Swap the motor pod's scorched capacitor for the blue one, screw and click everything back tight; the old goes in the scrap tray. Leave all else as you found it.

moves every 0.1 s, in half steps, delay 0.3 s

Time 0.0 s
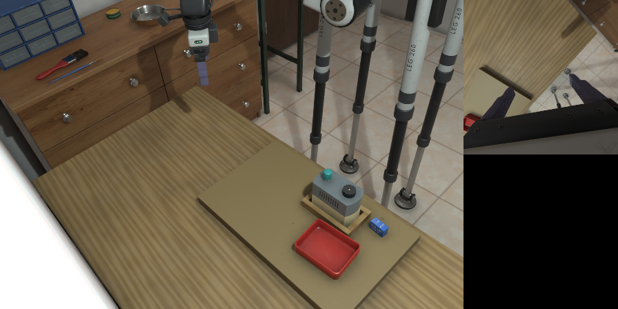C545 R467646471498600500496500600110e490603557

hold
B499502500
B496507500
B492514500
B488521500
B485528500
B482534500
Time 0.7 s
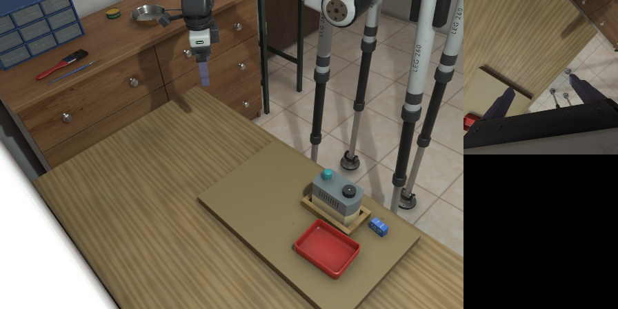C545 R468646470498600500496500600110e491603556

B479538500
B477541500
B476542499
B476543499
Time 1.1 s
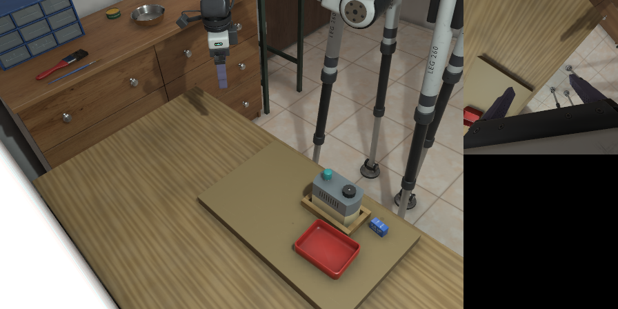C545 R481646465498600500496500600110e502603552

B476542500
B477541500
B479537500
B482533500
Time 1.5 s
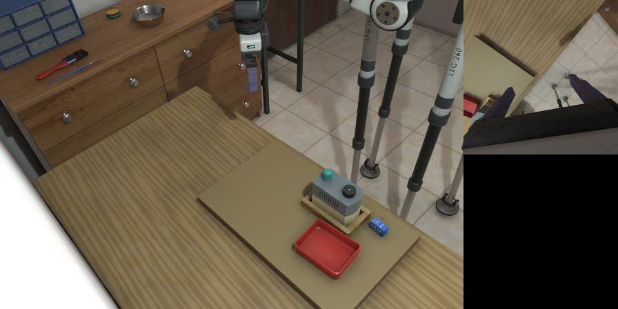C545 R499646459498600500496500600110e520603546

B485527500
B489521500
B492514500
hold
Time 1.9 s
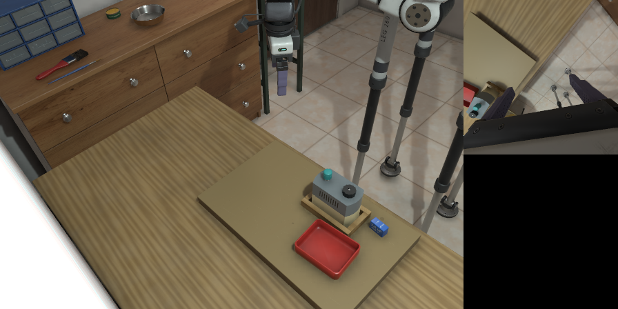C545 R515646453498600500496500600110e537603540

hold
hold
hold
hold
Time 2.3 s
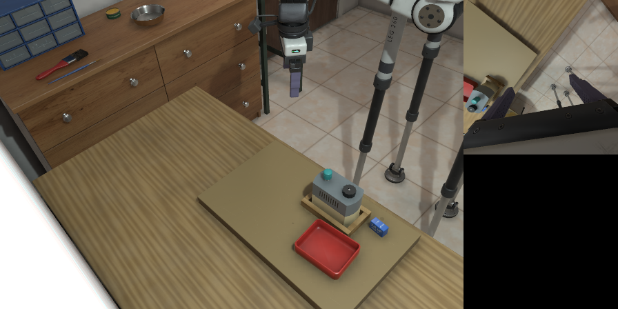C545 R521646451498600500496500600110e544603537

R507504475493490507460
R512510448483478514460
R521516415476464524460
R524518395471456532460
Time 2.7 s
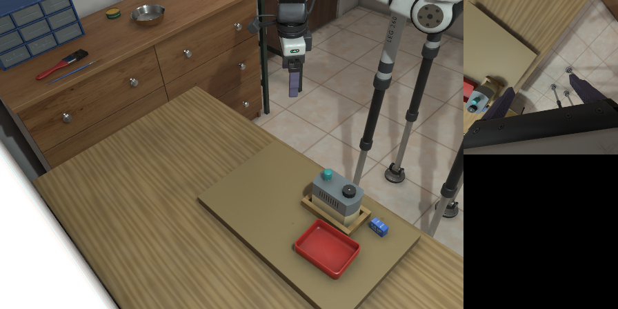C545 R520646451498600500496500600110e543603538

R528518383471454539460
R529518380472454544462
R530518379473454548500
R531516381474454550500e472526449
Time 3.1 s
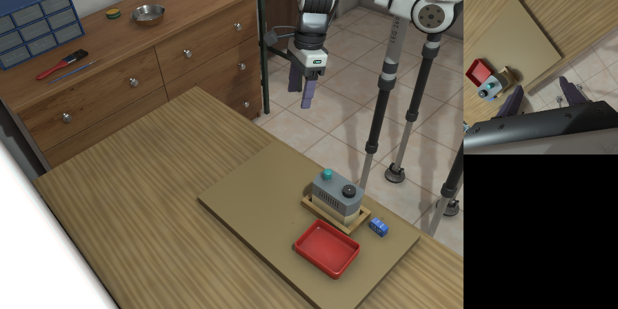C545 R525649434482596480470514594065e540608535

R531514383478458552500e469522438
R528512390481464550500e470520429
R525510410485472542500e476512434
R517506434488480532500
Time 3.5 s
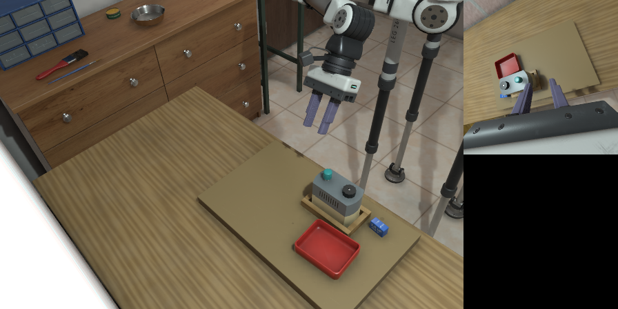C545 R531652410463581455437513577035e535612526

R510502466494490519500
R502500489
hold
hold
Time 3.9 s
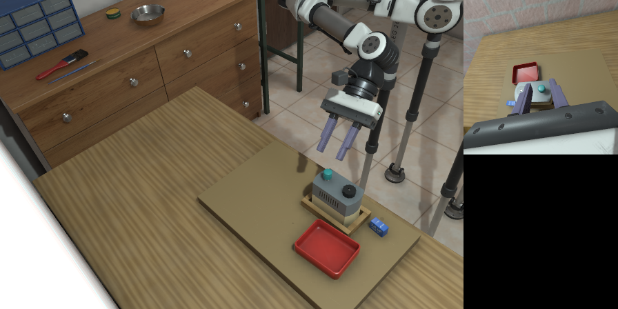C545 R536654393453565441422501563035e530615513

hold
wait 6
R505520507
R509538509
R502548499
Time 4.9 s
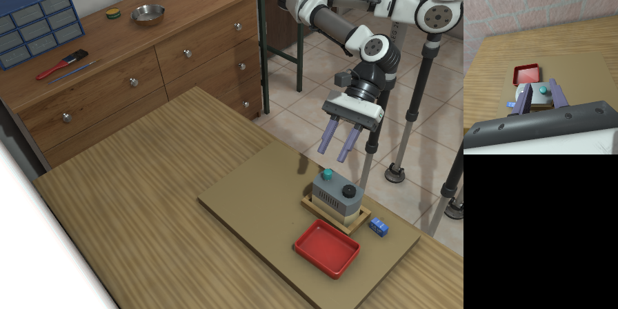C545 R535654393452564440422500563035e530615511

R490546485
R485538481
R487526485
R494514492
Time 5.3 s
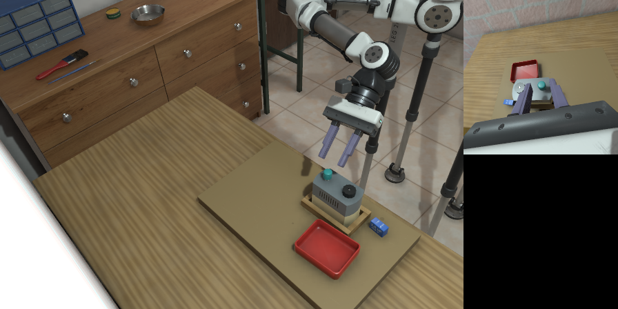C545 R536660394452564440422500563035e529619512

R498506497
hold
R500498500500500500465
hold
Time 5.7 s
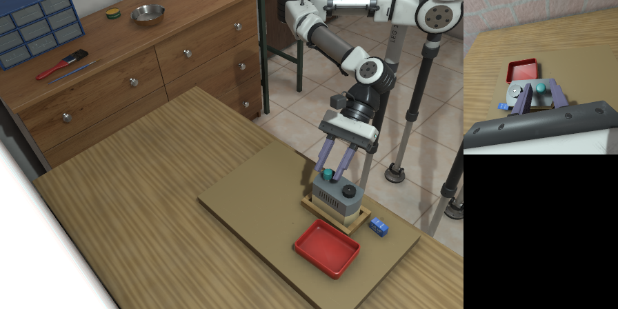C545 R534666391452564440422500563035e529623509

hold
hold
hold
hold
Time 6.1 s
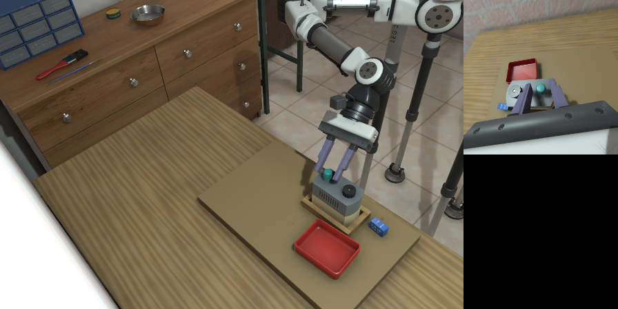C545 R534666391452564440422500563030e529623509

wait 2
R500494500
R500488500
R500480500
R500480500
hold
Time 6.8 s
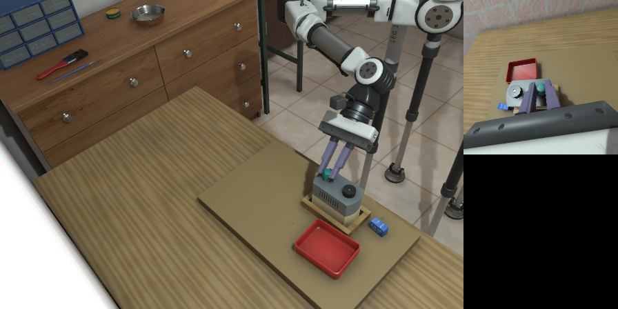C545 R534666390452565441422500563018e529623509

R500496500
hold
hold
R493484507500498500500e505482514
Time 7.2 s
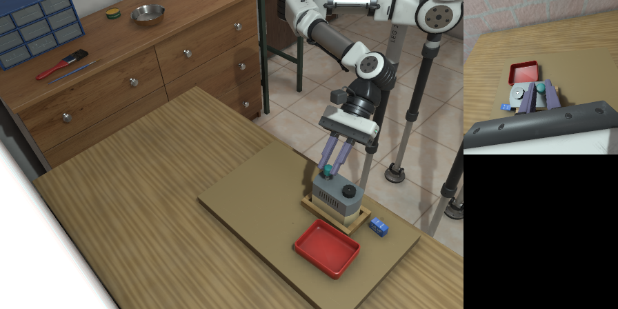C545 R534663390452564440422500563018e529621509

R484468519
R466466543500496500500
R453482562500494500500
R443512572500492500500e542510605
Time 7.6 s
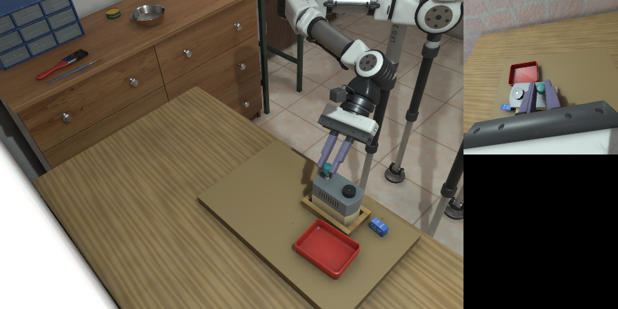C545 R533661391452564440422500562018e529620510

R443540572500492500500e545520600
R443562569500492500500e546528587
R446568567500492500500
R450572564500492500500
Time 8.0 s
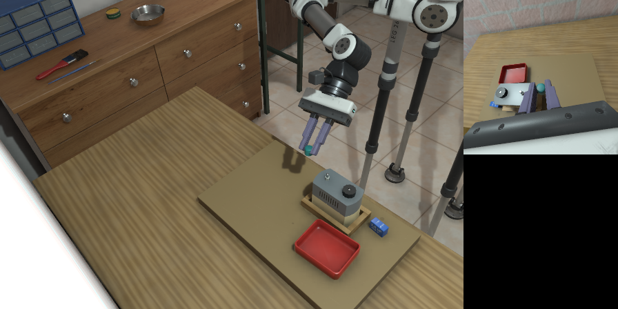C545 R524659403455564438419500559018e535618526

R451574563503492500500
R452572558503494500500
R459568550500494500500e528512534
R474564533e516518516
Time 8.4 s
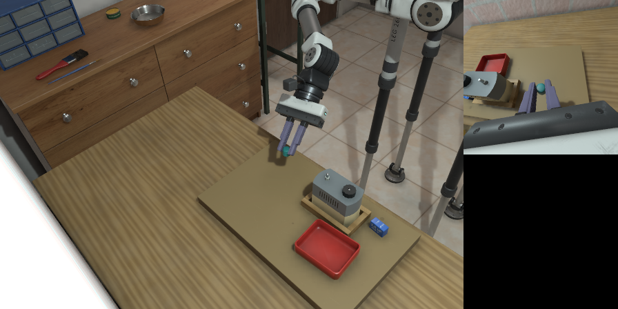C545 R513673417458564435416500554018e544624543

R487556516e509528509
R498542504e502528499
R500528500e502526499
R500514500502500499500e500512500
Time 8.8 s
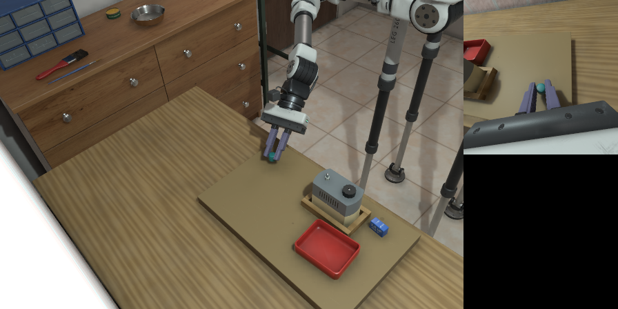C545 R506686425461564434414500551018e550628550

Re499508498
hold
hold
R500506500
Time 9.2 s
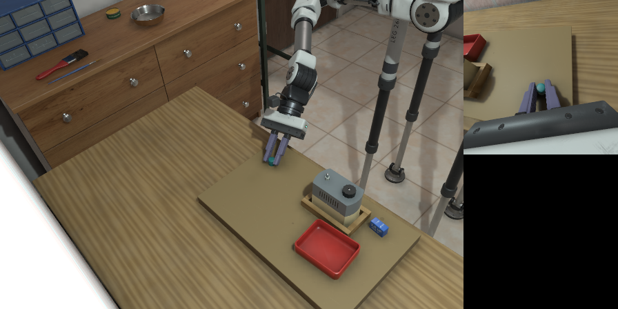C545 R506690425461563433414500551018e550633550

R500502500502500499517
hold
hold
hold
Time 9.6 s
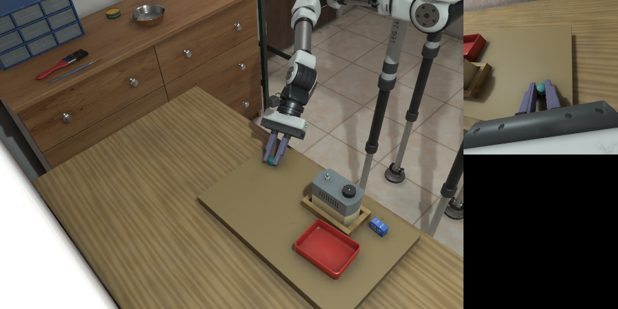C545 R506690425461564434414500551018e550633550

hold
hold
hold
hold
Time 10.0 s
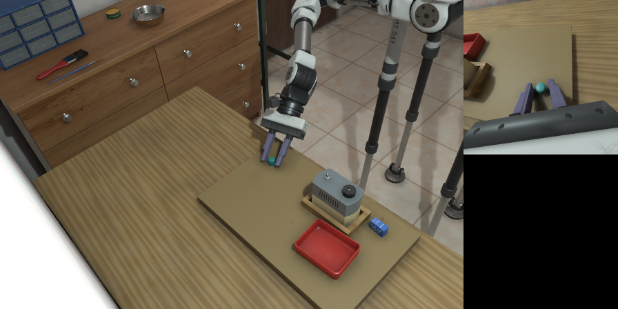C545 R506690425461564434414500551034e550633550

R507482510
R517464517501504494504e510458515
R529444504502516479500e493444497
R539434475503530462500
R546428451504544446500
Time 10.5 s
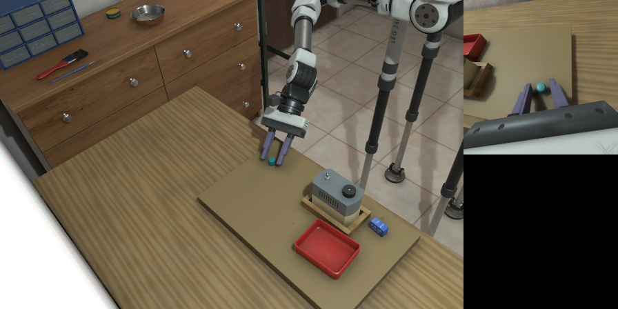C545 R507688427461564434414500551035e551632550

R551428440505554441500e437444413
R554428433508562441500e433434390
R554432431512566443500e439432377
R558440426514572444500
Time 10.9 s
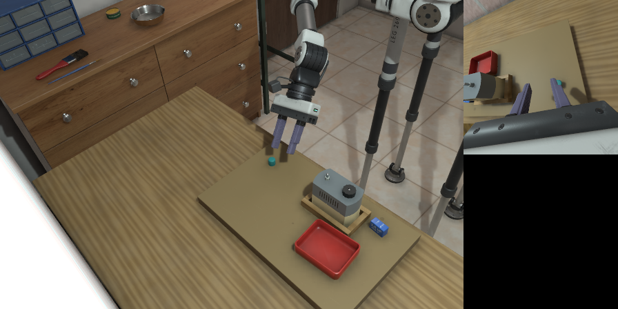C545 R514675421467576444432521570039e546621545

R562452420517576447500
R565474415518578453500
R569492413522580458500
R567508414524578464500
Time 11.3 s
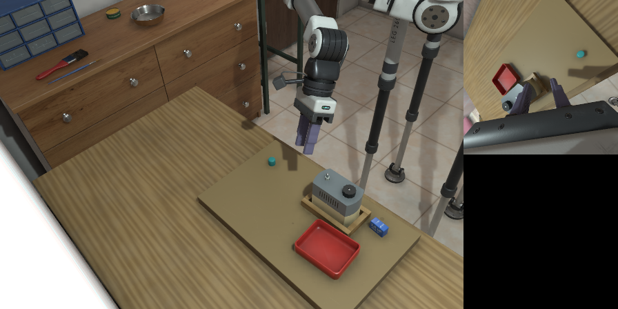C545 R526662407479592466483531593039e534608522

R564516417524572471500
R551518433521558481500
R537514452516540489500
R518506477508522494500
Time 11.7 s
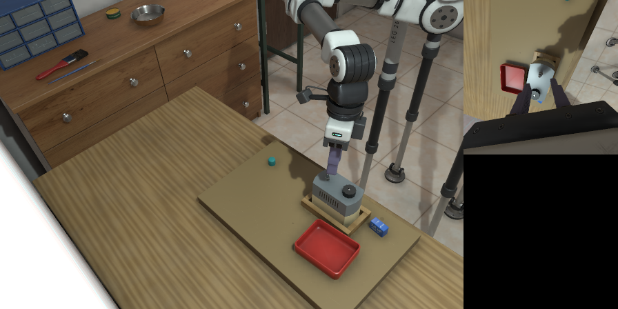C545 R539661390493599489541513590039e529601490

R507502493
hold
hold
hold
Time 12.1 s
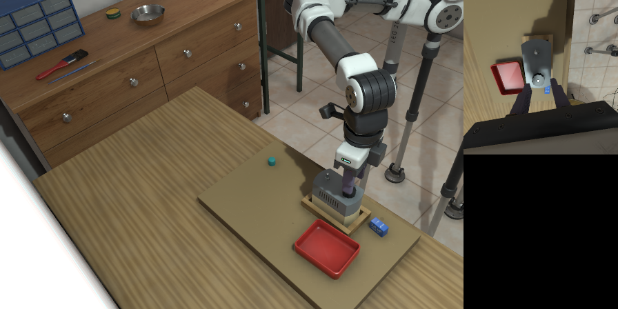C545 R545663382500600500563500577039e532600471

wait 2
R493514497
R489528495
R492534496
R496528498
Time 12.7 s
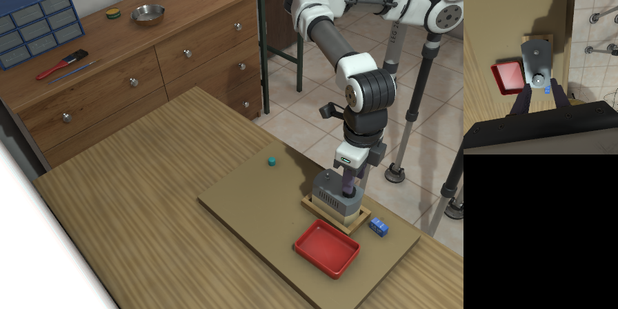C545 R545663382499600500563501578039e531600471

R500518500
hold
hold
R500498500502500499461
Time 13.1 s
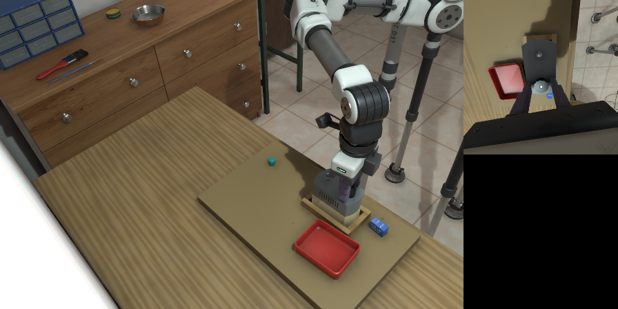C545 R544669381499600500563501578039e531603470

hold
R500500500500500500500
hold
hold
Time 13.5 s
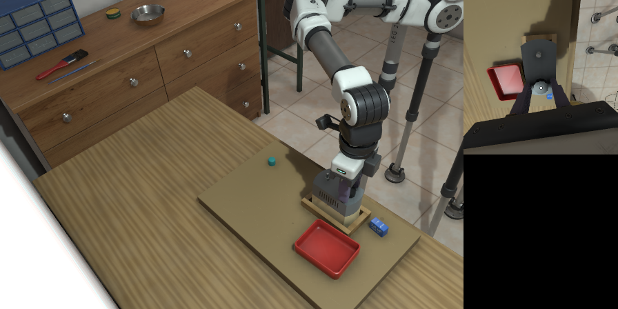C545 R544670381500600500563500578039e531603470

hold
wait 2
R499500498500452500500
R499500498500402500500
R499500498500374500500
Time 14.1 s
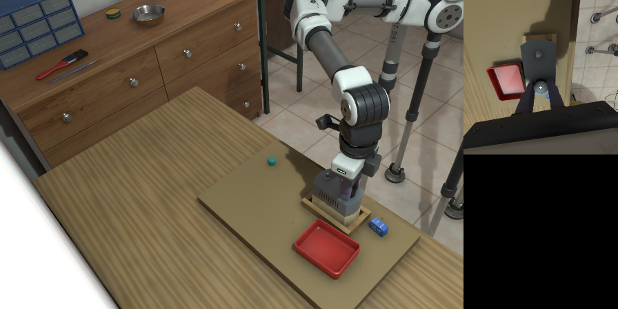C545 R544670381500600500563500578026e531603470

R499500498500372500500
R500500500500372500500
R500500500500372500500e496524501
R500500500501372502500
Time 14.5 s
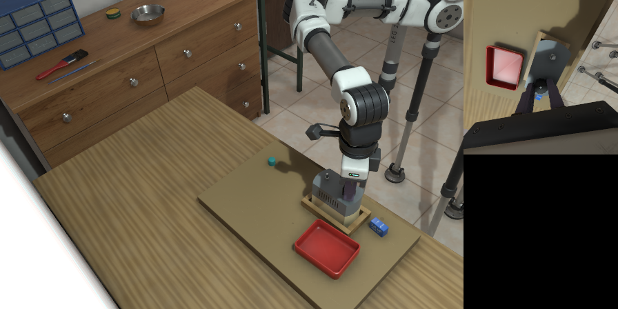C545 R544670381500600500515500599026e530606470

R499500498501372502500
R499500498501372502500
R499500498501372502500
R498500501501372502500
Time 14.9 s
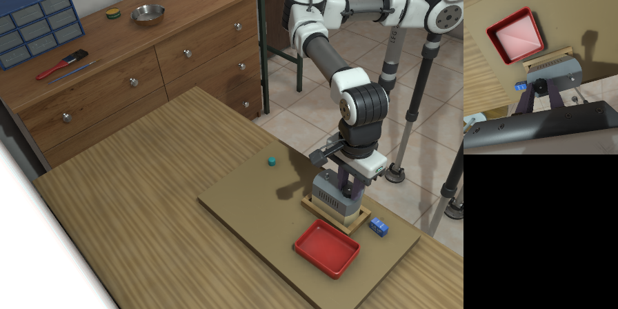C545 R544669381500600500433501574026e529610471

R497500500501372502500
R497500500501372502500
R497500500500372503500
R497500500500372503500
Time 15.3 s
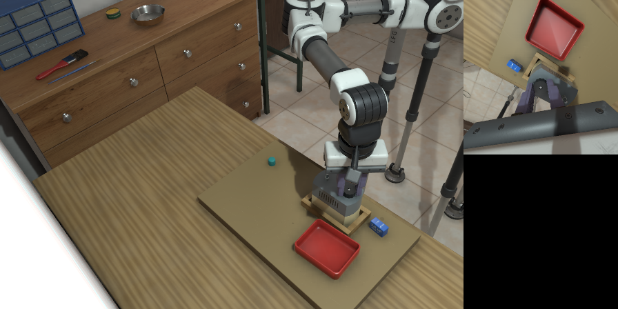C545 R544669381501600500400501494026e529613470

R497500500500372503500e499512498
R497500500500372503500
R497500500500372503500
R498500501498372501500
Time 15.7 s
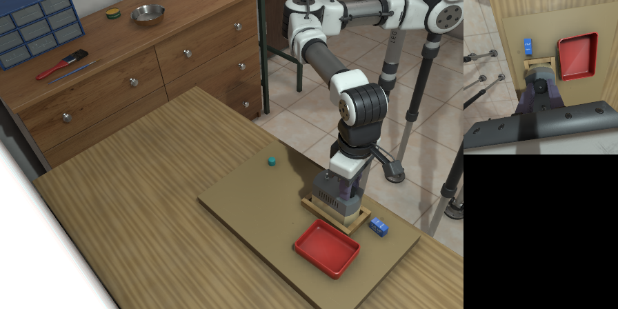C545 R544669381501600500442501419026e529615470

R498500501498372501500
R497500500498374501500
R499500498498374501500
R500500500498372501500
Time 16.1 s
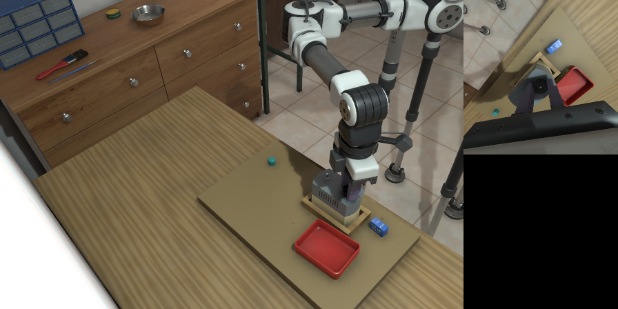C545 R544669381501600501526500404026e529617470

R498500501500380500500e498514501
R498500501500422500500
R498500501500468500500
hold
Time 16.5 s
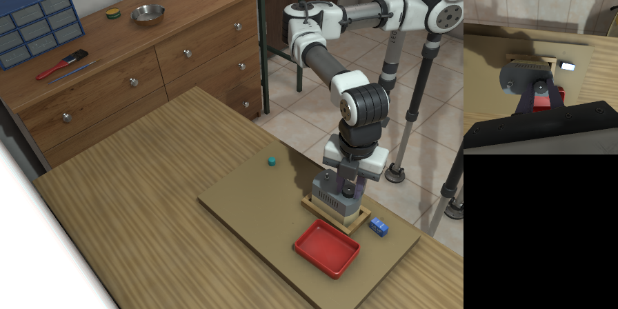C545 R544669381500600500591500459026e529618470

hold
R498500501500500500510
hold
hold
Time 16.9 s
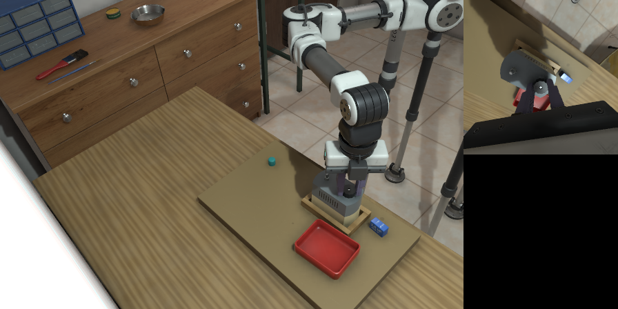C545 R544669381500600500600500493026e528619470

hold
hold
hold
R502500499500508500500
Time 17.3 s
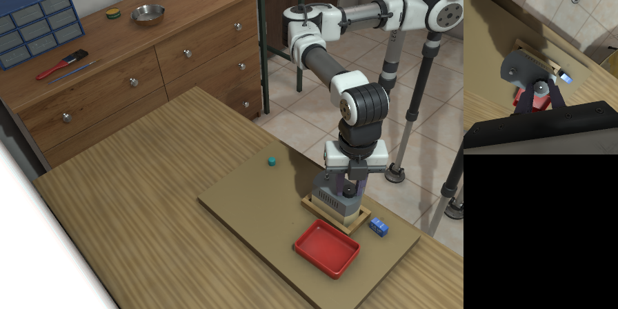C545 R544669381500600500600500493035e528619470

R502500499500550500500
R502500499500594500500
R500500500500620500500
R500500500500626500500
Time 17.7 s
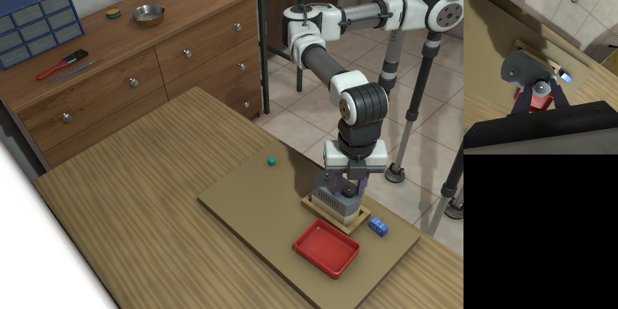C545 R544669381500600500599500489036e528619470

R500500500498628501500
R500500500497628500500
R500500500499626498500
R500500500499626498500
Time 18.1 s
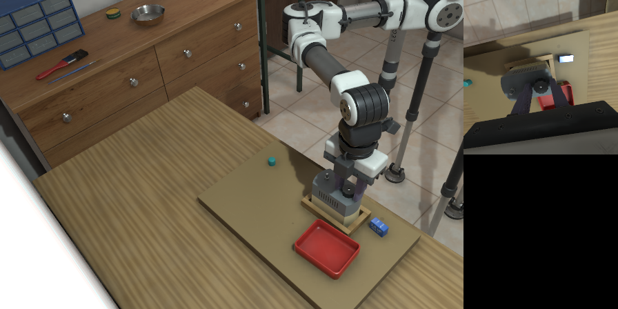C545 R544669381500600500559500419036e529618470

R500500500500626500500
R500500500500626500500
R500498500500628500500
R500500500500628500500e501496502
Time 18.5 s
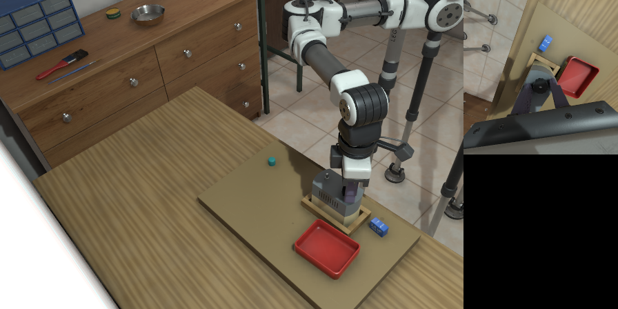C545 R544669381500600500476500403036e529616470

R500500500498626501500
R500500500498626501500
R500498500497626500500
R501500502499628498500
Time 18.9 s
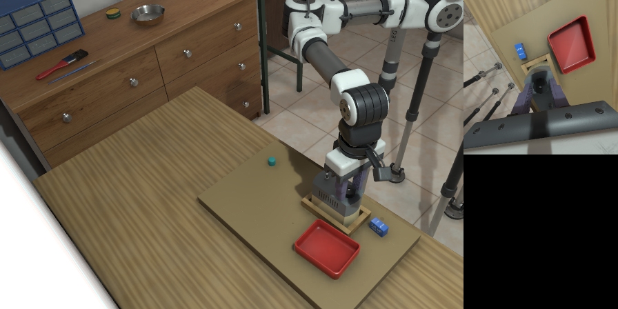C545 R544669381500600501409500457036e529614470

R500500500499628498500
R499500498500626500500
R500500500500626500500
R502500499500626500500e502490499
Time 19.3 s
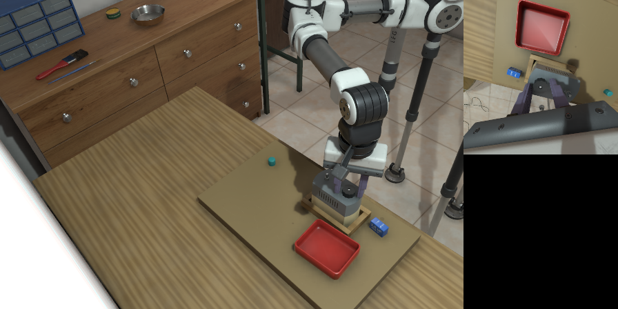C545 R544669381500600500410500543036e529611471

R502500499500626500500
R500502500500626500500
R500500500500628500500
R500500500497620500464
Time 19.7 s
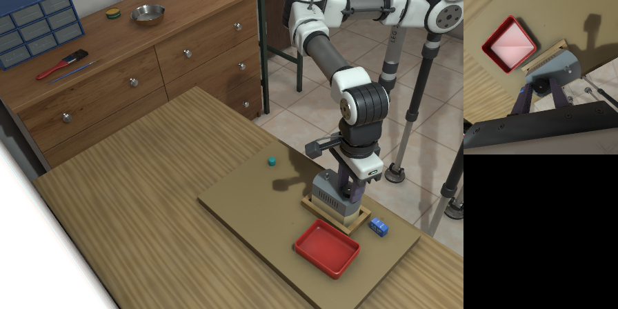C545 R544669381500600500475500597036e530608470

R500498500498578501500
R500500500500532500500
hold
R500500500
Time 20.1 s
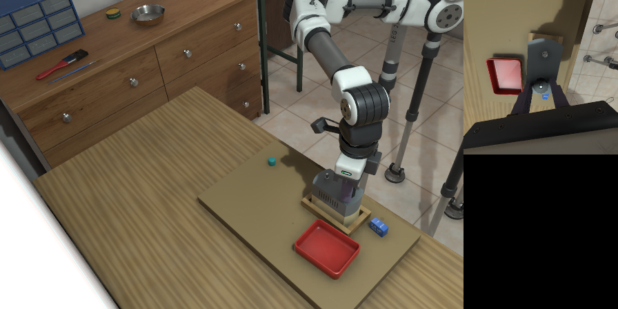C545 R544669381500600500556501583036e530605470

hold
R500500500500492500500
R500500500500450500500
R500500500500404500500
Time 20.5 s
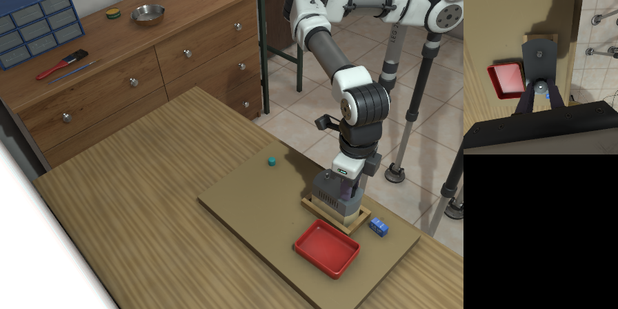C545 R544669381500600500561500580026e531604470

R500500500500378500500
R498500501500374500500
R498500501501374502500
R500500500501372502500
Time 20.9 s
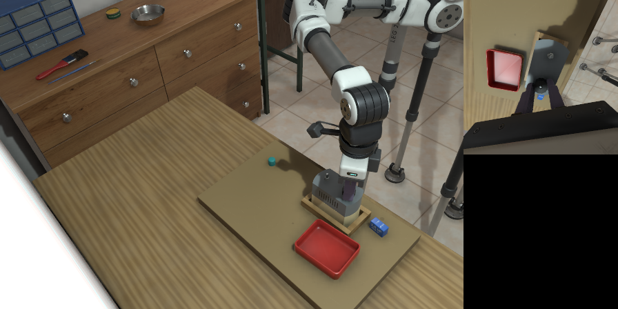C545 R544669381500600500522500598026e530605470

R499500498501372502500e498520497
R499500498501372502500
R499500498501372502500
R499500498501372502500
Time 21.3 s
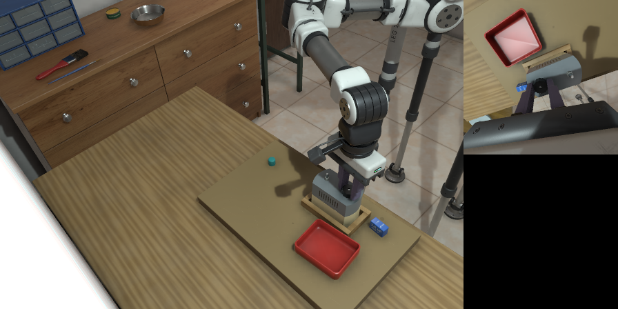C545 R544669381501600499438501579026e530609471

R499500498501372502500
R499500498500374503500
R500500500500374503500
R500500500500372503500
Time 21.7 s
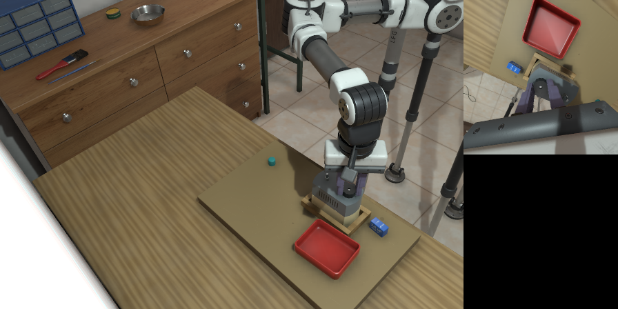C545 R544669381501600500400501502026e529612471

R500500500500372503500e499512498
R499500498500372503500
R499500498501372502500
R499500498501372502500
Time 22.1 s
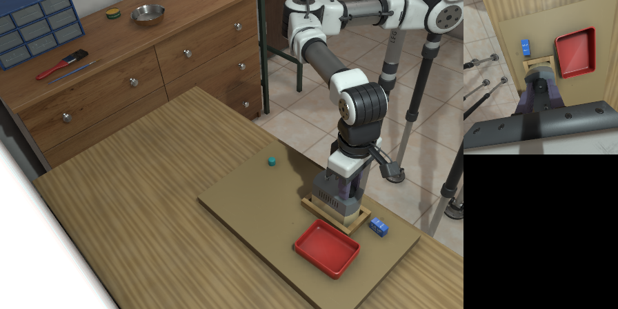C545 R544669381501600500435501424026e529614470

R500500500498372501500
R500500500498372501500
R500500500500372500500
R500500500500372500500e498516501
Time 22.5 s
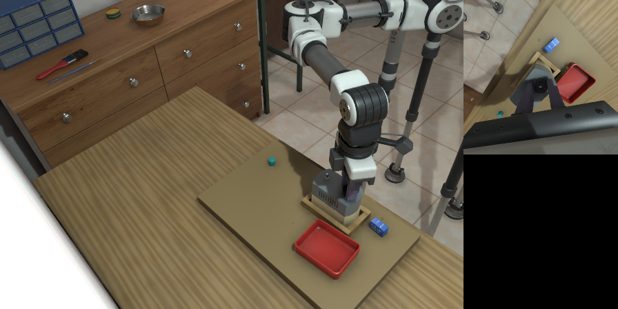C545 R544669381500600501518501402026e529616470

R500498500500372500500
R498500501500382500500
R498500501500422500500
hold
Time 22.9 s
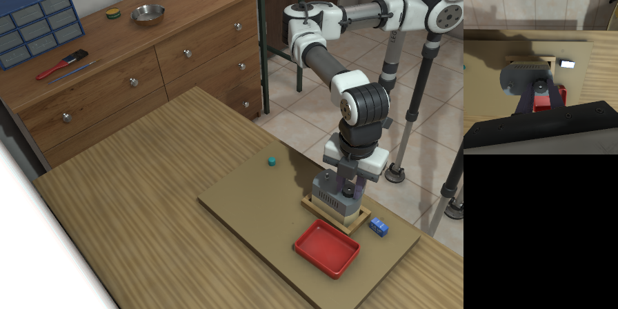C545 R544669381500600500588500452026e529618470

R498500501500494500500
hold
hold
R498500501500502500510
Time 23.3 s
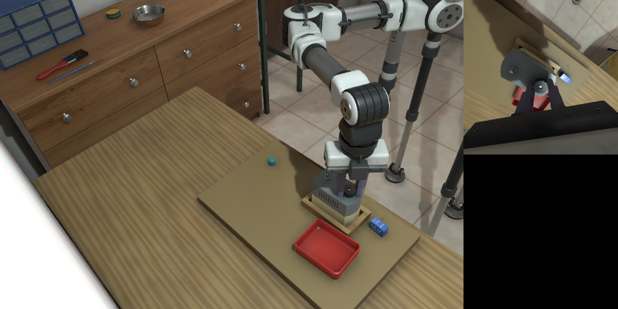C545 R544669381500600500600500496026e529619470

hold
hold
hold
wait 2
R500500500500526500500
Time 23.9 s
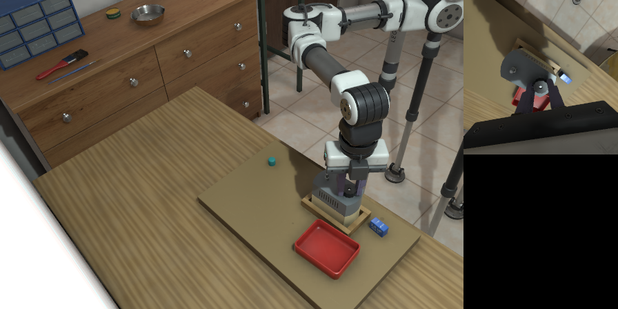C545 R544669381500600500600500496033e529619470

R500500500500574500500
R500500500500612500500
R502498499500626500500
R502500499499626498500
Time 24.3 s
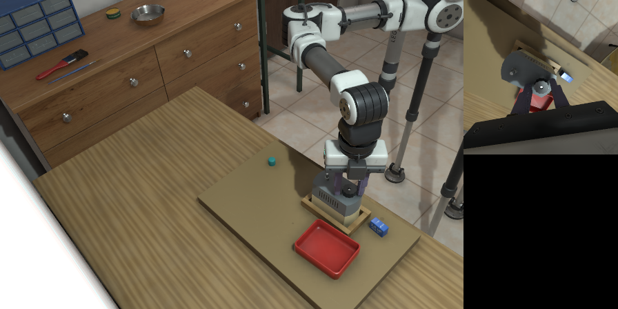C545 R544669381500600500599500484036e528619470

R500500500499626498500
R498500501500628500500e500500503
R500500500500628500500
R502500499498628501500
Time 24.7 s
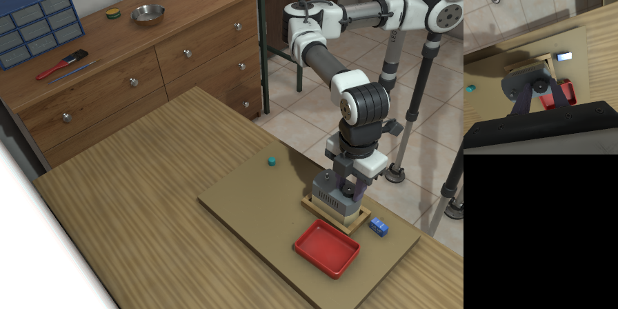C545 R544669381500600500552500415036e529617470

R500500500498628501500
R500500500500628500500
R500500500499628498500
R500500500499628498500
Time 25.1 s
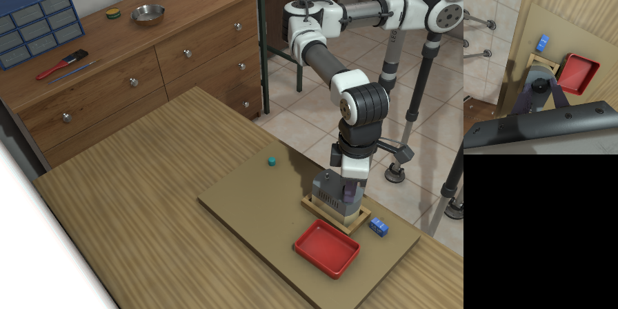C545 R544669381500600500467500406036e529616470

R500500500500628500500
R500500500500626500500
R500500500500626500500
R500500500498628501500
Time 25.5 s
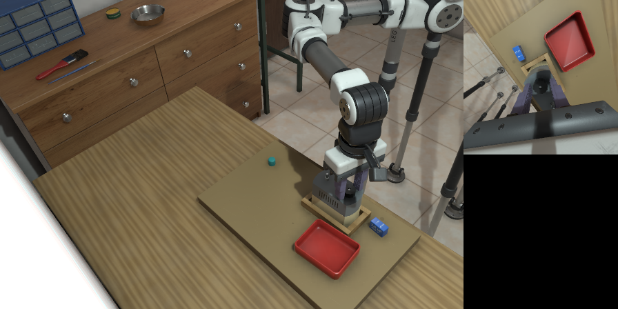C545 R544669381500600500406500467036e529614470

R500500500498628501500e501492502
R500500500500628500500
R500500500499628498500
R500498500500628500500
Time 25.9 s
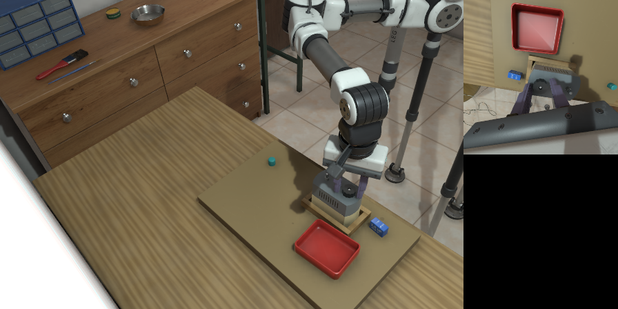C545 R544669381500600500415500552036e529611470

R501500502500626500500
R502500499500626500500
R500500500499628498500
R499498498498602501464
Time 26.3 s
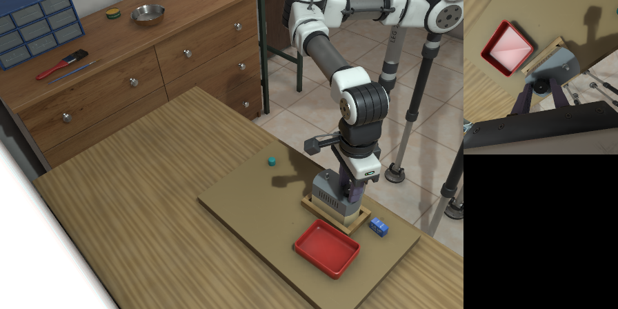C545 R544669381500600500486500599036e530608470

R500500500500554500500
R502500499500516500500
hold
R500500500
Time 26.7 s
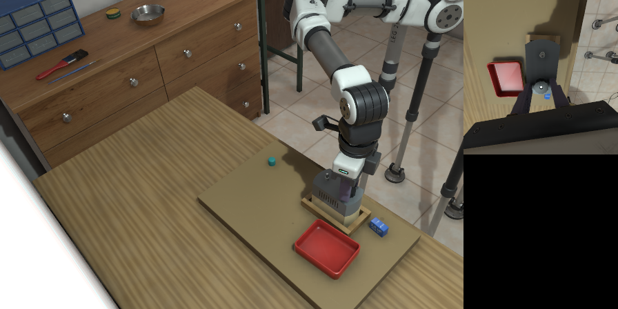C545 R544669381500600500559500581036e531604470

hold
R500500500500472500500
R500500500500426500500
R500500500500390500500
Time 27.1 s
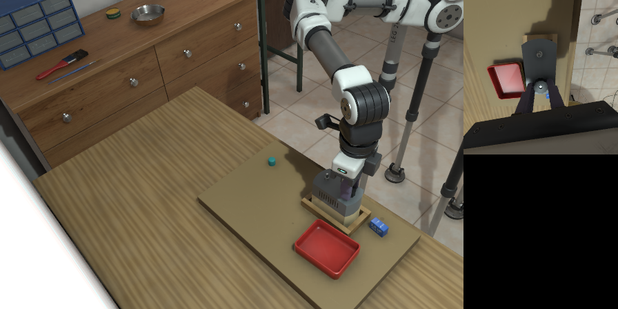C545 R544669381500600500561500579026e531603470

R498500501502376499500e494526499
R498500501503372500500
R498500501501372502500
R500500500501372502500
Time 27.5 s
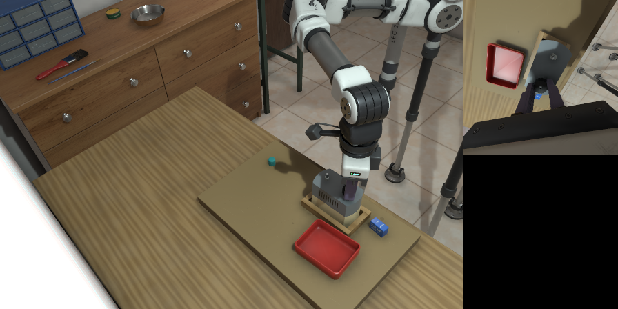C545 R544669381500600499512501599026e530605471

R499500498501372502500
R499500498501372502500
R497500500501372502500
R497500500501372502500
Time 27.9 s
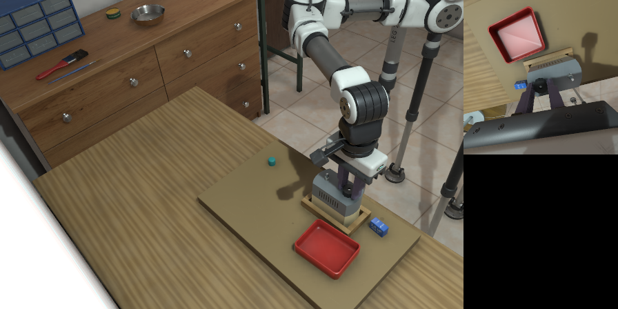C545 R544669381501600499430501572026e529610471

R499500498501372502500e499514496
R499500498500374503500
R499500498500374503500
R499500498500372503500
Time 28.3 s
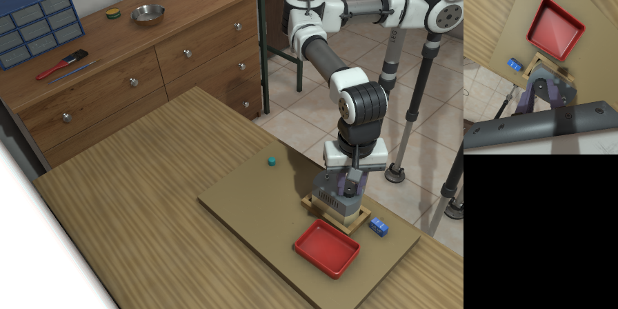C545 R544669381501600500400501491026e529612471

R499500498500372503500
R500500500500372503500
R500500500500372503500
R500500500498372501500e498514501
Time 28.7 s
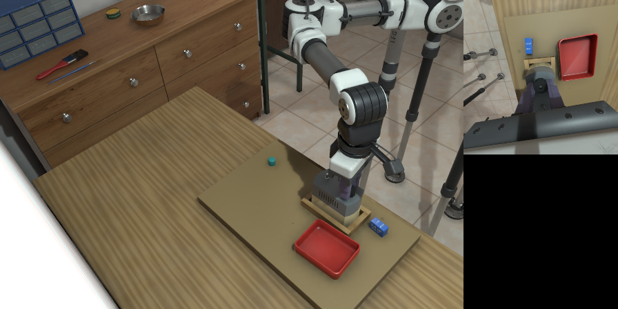C545 R544669381501600500444501417026e529615470

R500500500500372500500
R500500500500372500500
R498500501500372500500
R498500501500372500500
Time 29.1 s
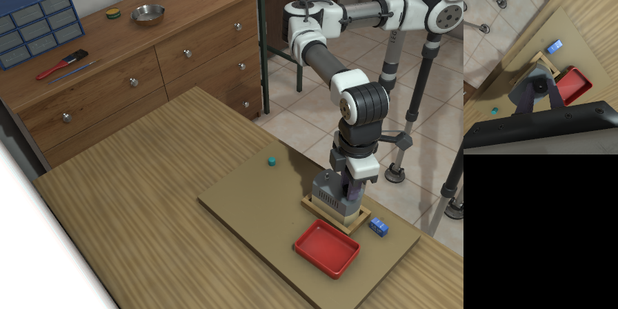C545 R544669381500600500528500404026e529617470

R498500501500374500500
R498500501500400500500
R498500501500446500500
hold
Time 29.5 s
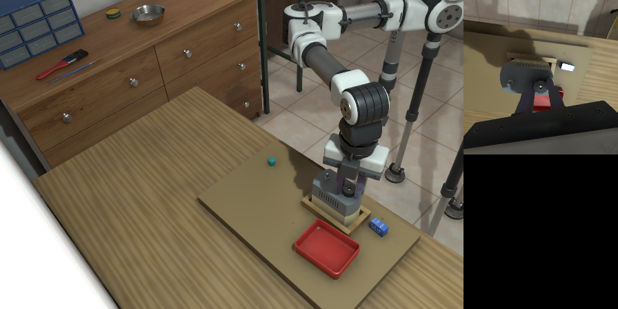C545 R544669381500600500592500462026e529618470

hold
hold
R498500501500500500510
hold
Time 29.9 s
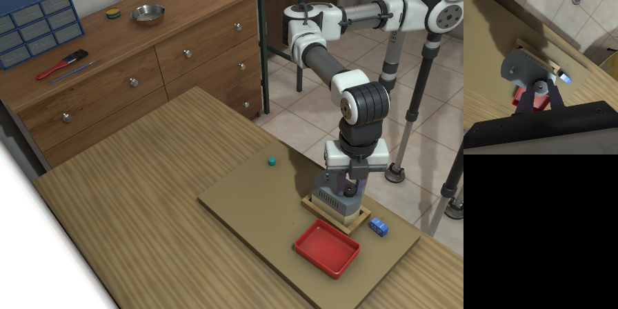C545 R544669381500600500600500496026e529619470

hold
R498500501500502500500
hold
hold
R500500500500526500500
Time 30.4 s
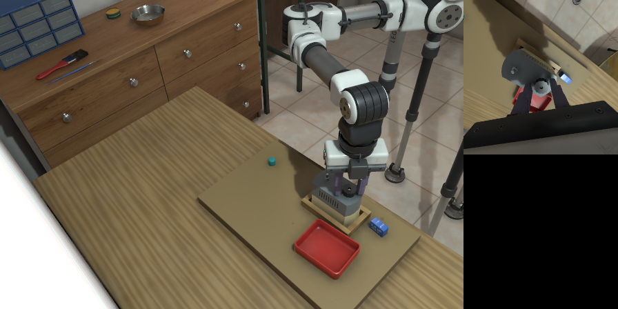C545 R544669381500600500600500496036e528619470

R500500500500574500500e500502500
R500500500500612500500
R502500499500626500500
R500500500500628500500
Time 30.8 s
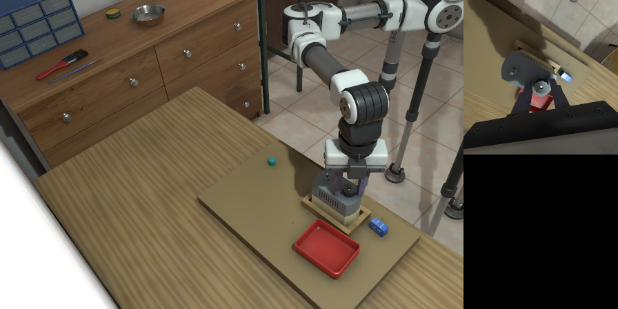C545 R544669381500600500599500484036e529618470

R500500500497628500500
R500500500497628500500
R500498500500626500500
R500500500500626500500e500498497
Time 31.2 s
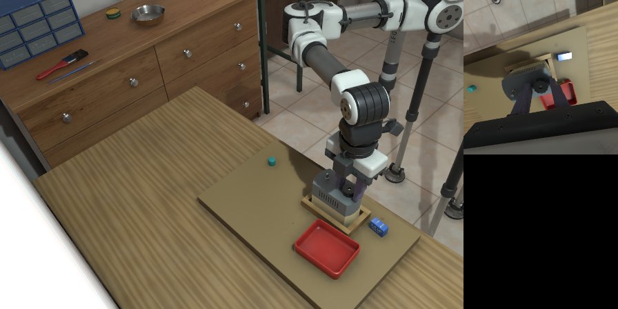C545 R544669381500600501552500414036e529618469

R500500500500628500500
R500500500499628498500
R500500500499628498500
R500500500498628501500
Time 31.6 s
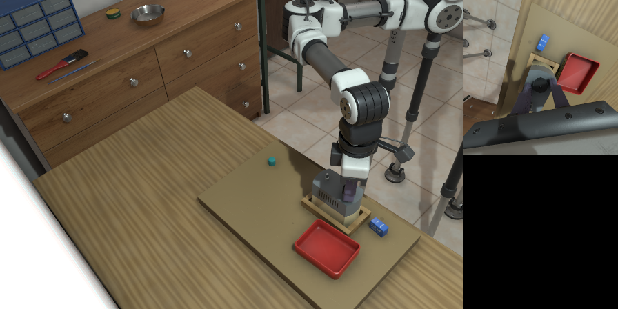C545 R544669381500600500467500406036e529616470

R500500500498628501500
R500500500500626500500
R500500500499626498500
R500500500500628500500
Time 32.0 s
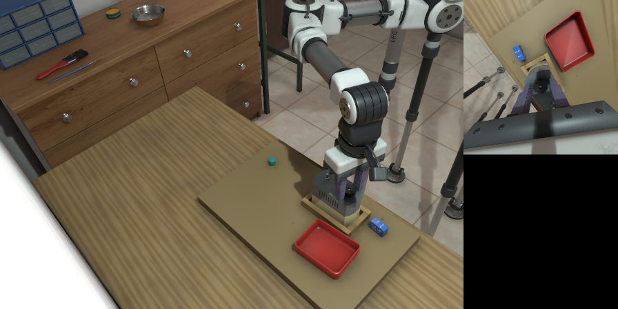C545 R544669381500600500406500467036e529614470

R500500500500628500500
R502500499500628500500
R500500500500628500500e502492499
R500498500498628501500
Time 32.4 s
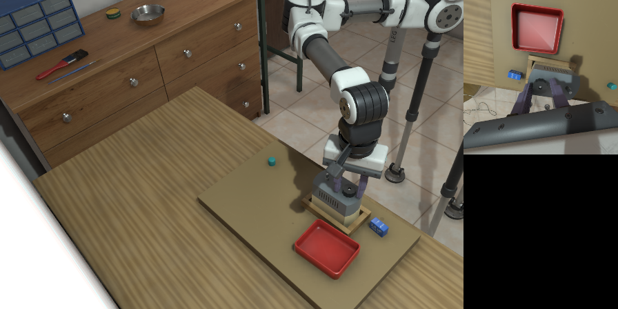C545 R544669381500600500415500552036e529611470

R500500500498626501500
R500500500499626498500
R500500500499628498500
R500500500500602500464
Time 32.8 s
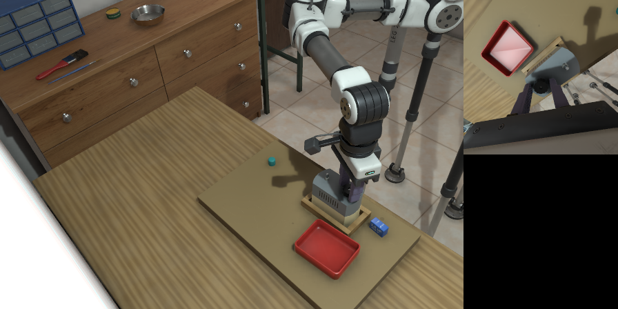C545 R544669381500600500487500599036e530609470

R500500500500554500500
hold
R500500500
hold
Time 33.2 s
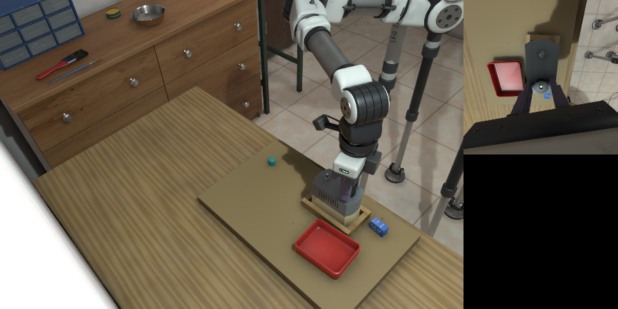C545 R544669381500600500559500581036e530604470

hold
R500500500500474500500
R500500500500426500500
R500500500500388500500
R500500500501374502500
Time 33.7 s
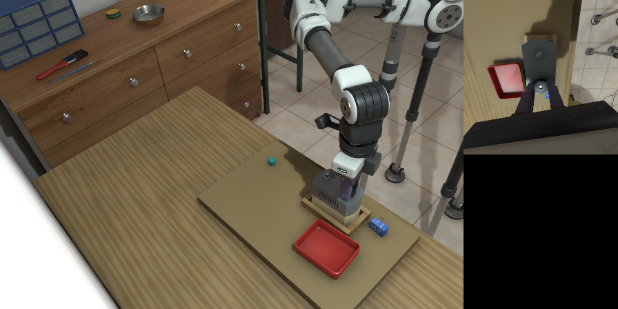C545 R544669381500600500561500579025e531604470

R500500500501374502500
R500500500501374502500
R500500500500372500500e496524498
R498500501501372502500
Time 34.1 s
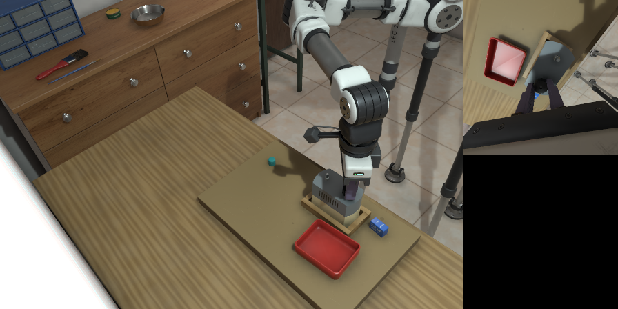C545 R544669381500600500500500600025e530607471

R498500501501372502500
R498500501501372502500
R497500500501372502500
R497498500501372502500
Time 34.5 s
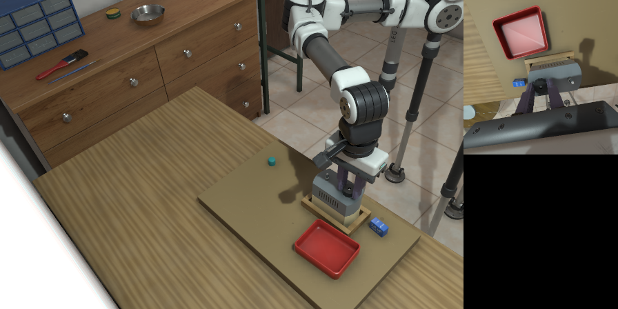C545 R544669381500600500423500564025e529611470

R497498500501372502500
R498498501501374502500
R498498501501374502500
R498498501501372502500e499514498
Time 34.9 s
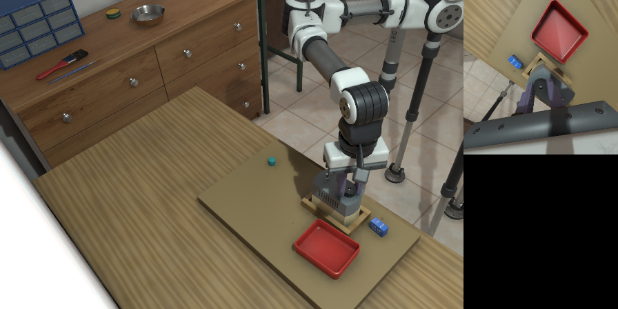C545 R544669381501600500402501480025e529613470

R498498501501372502500
R498498501501372502500
R498498501501372502500
R498498501501372502500
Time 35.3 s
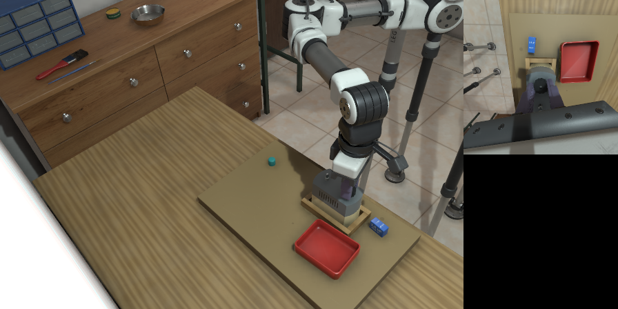C545 R544669381501600500453500412025e529615470

R498498501501372502500
R498498501501372502500
R498498501501372502500
R498498501501374502500
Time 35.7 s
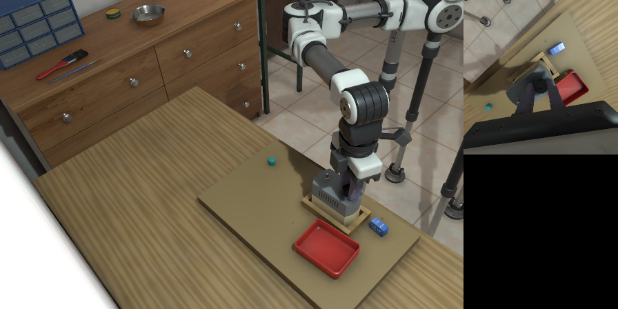C545 R544669381500600500539500408025e529617470

R498498501501400502500
R498498501501446502500
Re500504500
hold
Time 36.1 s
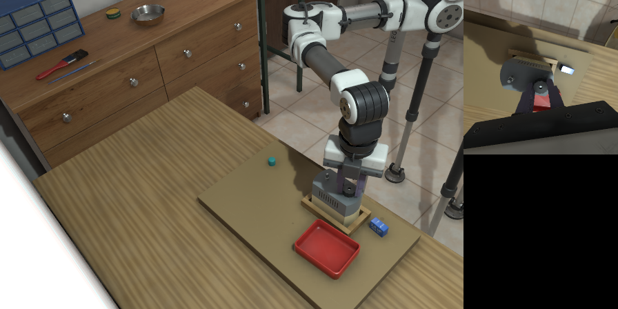C545 R544669381500600500596500472025e529618470

hold
R498498501498500501510
hold
hold
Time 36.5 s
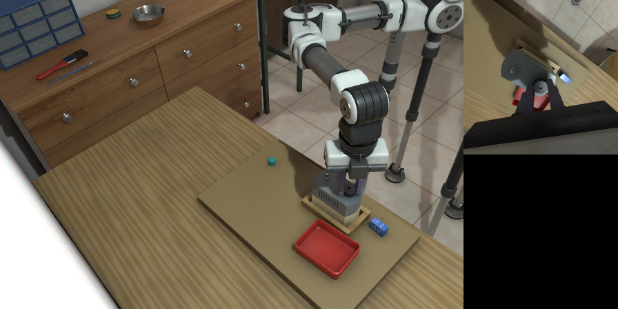C545 R544669381500600500600500496025e529619469

hold
R500500500501510502500
R500502500500550500500
R502502499500594500500
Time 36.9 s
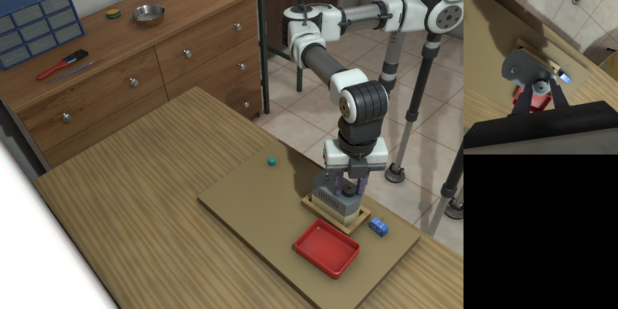C545 R544668381500600500600500496035e528619470

R500500500500622500500
R502500499500628500500
R500500500499628498500e500498500
R500500500497626500500
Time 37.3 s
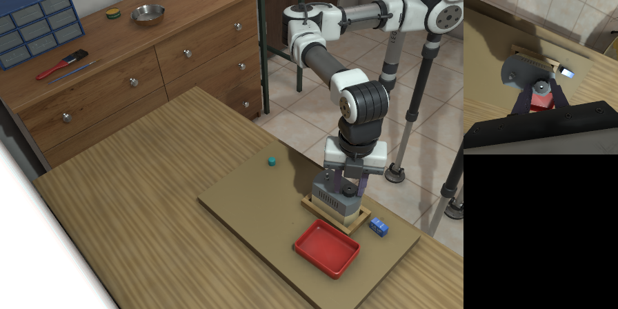C545 R544669381500600500593500465035e529619470

R498500501498628501500
R500500500500628500500
R500500500499628498500
R502500499499626498500
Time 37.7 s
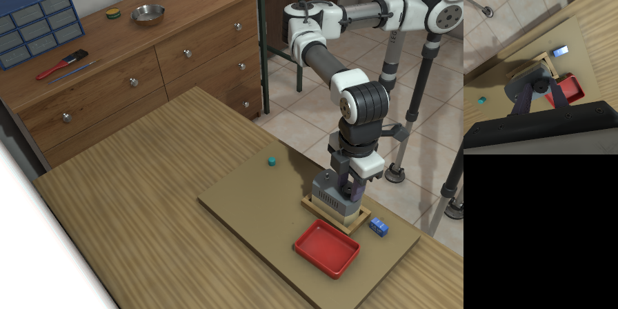C545 R544668381500600500532500405035e529617470

R500500500500626500500e500496500
R500500500500628500500
R500500500498628501500
R500502500498628501500
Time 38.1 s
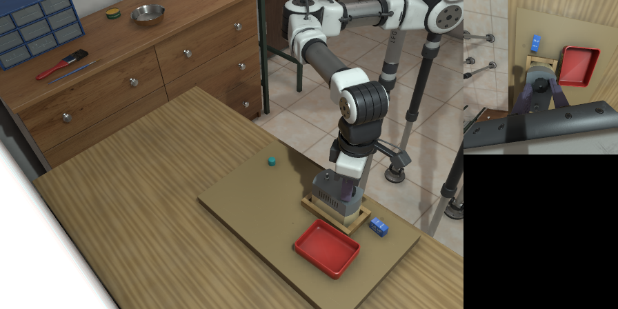C545 R544669381500600500447500415035e529615470

R500500500500628500500
R500500500499628498500
R500500500499626498500
R500500500500626500500
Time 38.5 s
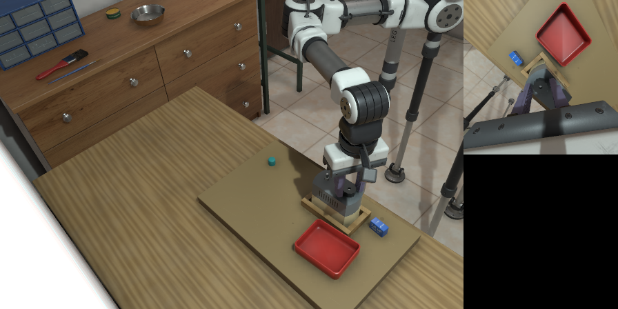C545 R544669381500600500401500488035e529613470

R500500500500628500500
R502500499500628500500
R500500500498628501500
R499500498498628501500e503488500
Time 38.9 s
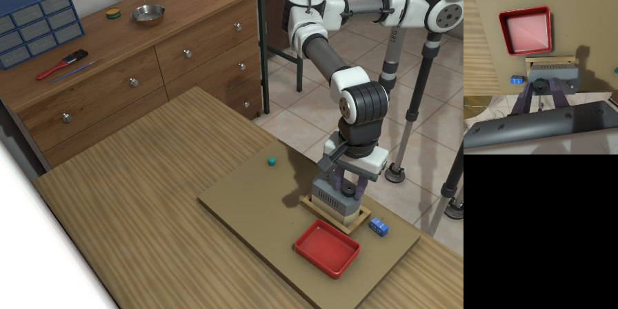C545 R544669381500600500428500569035e529610470

R500500500500628500500
R500500500499618498465
R500498500500578500500
hold
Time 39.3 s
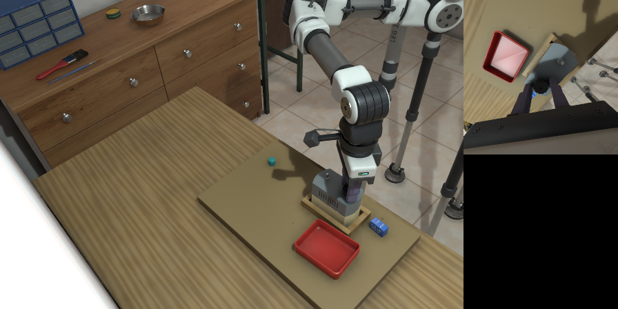C545 R544669381499600500509500600035e530607470

R500500500500506500500
hold
hold
R500502500500492500500
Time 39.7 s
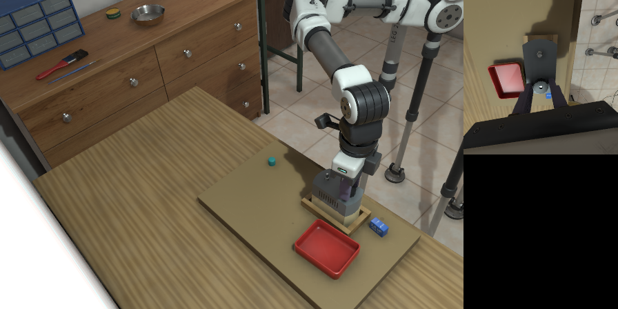C545 R544669381500600500561500579027e531604470

R500502500500450500500
R500502500500404500500
R500502500500378500500
R500500500500374500500
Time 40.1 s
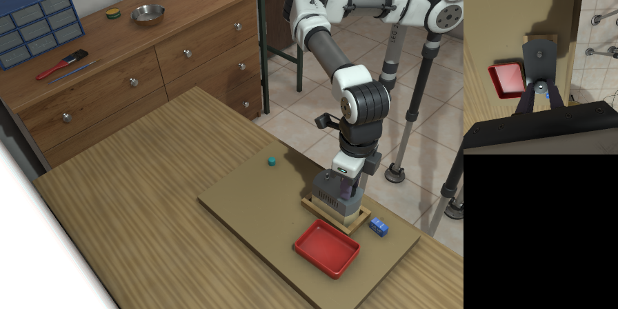C545 R544669381500600500560500580025e531604470

R500500500502372499500
R500500500503372500500
R500500500501372502500
R500500500501372502500e497520500
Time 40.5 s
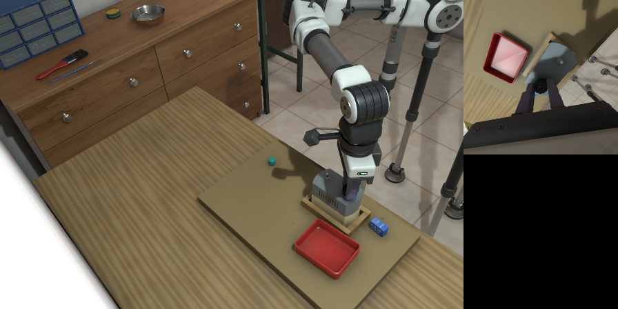C545 R544668381500600500490500599025e530607471

R498500501501372502500
R498500501501372502500
R498500501501372502500
R498500501501374502500
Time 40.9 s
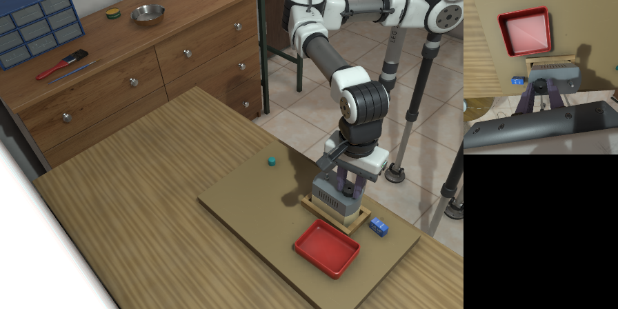C545 R544668381500600500416500555025e529611470

R498500501501374502500
R498500501501372502500
R498500501501372502500
R498500501501372502500
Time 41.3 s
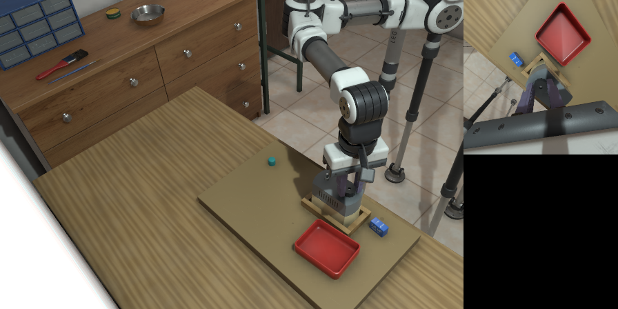C545 R544668381501600500405501470025e529614470

R498500501500372503500
R498500501500372503500e499514498
R498500501501372502500
R498500501501372502500
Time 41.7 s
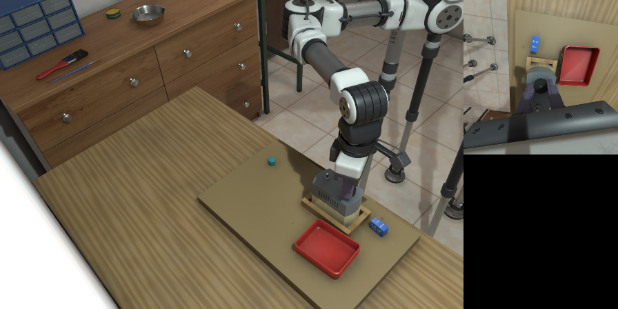C545 R544668381501600500463500407025e529616470

R500500500501372502500
R500500500500374500500
R500500500500374500500
R500500500500380500500
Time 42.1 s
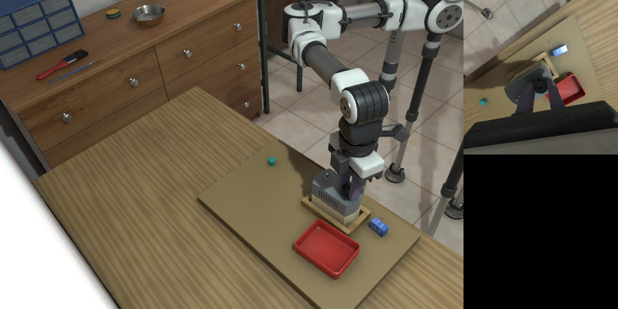C545 R544668381500600500549500413025e529618470

R500500500501420502500
hold
hold
hold
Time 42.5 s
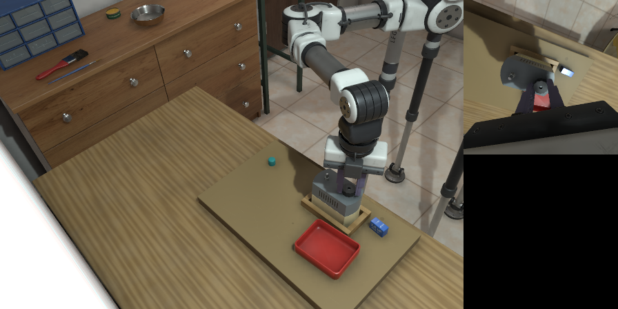C545 R544668381500600499598500481025e528619470

R500494500
R500488500
R500482500
R500482500
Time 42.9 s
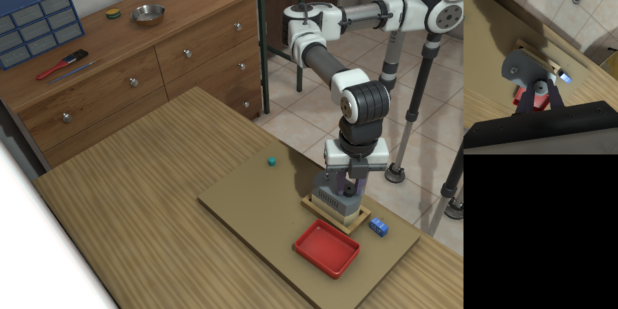C545 R544668381500600500600500495025e529619470

hold
hold
hold
R487486499500510500500
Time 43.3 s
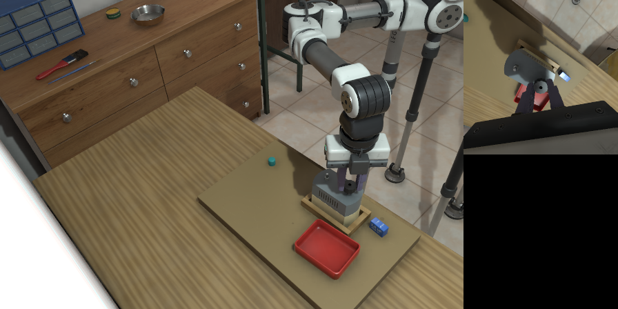C545 R544665381500600500600500495025e529617470

R469472497500524500500
R438470492500548500500
R416484488500570500500
R408516486499588498500
R410548487500594500500e500526490
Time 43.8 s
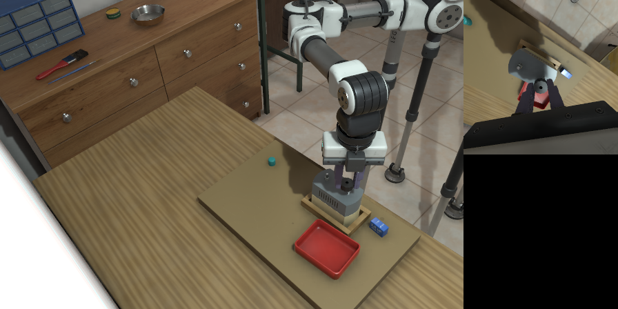C545 R541662381500600500599500488025e529615469

R422574489500592500500
R433588491500586500500
R445590492498578501500
R454588493498566501500
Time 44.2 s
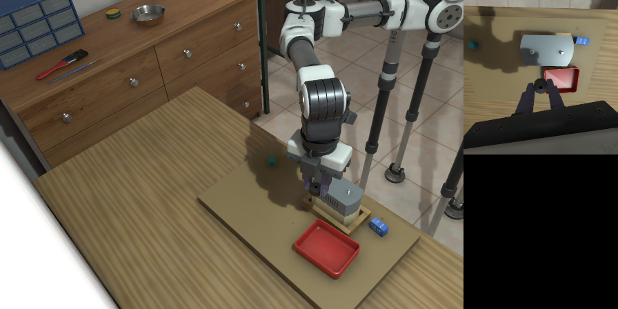C545 R524664378501600500578500437025e529616468

R468578496500544503500
R483564497500522500500
R496544498
R500528500
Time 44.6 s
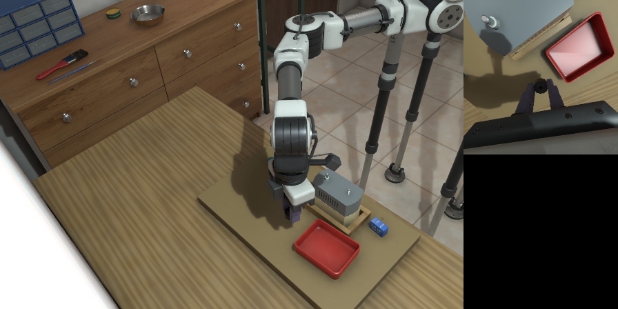C545 R512682377501600500533500406025e529625465

R500514500
hold
hold
R500504500
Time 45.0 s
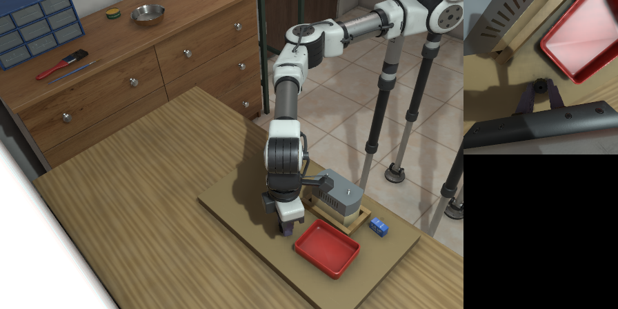C545 R510692376501600500523500403026e530629464

R500500500500500503514
hold
R500500500500500500500
hold
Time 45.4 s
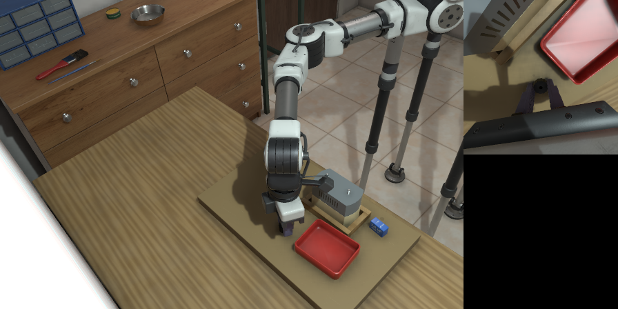C545 R510692376501600500523500403025e530629464

hold
hold
hold
hold
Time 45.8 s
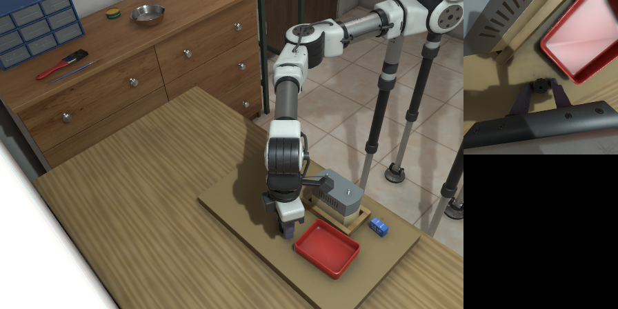C545 R510692376500600500523500403039e530629464

R500480500
R503458500496504498539
R508432501489518491500
R515418504482534481500
R521404505478546472500
R527398503476552466500
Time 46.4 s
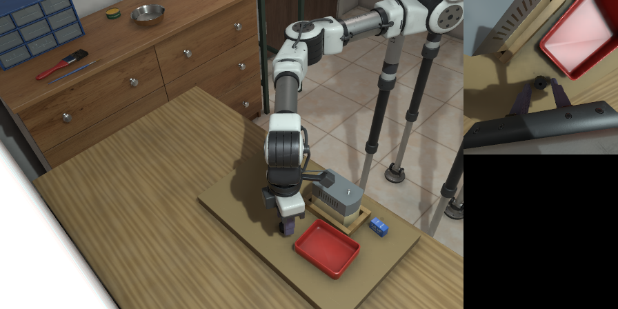C545 R510686376501600498521498402041e530627465

R537400508477556457500
R550410516477560450500
R568436528479558446500
R582468538484556445500e501568597
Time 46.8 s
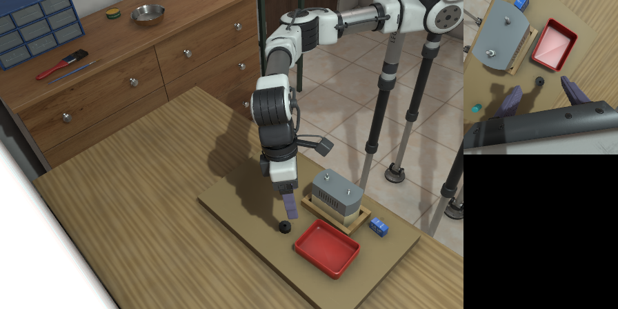C545 R515667377517596480487482403078e528624474

R582508538487550443500
R573534532490544444500
R552544522494532456500
R534538513497520468500
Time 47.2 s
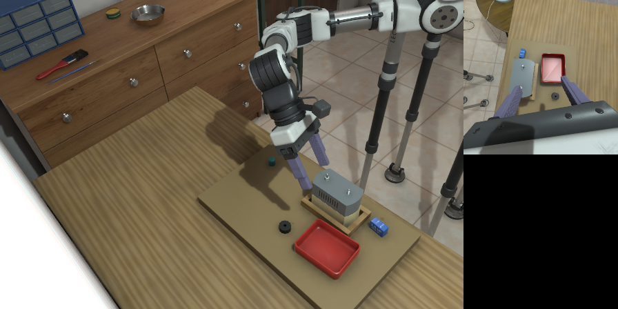C545 R529656383538582457443484419078e526631490

R516522506499510484500
hold
hold
R500502500500498500500
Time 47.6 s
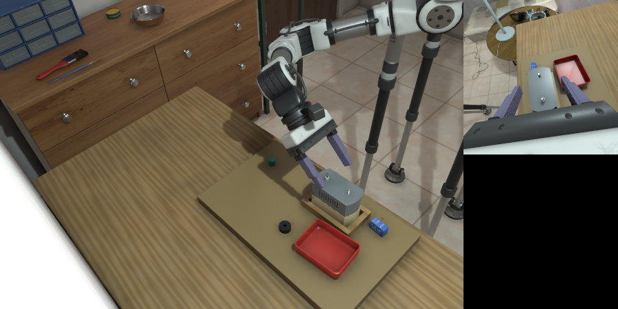C545 R539663387549568445425500434078e530648503

hold
hold
hold
hold
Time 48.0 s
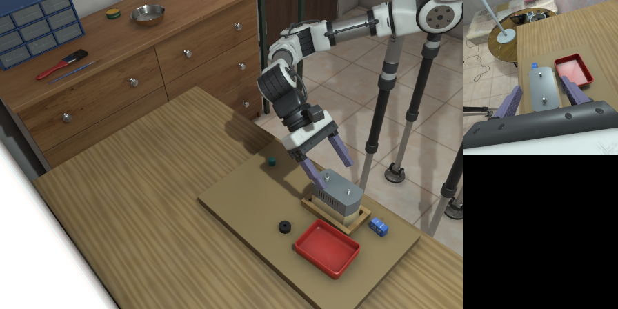C545 R539663387549567445425500434078e531649504

hold
R502520496
R506540491
R509554489
R509552489
R508542490
R507530493
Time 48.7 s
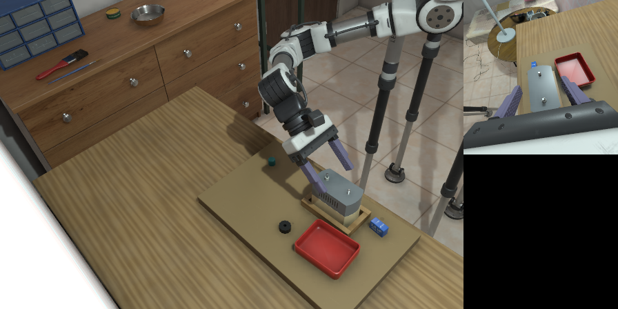C545 R540667386549567445425500434078e531651503

R505516497
R502506499
hold
R500500500500500500495
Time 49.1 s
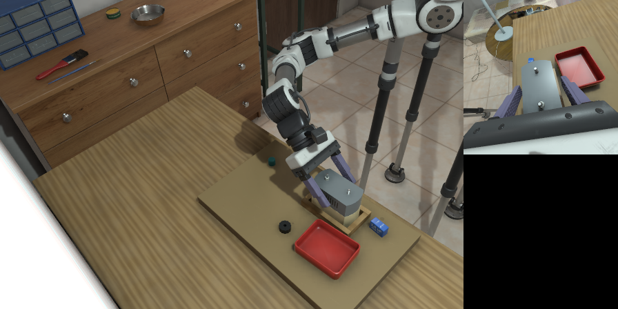C545 R541676384549567445425500433078e533656502

hold
R500500500500500500495
hold
R500498500500500500495
hold
R500500500500500500495
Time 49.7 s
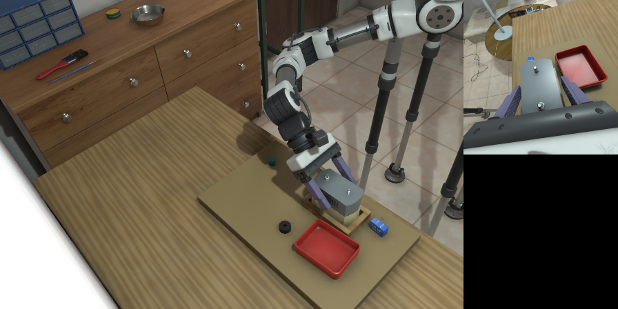C545 R542677384549567445425500433074e533656502

hold
R500500500500500500495
hold
R500500500500500500495
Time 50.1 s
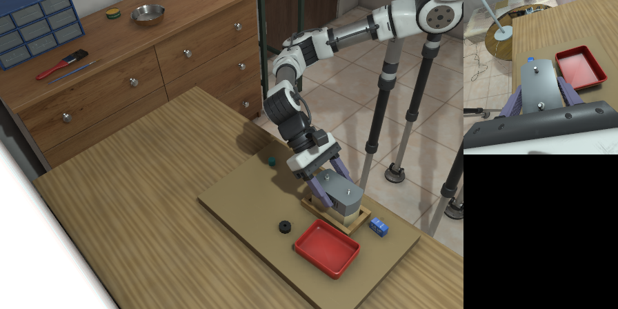C545 R542676384549567445425500433064e533656502

hold
R500500500500500500495
hold
R500500500500500500504
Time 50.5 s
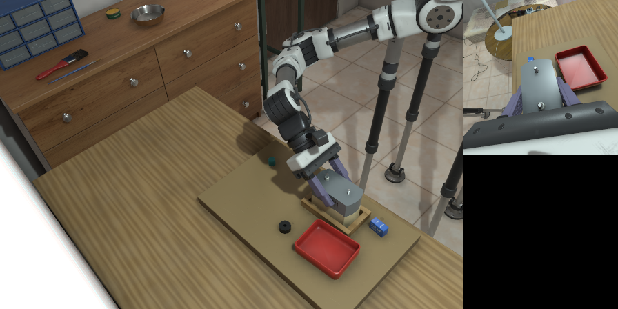C545 R542676384549567445425500433059e533656502

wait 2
R500494500
R500486500
R500472500
R500460500
R500446500
R500440500
R500444500
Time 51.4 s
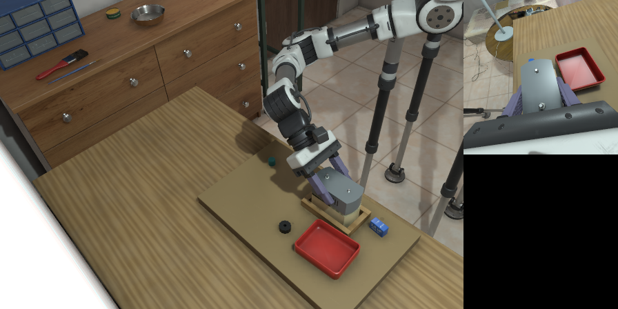C545 R542674384549567445425500434059e532654502

R500456500
R500474500
hold
hold
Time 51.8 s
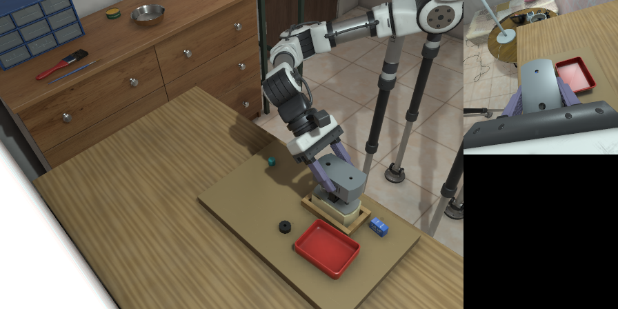C545 R541663384549567445425500434059e530649501

hold
R483488514500518500500
R461478532500538500500
R431472555500560500500
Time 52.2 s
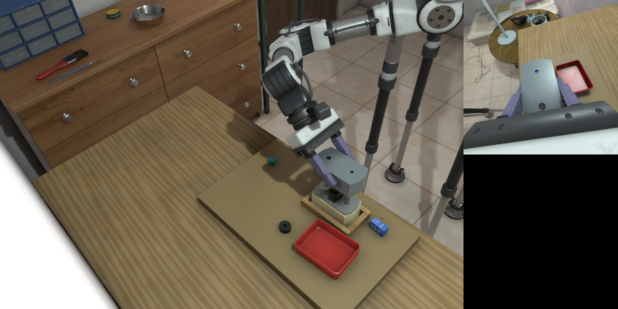C545 R541659384549567445425500434059e530647501

R414482569500572500500
R408502571498582501500
R415526567498586501500
R434560549500588500500e538510571
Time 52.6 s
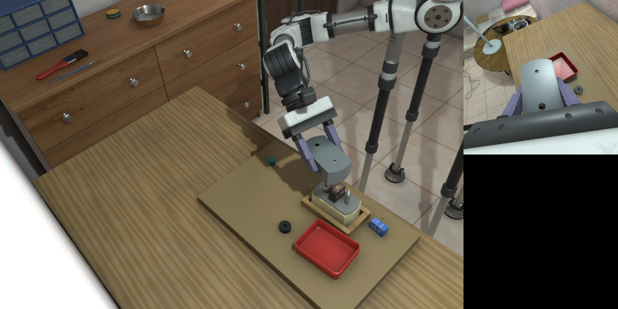C545 R532655391531567433409500458059e532645511

R452588533500588500500e530534535
R473608517500582500500e522564504
R482610510500574500500
R491596504498552501500
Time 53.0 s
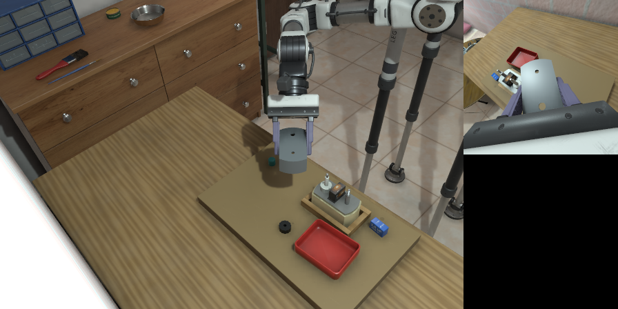C545 R517663403488567427401500516059e539644531

R494580502500530500500
R497558502500512500500
R498538501
R500518500
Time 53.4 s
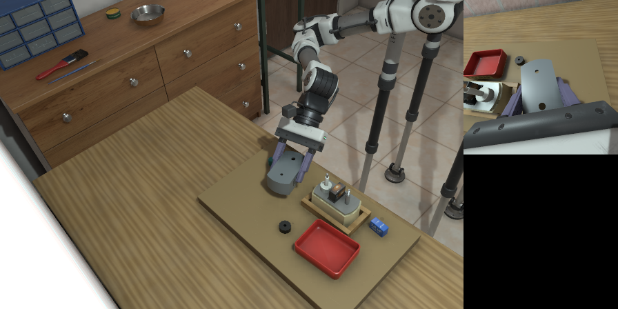C545 R514683405458566438418500557059e544659530

R500510500502500499500
hold
hold
R502506499
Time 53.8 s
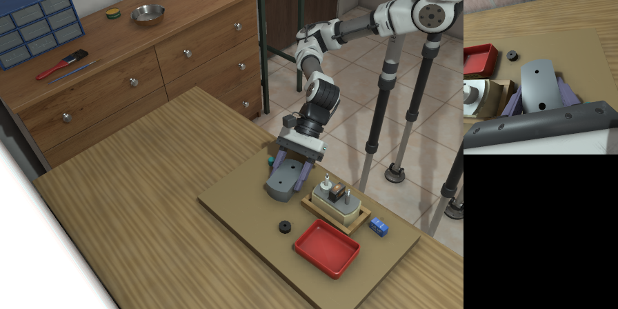C545 R513689405456567440419500559059e546664529

R502502499500500500520
hold
hold
hold
hold
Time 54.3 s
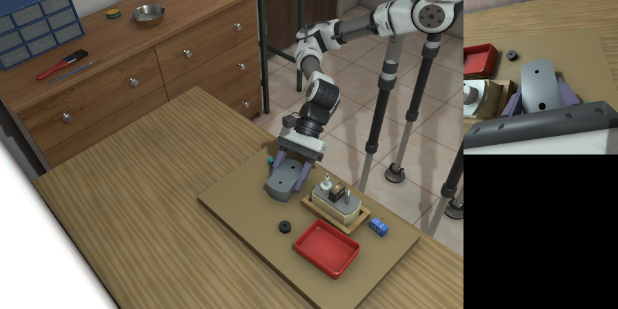C545 R513689405456567440420500559059e546664529

hold
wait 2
R503480505
R507460510
R511442512e487466509
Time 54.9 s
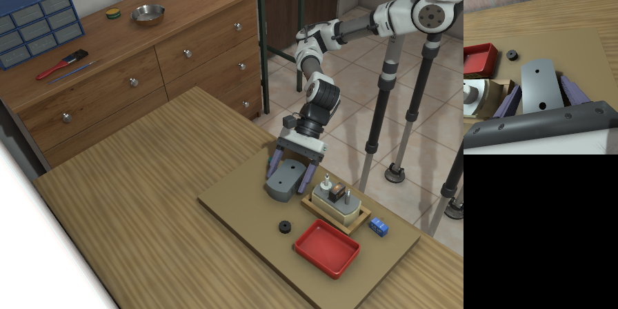C545 R513689405456567440419500559079e546664529

R514434510500502500495
R519422503500504500500
R525414494500508500495
R538412478500512500500
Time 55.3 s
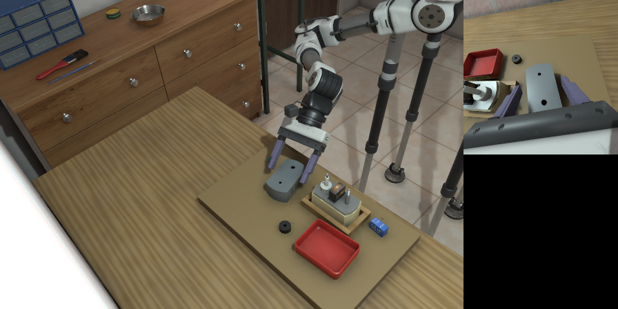C545 R515681407456567440420500559079e545661530

R551418465500514500495
R568444450500514500500
R582474443500514500495
R584508442498514501495
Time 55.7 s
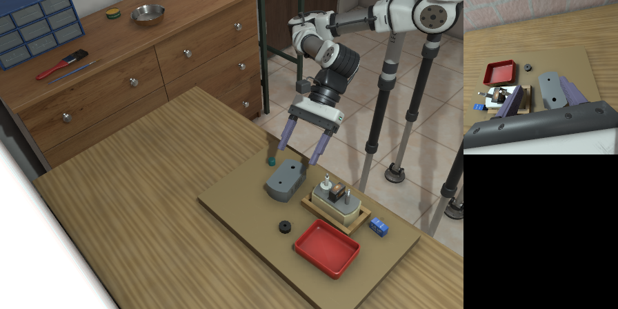C545 R521664405452567443424500564074e539653526

R577528446498512501495
R557536460500510500495e490502422
R538534474500506500495e493488451
R516522489500504500495e495486479
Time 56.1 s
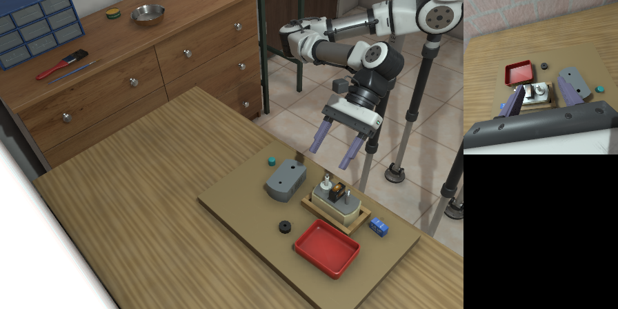C545 R537660394447567448430500572064e531647505

R505508497500502500495
R500502500500500500495
R500500500500500500495
R500500500500500500495
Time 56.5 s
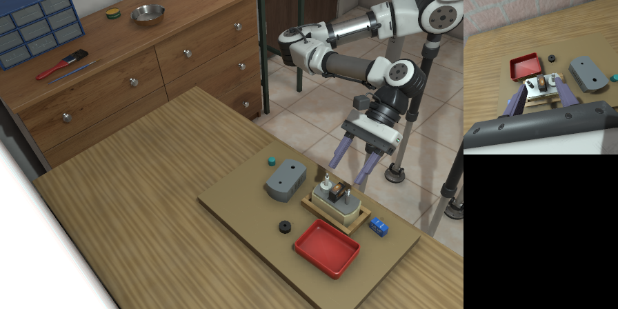C545 R543666390444567450433500575054e529646493

R500500500500500500495
R500500500500500500495
R500500500500500500495
R500500500500500500495
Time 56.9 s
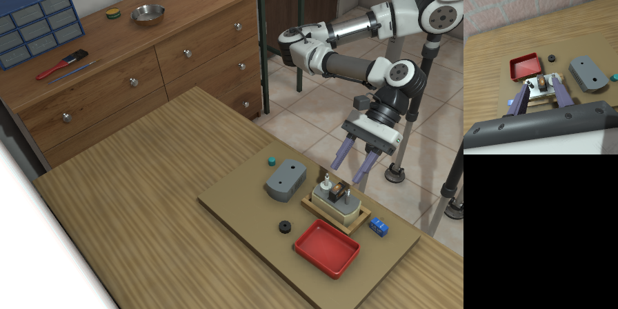C545 R544666389444567450433500575044e529646493

R500500500500500500495
R498500501500500500495
R500500500500500500495
R500500500500500500495
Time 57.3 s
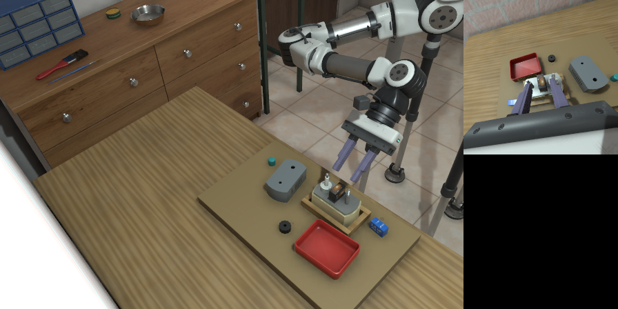C545 R544666389444567450433500575034e529646493

R498504497500500500495
R490514490
R484522484
R482528481
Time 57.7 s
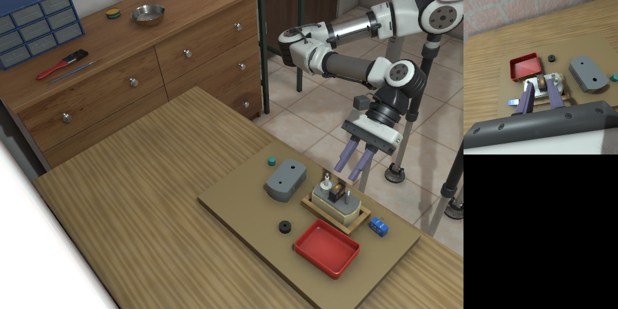C545 R543666389444567450433500575024e529646493

R481528484
R486524488
R490516492
R497508495
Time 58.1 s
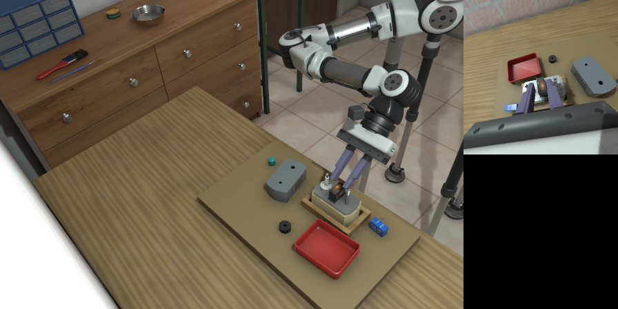C545 R540670386444567450433500575024e529648493

hold
hold
R500500500500500500476
hold
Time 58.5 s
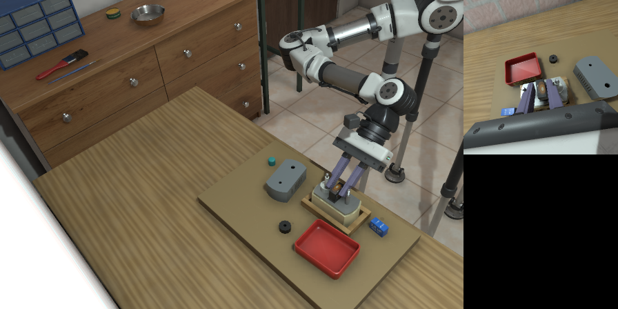C545 R539673385444567450433500575024e530649493

hold
hold
hold
hold
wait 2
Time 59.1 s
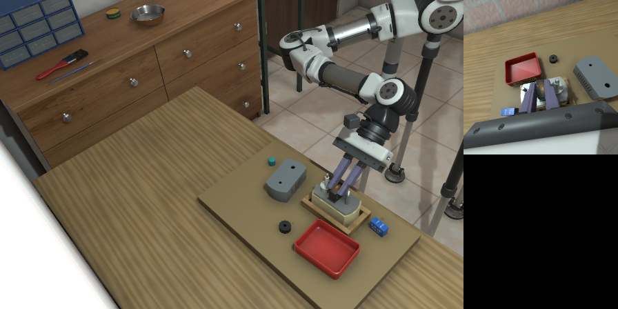C545 R539673385444567450433500575015e530649493

R500494500
R500488500
R500480500
R500480500500500500500
hold
R500496500
hold
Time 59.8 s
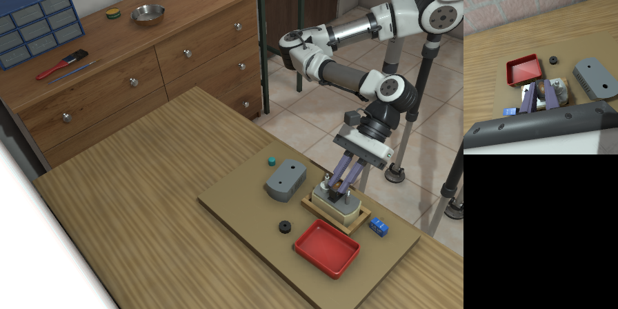C545 R539671385444567450433500575015e529648492

hold
R505480504
R508460504500504500500e494474485
R500442490500520500500e486436451
R489440466500538500500e486402410
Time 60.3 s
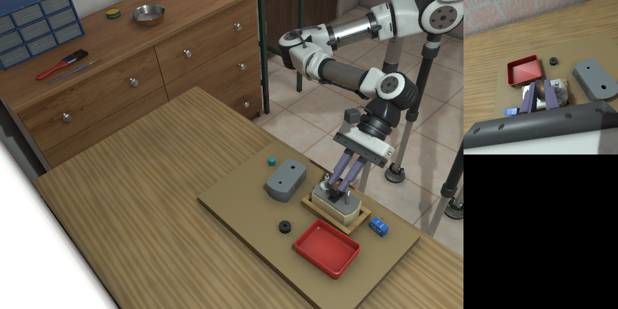C545 R539670385445567451433500575015e529648492

R475454437499556498500e501382365
R468476420499568498500
R468506415500574500500
R472534425500576500500
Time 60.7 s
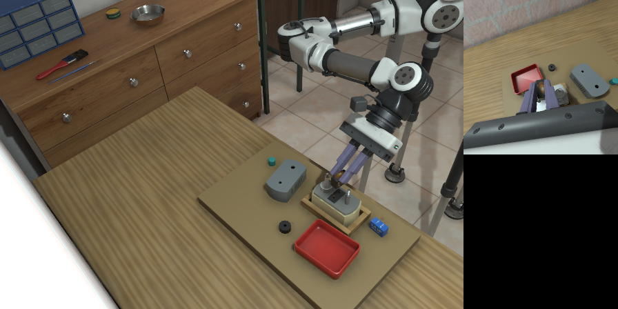C545 R538659381437567461448500585015e527636483

R478562444500574500500
R485578461500570500500
R492574479500554500500
R495554489498538501500
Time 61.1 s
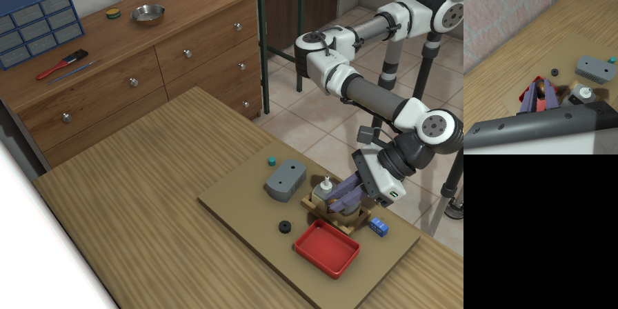C545 R531661365426567498497500600015e534627451

R498532497500518500500
R497512500500506500500
R500502500
hold
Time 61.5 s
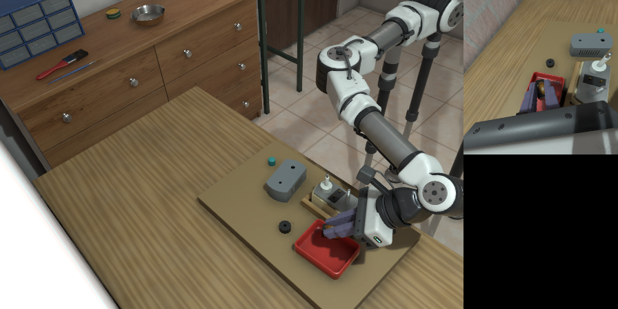C545 R529674361429567523531501595015e545628435

hold
R499522498e502482496
R499544498e504478495
R499556498e506486491
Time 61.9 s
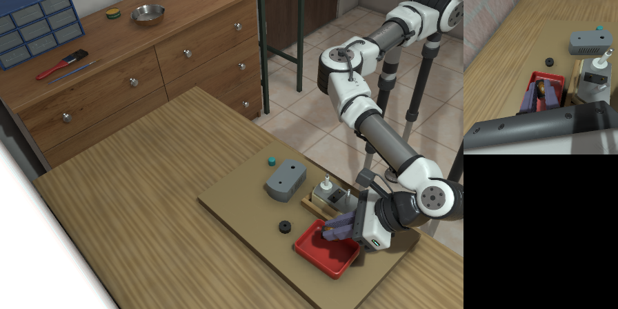C545 R529674361429567524532500595015e545628434

R500554500e505500494
R500544500e505498494
R500530500e501498494
R500514500e502496496
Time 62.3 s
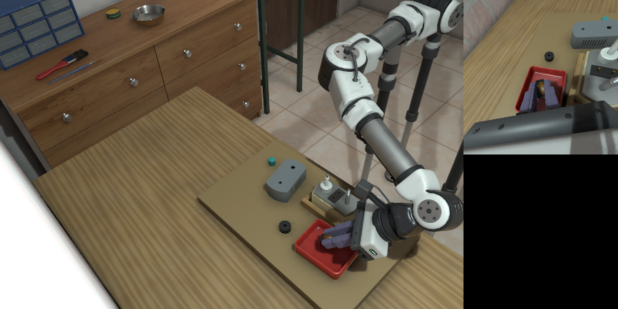C545 R529683361429567524532500595015e546625432

R500510500
hold
hold
R500506500
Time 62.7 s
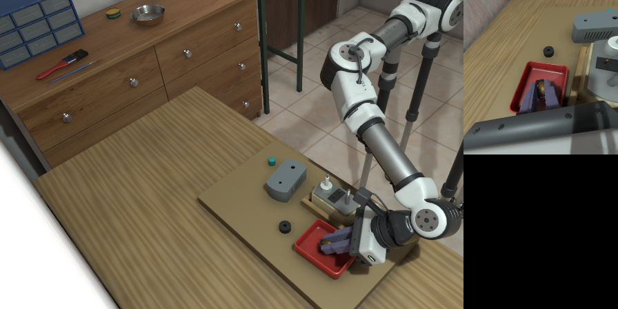C545 R529687361429566524532501595015e547625431

R500502500500500497516
Re500488503
R500502500499500498500
hold
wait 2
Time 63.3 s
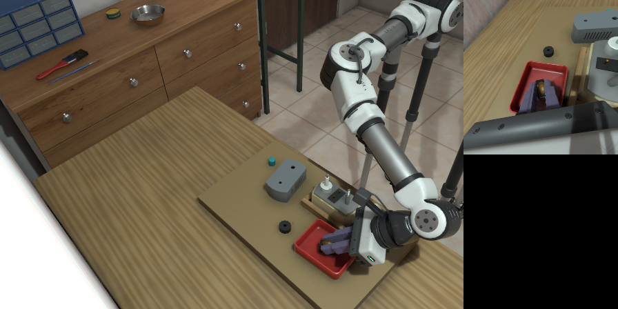C545 R529687361429566524532500595023e547624431

R512484496e507474493
R527466493500502500500e517450483
R541444496500516500500e531440471
R553440507502532499500e543444463
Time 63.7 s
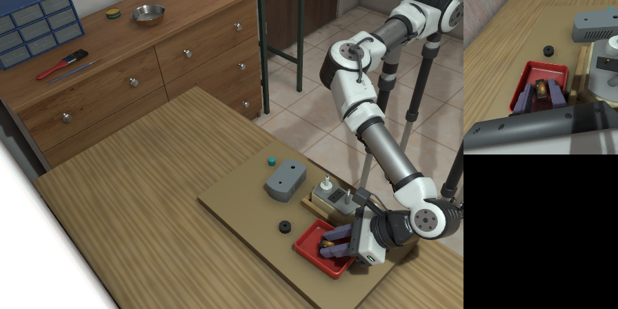C545 R529687361429567524532500595031e547624431

R576454518500546500500e552448459
R598482529500554500500e558458457
R609506534500554500500e558474454
R605520532502552499500e556482461
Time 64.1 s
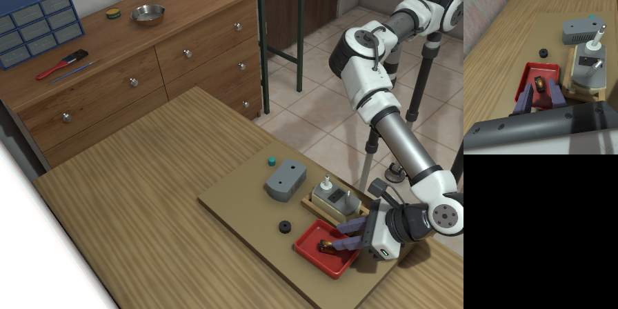C545 R536678361432567531542500591031e553613426

R582526523502542499500e544492472
R555524516500530500500e531496481
R528516509500516500500e516500489
hold
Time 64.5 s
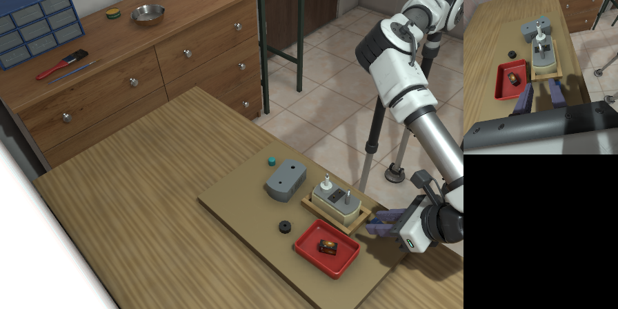C545 R556677367448567553572501570031e564607418

hold
hold
hold
hold
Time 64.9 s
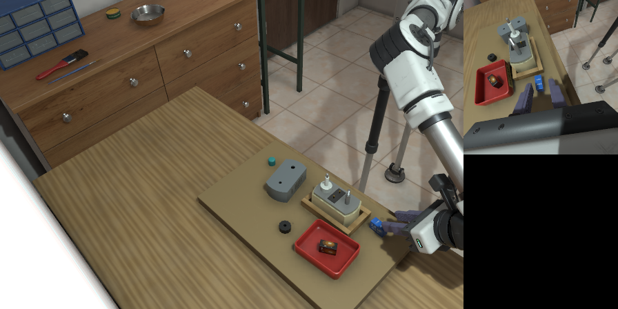C545 R564680369456567560581501559031e569606415

hold
R490510502499502498500
R480520507
R475528513500502500500
R481530518
R487528516
R491520511
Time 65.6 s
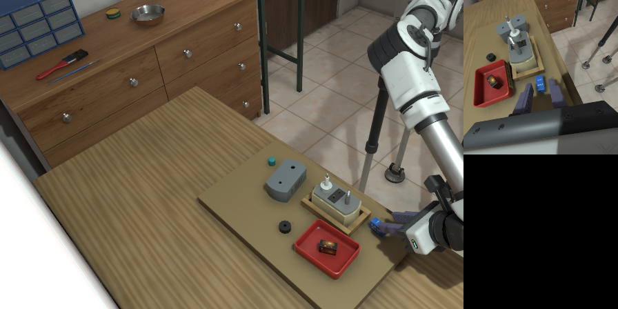C545 R562682370457567560581500558031e567607415

R496510505
hold
hold
R500500500500500500469
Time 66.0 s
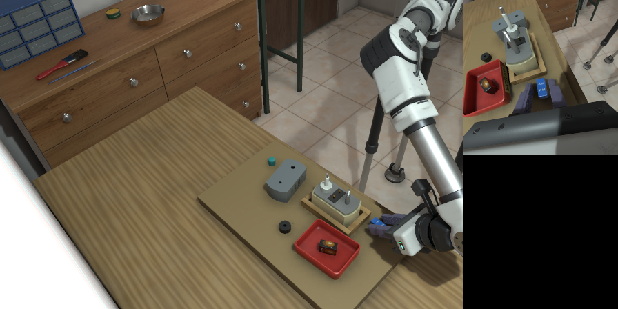C545 R559687373457567560582500558031e565609417

hold
hold
hold
hold
hold
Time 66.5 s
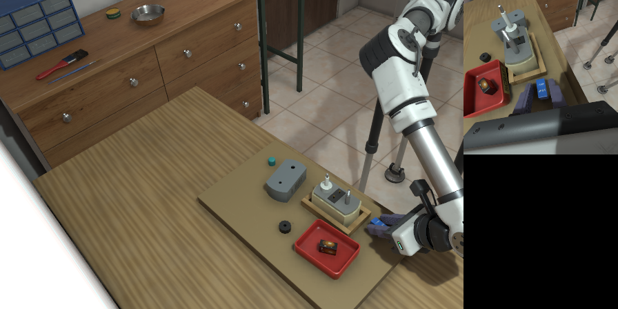C545 R558688373457567560581500558026e564609417

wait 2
R500476500500494500500
R497448500500486500500
R494414495500460500500
R490400492500436500500
R488396496500420500500
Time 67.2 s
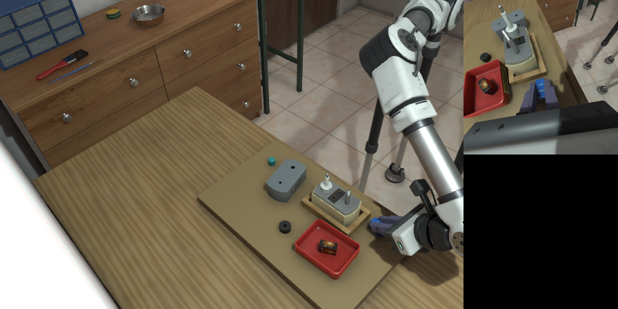C545 R558687373456567560581500559015e564608417

R482404505501416502500e464412581
R473424521501414502500e428452606
R465448537501414502500e399490631
R455472558500414500500e384524659
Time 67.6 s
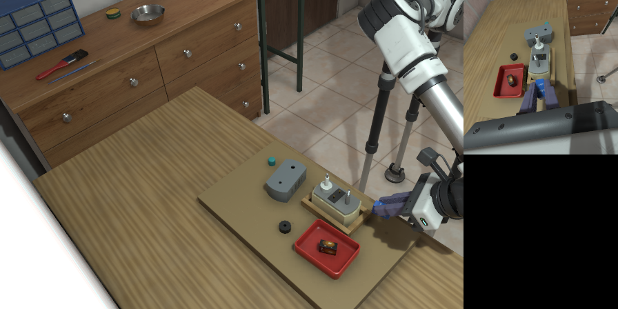C545 R557668372437567539552500585015e563590425

R453492569500414500500e383556686
R456512570501416502500e400576699
R465526558501420502500e436564696
R481538533500434503500e469542648
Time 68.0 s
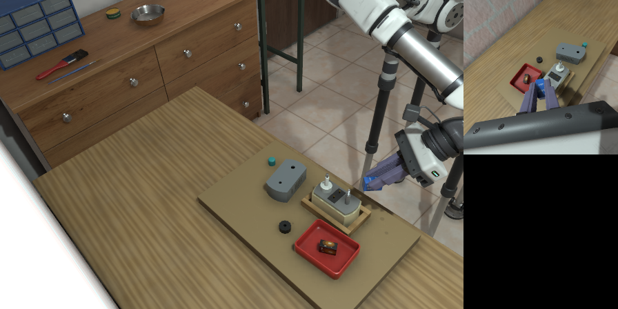C545 R550656379426567496494500600015e545585450

R497544509500452500500e487528590
R503534498500474500500
hold
hold
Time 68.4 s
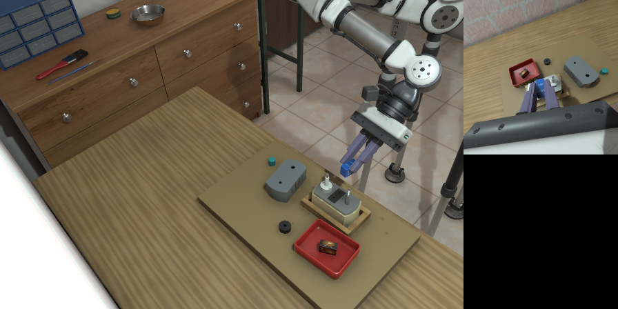C545 R544660390439567457443500582015e531597487

hold
R499500498500500500500
hold
R500500500
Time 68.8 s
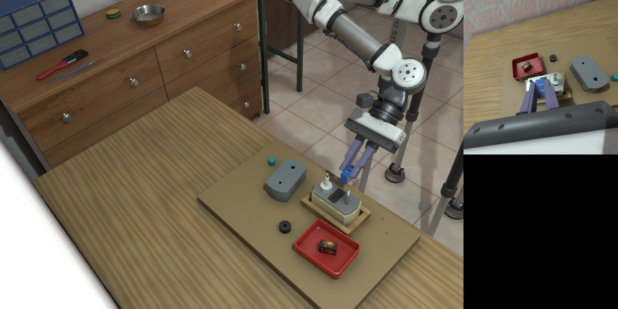C545 R544664390445567450433500575015e530600492

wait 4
R487508492
R473518482
R468526478
R473528482
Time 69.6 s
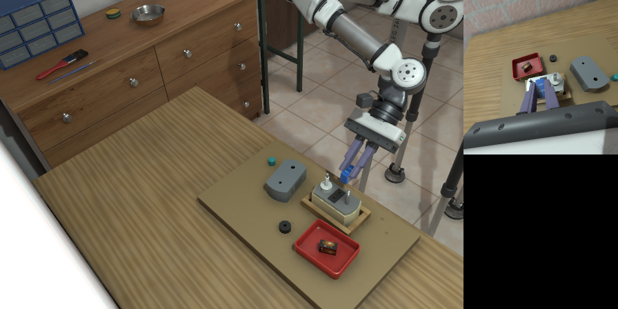C545 R544664390445567450433500575015e530600492

R485524489
R495524496
R500522500
R500520500
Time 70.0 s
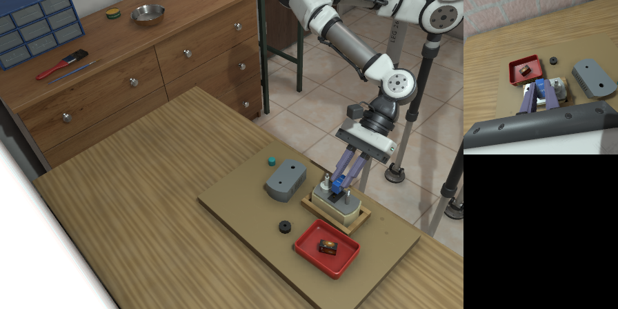C545 R539669386445567450433500575015e529603490

hold
R500506500
hold
hold
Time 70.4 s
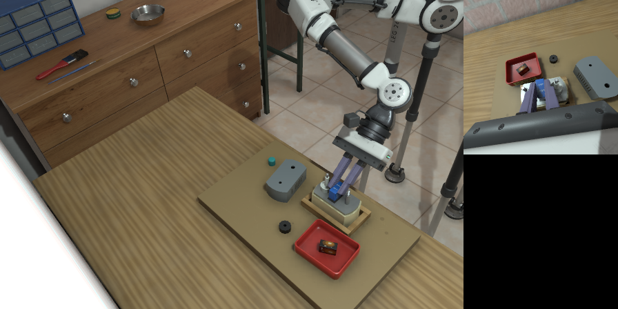C545 R538673386445567450433500575015e528606490

R500512500
R500520500e500504493
R500526500
R500534500
R498540501
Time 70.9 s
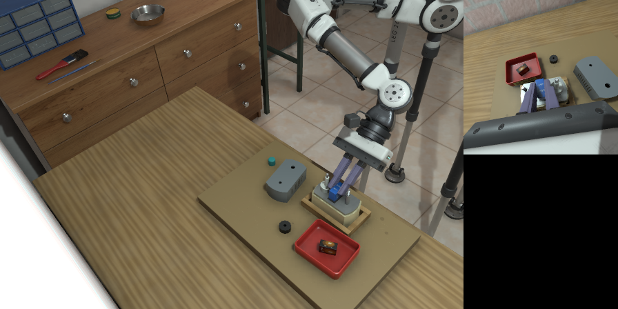C545 R538673386444566450433500575015e528607489

R498544501
R498546501
hold
hold
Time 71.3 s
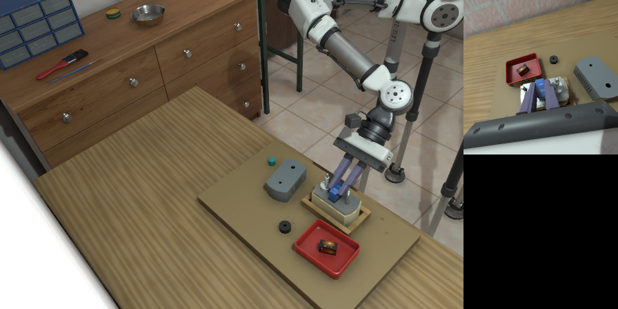C545 R538674386443564449433500575015e528607489

R498506497502500499500
hold
hold
R498506497
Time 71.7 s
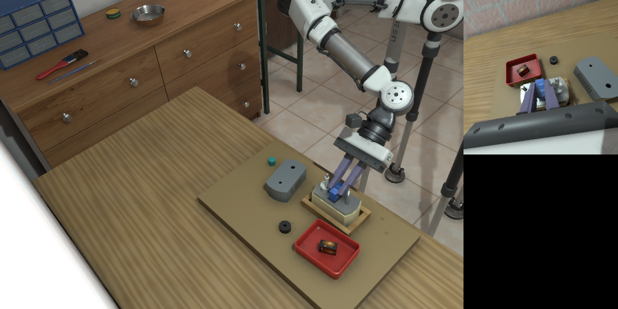C545 R538674386442564449434500575015e528608488

hold
R498504497
R498502497
R498500497
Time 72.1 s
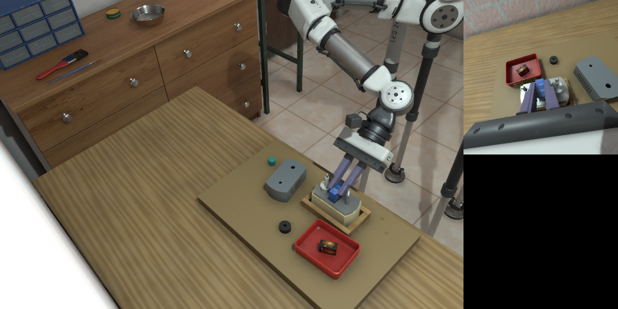C545 R538674385443564449434500575015e528607489

hold
hold
R498502497
R498504497500500500510
R498506497500500500509
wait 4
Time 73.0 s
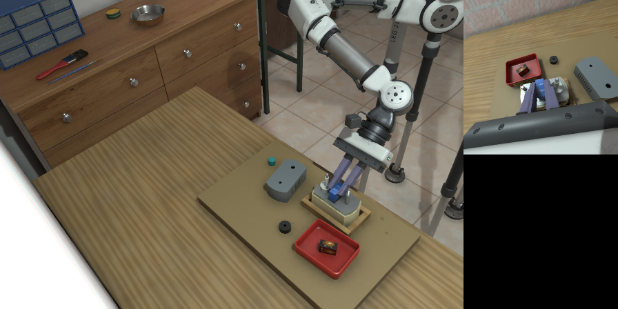C545 R539674385443564449433500575019e528607489

hold
hold
R506490505
R515472514500500500540
R517444517500496500540e510458525
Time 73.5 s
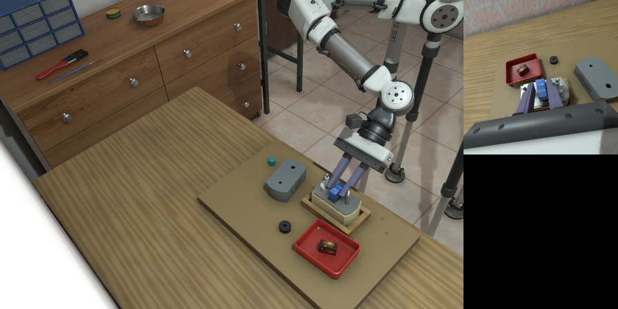C545 R538674385443564449434500575024e528607488

R507428520500494500540e514448541
R474436533502490499540e519454580
R442460550502488499533e525472612
R419482562502488499500e529486626
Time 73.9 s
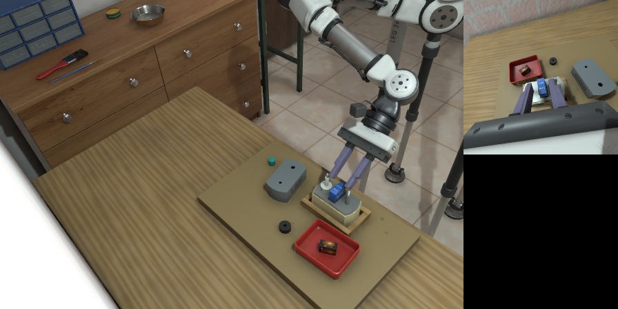C545 R541666388443564448432500574039e529604491

R415496564500490497500e534496618
R417514563502488496500e535504602
R424534558502488499500e531512586
R444560542502488499500
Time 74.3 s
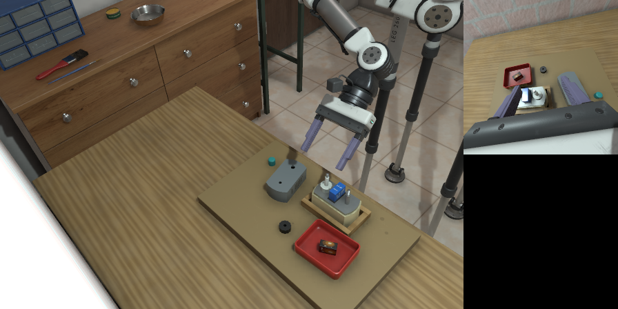C545 R529659398448565445427500569079e533597510

R469580522502490499500
R490576507502492499500
R498556501502494499500
R500528500
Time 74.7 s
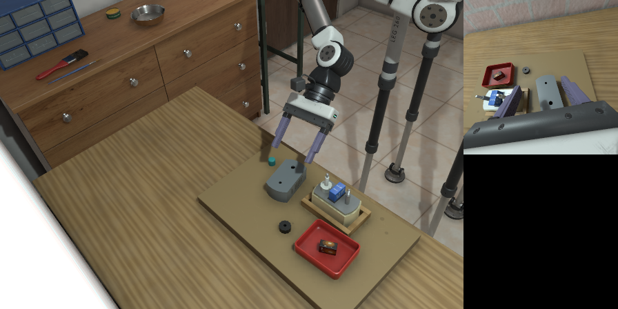C545 R516667408454567441422501562079e539599528

hold
hold
hold
hold
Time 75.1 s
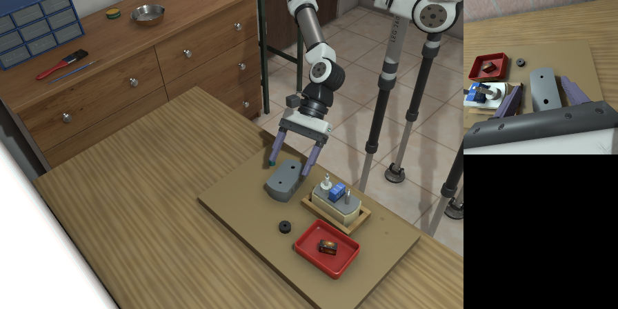C545 R515677408456567440420501559079e537609529

hold
R502500499
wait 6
R496518501e497512500
R493538500500502500500e493530493
R491552494e489546491
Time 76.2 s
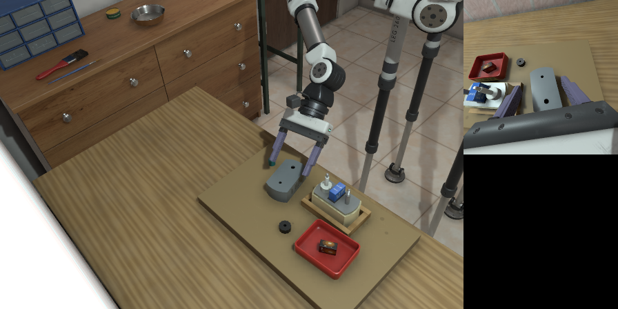C545 R515677408456567440420501559079e537609529

R490552490e488546486
R491542491e491538491
R494528495e495526489
R498516497e497512495
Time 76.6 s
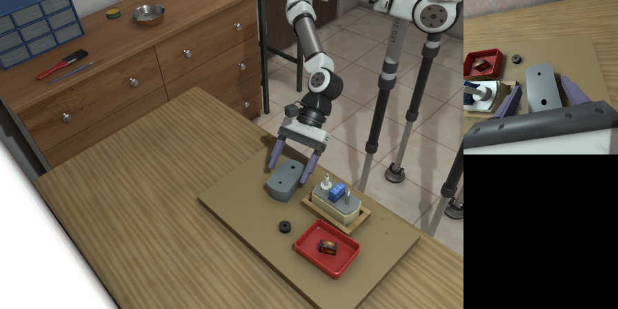C545 R514684407456567441420501560079e536614528

hold
hold
R500500500500500500495
hold
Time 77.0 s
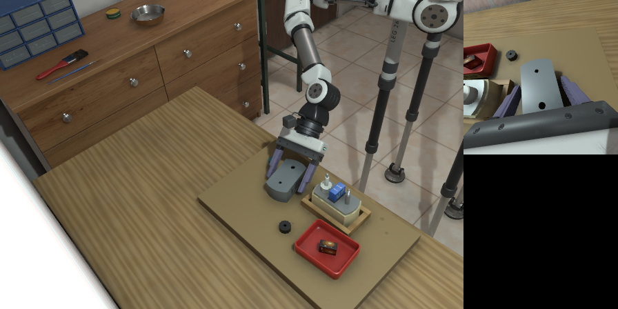C545 R513690406456567441420501560079e534619526

R500500500500500500495
R500500500500500500495
R500500500500500500495
R500500500500500500495
R500500500500500500495
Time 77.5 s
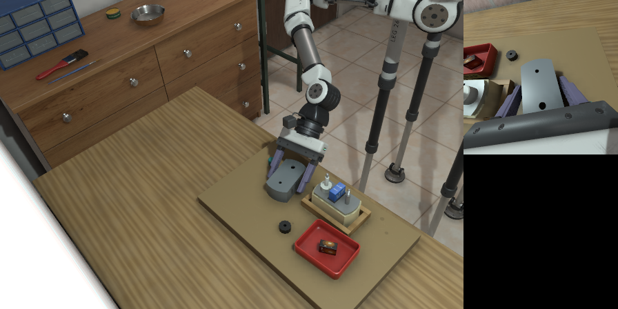C545 R513690406456567441420501560074e534620526

R500500500500500500495
R500500500500500500495
R500500500500500500495
R500500500500500500495
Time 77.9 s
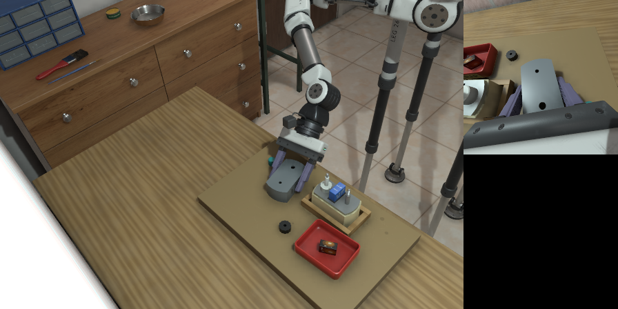C545 R513690406456567441420501560064e534620526

hold
R500500500500500500495
R500500500500500500504
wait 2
R502480499500496500500
R503456498500490500500
R510432490501472502500e515404504
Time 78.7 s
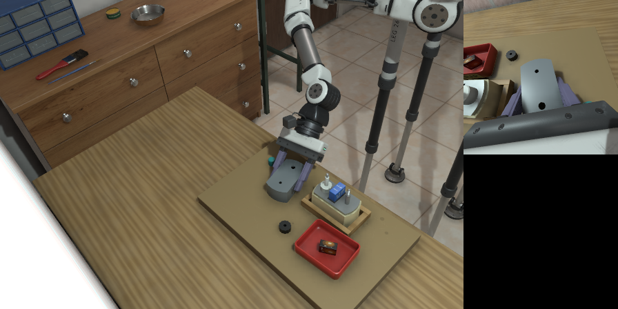C545 R513690406456567441420501560059e534620526

R518424487501456502500e526378502
R517434486500458500500e527392496
R513456491499472498500e521426495
R510472493502480499500e515444487
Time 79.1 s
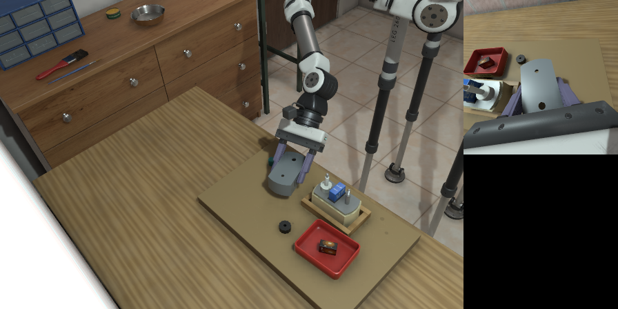C545 R514680405463567436413500549059e536610527

R510476493502480499500e516440481
R513478494502478499500e522424468
R508476494500480500500e525422466
R505474497500482500500e517456483
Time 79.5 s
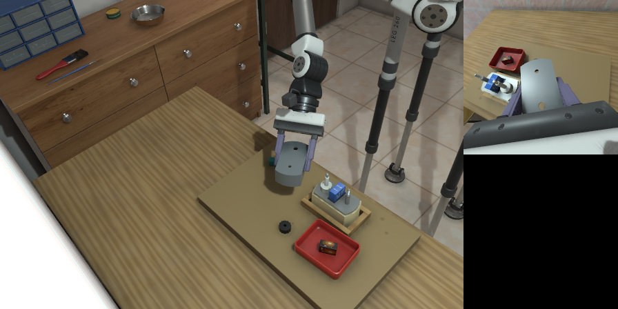C545 R517671403477568430405500531059e540593525

R509470491500480500500e500514517
R518464487500470500500e479584551
R527458483499460498500e470618555
R529454482499454498500
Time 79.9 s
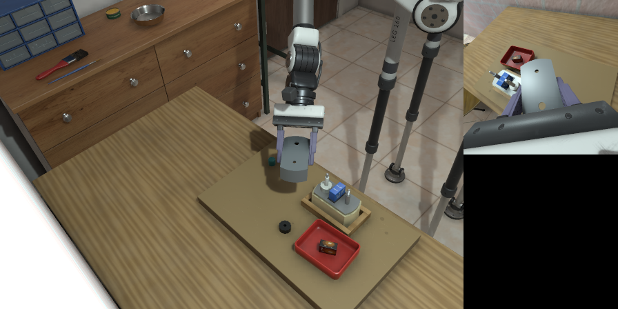C545 R518666402487567427402500518059e544580520

R544460469500444500500
R563472451500432500500
R575492440500426500500
R575512440500428500500
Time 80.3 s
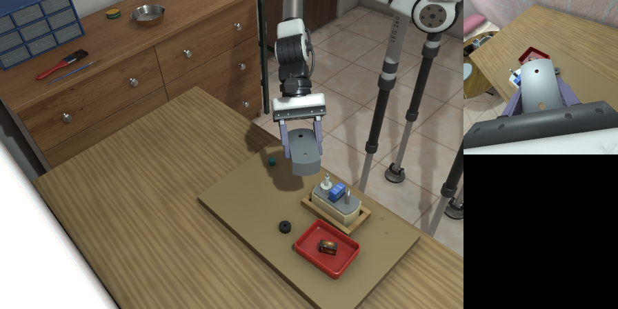C545 R523657398507567426400501491059e539598528

R560524453498442501500
R542526469500460500500
R521518485500478500500
R508508494
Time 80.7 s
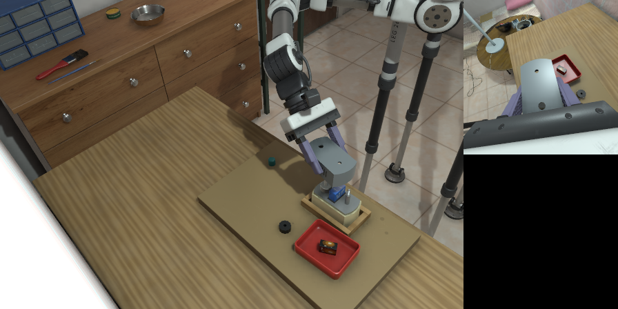C545 R538657387541567438417500445059e530616515

hold
hold
hold
R498522501
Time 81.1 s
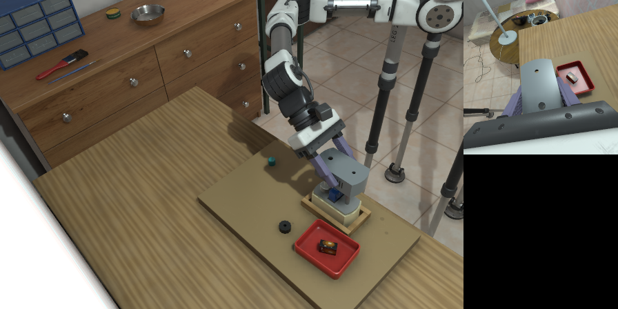C545 R542660384549567445425500434059e528622505

R498544501
R498562501
R497564500
R500554500
R500538500
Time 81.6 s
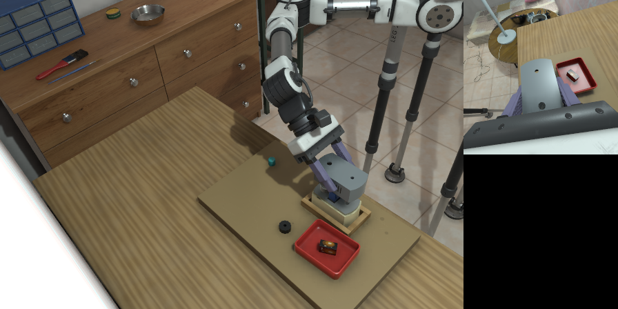C545 R542665384549567445425500434059e528624506

R500526500
R500524497
R500514500
hold
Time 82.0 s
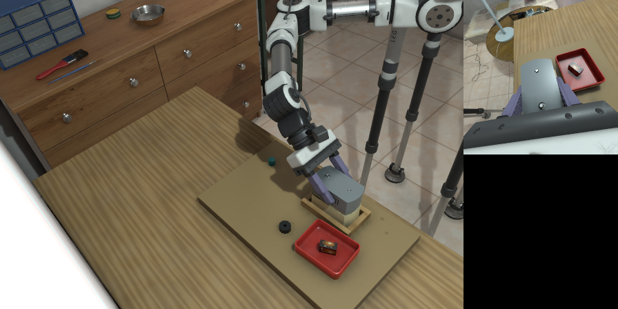C545 R541675384549567444425500434059e528630506

hold
R502504499
R502502499501500502520
hold
hold
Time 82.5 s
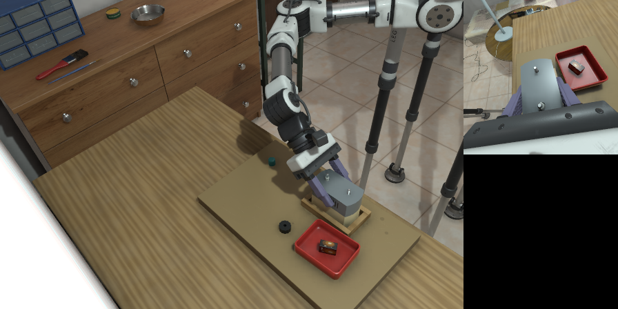C545 R541677384549567444425500434059e528632506

hold
hold
R500498500500500500500
hold
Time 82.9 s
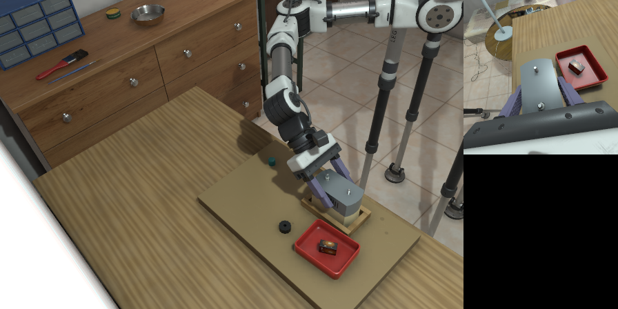C545 R542677384549567444425500434073e528631506

hold
hold
R495480506
R491456511
R489436515500498503500
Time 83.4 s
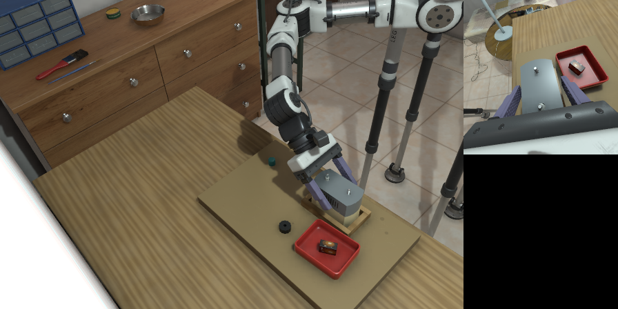C545 R542677384549567445425500434079e528631505

R486430512501494509495
R472428502507482527500e496422473
R456432489510468546495
R432462472516456557500
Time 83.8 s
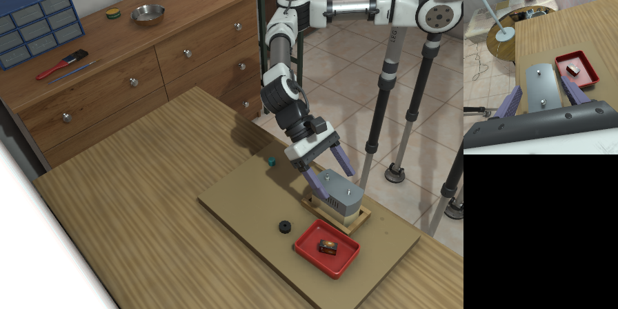C545 R540668386549568445426499433079e528628507

R410502458520450560495
R407548458524444559495
R420580466526442555500
R439602479528442551495
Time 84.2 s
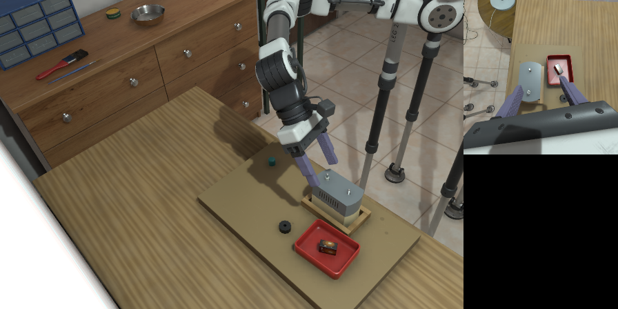C545 R529658383536585461446485417074e527612497

R452608487530448543495
R465592492525458532500
R477568494519470521495
R487536499511484512500
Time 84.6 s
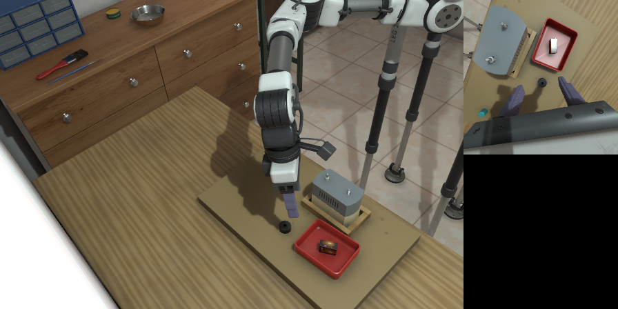C545 R514673377512599488489489401069e529609474

hold
R498502501500498500495
R500502500500500500500
R500502500500500500495
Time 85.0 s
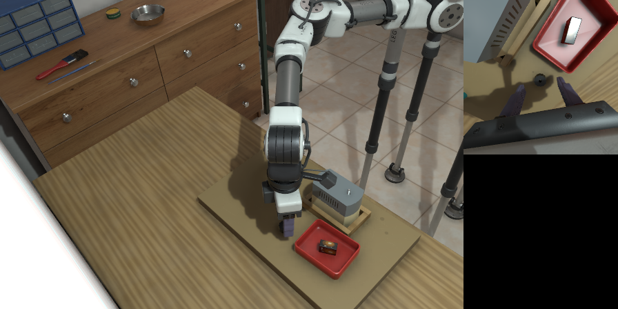C545 R510685376500600500508500400064e531612463

hold
R501500502500500500495
hold
R500500500500500500495
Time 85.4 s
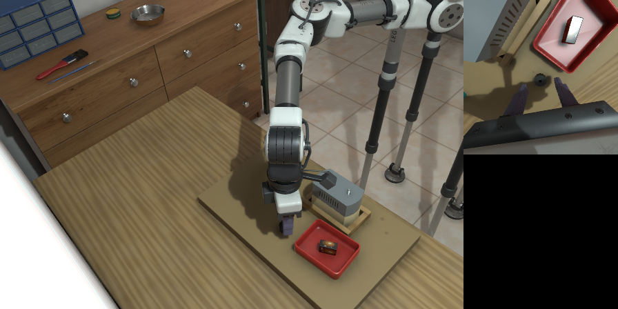C545 R510685376500600500509500400054e531612463

hold
R500500500500500500495
hold
hold
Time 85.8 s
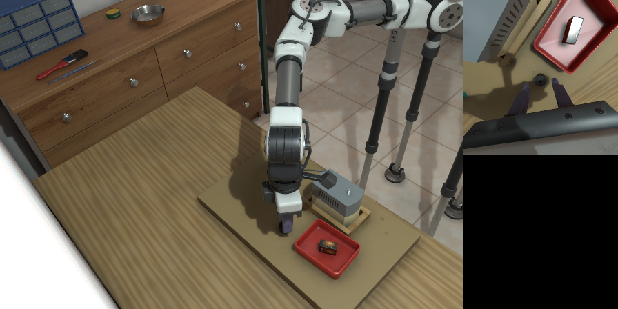C545 R510685376500600500509500400044e531612463

hold
R500516500
R500530500
R498538501
R498530501
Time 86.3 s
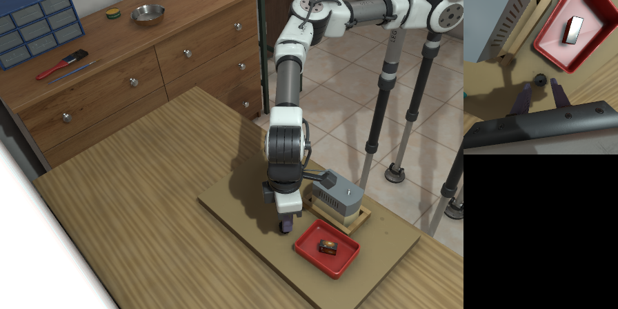C545 R510685376500600500508500400039e531612463

R500516500
R502506499
hold
R500500500500500500461
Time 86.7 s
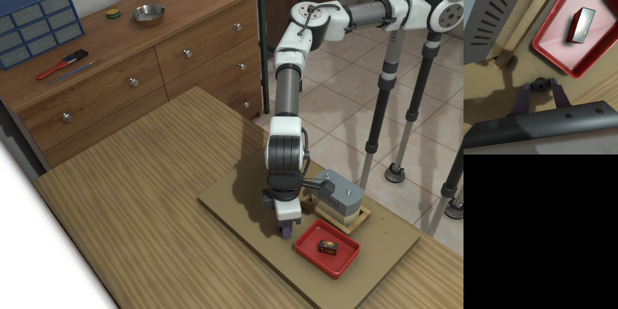C545 R510691377500600500508500400039e531615463

hold
hold
hold
hold
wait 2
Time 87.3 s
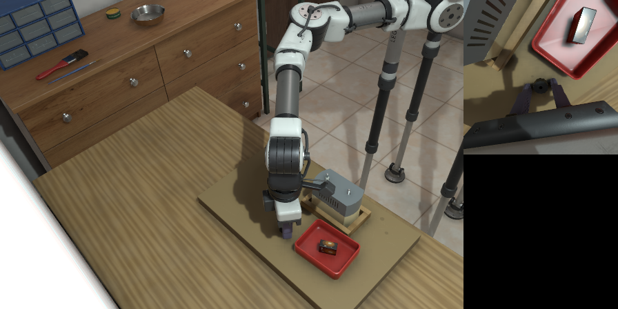C545 R510692377500600500509500400033e531616463

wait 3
R503480500500498500500
R508460501500492500500
R523438501500472500500
R538428503500452500500
R552418501500438500500
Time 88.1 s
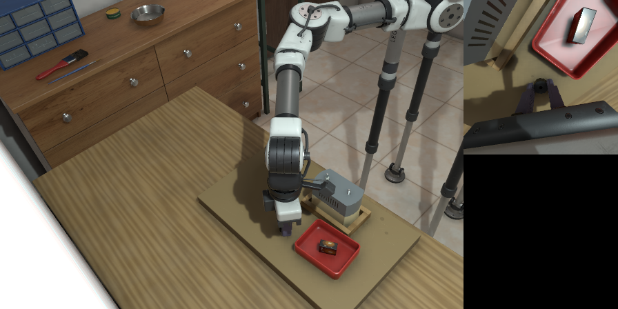C545 R510691377500600500509500400026e531615463

R560416502500430500500
R567422502500426500500
R574432502502424499500
R582448502502428499500
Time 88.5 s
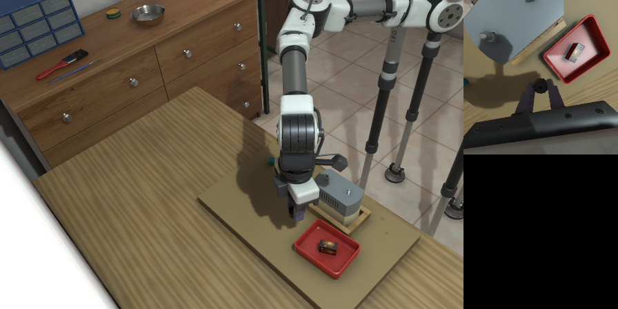C545 R517677377499600500537500407026e531608466

R586464501502432499500
R570480502500448500500
R550490502500464500500e503490498
R526496502500482500500e503490498
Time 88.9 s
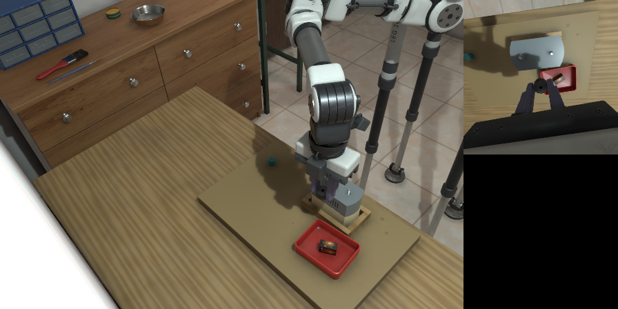C545 R531663377500600500578500438026e532601467

hold
R503500500
hold
hold
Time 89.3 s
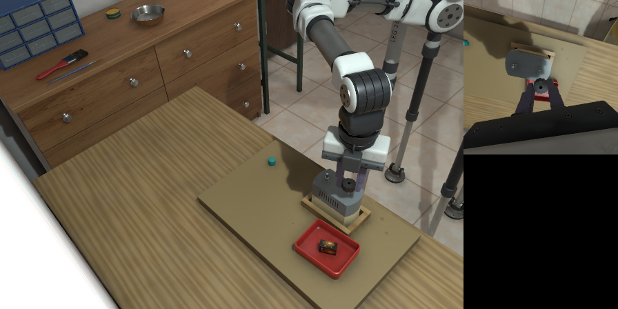C545 R542660378500600500592500462026e533599467

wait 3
R502512510
R505522518
R505530518
R504528512
R502526506
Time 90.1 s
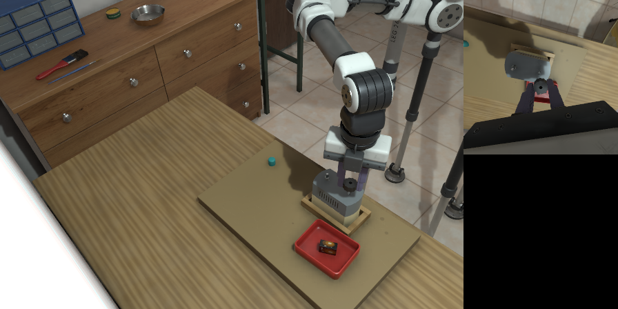C545 R543661379500600500593500462026e532599468

R501522502
R500520500
R499518498
hold
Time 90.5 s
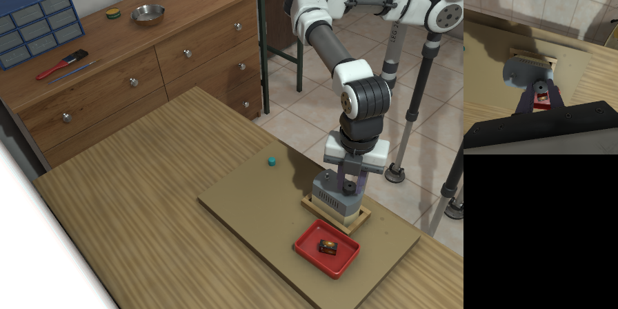C545 R544666381500600500592500462026e531601470

R499506498
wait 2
R499506498500548500500
R499506498500598500500
R499506498500626500500
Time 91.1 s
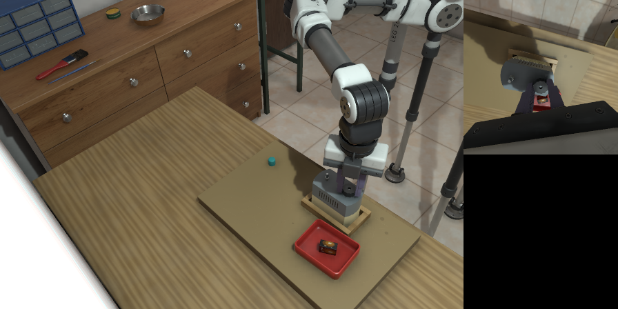C545 R544668381500600500592500462026e531602470

R499508498500628500500
R500508497500628500500
R500508497500630500500
R499508498500630500500e503490498
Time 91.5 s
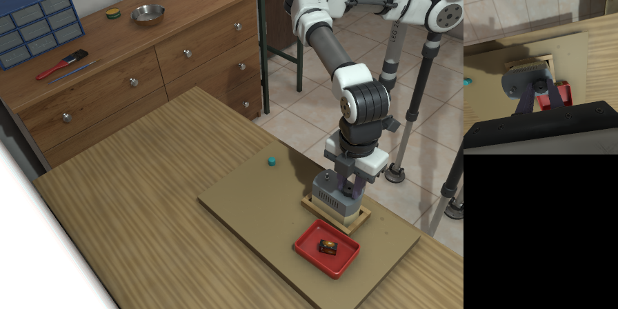C545 R544668381500600500561500420026e532600470

R499508498498630501500e502496499
R499508498498630501500e503492498
R499508498499630498500e498504501
R500508497497630500500e498504501
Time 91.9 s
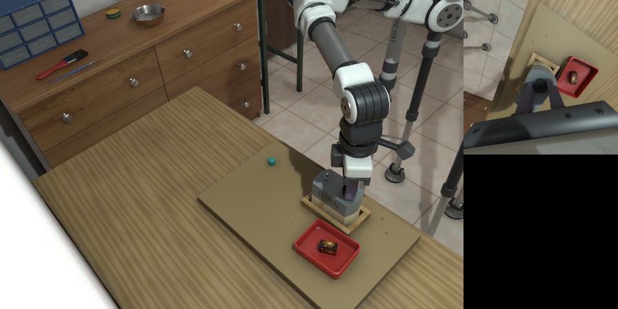C545 R544668381500600500477500403026e533596469

R500508497498630501500e502498499
R500508497498628501500e498506501
R500508497498628501500e498504501
R500508497498630501500e500498500
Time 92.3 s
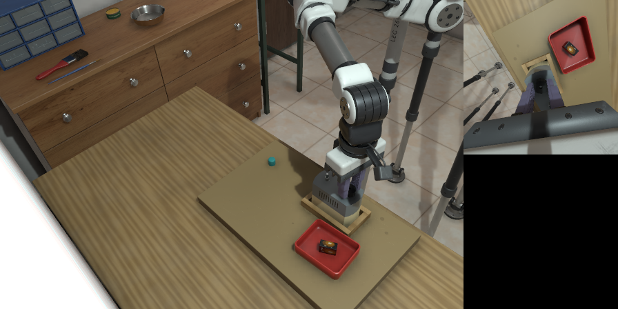C545 R544668381500600501410500457025e533596469

R500508497498630501500e498504501
R500508497498630501500e500502500
R500508497498630501500e498506501
R500508497500630500500e497506500
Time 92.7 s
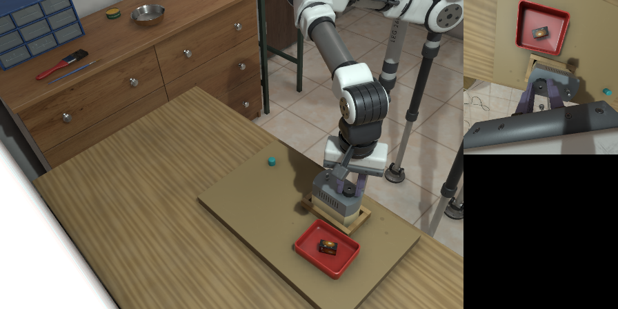C545 R544668381500600500410500543025e533595469

R500508497500628500500e500498500
R500508497499628498500e499504498
R500508497497630500500e498506501
R500508497497630500500e502496499
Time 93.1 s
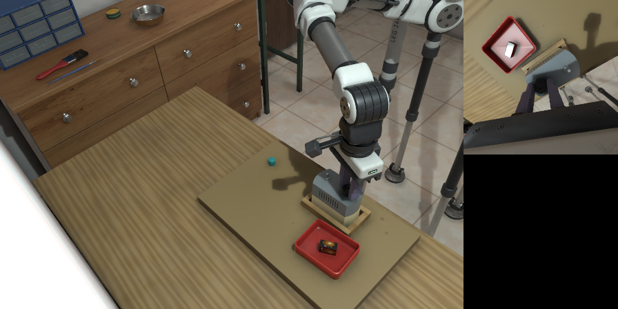C545 R544669381500600500477500597025e533596470

R500508497497622500500e506482498
R500508497498580501500
R500508497498534501500
hold
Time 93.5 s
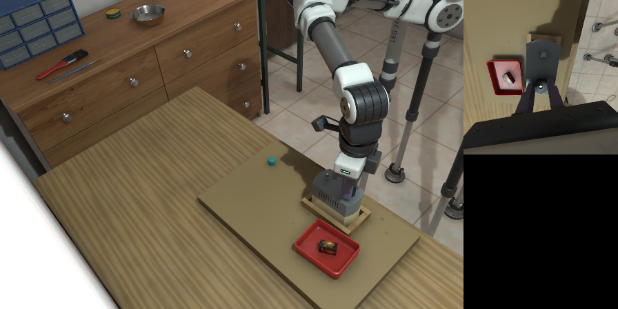C545 R544669381500600500561500579025e533595469

hold
R500508497498500501510
hold
hold
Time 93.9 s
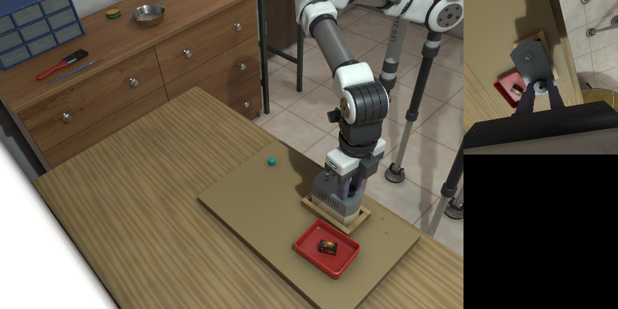C545 R544669381500600500585500553025e534593469

hold
R500498500500494500500
R498498501500454500500
R500500500500410500500
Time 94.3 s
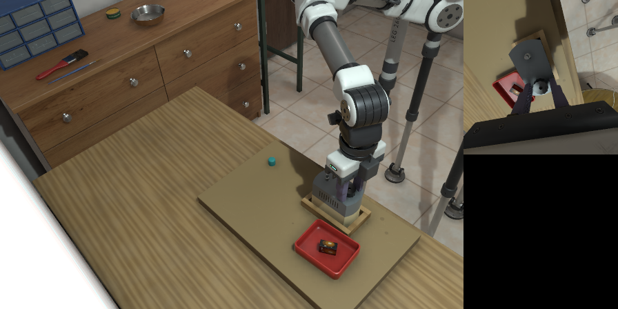C545 R544670381500600500585500553035e534593469

R498500501500384500500
R500498500500378500500
R499498498500376500500
R500500500501376502500
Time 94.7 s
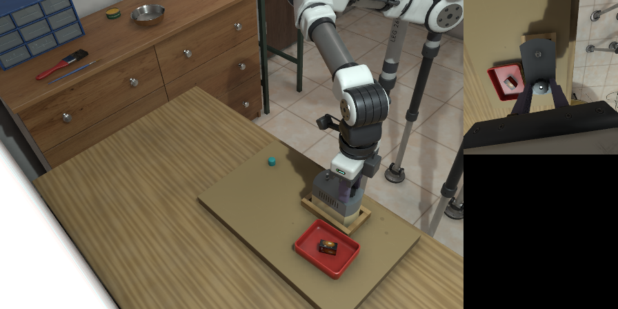C545 R544670381500600500557500582035e533595469

R500500500501378502500
R500500500500378500500
R500500500500378500500
R498500501500378500500
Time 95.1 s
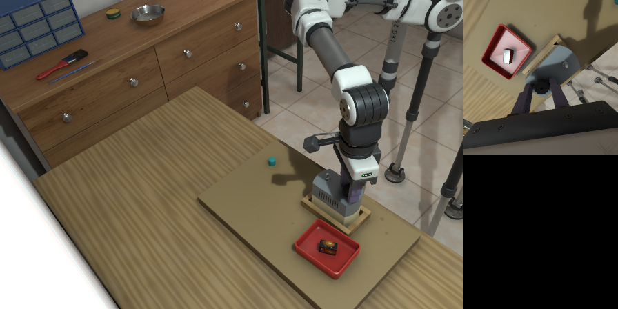C545 R544669381500600500475500597035e532600470

R500500500501378502500
R500500500500378500500e494528499
R500502500501376502500
R498500501502378499500
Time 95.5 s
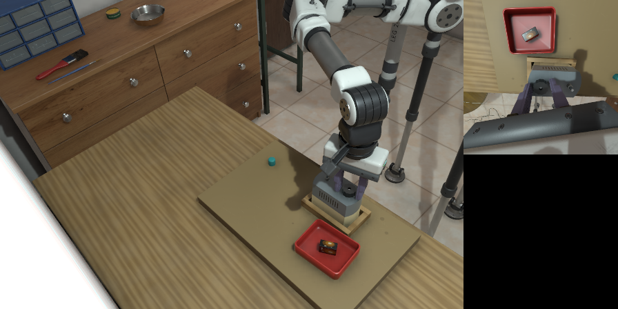C545 R544669381500600500411500545035e530604470

R500498500501378502500
R500500500500378500500
R500500500500376500500
R498500501502378499500
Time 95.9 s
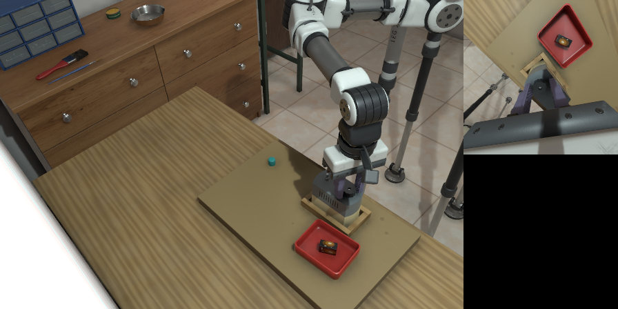C545 R544669381500600500407500463035e530609470

R500500500501378502500
R500500500501378502500
R500500500500376500500
R500500500502378499500
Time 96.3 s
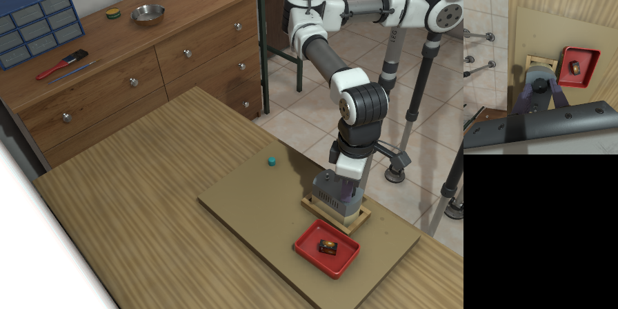C545 R544669381500600500467500405035e529611470

R500500500500378500500
R500500500501386502465
R500500500501424502500
R500500500500468500500
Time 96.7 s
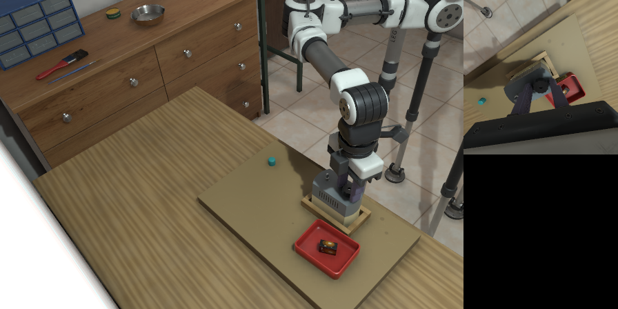C545 R544669381500600500550500413035e529614470

hold
R498500501500508500500
R500500500500548500500
R500500500500594500500
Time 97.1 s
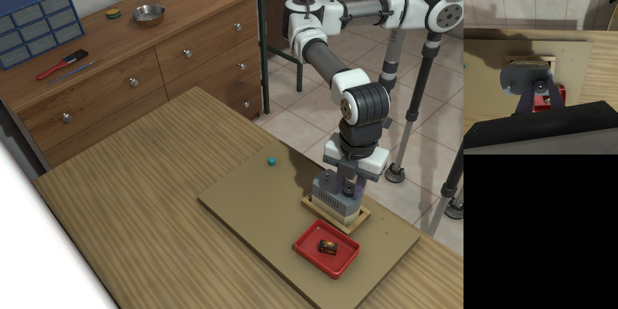C545 R544669381500600500582500443026e529615470

R500500500499620498500e500498500
R500500500499624498500
R500500500497624500500
R500500500497624500500
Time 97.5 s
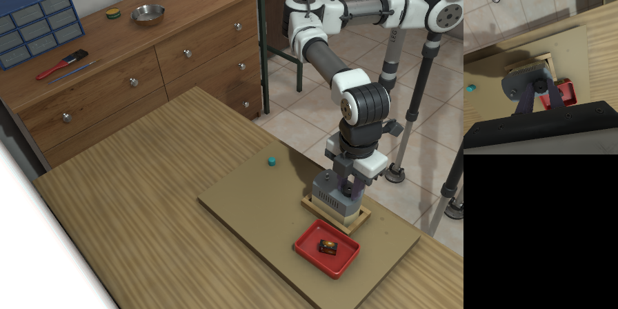C545 R544669381499600500552501415026e529614470

R499500498497624500500
R500500497497624500500
R500500497498624501500
R500500497498622501500
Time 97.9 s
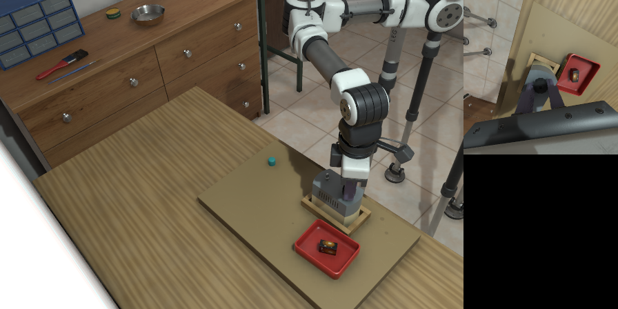C545 R544669381500600501469501405026e529612470

R500500497497622502500
R499500498497624502500
R498500497498624501500
R498500497498624501500
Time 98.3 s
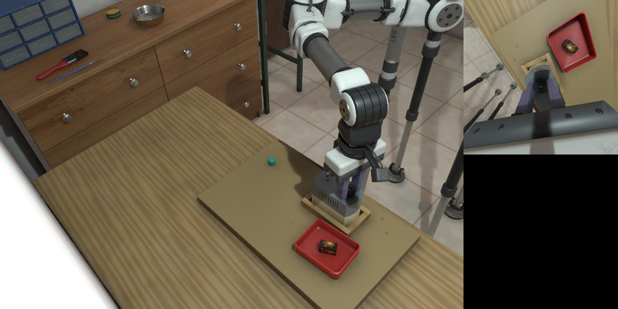C545 R544669381501600501408501461026e530609470

R498500497500624503500
R498500497500624503500
R498500497500624503500
R498500497500624503500
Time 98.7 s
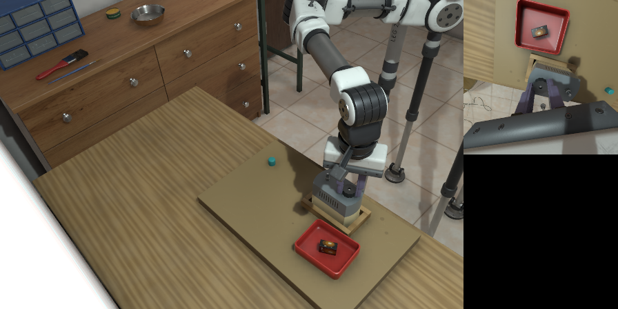C545 R544669381501600501410501544026e530606470

R498500497500624503500e506480498
R498500497500624503500
R497500500500624503500
R497500500500624503500
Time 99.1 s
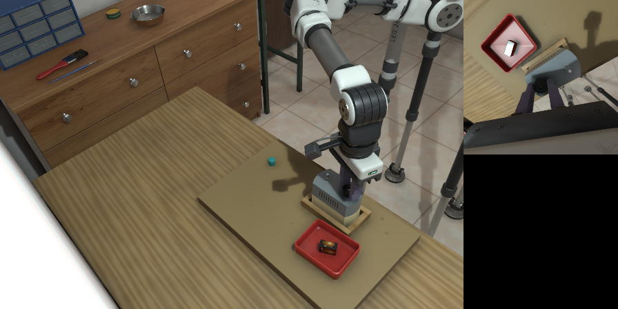C545 R544669381502600500476500597026e531601470

R497500500501624502500
R497500500500616500500
R497500500500576500500
hold
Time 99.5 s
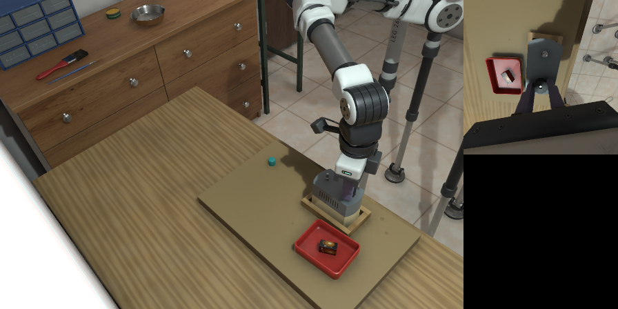C545 R544669381501600500558500582026e533597470

R498500501500506500500
hold
hold
hold
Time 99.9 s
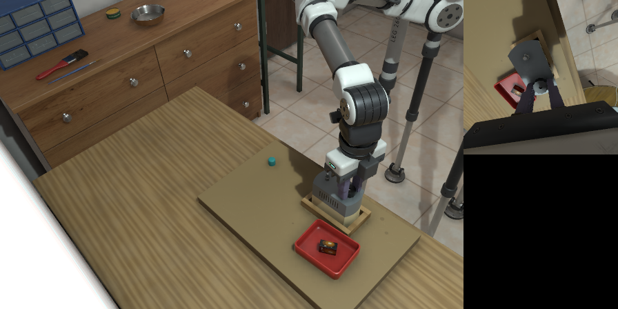C545 R544669381500600500587500549026e534593469

R500500500500500500510
hold
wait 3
R500500500
R500500500500474500500
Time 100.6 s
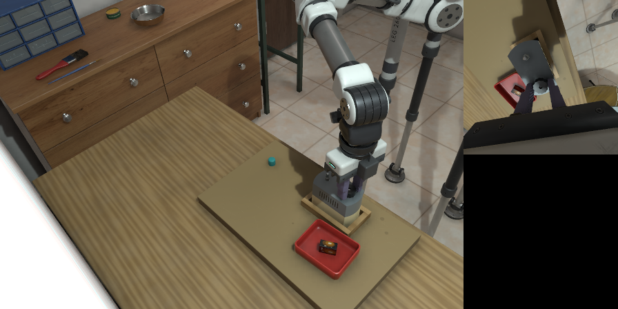C545 R544669381500600500588500548036e534593469

R500500500501428502500
R500500500501392502500
R500500500500378500500
R498500501500376500500
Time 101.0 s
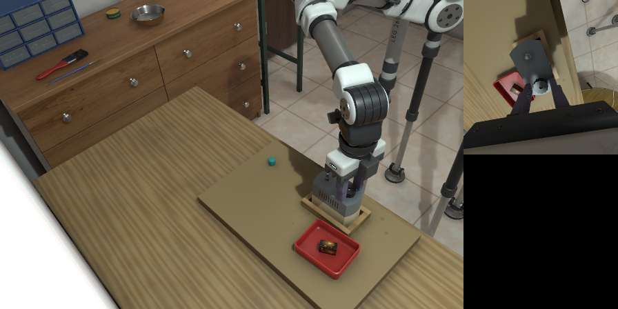C545 R544669381500600500581500558036e534593469

R497500500500376500500
R500500500501376502500
R500500500501376502500e493528500
R500500500500376500500
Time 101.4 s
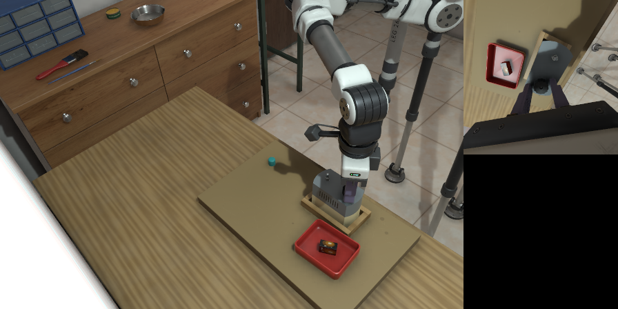C545 R544669381500600500511500599036e532598470

R500500500500376500500
R500500500500376500500
R500500500501376502500
R500500500501376502500
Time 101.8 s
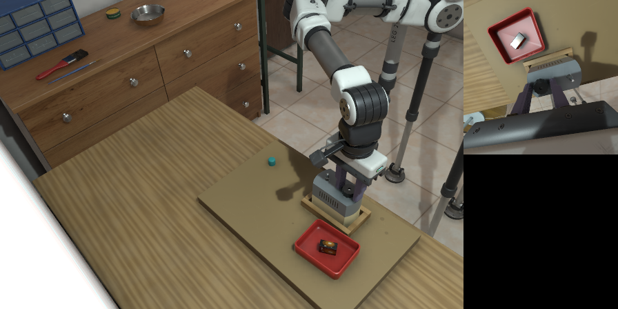C545 R544669381500600500431500573036e531603470

R500500500500376500500
R500500500502376499500
R498500501503376500500
R500500500501376502500
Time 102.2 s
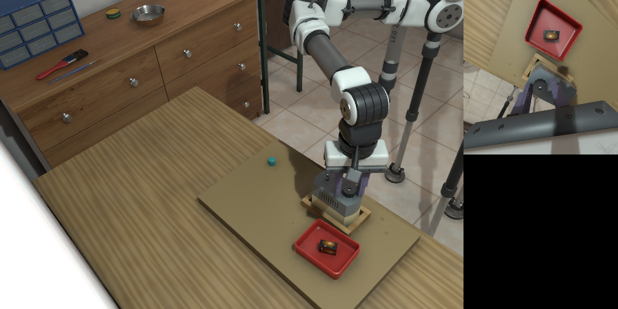C545 R544669381500600500400500495036e530607470

R500500500500376500500
R500500500500376500500
R500500500500376500500
R500500500500376500500
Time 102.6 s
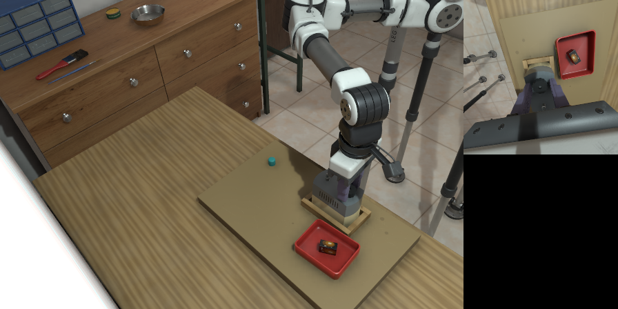C545 R544669381500600500439500421036e529610470

R500500500502376499500
R500500500503376500500
R500500500501376502500
R500500500500402500464
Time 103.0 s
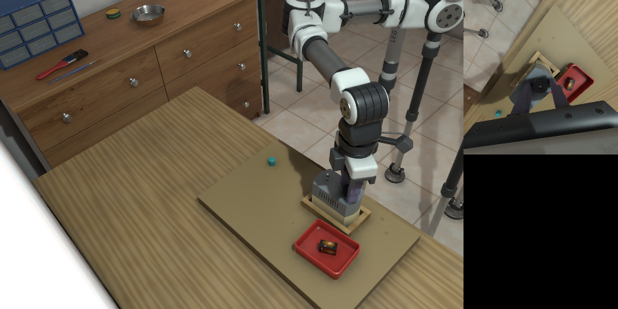C545 R544669381500600500520500402036e529613470

R500500500500448500500
hold
hold
hold
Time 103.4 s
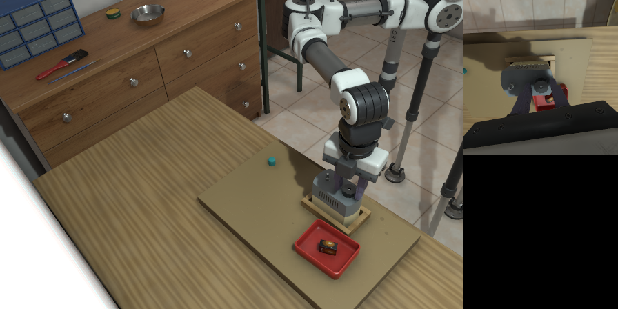C545 R544669381500600500581500442035e529614470

hold
R498500501500526500500e500502500
R498500501500572500500
R498500501500608500500
R498500501500622500500
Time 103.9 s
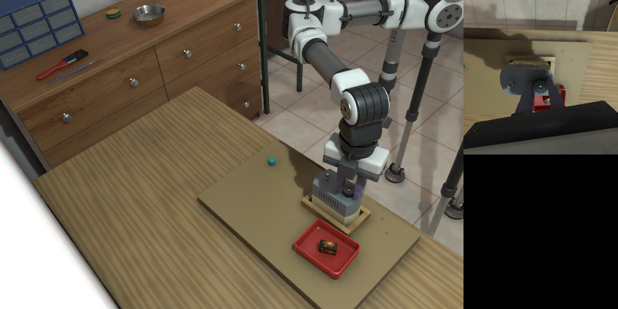C545 R544669381500600500582500443026e529615470

R498500501500624500500
R500500500498624501500e500496500
R500500500498624501500
R499500498498624501500
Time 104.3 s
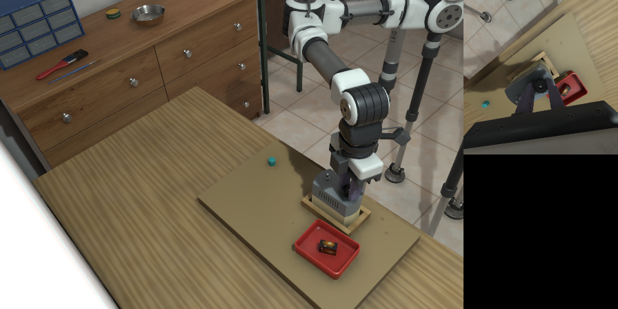C545 R544669381500600500524500403026e529613470

R499500498498624501500
R499500498498624501500
R499500498498624501500
R499500498498624501500
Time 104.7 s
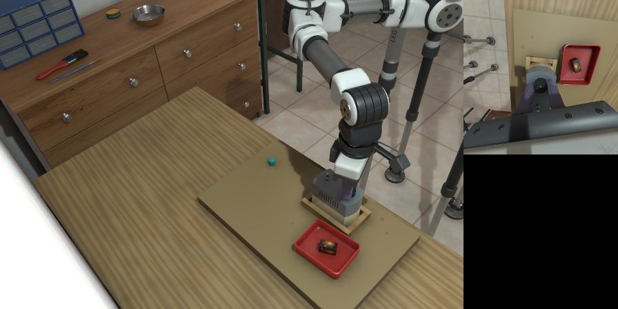C545 R544669381500600501442501419026e529612470

R499500498498624501500
R499500498498624501500
R498500497498624501500
R498500497498624501500
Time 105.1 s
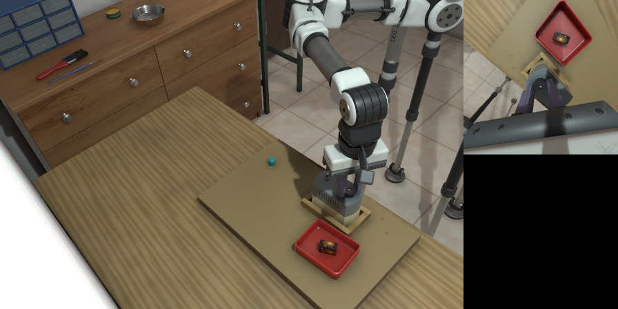C545 R544669381501600501400501491026e530609470

R498500497500624503500
R498500497500624503500
R498500497500624503500
R499500498500624503500
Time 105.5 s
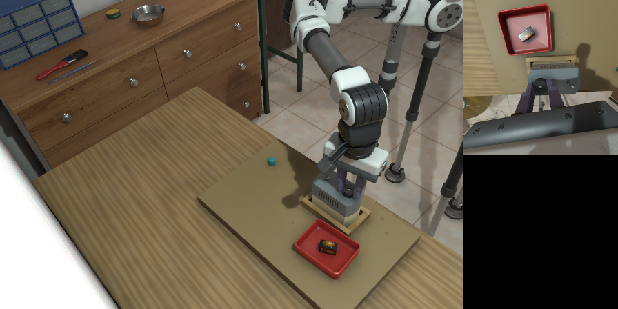C545 R544669381501600501429501570026e530605470

R499500498500624503500
R499500498500624503500
R499500498501624502500
R499500498500622500500
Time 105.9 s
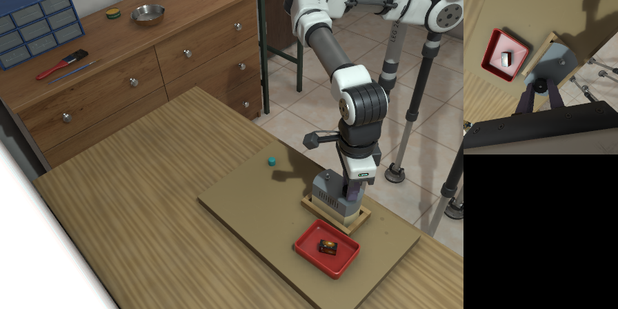C545 R544669381501600500507500600026e531600470

R499500498500598500500e506484498
R499500498500552500500
R499500498500516500500
hold
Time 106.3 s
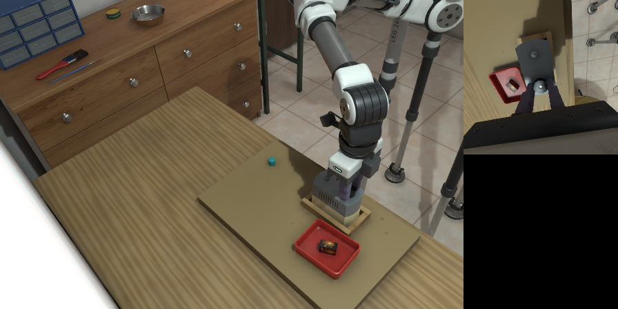C545 R544669381500600500579500561026e533595469

hold
R500500500500498500510
hold
hold
R500500500500500500500
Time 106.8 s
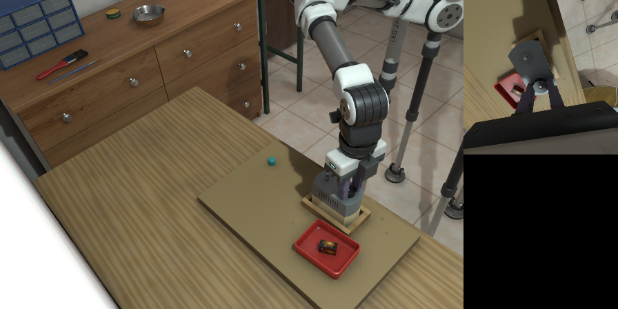C545 R544669381500600500587500549026e534594469

R500500500500492500500
R498500501500452500500
R498500501500408500500
R498502501501382502500
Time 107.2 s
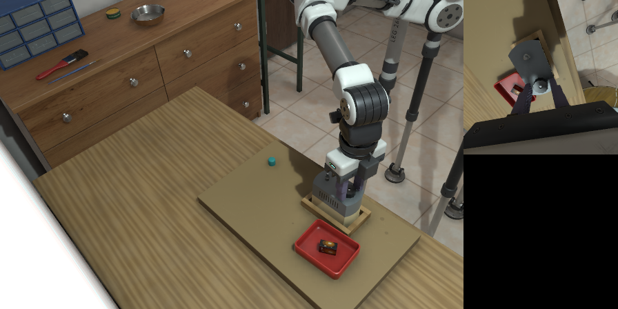C545 R544669381500600500587500550036e534594469

R500500500501378502500
R500500500500376500500
R500500500500376500500
R500502500500376500500
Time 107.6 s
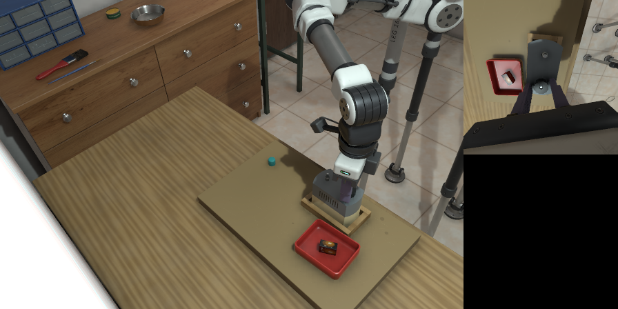C545 R544669381500600500541500591036e532597470

R502500499501376502500
R500500500501376502500
R500500500500376500500
R500500500502376499500
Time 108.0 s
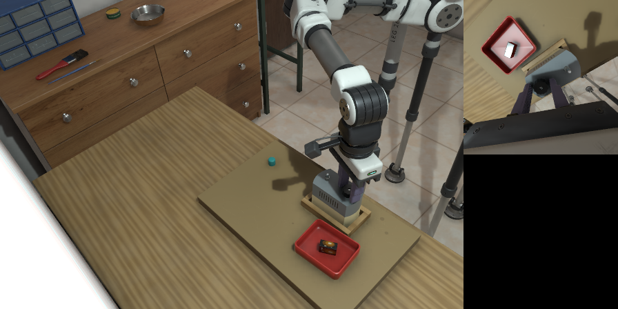C545 R544669381500600500457500590036e531602470

R498500501500376500500
R500500500500376500500
R500500500500378500500
R500500500501378502500
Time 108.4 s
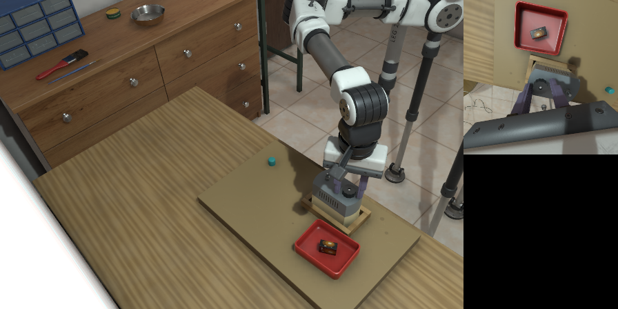C545 R544669381500600500403500526036e530606470

R500500500501376502500e497520500
R500500500500376500500
R500500500502376499500
R497500500501376502500
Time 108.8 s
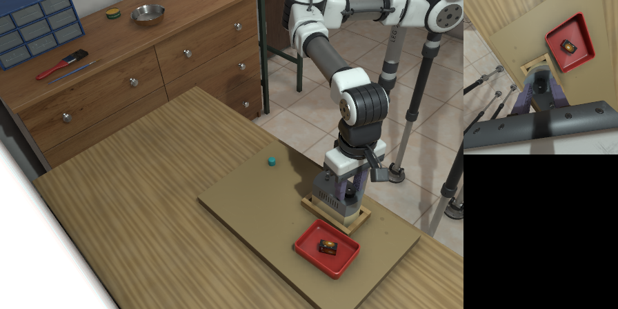C545 R544669381500600500417500444036e530609470

R500500500501376502500
R500500500500376500500
R500500500502376499500
R500500500500376500500
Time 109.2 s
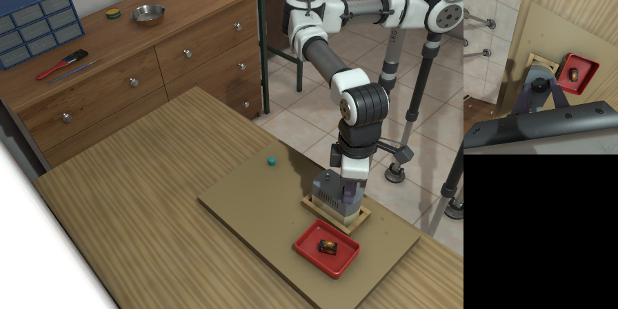C545 R544669381499600500489500401036e529612470

R500500500501384502464
R500500500501424502500
R500500500500468500500
hold
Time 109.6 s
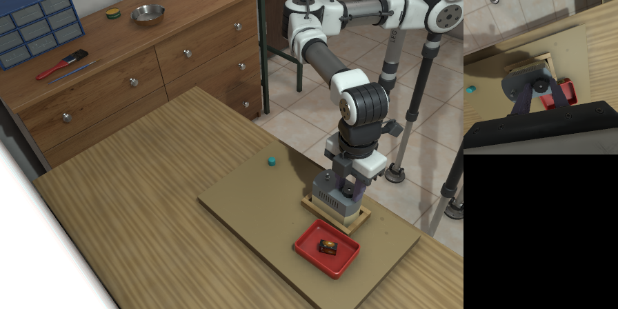C545 R544669381500600500568500427036e529615470

hold
hold
R498500501500510500500
R498500501500548500500
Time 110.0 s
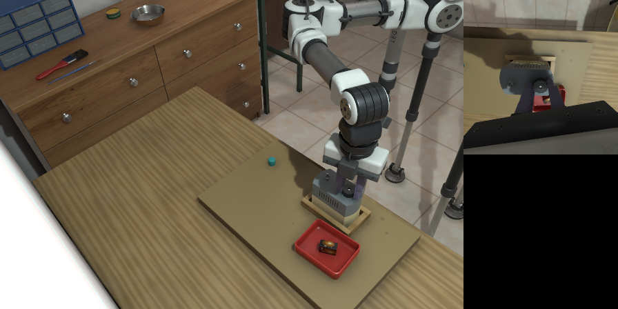C545 R544669381500600499583500445026e529615470

R498500501500592500500
R498500501499620498500
R498500501499626498500e500496500
R500500500499624498500
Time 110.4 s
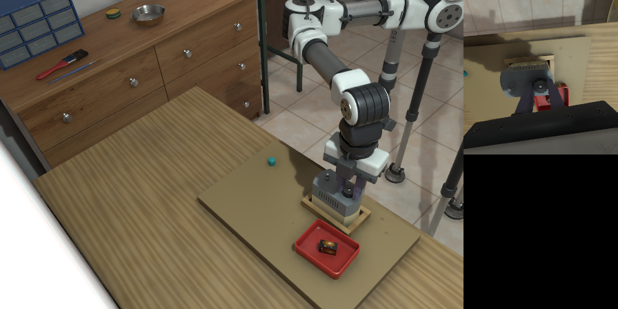C545 R544669381499600500571500429026e529615470

R500500500499624498500
R500500500497624500500
R500500500498624501500
R499500498498624501500
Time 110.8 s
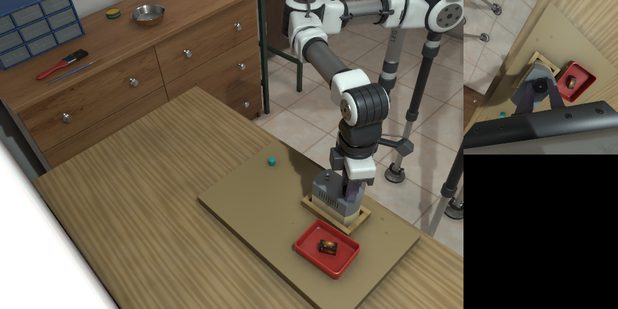C545 R544669381500600501492501400026e529613470

R499500498498624501500
R499500498498624501500
R499500498498624501500
R498500497498624501500
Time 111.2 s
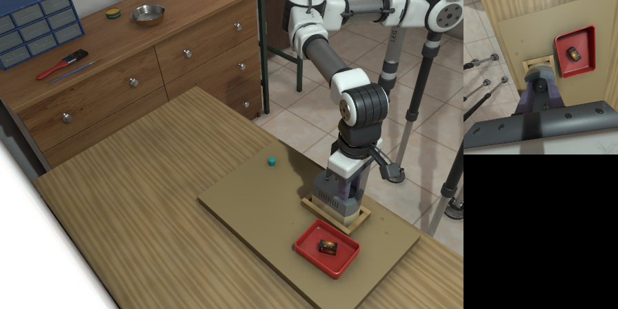C545 R544669381501600501419501441026e529610470

R498500497498624501500
R498502497498624504500
R498502497498624504500e503486500
R498502497500624503500
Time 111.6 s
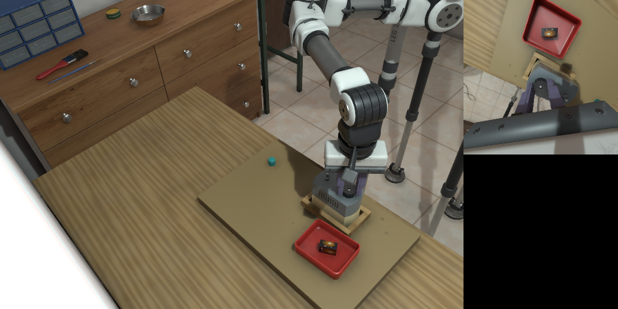C545 R544669381501600501403501523026e530607470

R498502497498624501500
R498502497498624501500
R498502497498624501500
R496502498498624501500
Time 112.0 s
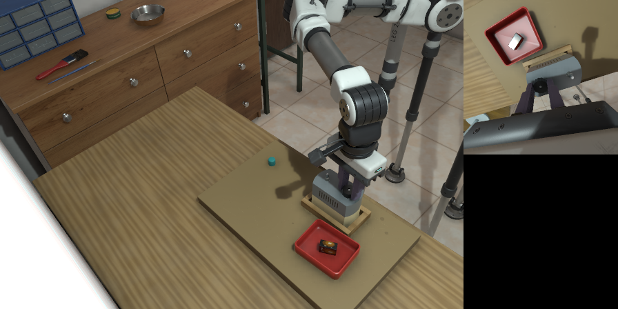C545 R544669381501600500454500589026e530604470

R497502500498624501500
R497502500500624500500
R497502500500616500500
R497502500498576501500
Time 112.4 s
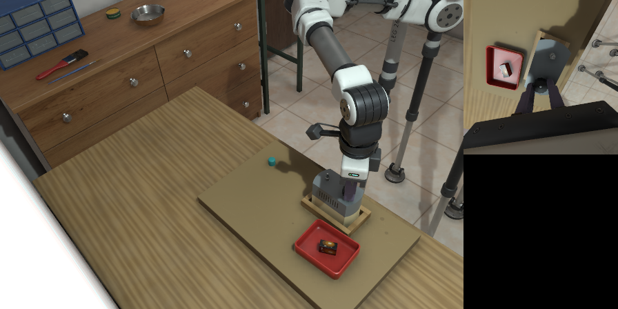C545 R544669381501600500538500593026e532599470

hold
hold
hold
R498502501500500500510
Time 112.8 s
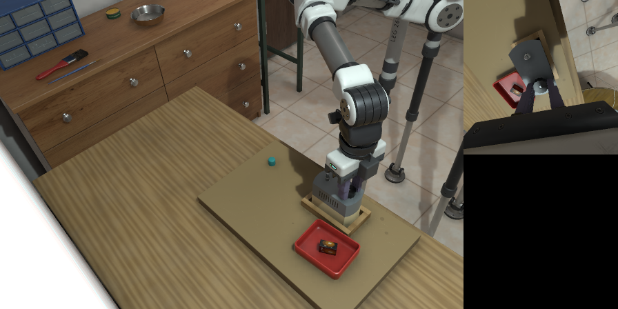C545 R544669381500600500586500551026e533594469

hold
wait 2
R502500499498474501500
R502498499500428500500
R500500500501392502500
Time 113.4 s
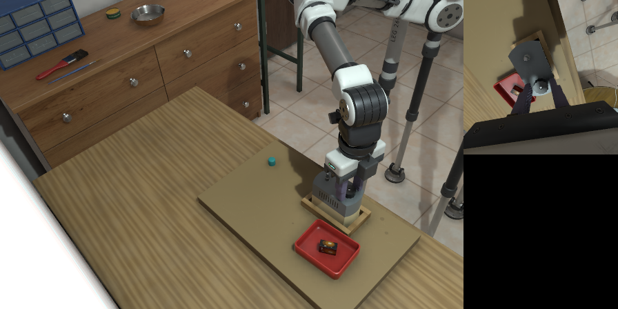C545 R544670381501600500587500550036e533594470

R499500498501378502500
R500500500500376500500
R500500500502374499500
R500500500500374500500e493528500
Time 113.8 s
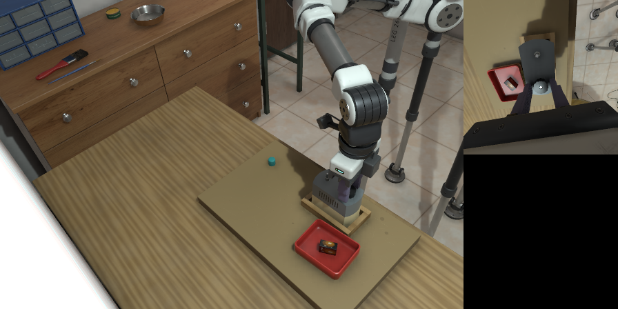C545 R544669381500600500559500581036e533597470

R500500500500374500500
R500500500500376500500
R498500501501376502500
R500500500500376500500
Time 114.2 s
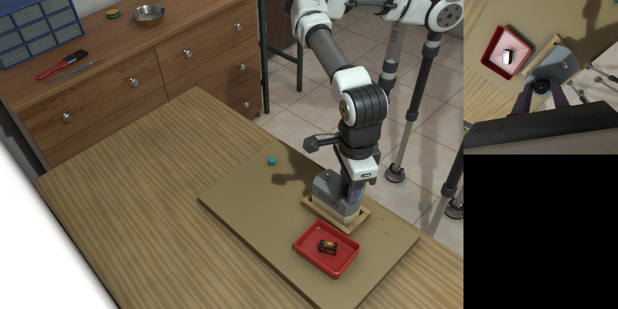C545 R544670381500600500476500597036e531602470

R500500500500374500500
R500500500500374500500
R500500500500376500500
R500500500501376502500
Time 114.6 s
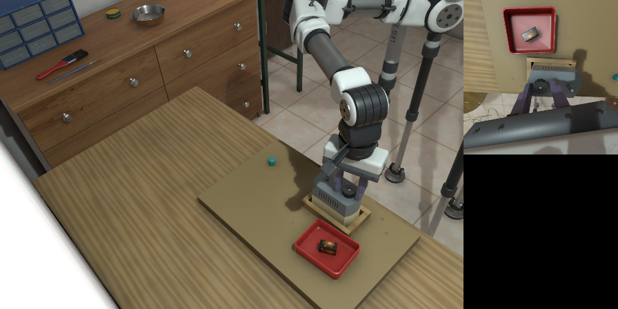C545 R544669381500600500410500544036e530606470

R500500500501376502500
R500500500500374500500
R500500500502374499500
R498500501500376500500
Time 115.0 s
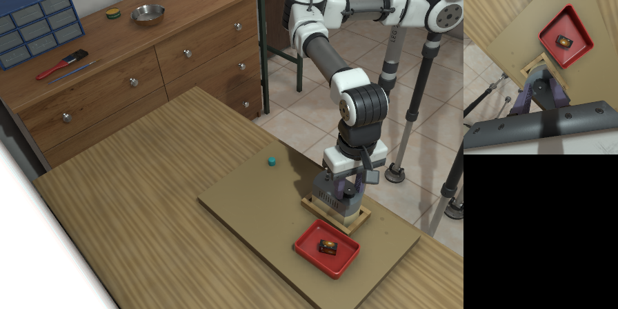C545 R544669381500600500408500460036e530609470

R500500500500376500500e497520500
R500500500500376500500
R500500500501374502500
R500502500501374502500
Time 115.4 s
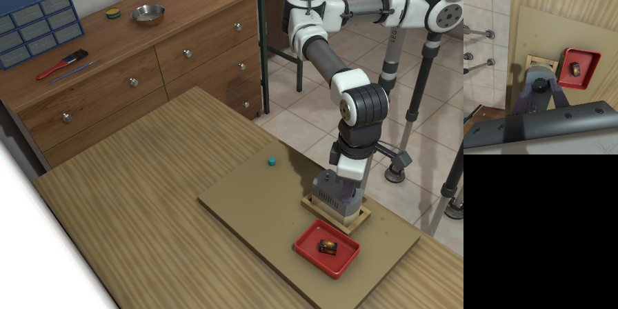C545 R544669381500600500471500404036e529612470

R500500500501374502500
R500500500502376499500
R500500500502376499500
R500500500500402500464
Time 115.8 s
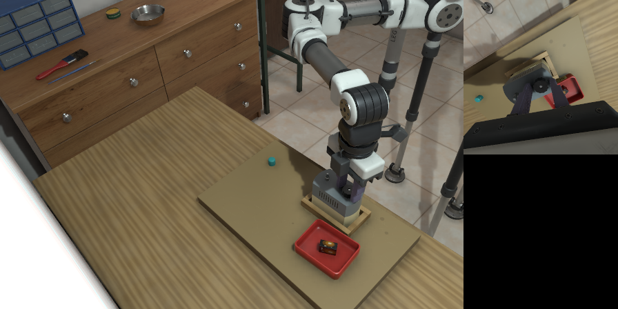C545 R544669381500600500555500416036e529615470

R500500500500446500500
hold
hold
hold
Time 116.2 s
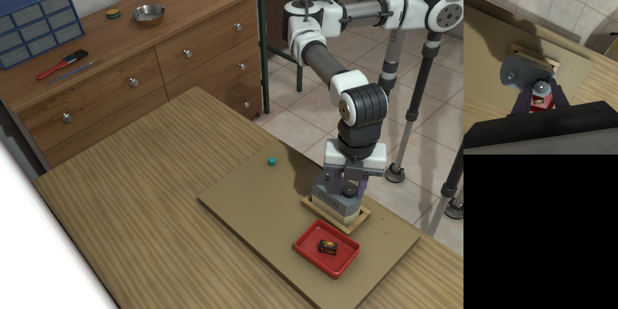C545 R544670381500600500598500482036e529616470

hold
R497500500501528502500
R497500500500572500500
R497500500500610500500
R497500500498624501500e500498500
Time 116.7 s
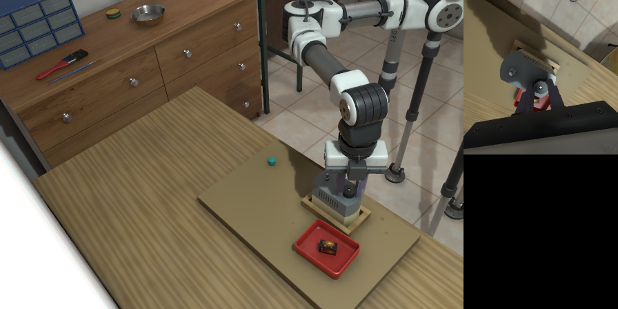C545 R544669381500600500600500490026e529616470

R497502500498626501500
R497500500498626501500
R497500500500626500500
R497500500500626500500
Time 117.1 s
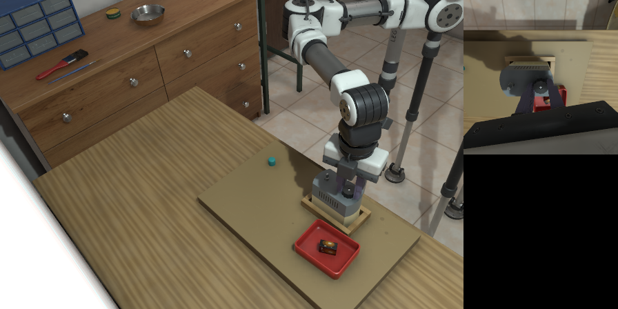C545 R544669381500600500575500434026e529615470

R497500500498626501500
R497502500498626501500
R497502500498626501500
R497500500498628501500
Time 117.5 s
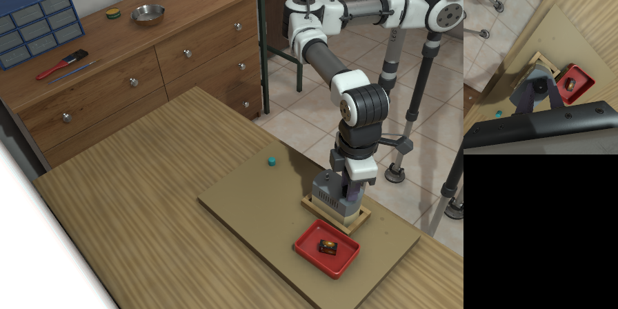C545 R544669381500600501499501400026e529614470

R497502500498628501500
R499502498498626501500
R499502498498626501500
R499502498498626501500
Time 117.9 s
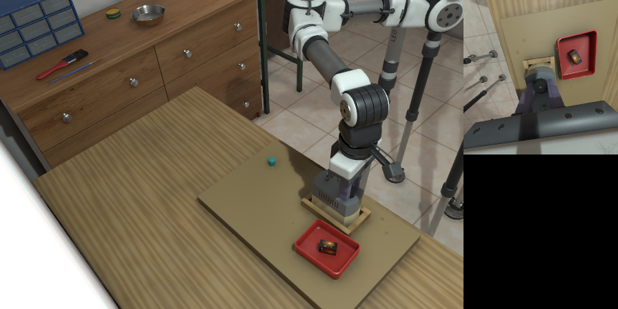C545 R544670381500600501423501436026e529611470

R499502498498624501500
R499502498498624501500
R499502498498624501500
R499502498500624503500
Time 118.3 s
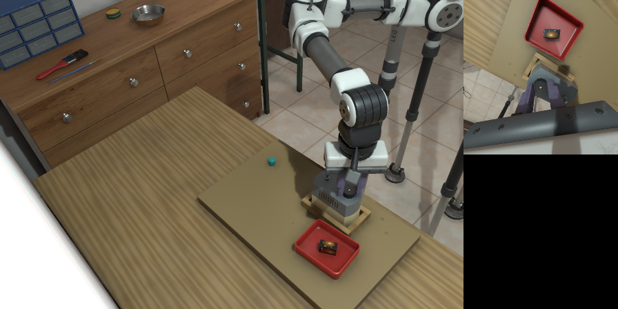C545 R544670381501600501402501518026e530608470

R499502498500624503500
R499502498498624501500
R499502498498624501500
R499502498500626500500e506482498
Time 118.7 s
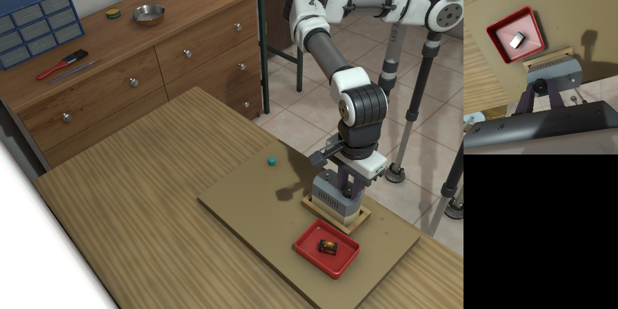C545 R544670381501600500449500586026e530604470

R499502498500602500500
R499502498500558500500
hold
hold
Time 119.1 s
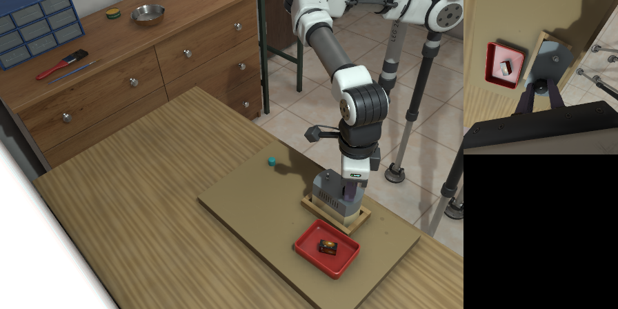C545 R544670381500600500530500595027e532599470

hold
R500504497
R500504497500502500513
R500506497
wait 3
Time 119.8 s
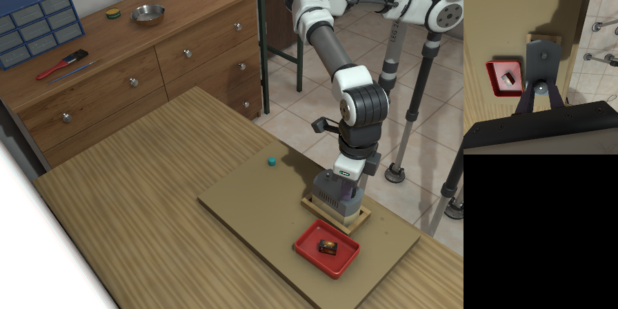C545 R544670381500600500553500585026e532598470

hold
hold
R500500500
hold
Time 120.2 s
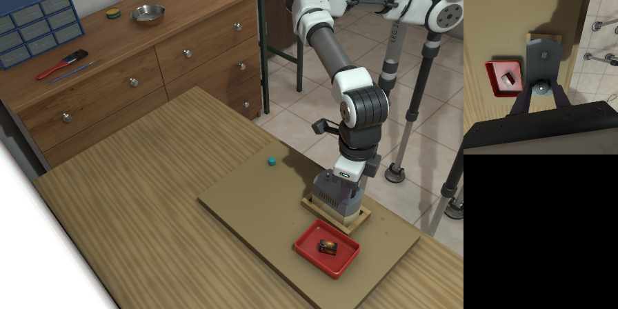C545 R544670381500600500553500585039e532599469

hold
R498480504498498501500
R492460510495490503496
R477444530487472509500
R462450554480452517500
R447470574474436526500
R441496583474428533500
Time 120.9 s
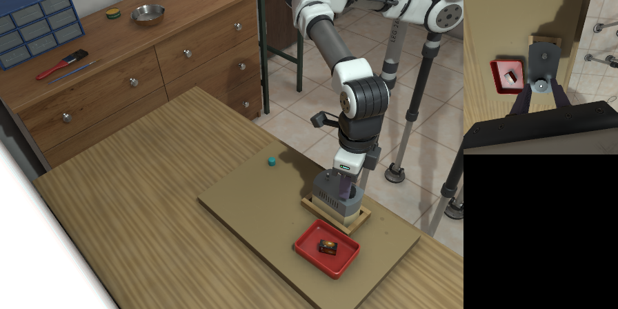C545 R543665382499600498549503587039e532597471

R441522583476426539500
R441538580478428542500
R444550578482434544500
R445554575486438546500
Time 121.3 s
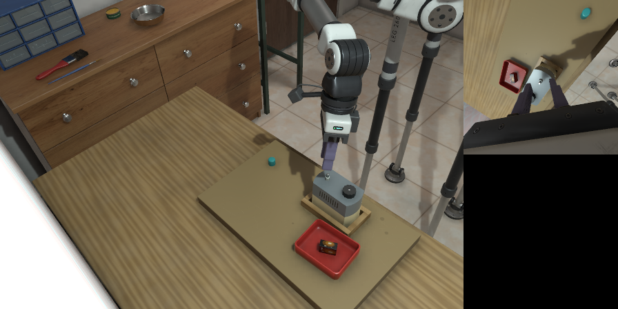C545 R532661397486596477504524597035e531595496

R447554574488440550500
R445554575491442553500
R448552575492448555500
R452550570493454553500
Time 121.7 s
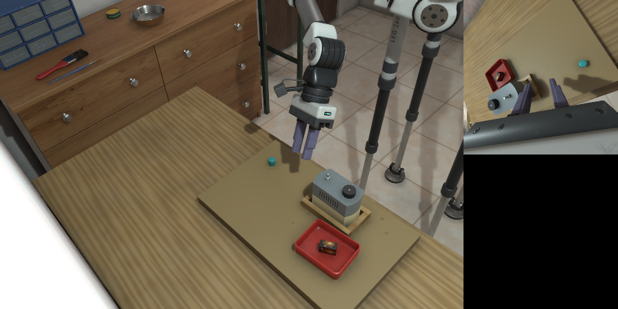C545 R521670412473585455452529583035e536604525

R463540555495464545500
R473528541497474534500
R486514522498486518500
hold
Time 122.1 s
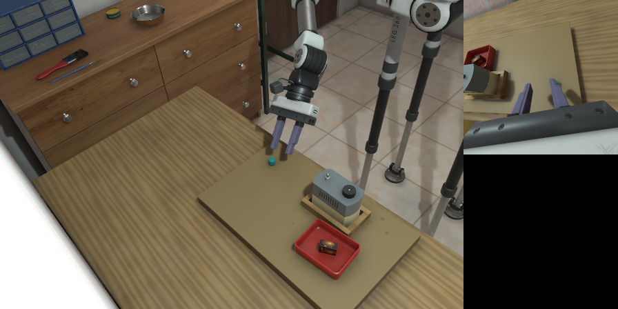C545 R511681427463570438420509559035e548615547

hold
hold
hold
hold
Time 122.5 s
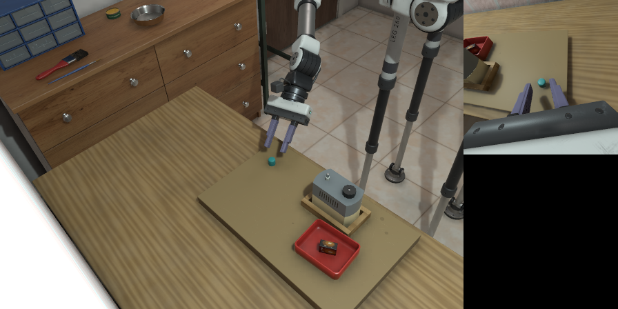C545 R509683431461564434414500551035e553619553

hold
R494510492
R490520485
R488528479e477528482
R488528479e479526480
R490524482
R490516490
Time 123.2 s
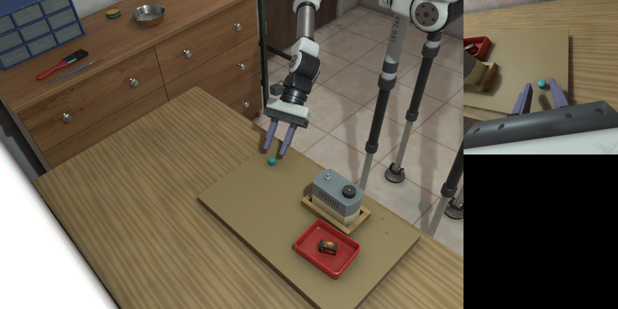C545 R508685429461564434414501551035e552621552

R497510495
hold
R500500500
R500498500500500500465
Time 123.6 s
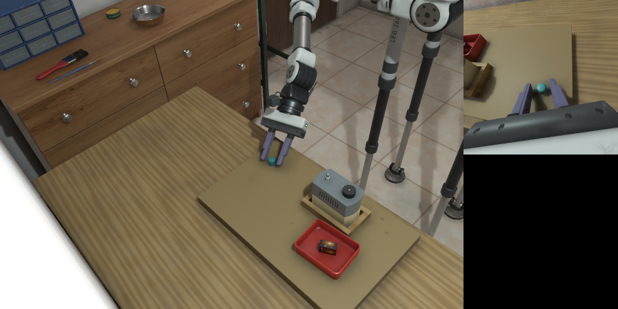C545 R506690425461564434414501551035e548626548

hold
R500500500
hold
hold
hold
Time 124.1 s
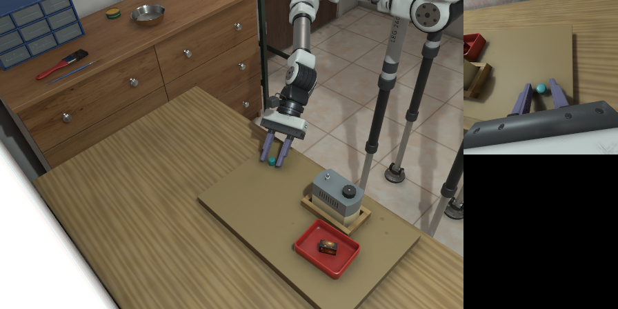C545 R506690425461564434414501551035e548626548

hold
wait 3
R503480498
R510456490500502500500
R529438475500504500500e488476489
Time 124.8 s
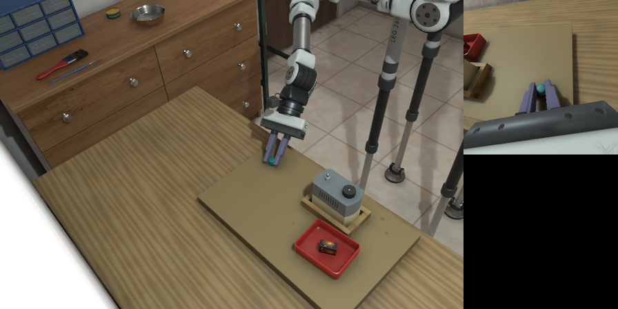C545 R506690425461564434414501551018e548626548

R550432456500506500500e480484475
R560430443500508500500e469488463
R565432440500510500500e462494449
R570436436498510501500e456492433
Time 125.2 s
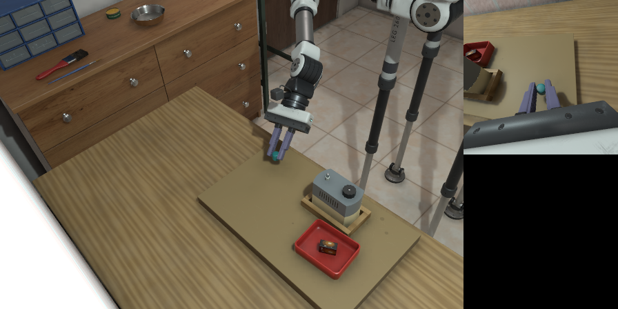C545 R510681422460565435415501553018e548623548

R574444434498508501500e453488418
R574452431498508501500e450486403
R574462434500508500500e452486397
R560474446500506500500
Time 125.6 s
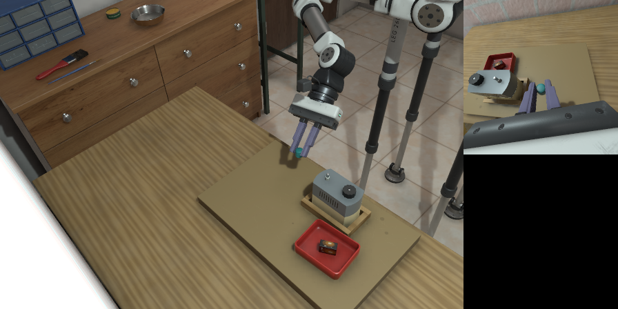C545 R523668410456564438419500558018e541621538

R544484462500504500500
R522488480
hold
hold
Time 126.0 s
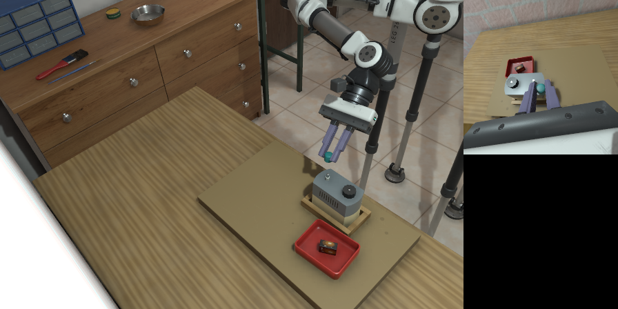C545 R536661398453565440422500562018e532618519

hold
hold
hold
hold
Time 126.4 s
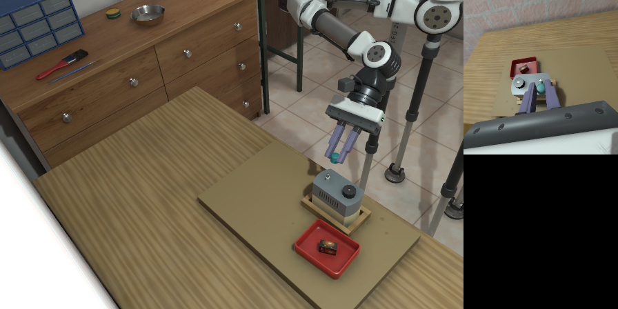C545 R538660396452564440422500563018e530617514

hold
R491504487
R482506474
R477512467
R481516472
R489518484
R497520495
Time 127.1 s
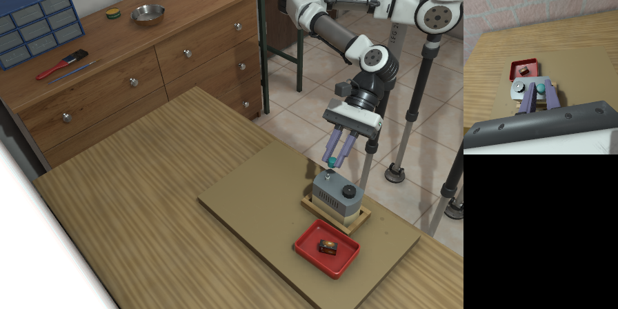C545 R536661393452564440422500563018e530618512

R500518500
R500520500
R499518498
hold
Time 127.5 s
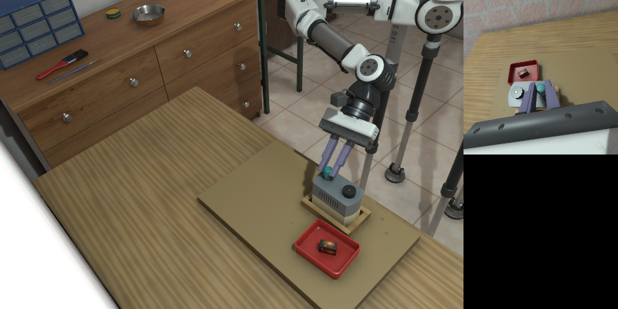C545 R534664390452564440422500562018e529620509

hold
R500518500
R500526500e499506498
R500536500
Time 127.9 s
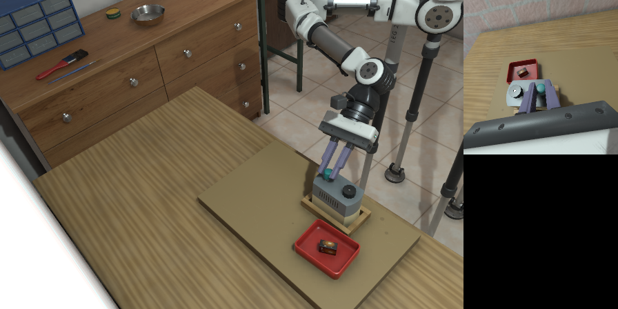C545 R534666390452564440422500562018e529622509

R499544498
hold
hold
R500544500
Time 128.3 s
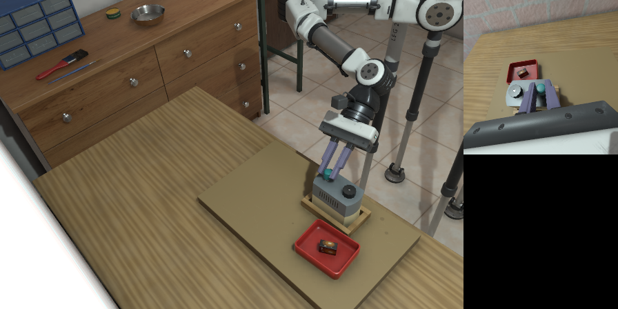C545 R534666390451562439422500562018e529622509

hold
hold
R500532500
R500520500
R500508500
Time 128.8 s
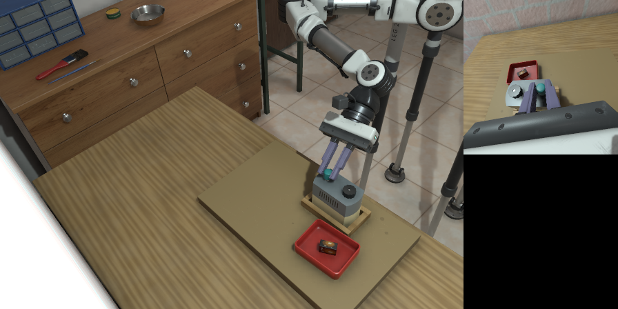C545 R534666390450560438422500562018e529624510

R500498500
R500496500
hold
hold
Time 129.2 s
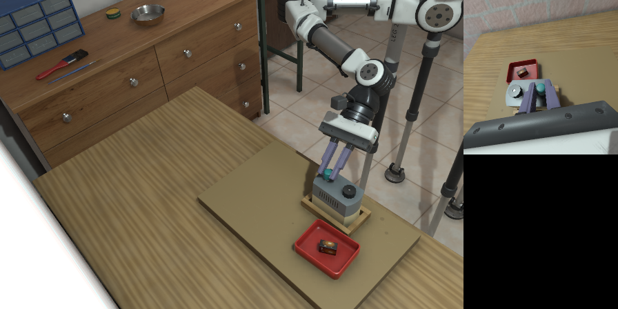C545 R534666390452563439422500562018e529623510

R500498500
R500500500500502500517
hold
hold
hold
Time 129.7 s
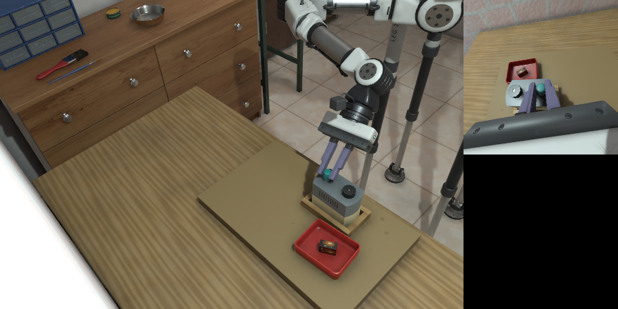C545 R534666390452564440422500563018e529622509

hold
hold
hold
hold
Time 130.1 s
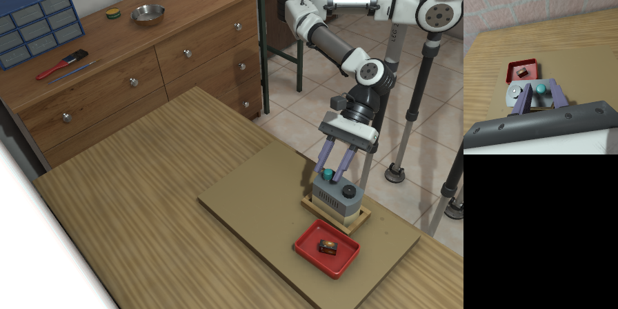C545 R534666390452564441422500563035e528622509

hold
R509488509
R515472519e504476517
R521454527e508464521
R524442527500498500525e510460525
R523428526e512456524
R520424525e513454522
R517434520e511462516
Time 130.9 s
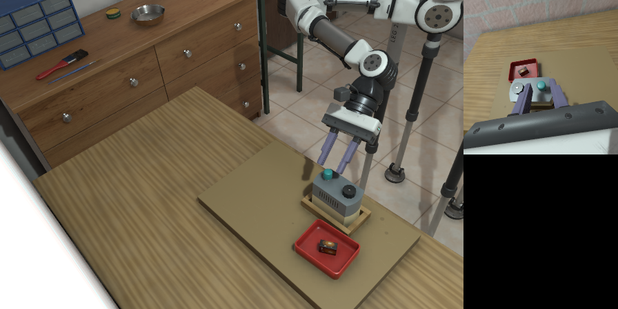C545 R536661393452564441422500563035e529618511

R512454514e509470513
R505476507e505486507
hold
hold
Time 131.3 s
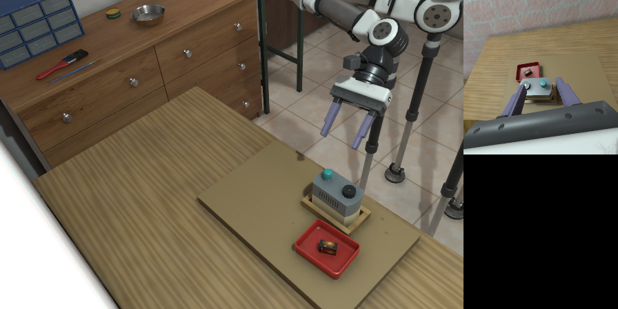C545 R540647398452564440422500563060e532609516

hold
hold
hold
hold
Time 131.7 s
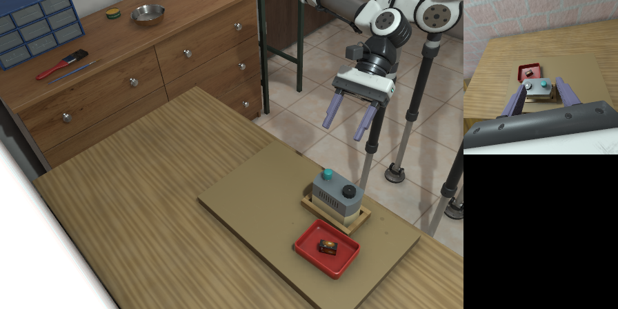C545 R541644399452564440422500563060e532608517

hold
hold
hold
hold
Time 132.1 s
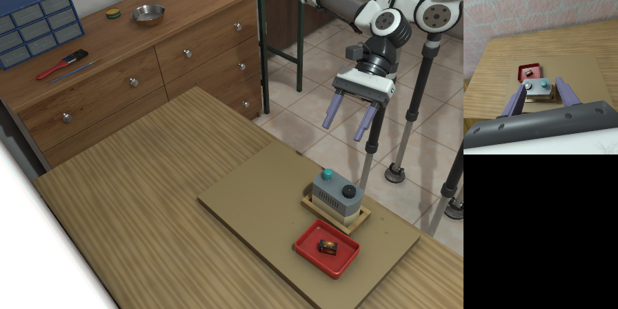C545 R541644399452564440422500563060e532608517

hold
hold
hold
hold
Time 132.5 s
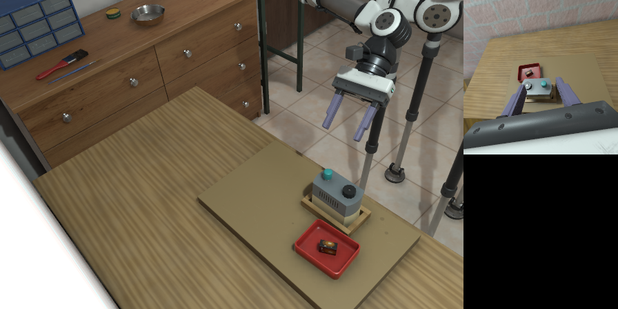C545 R541644399452564440422500563060e532608517

done
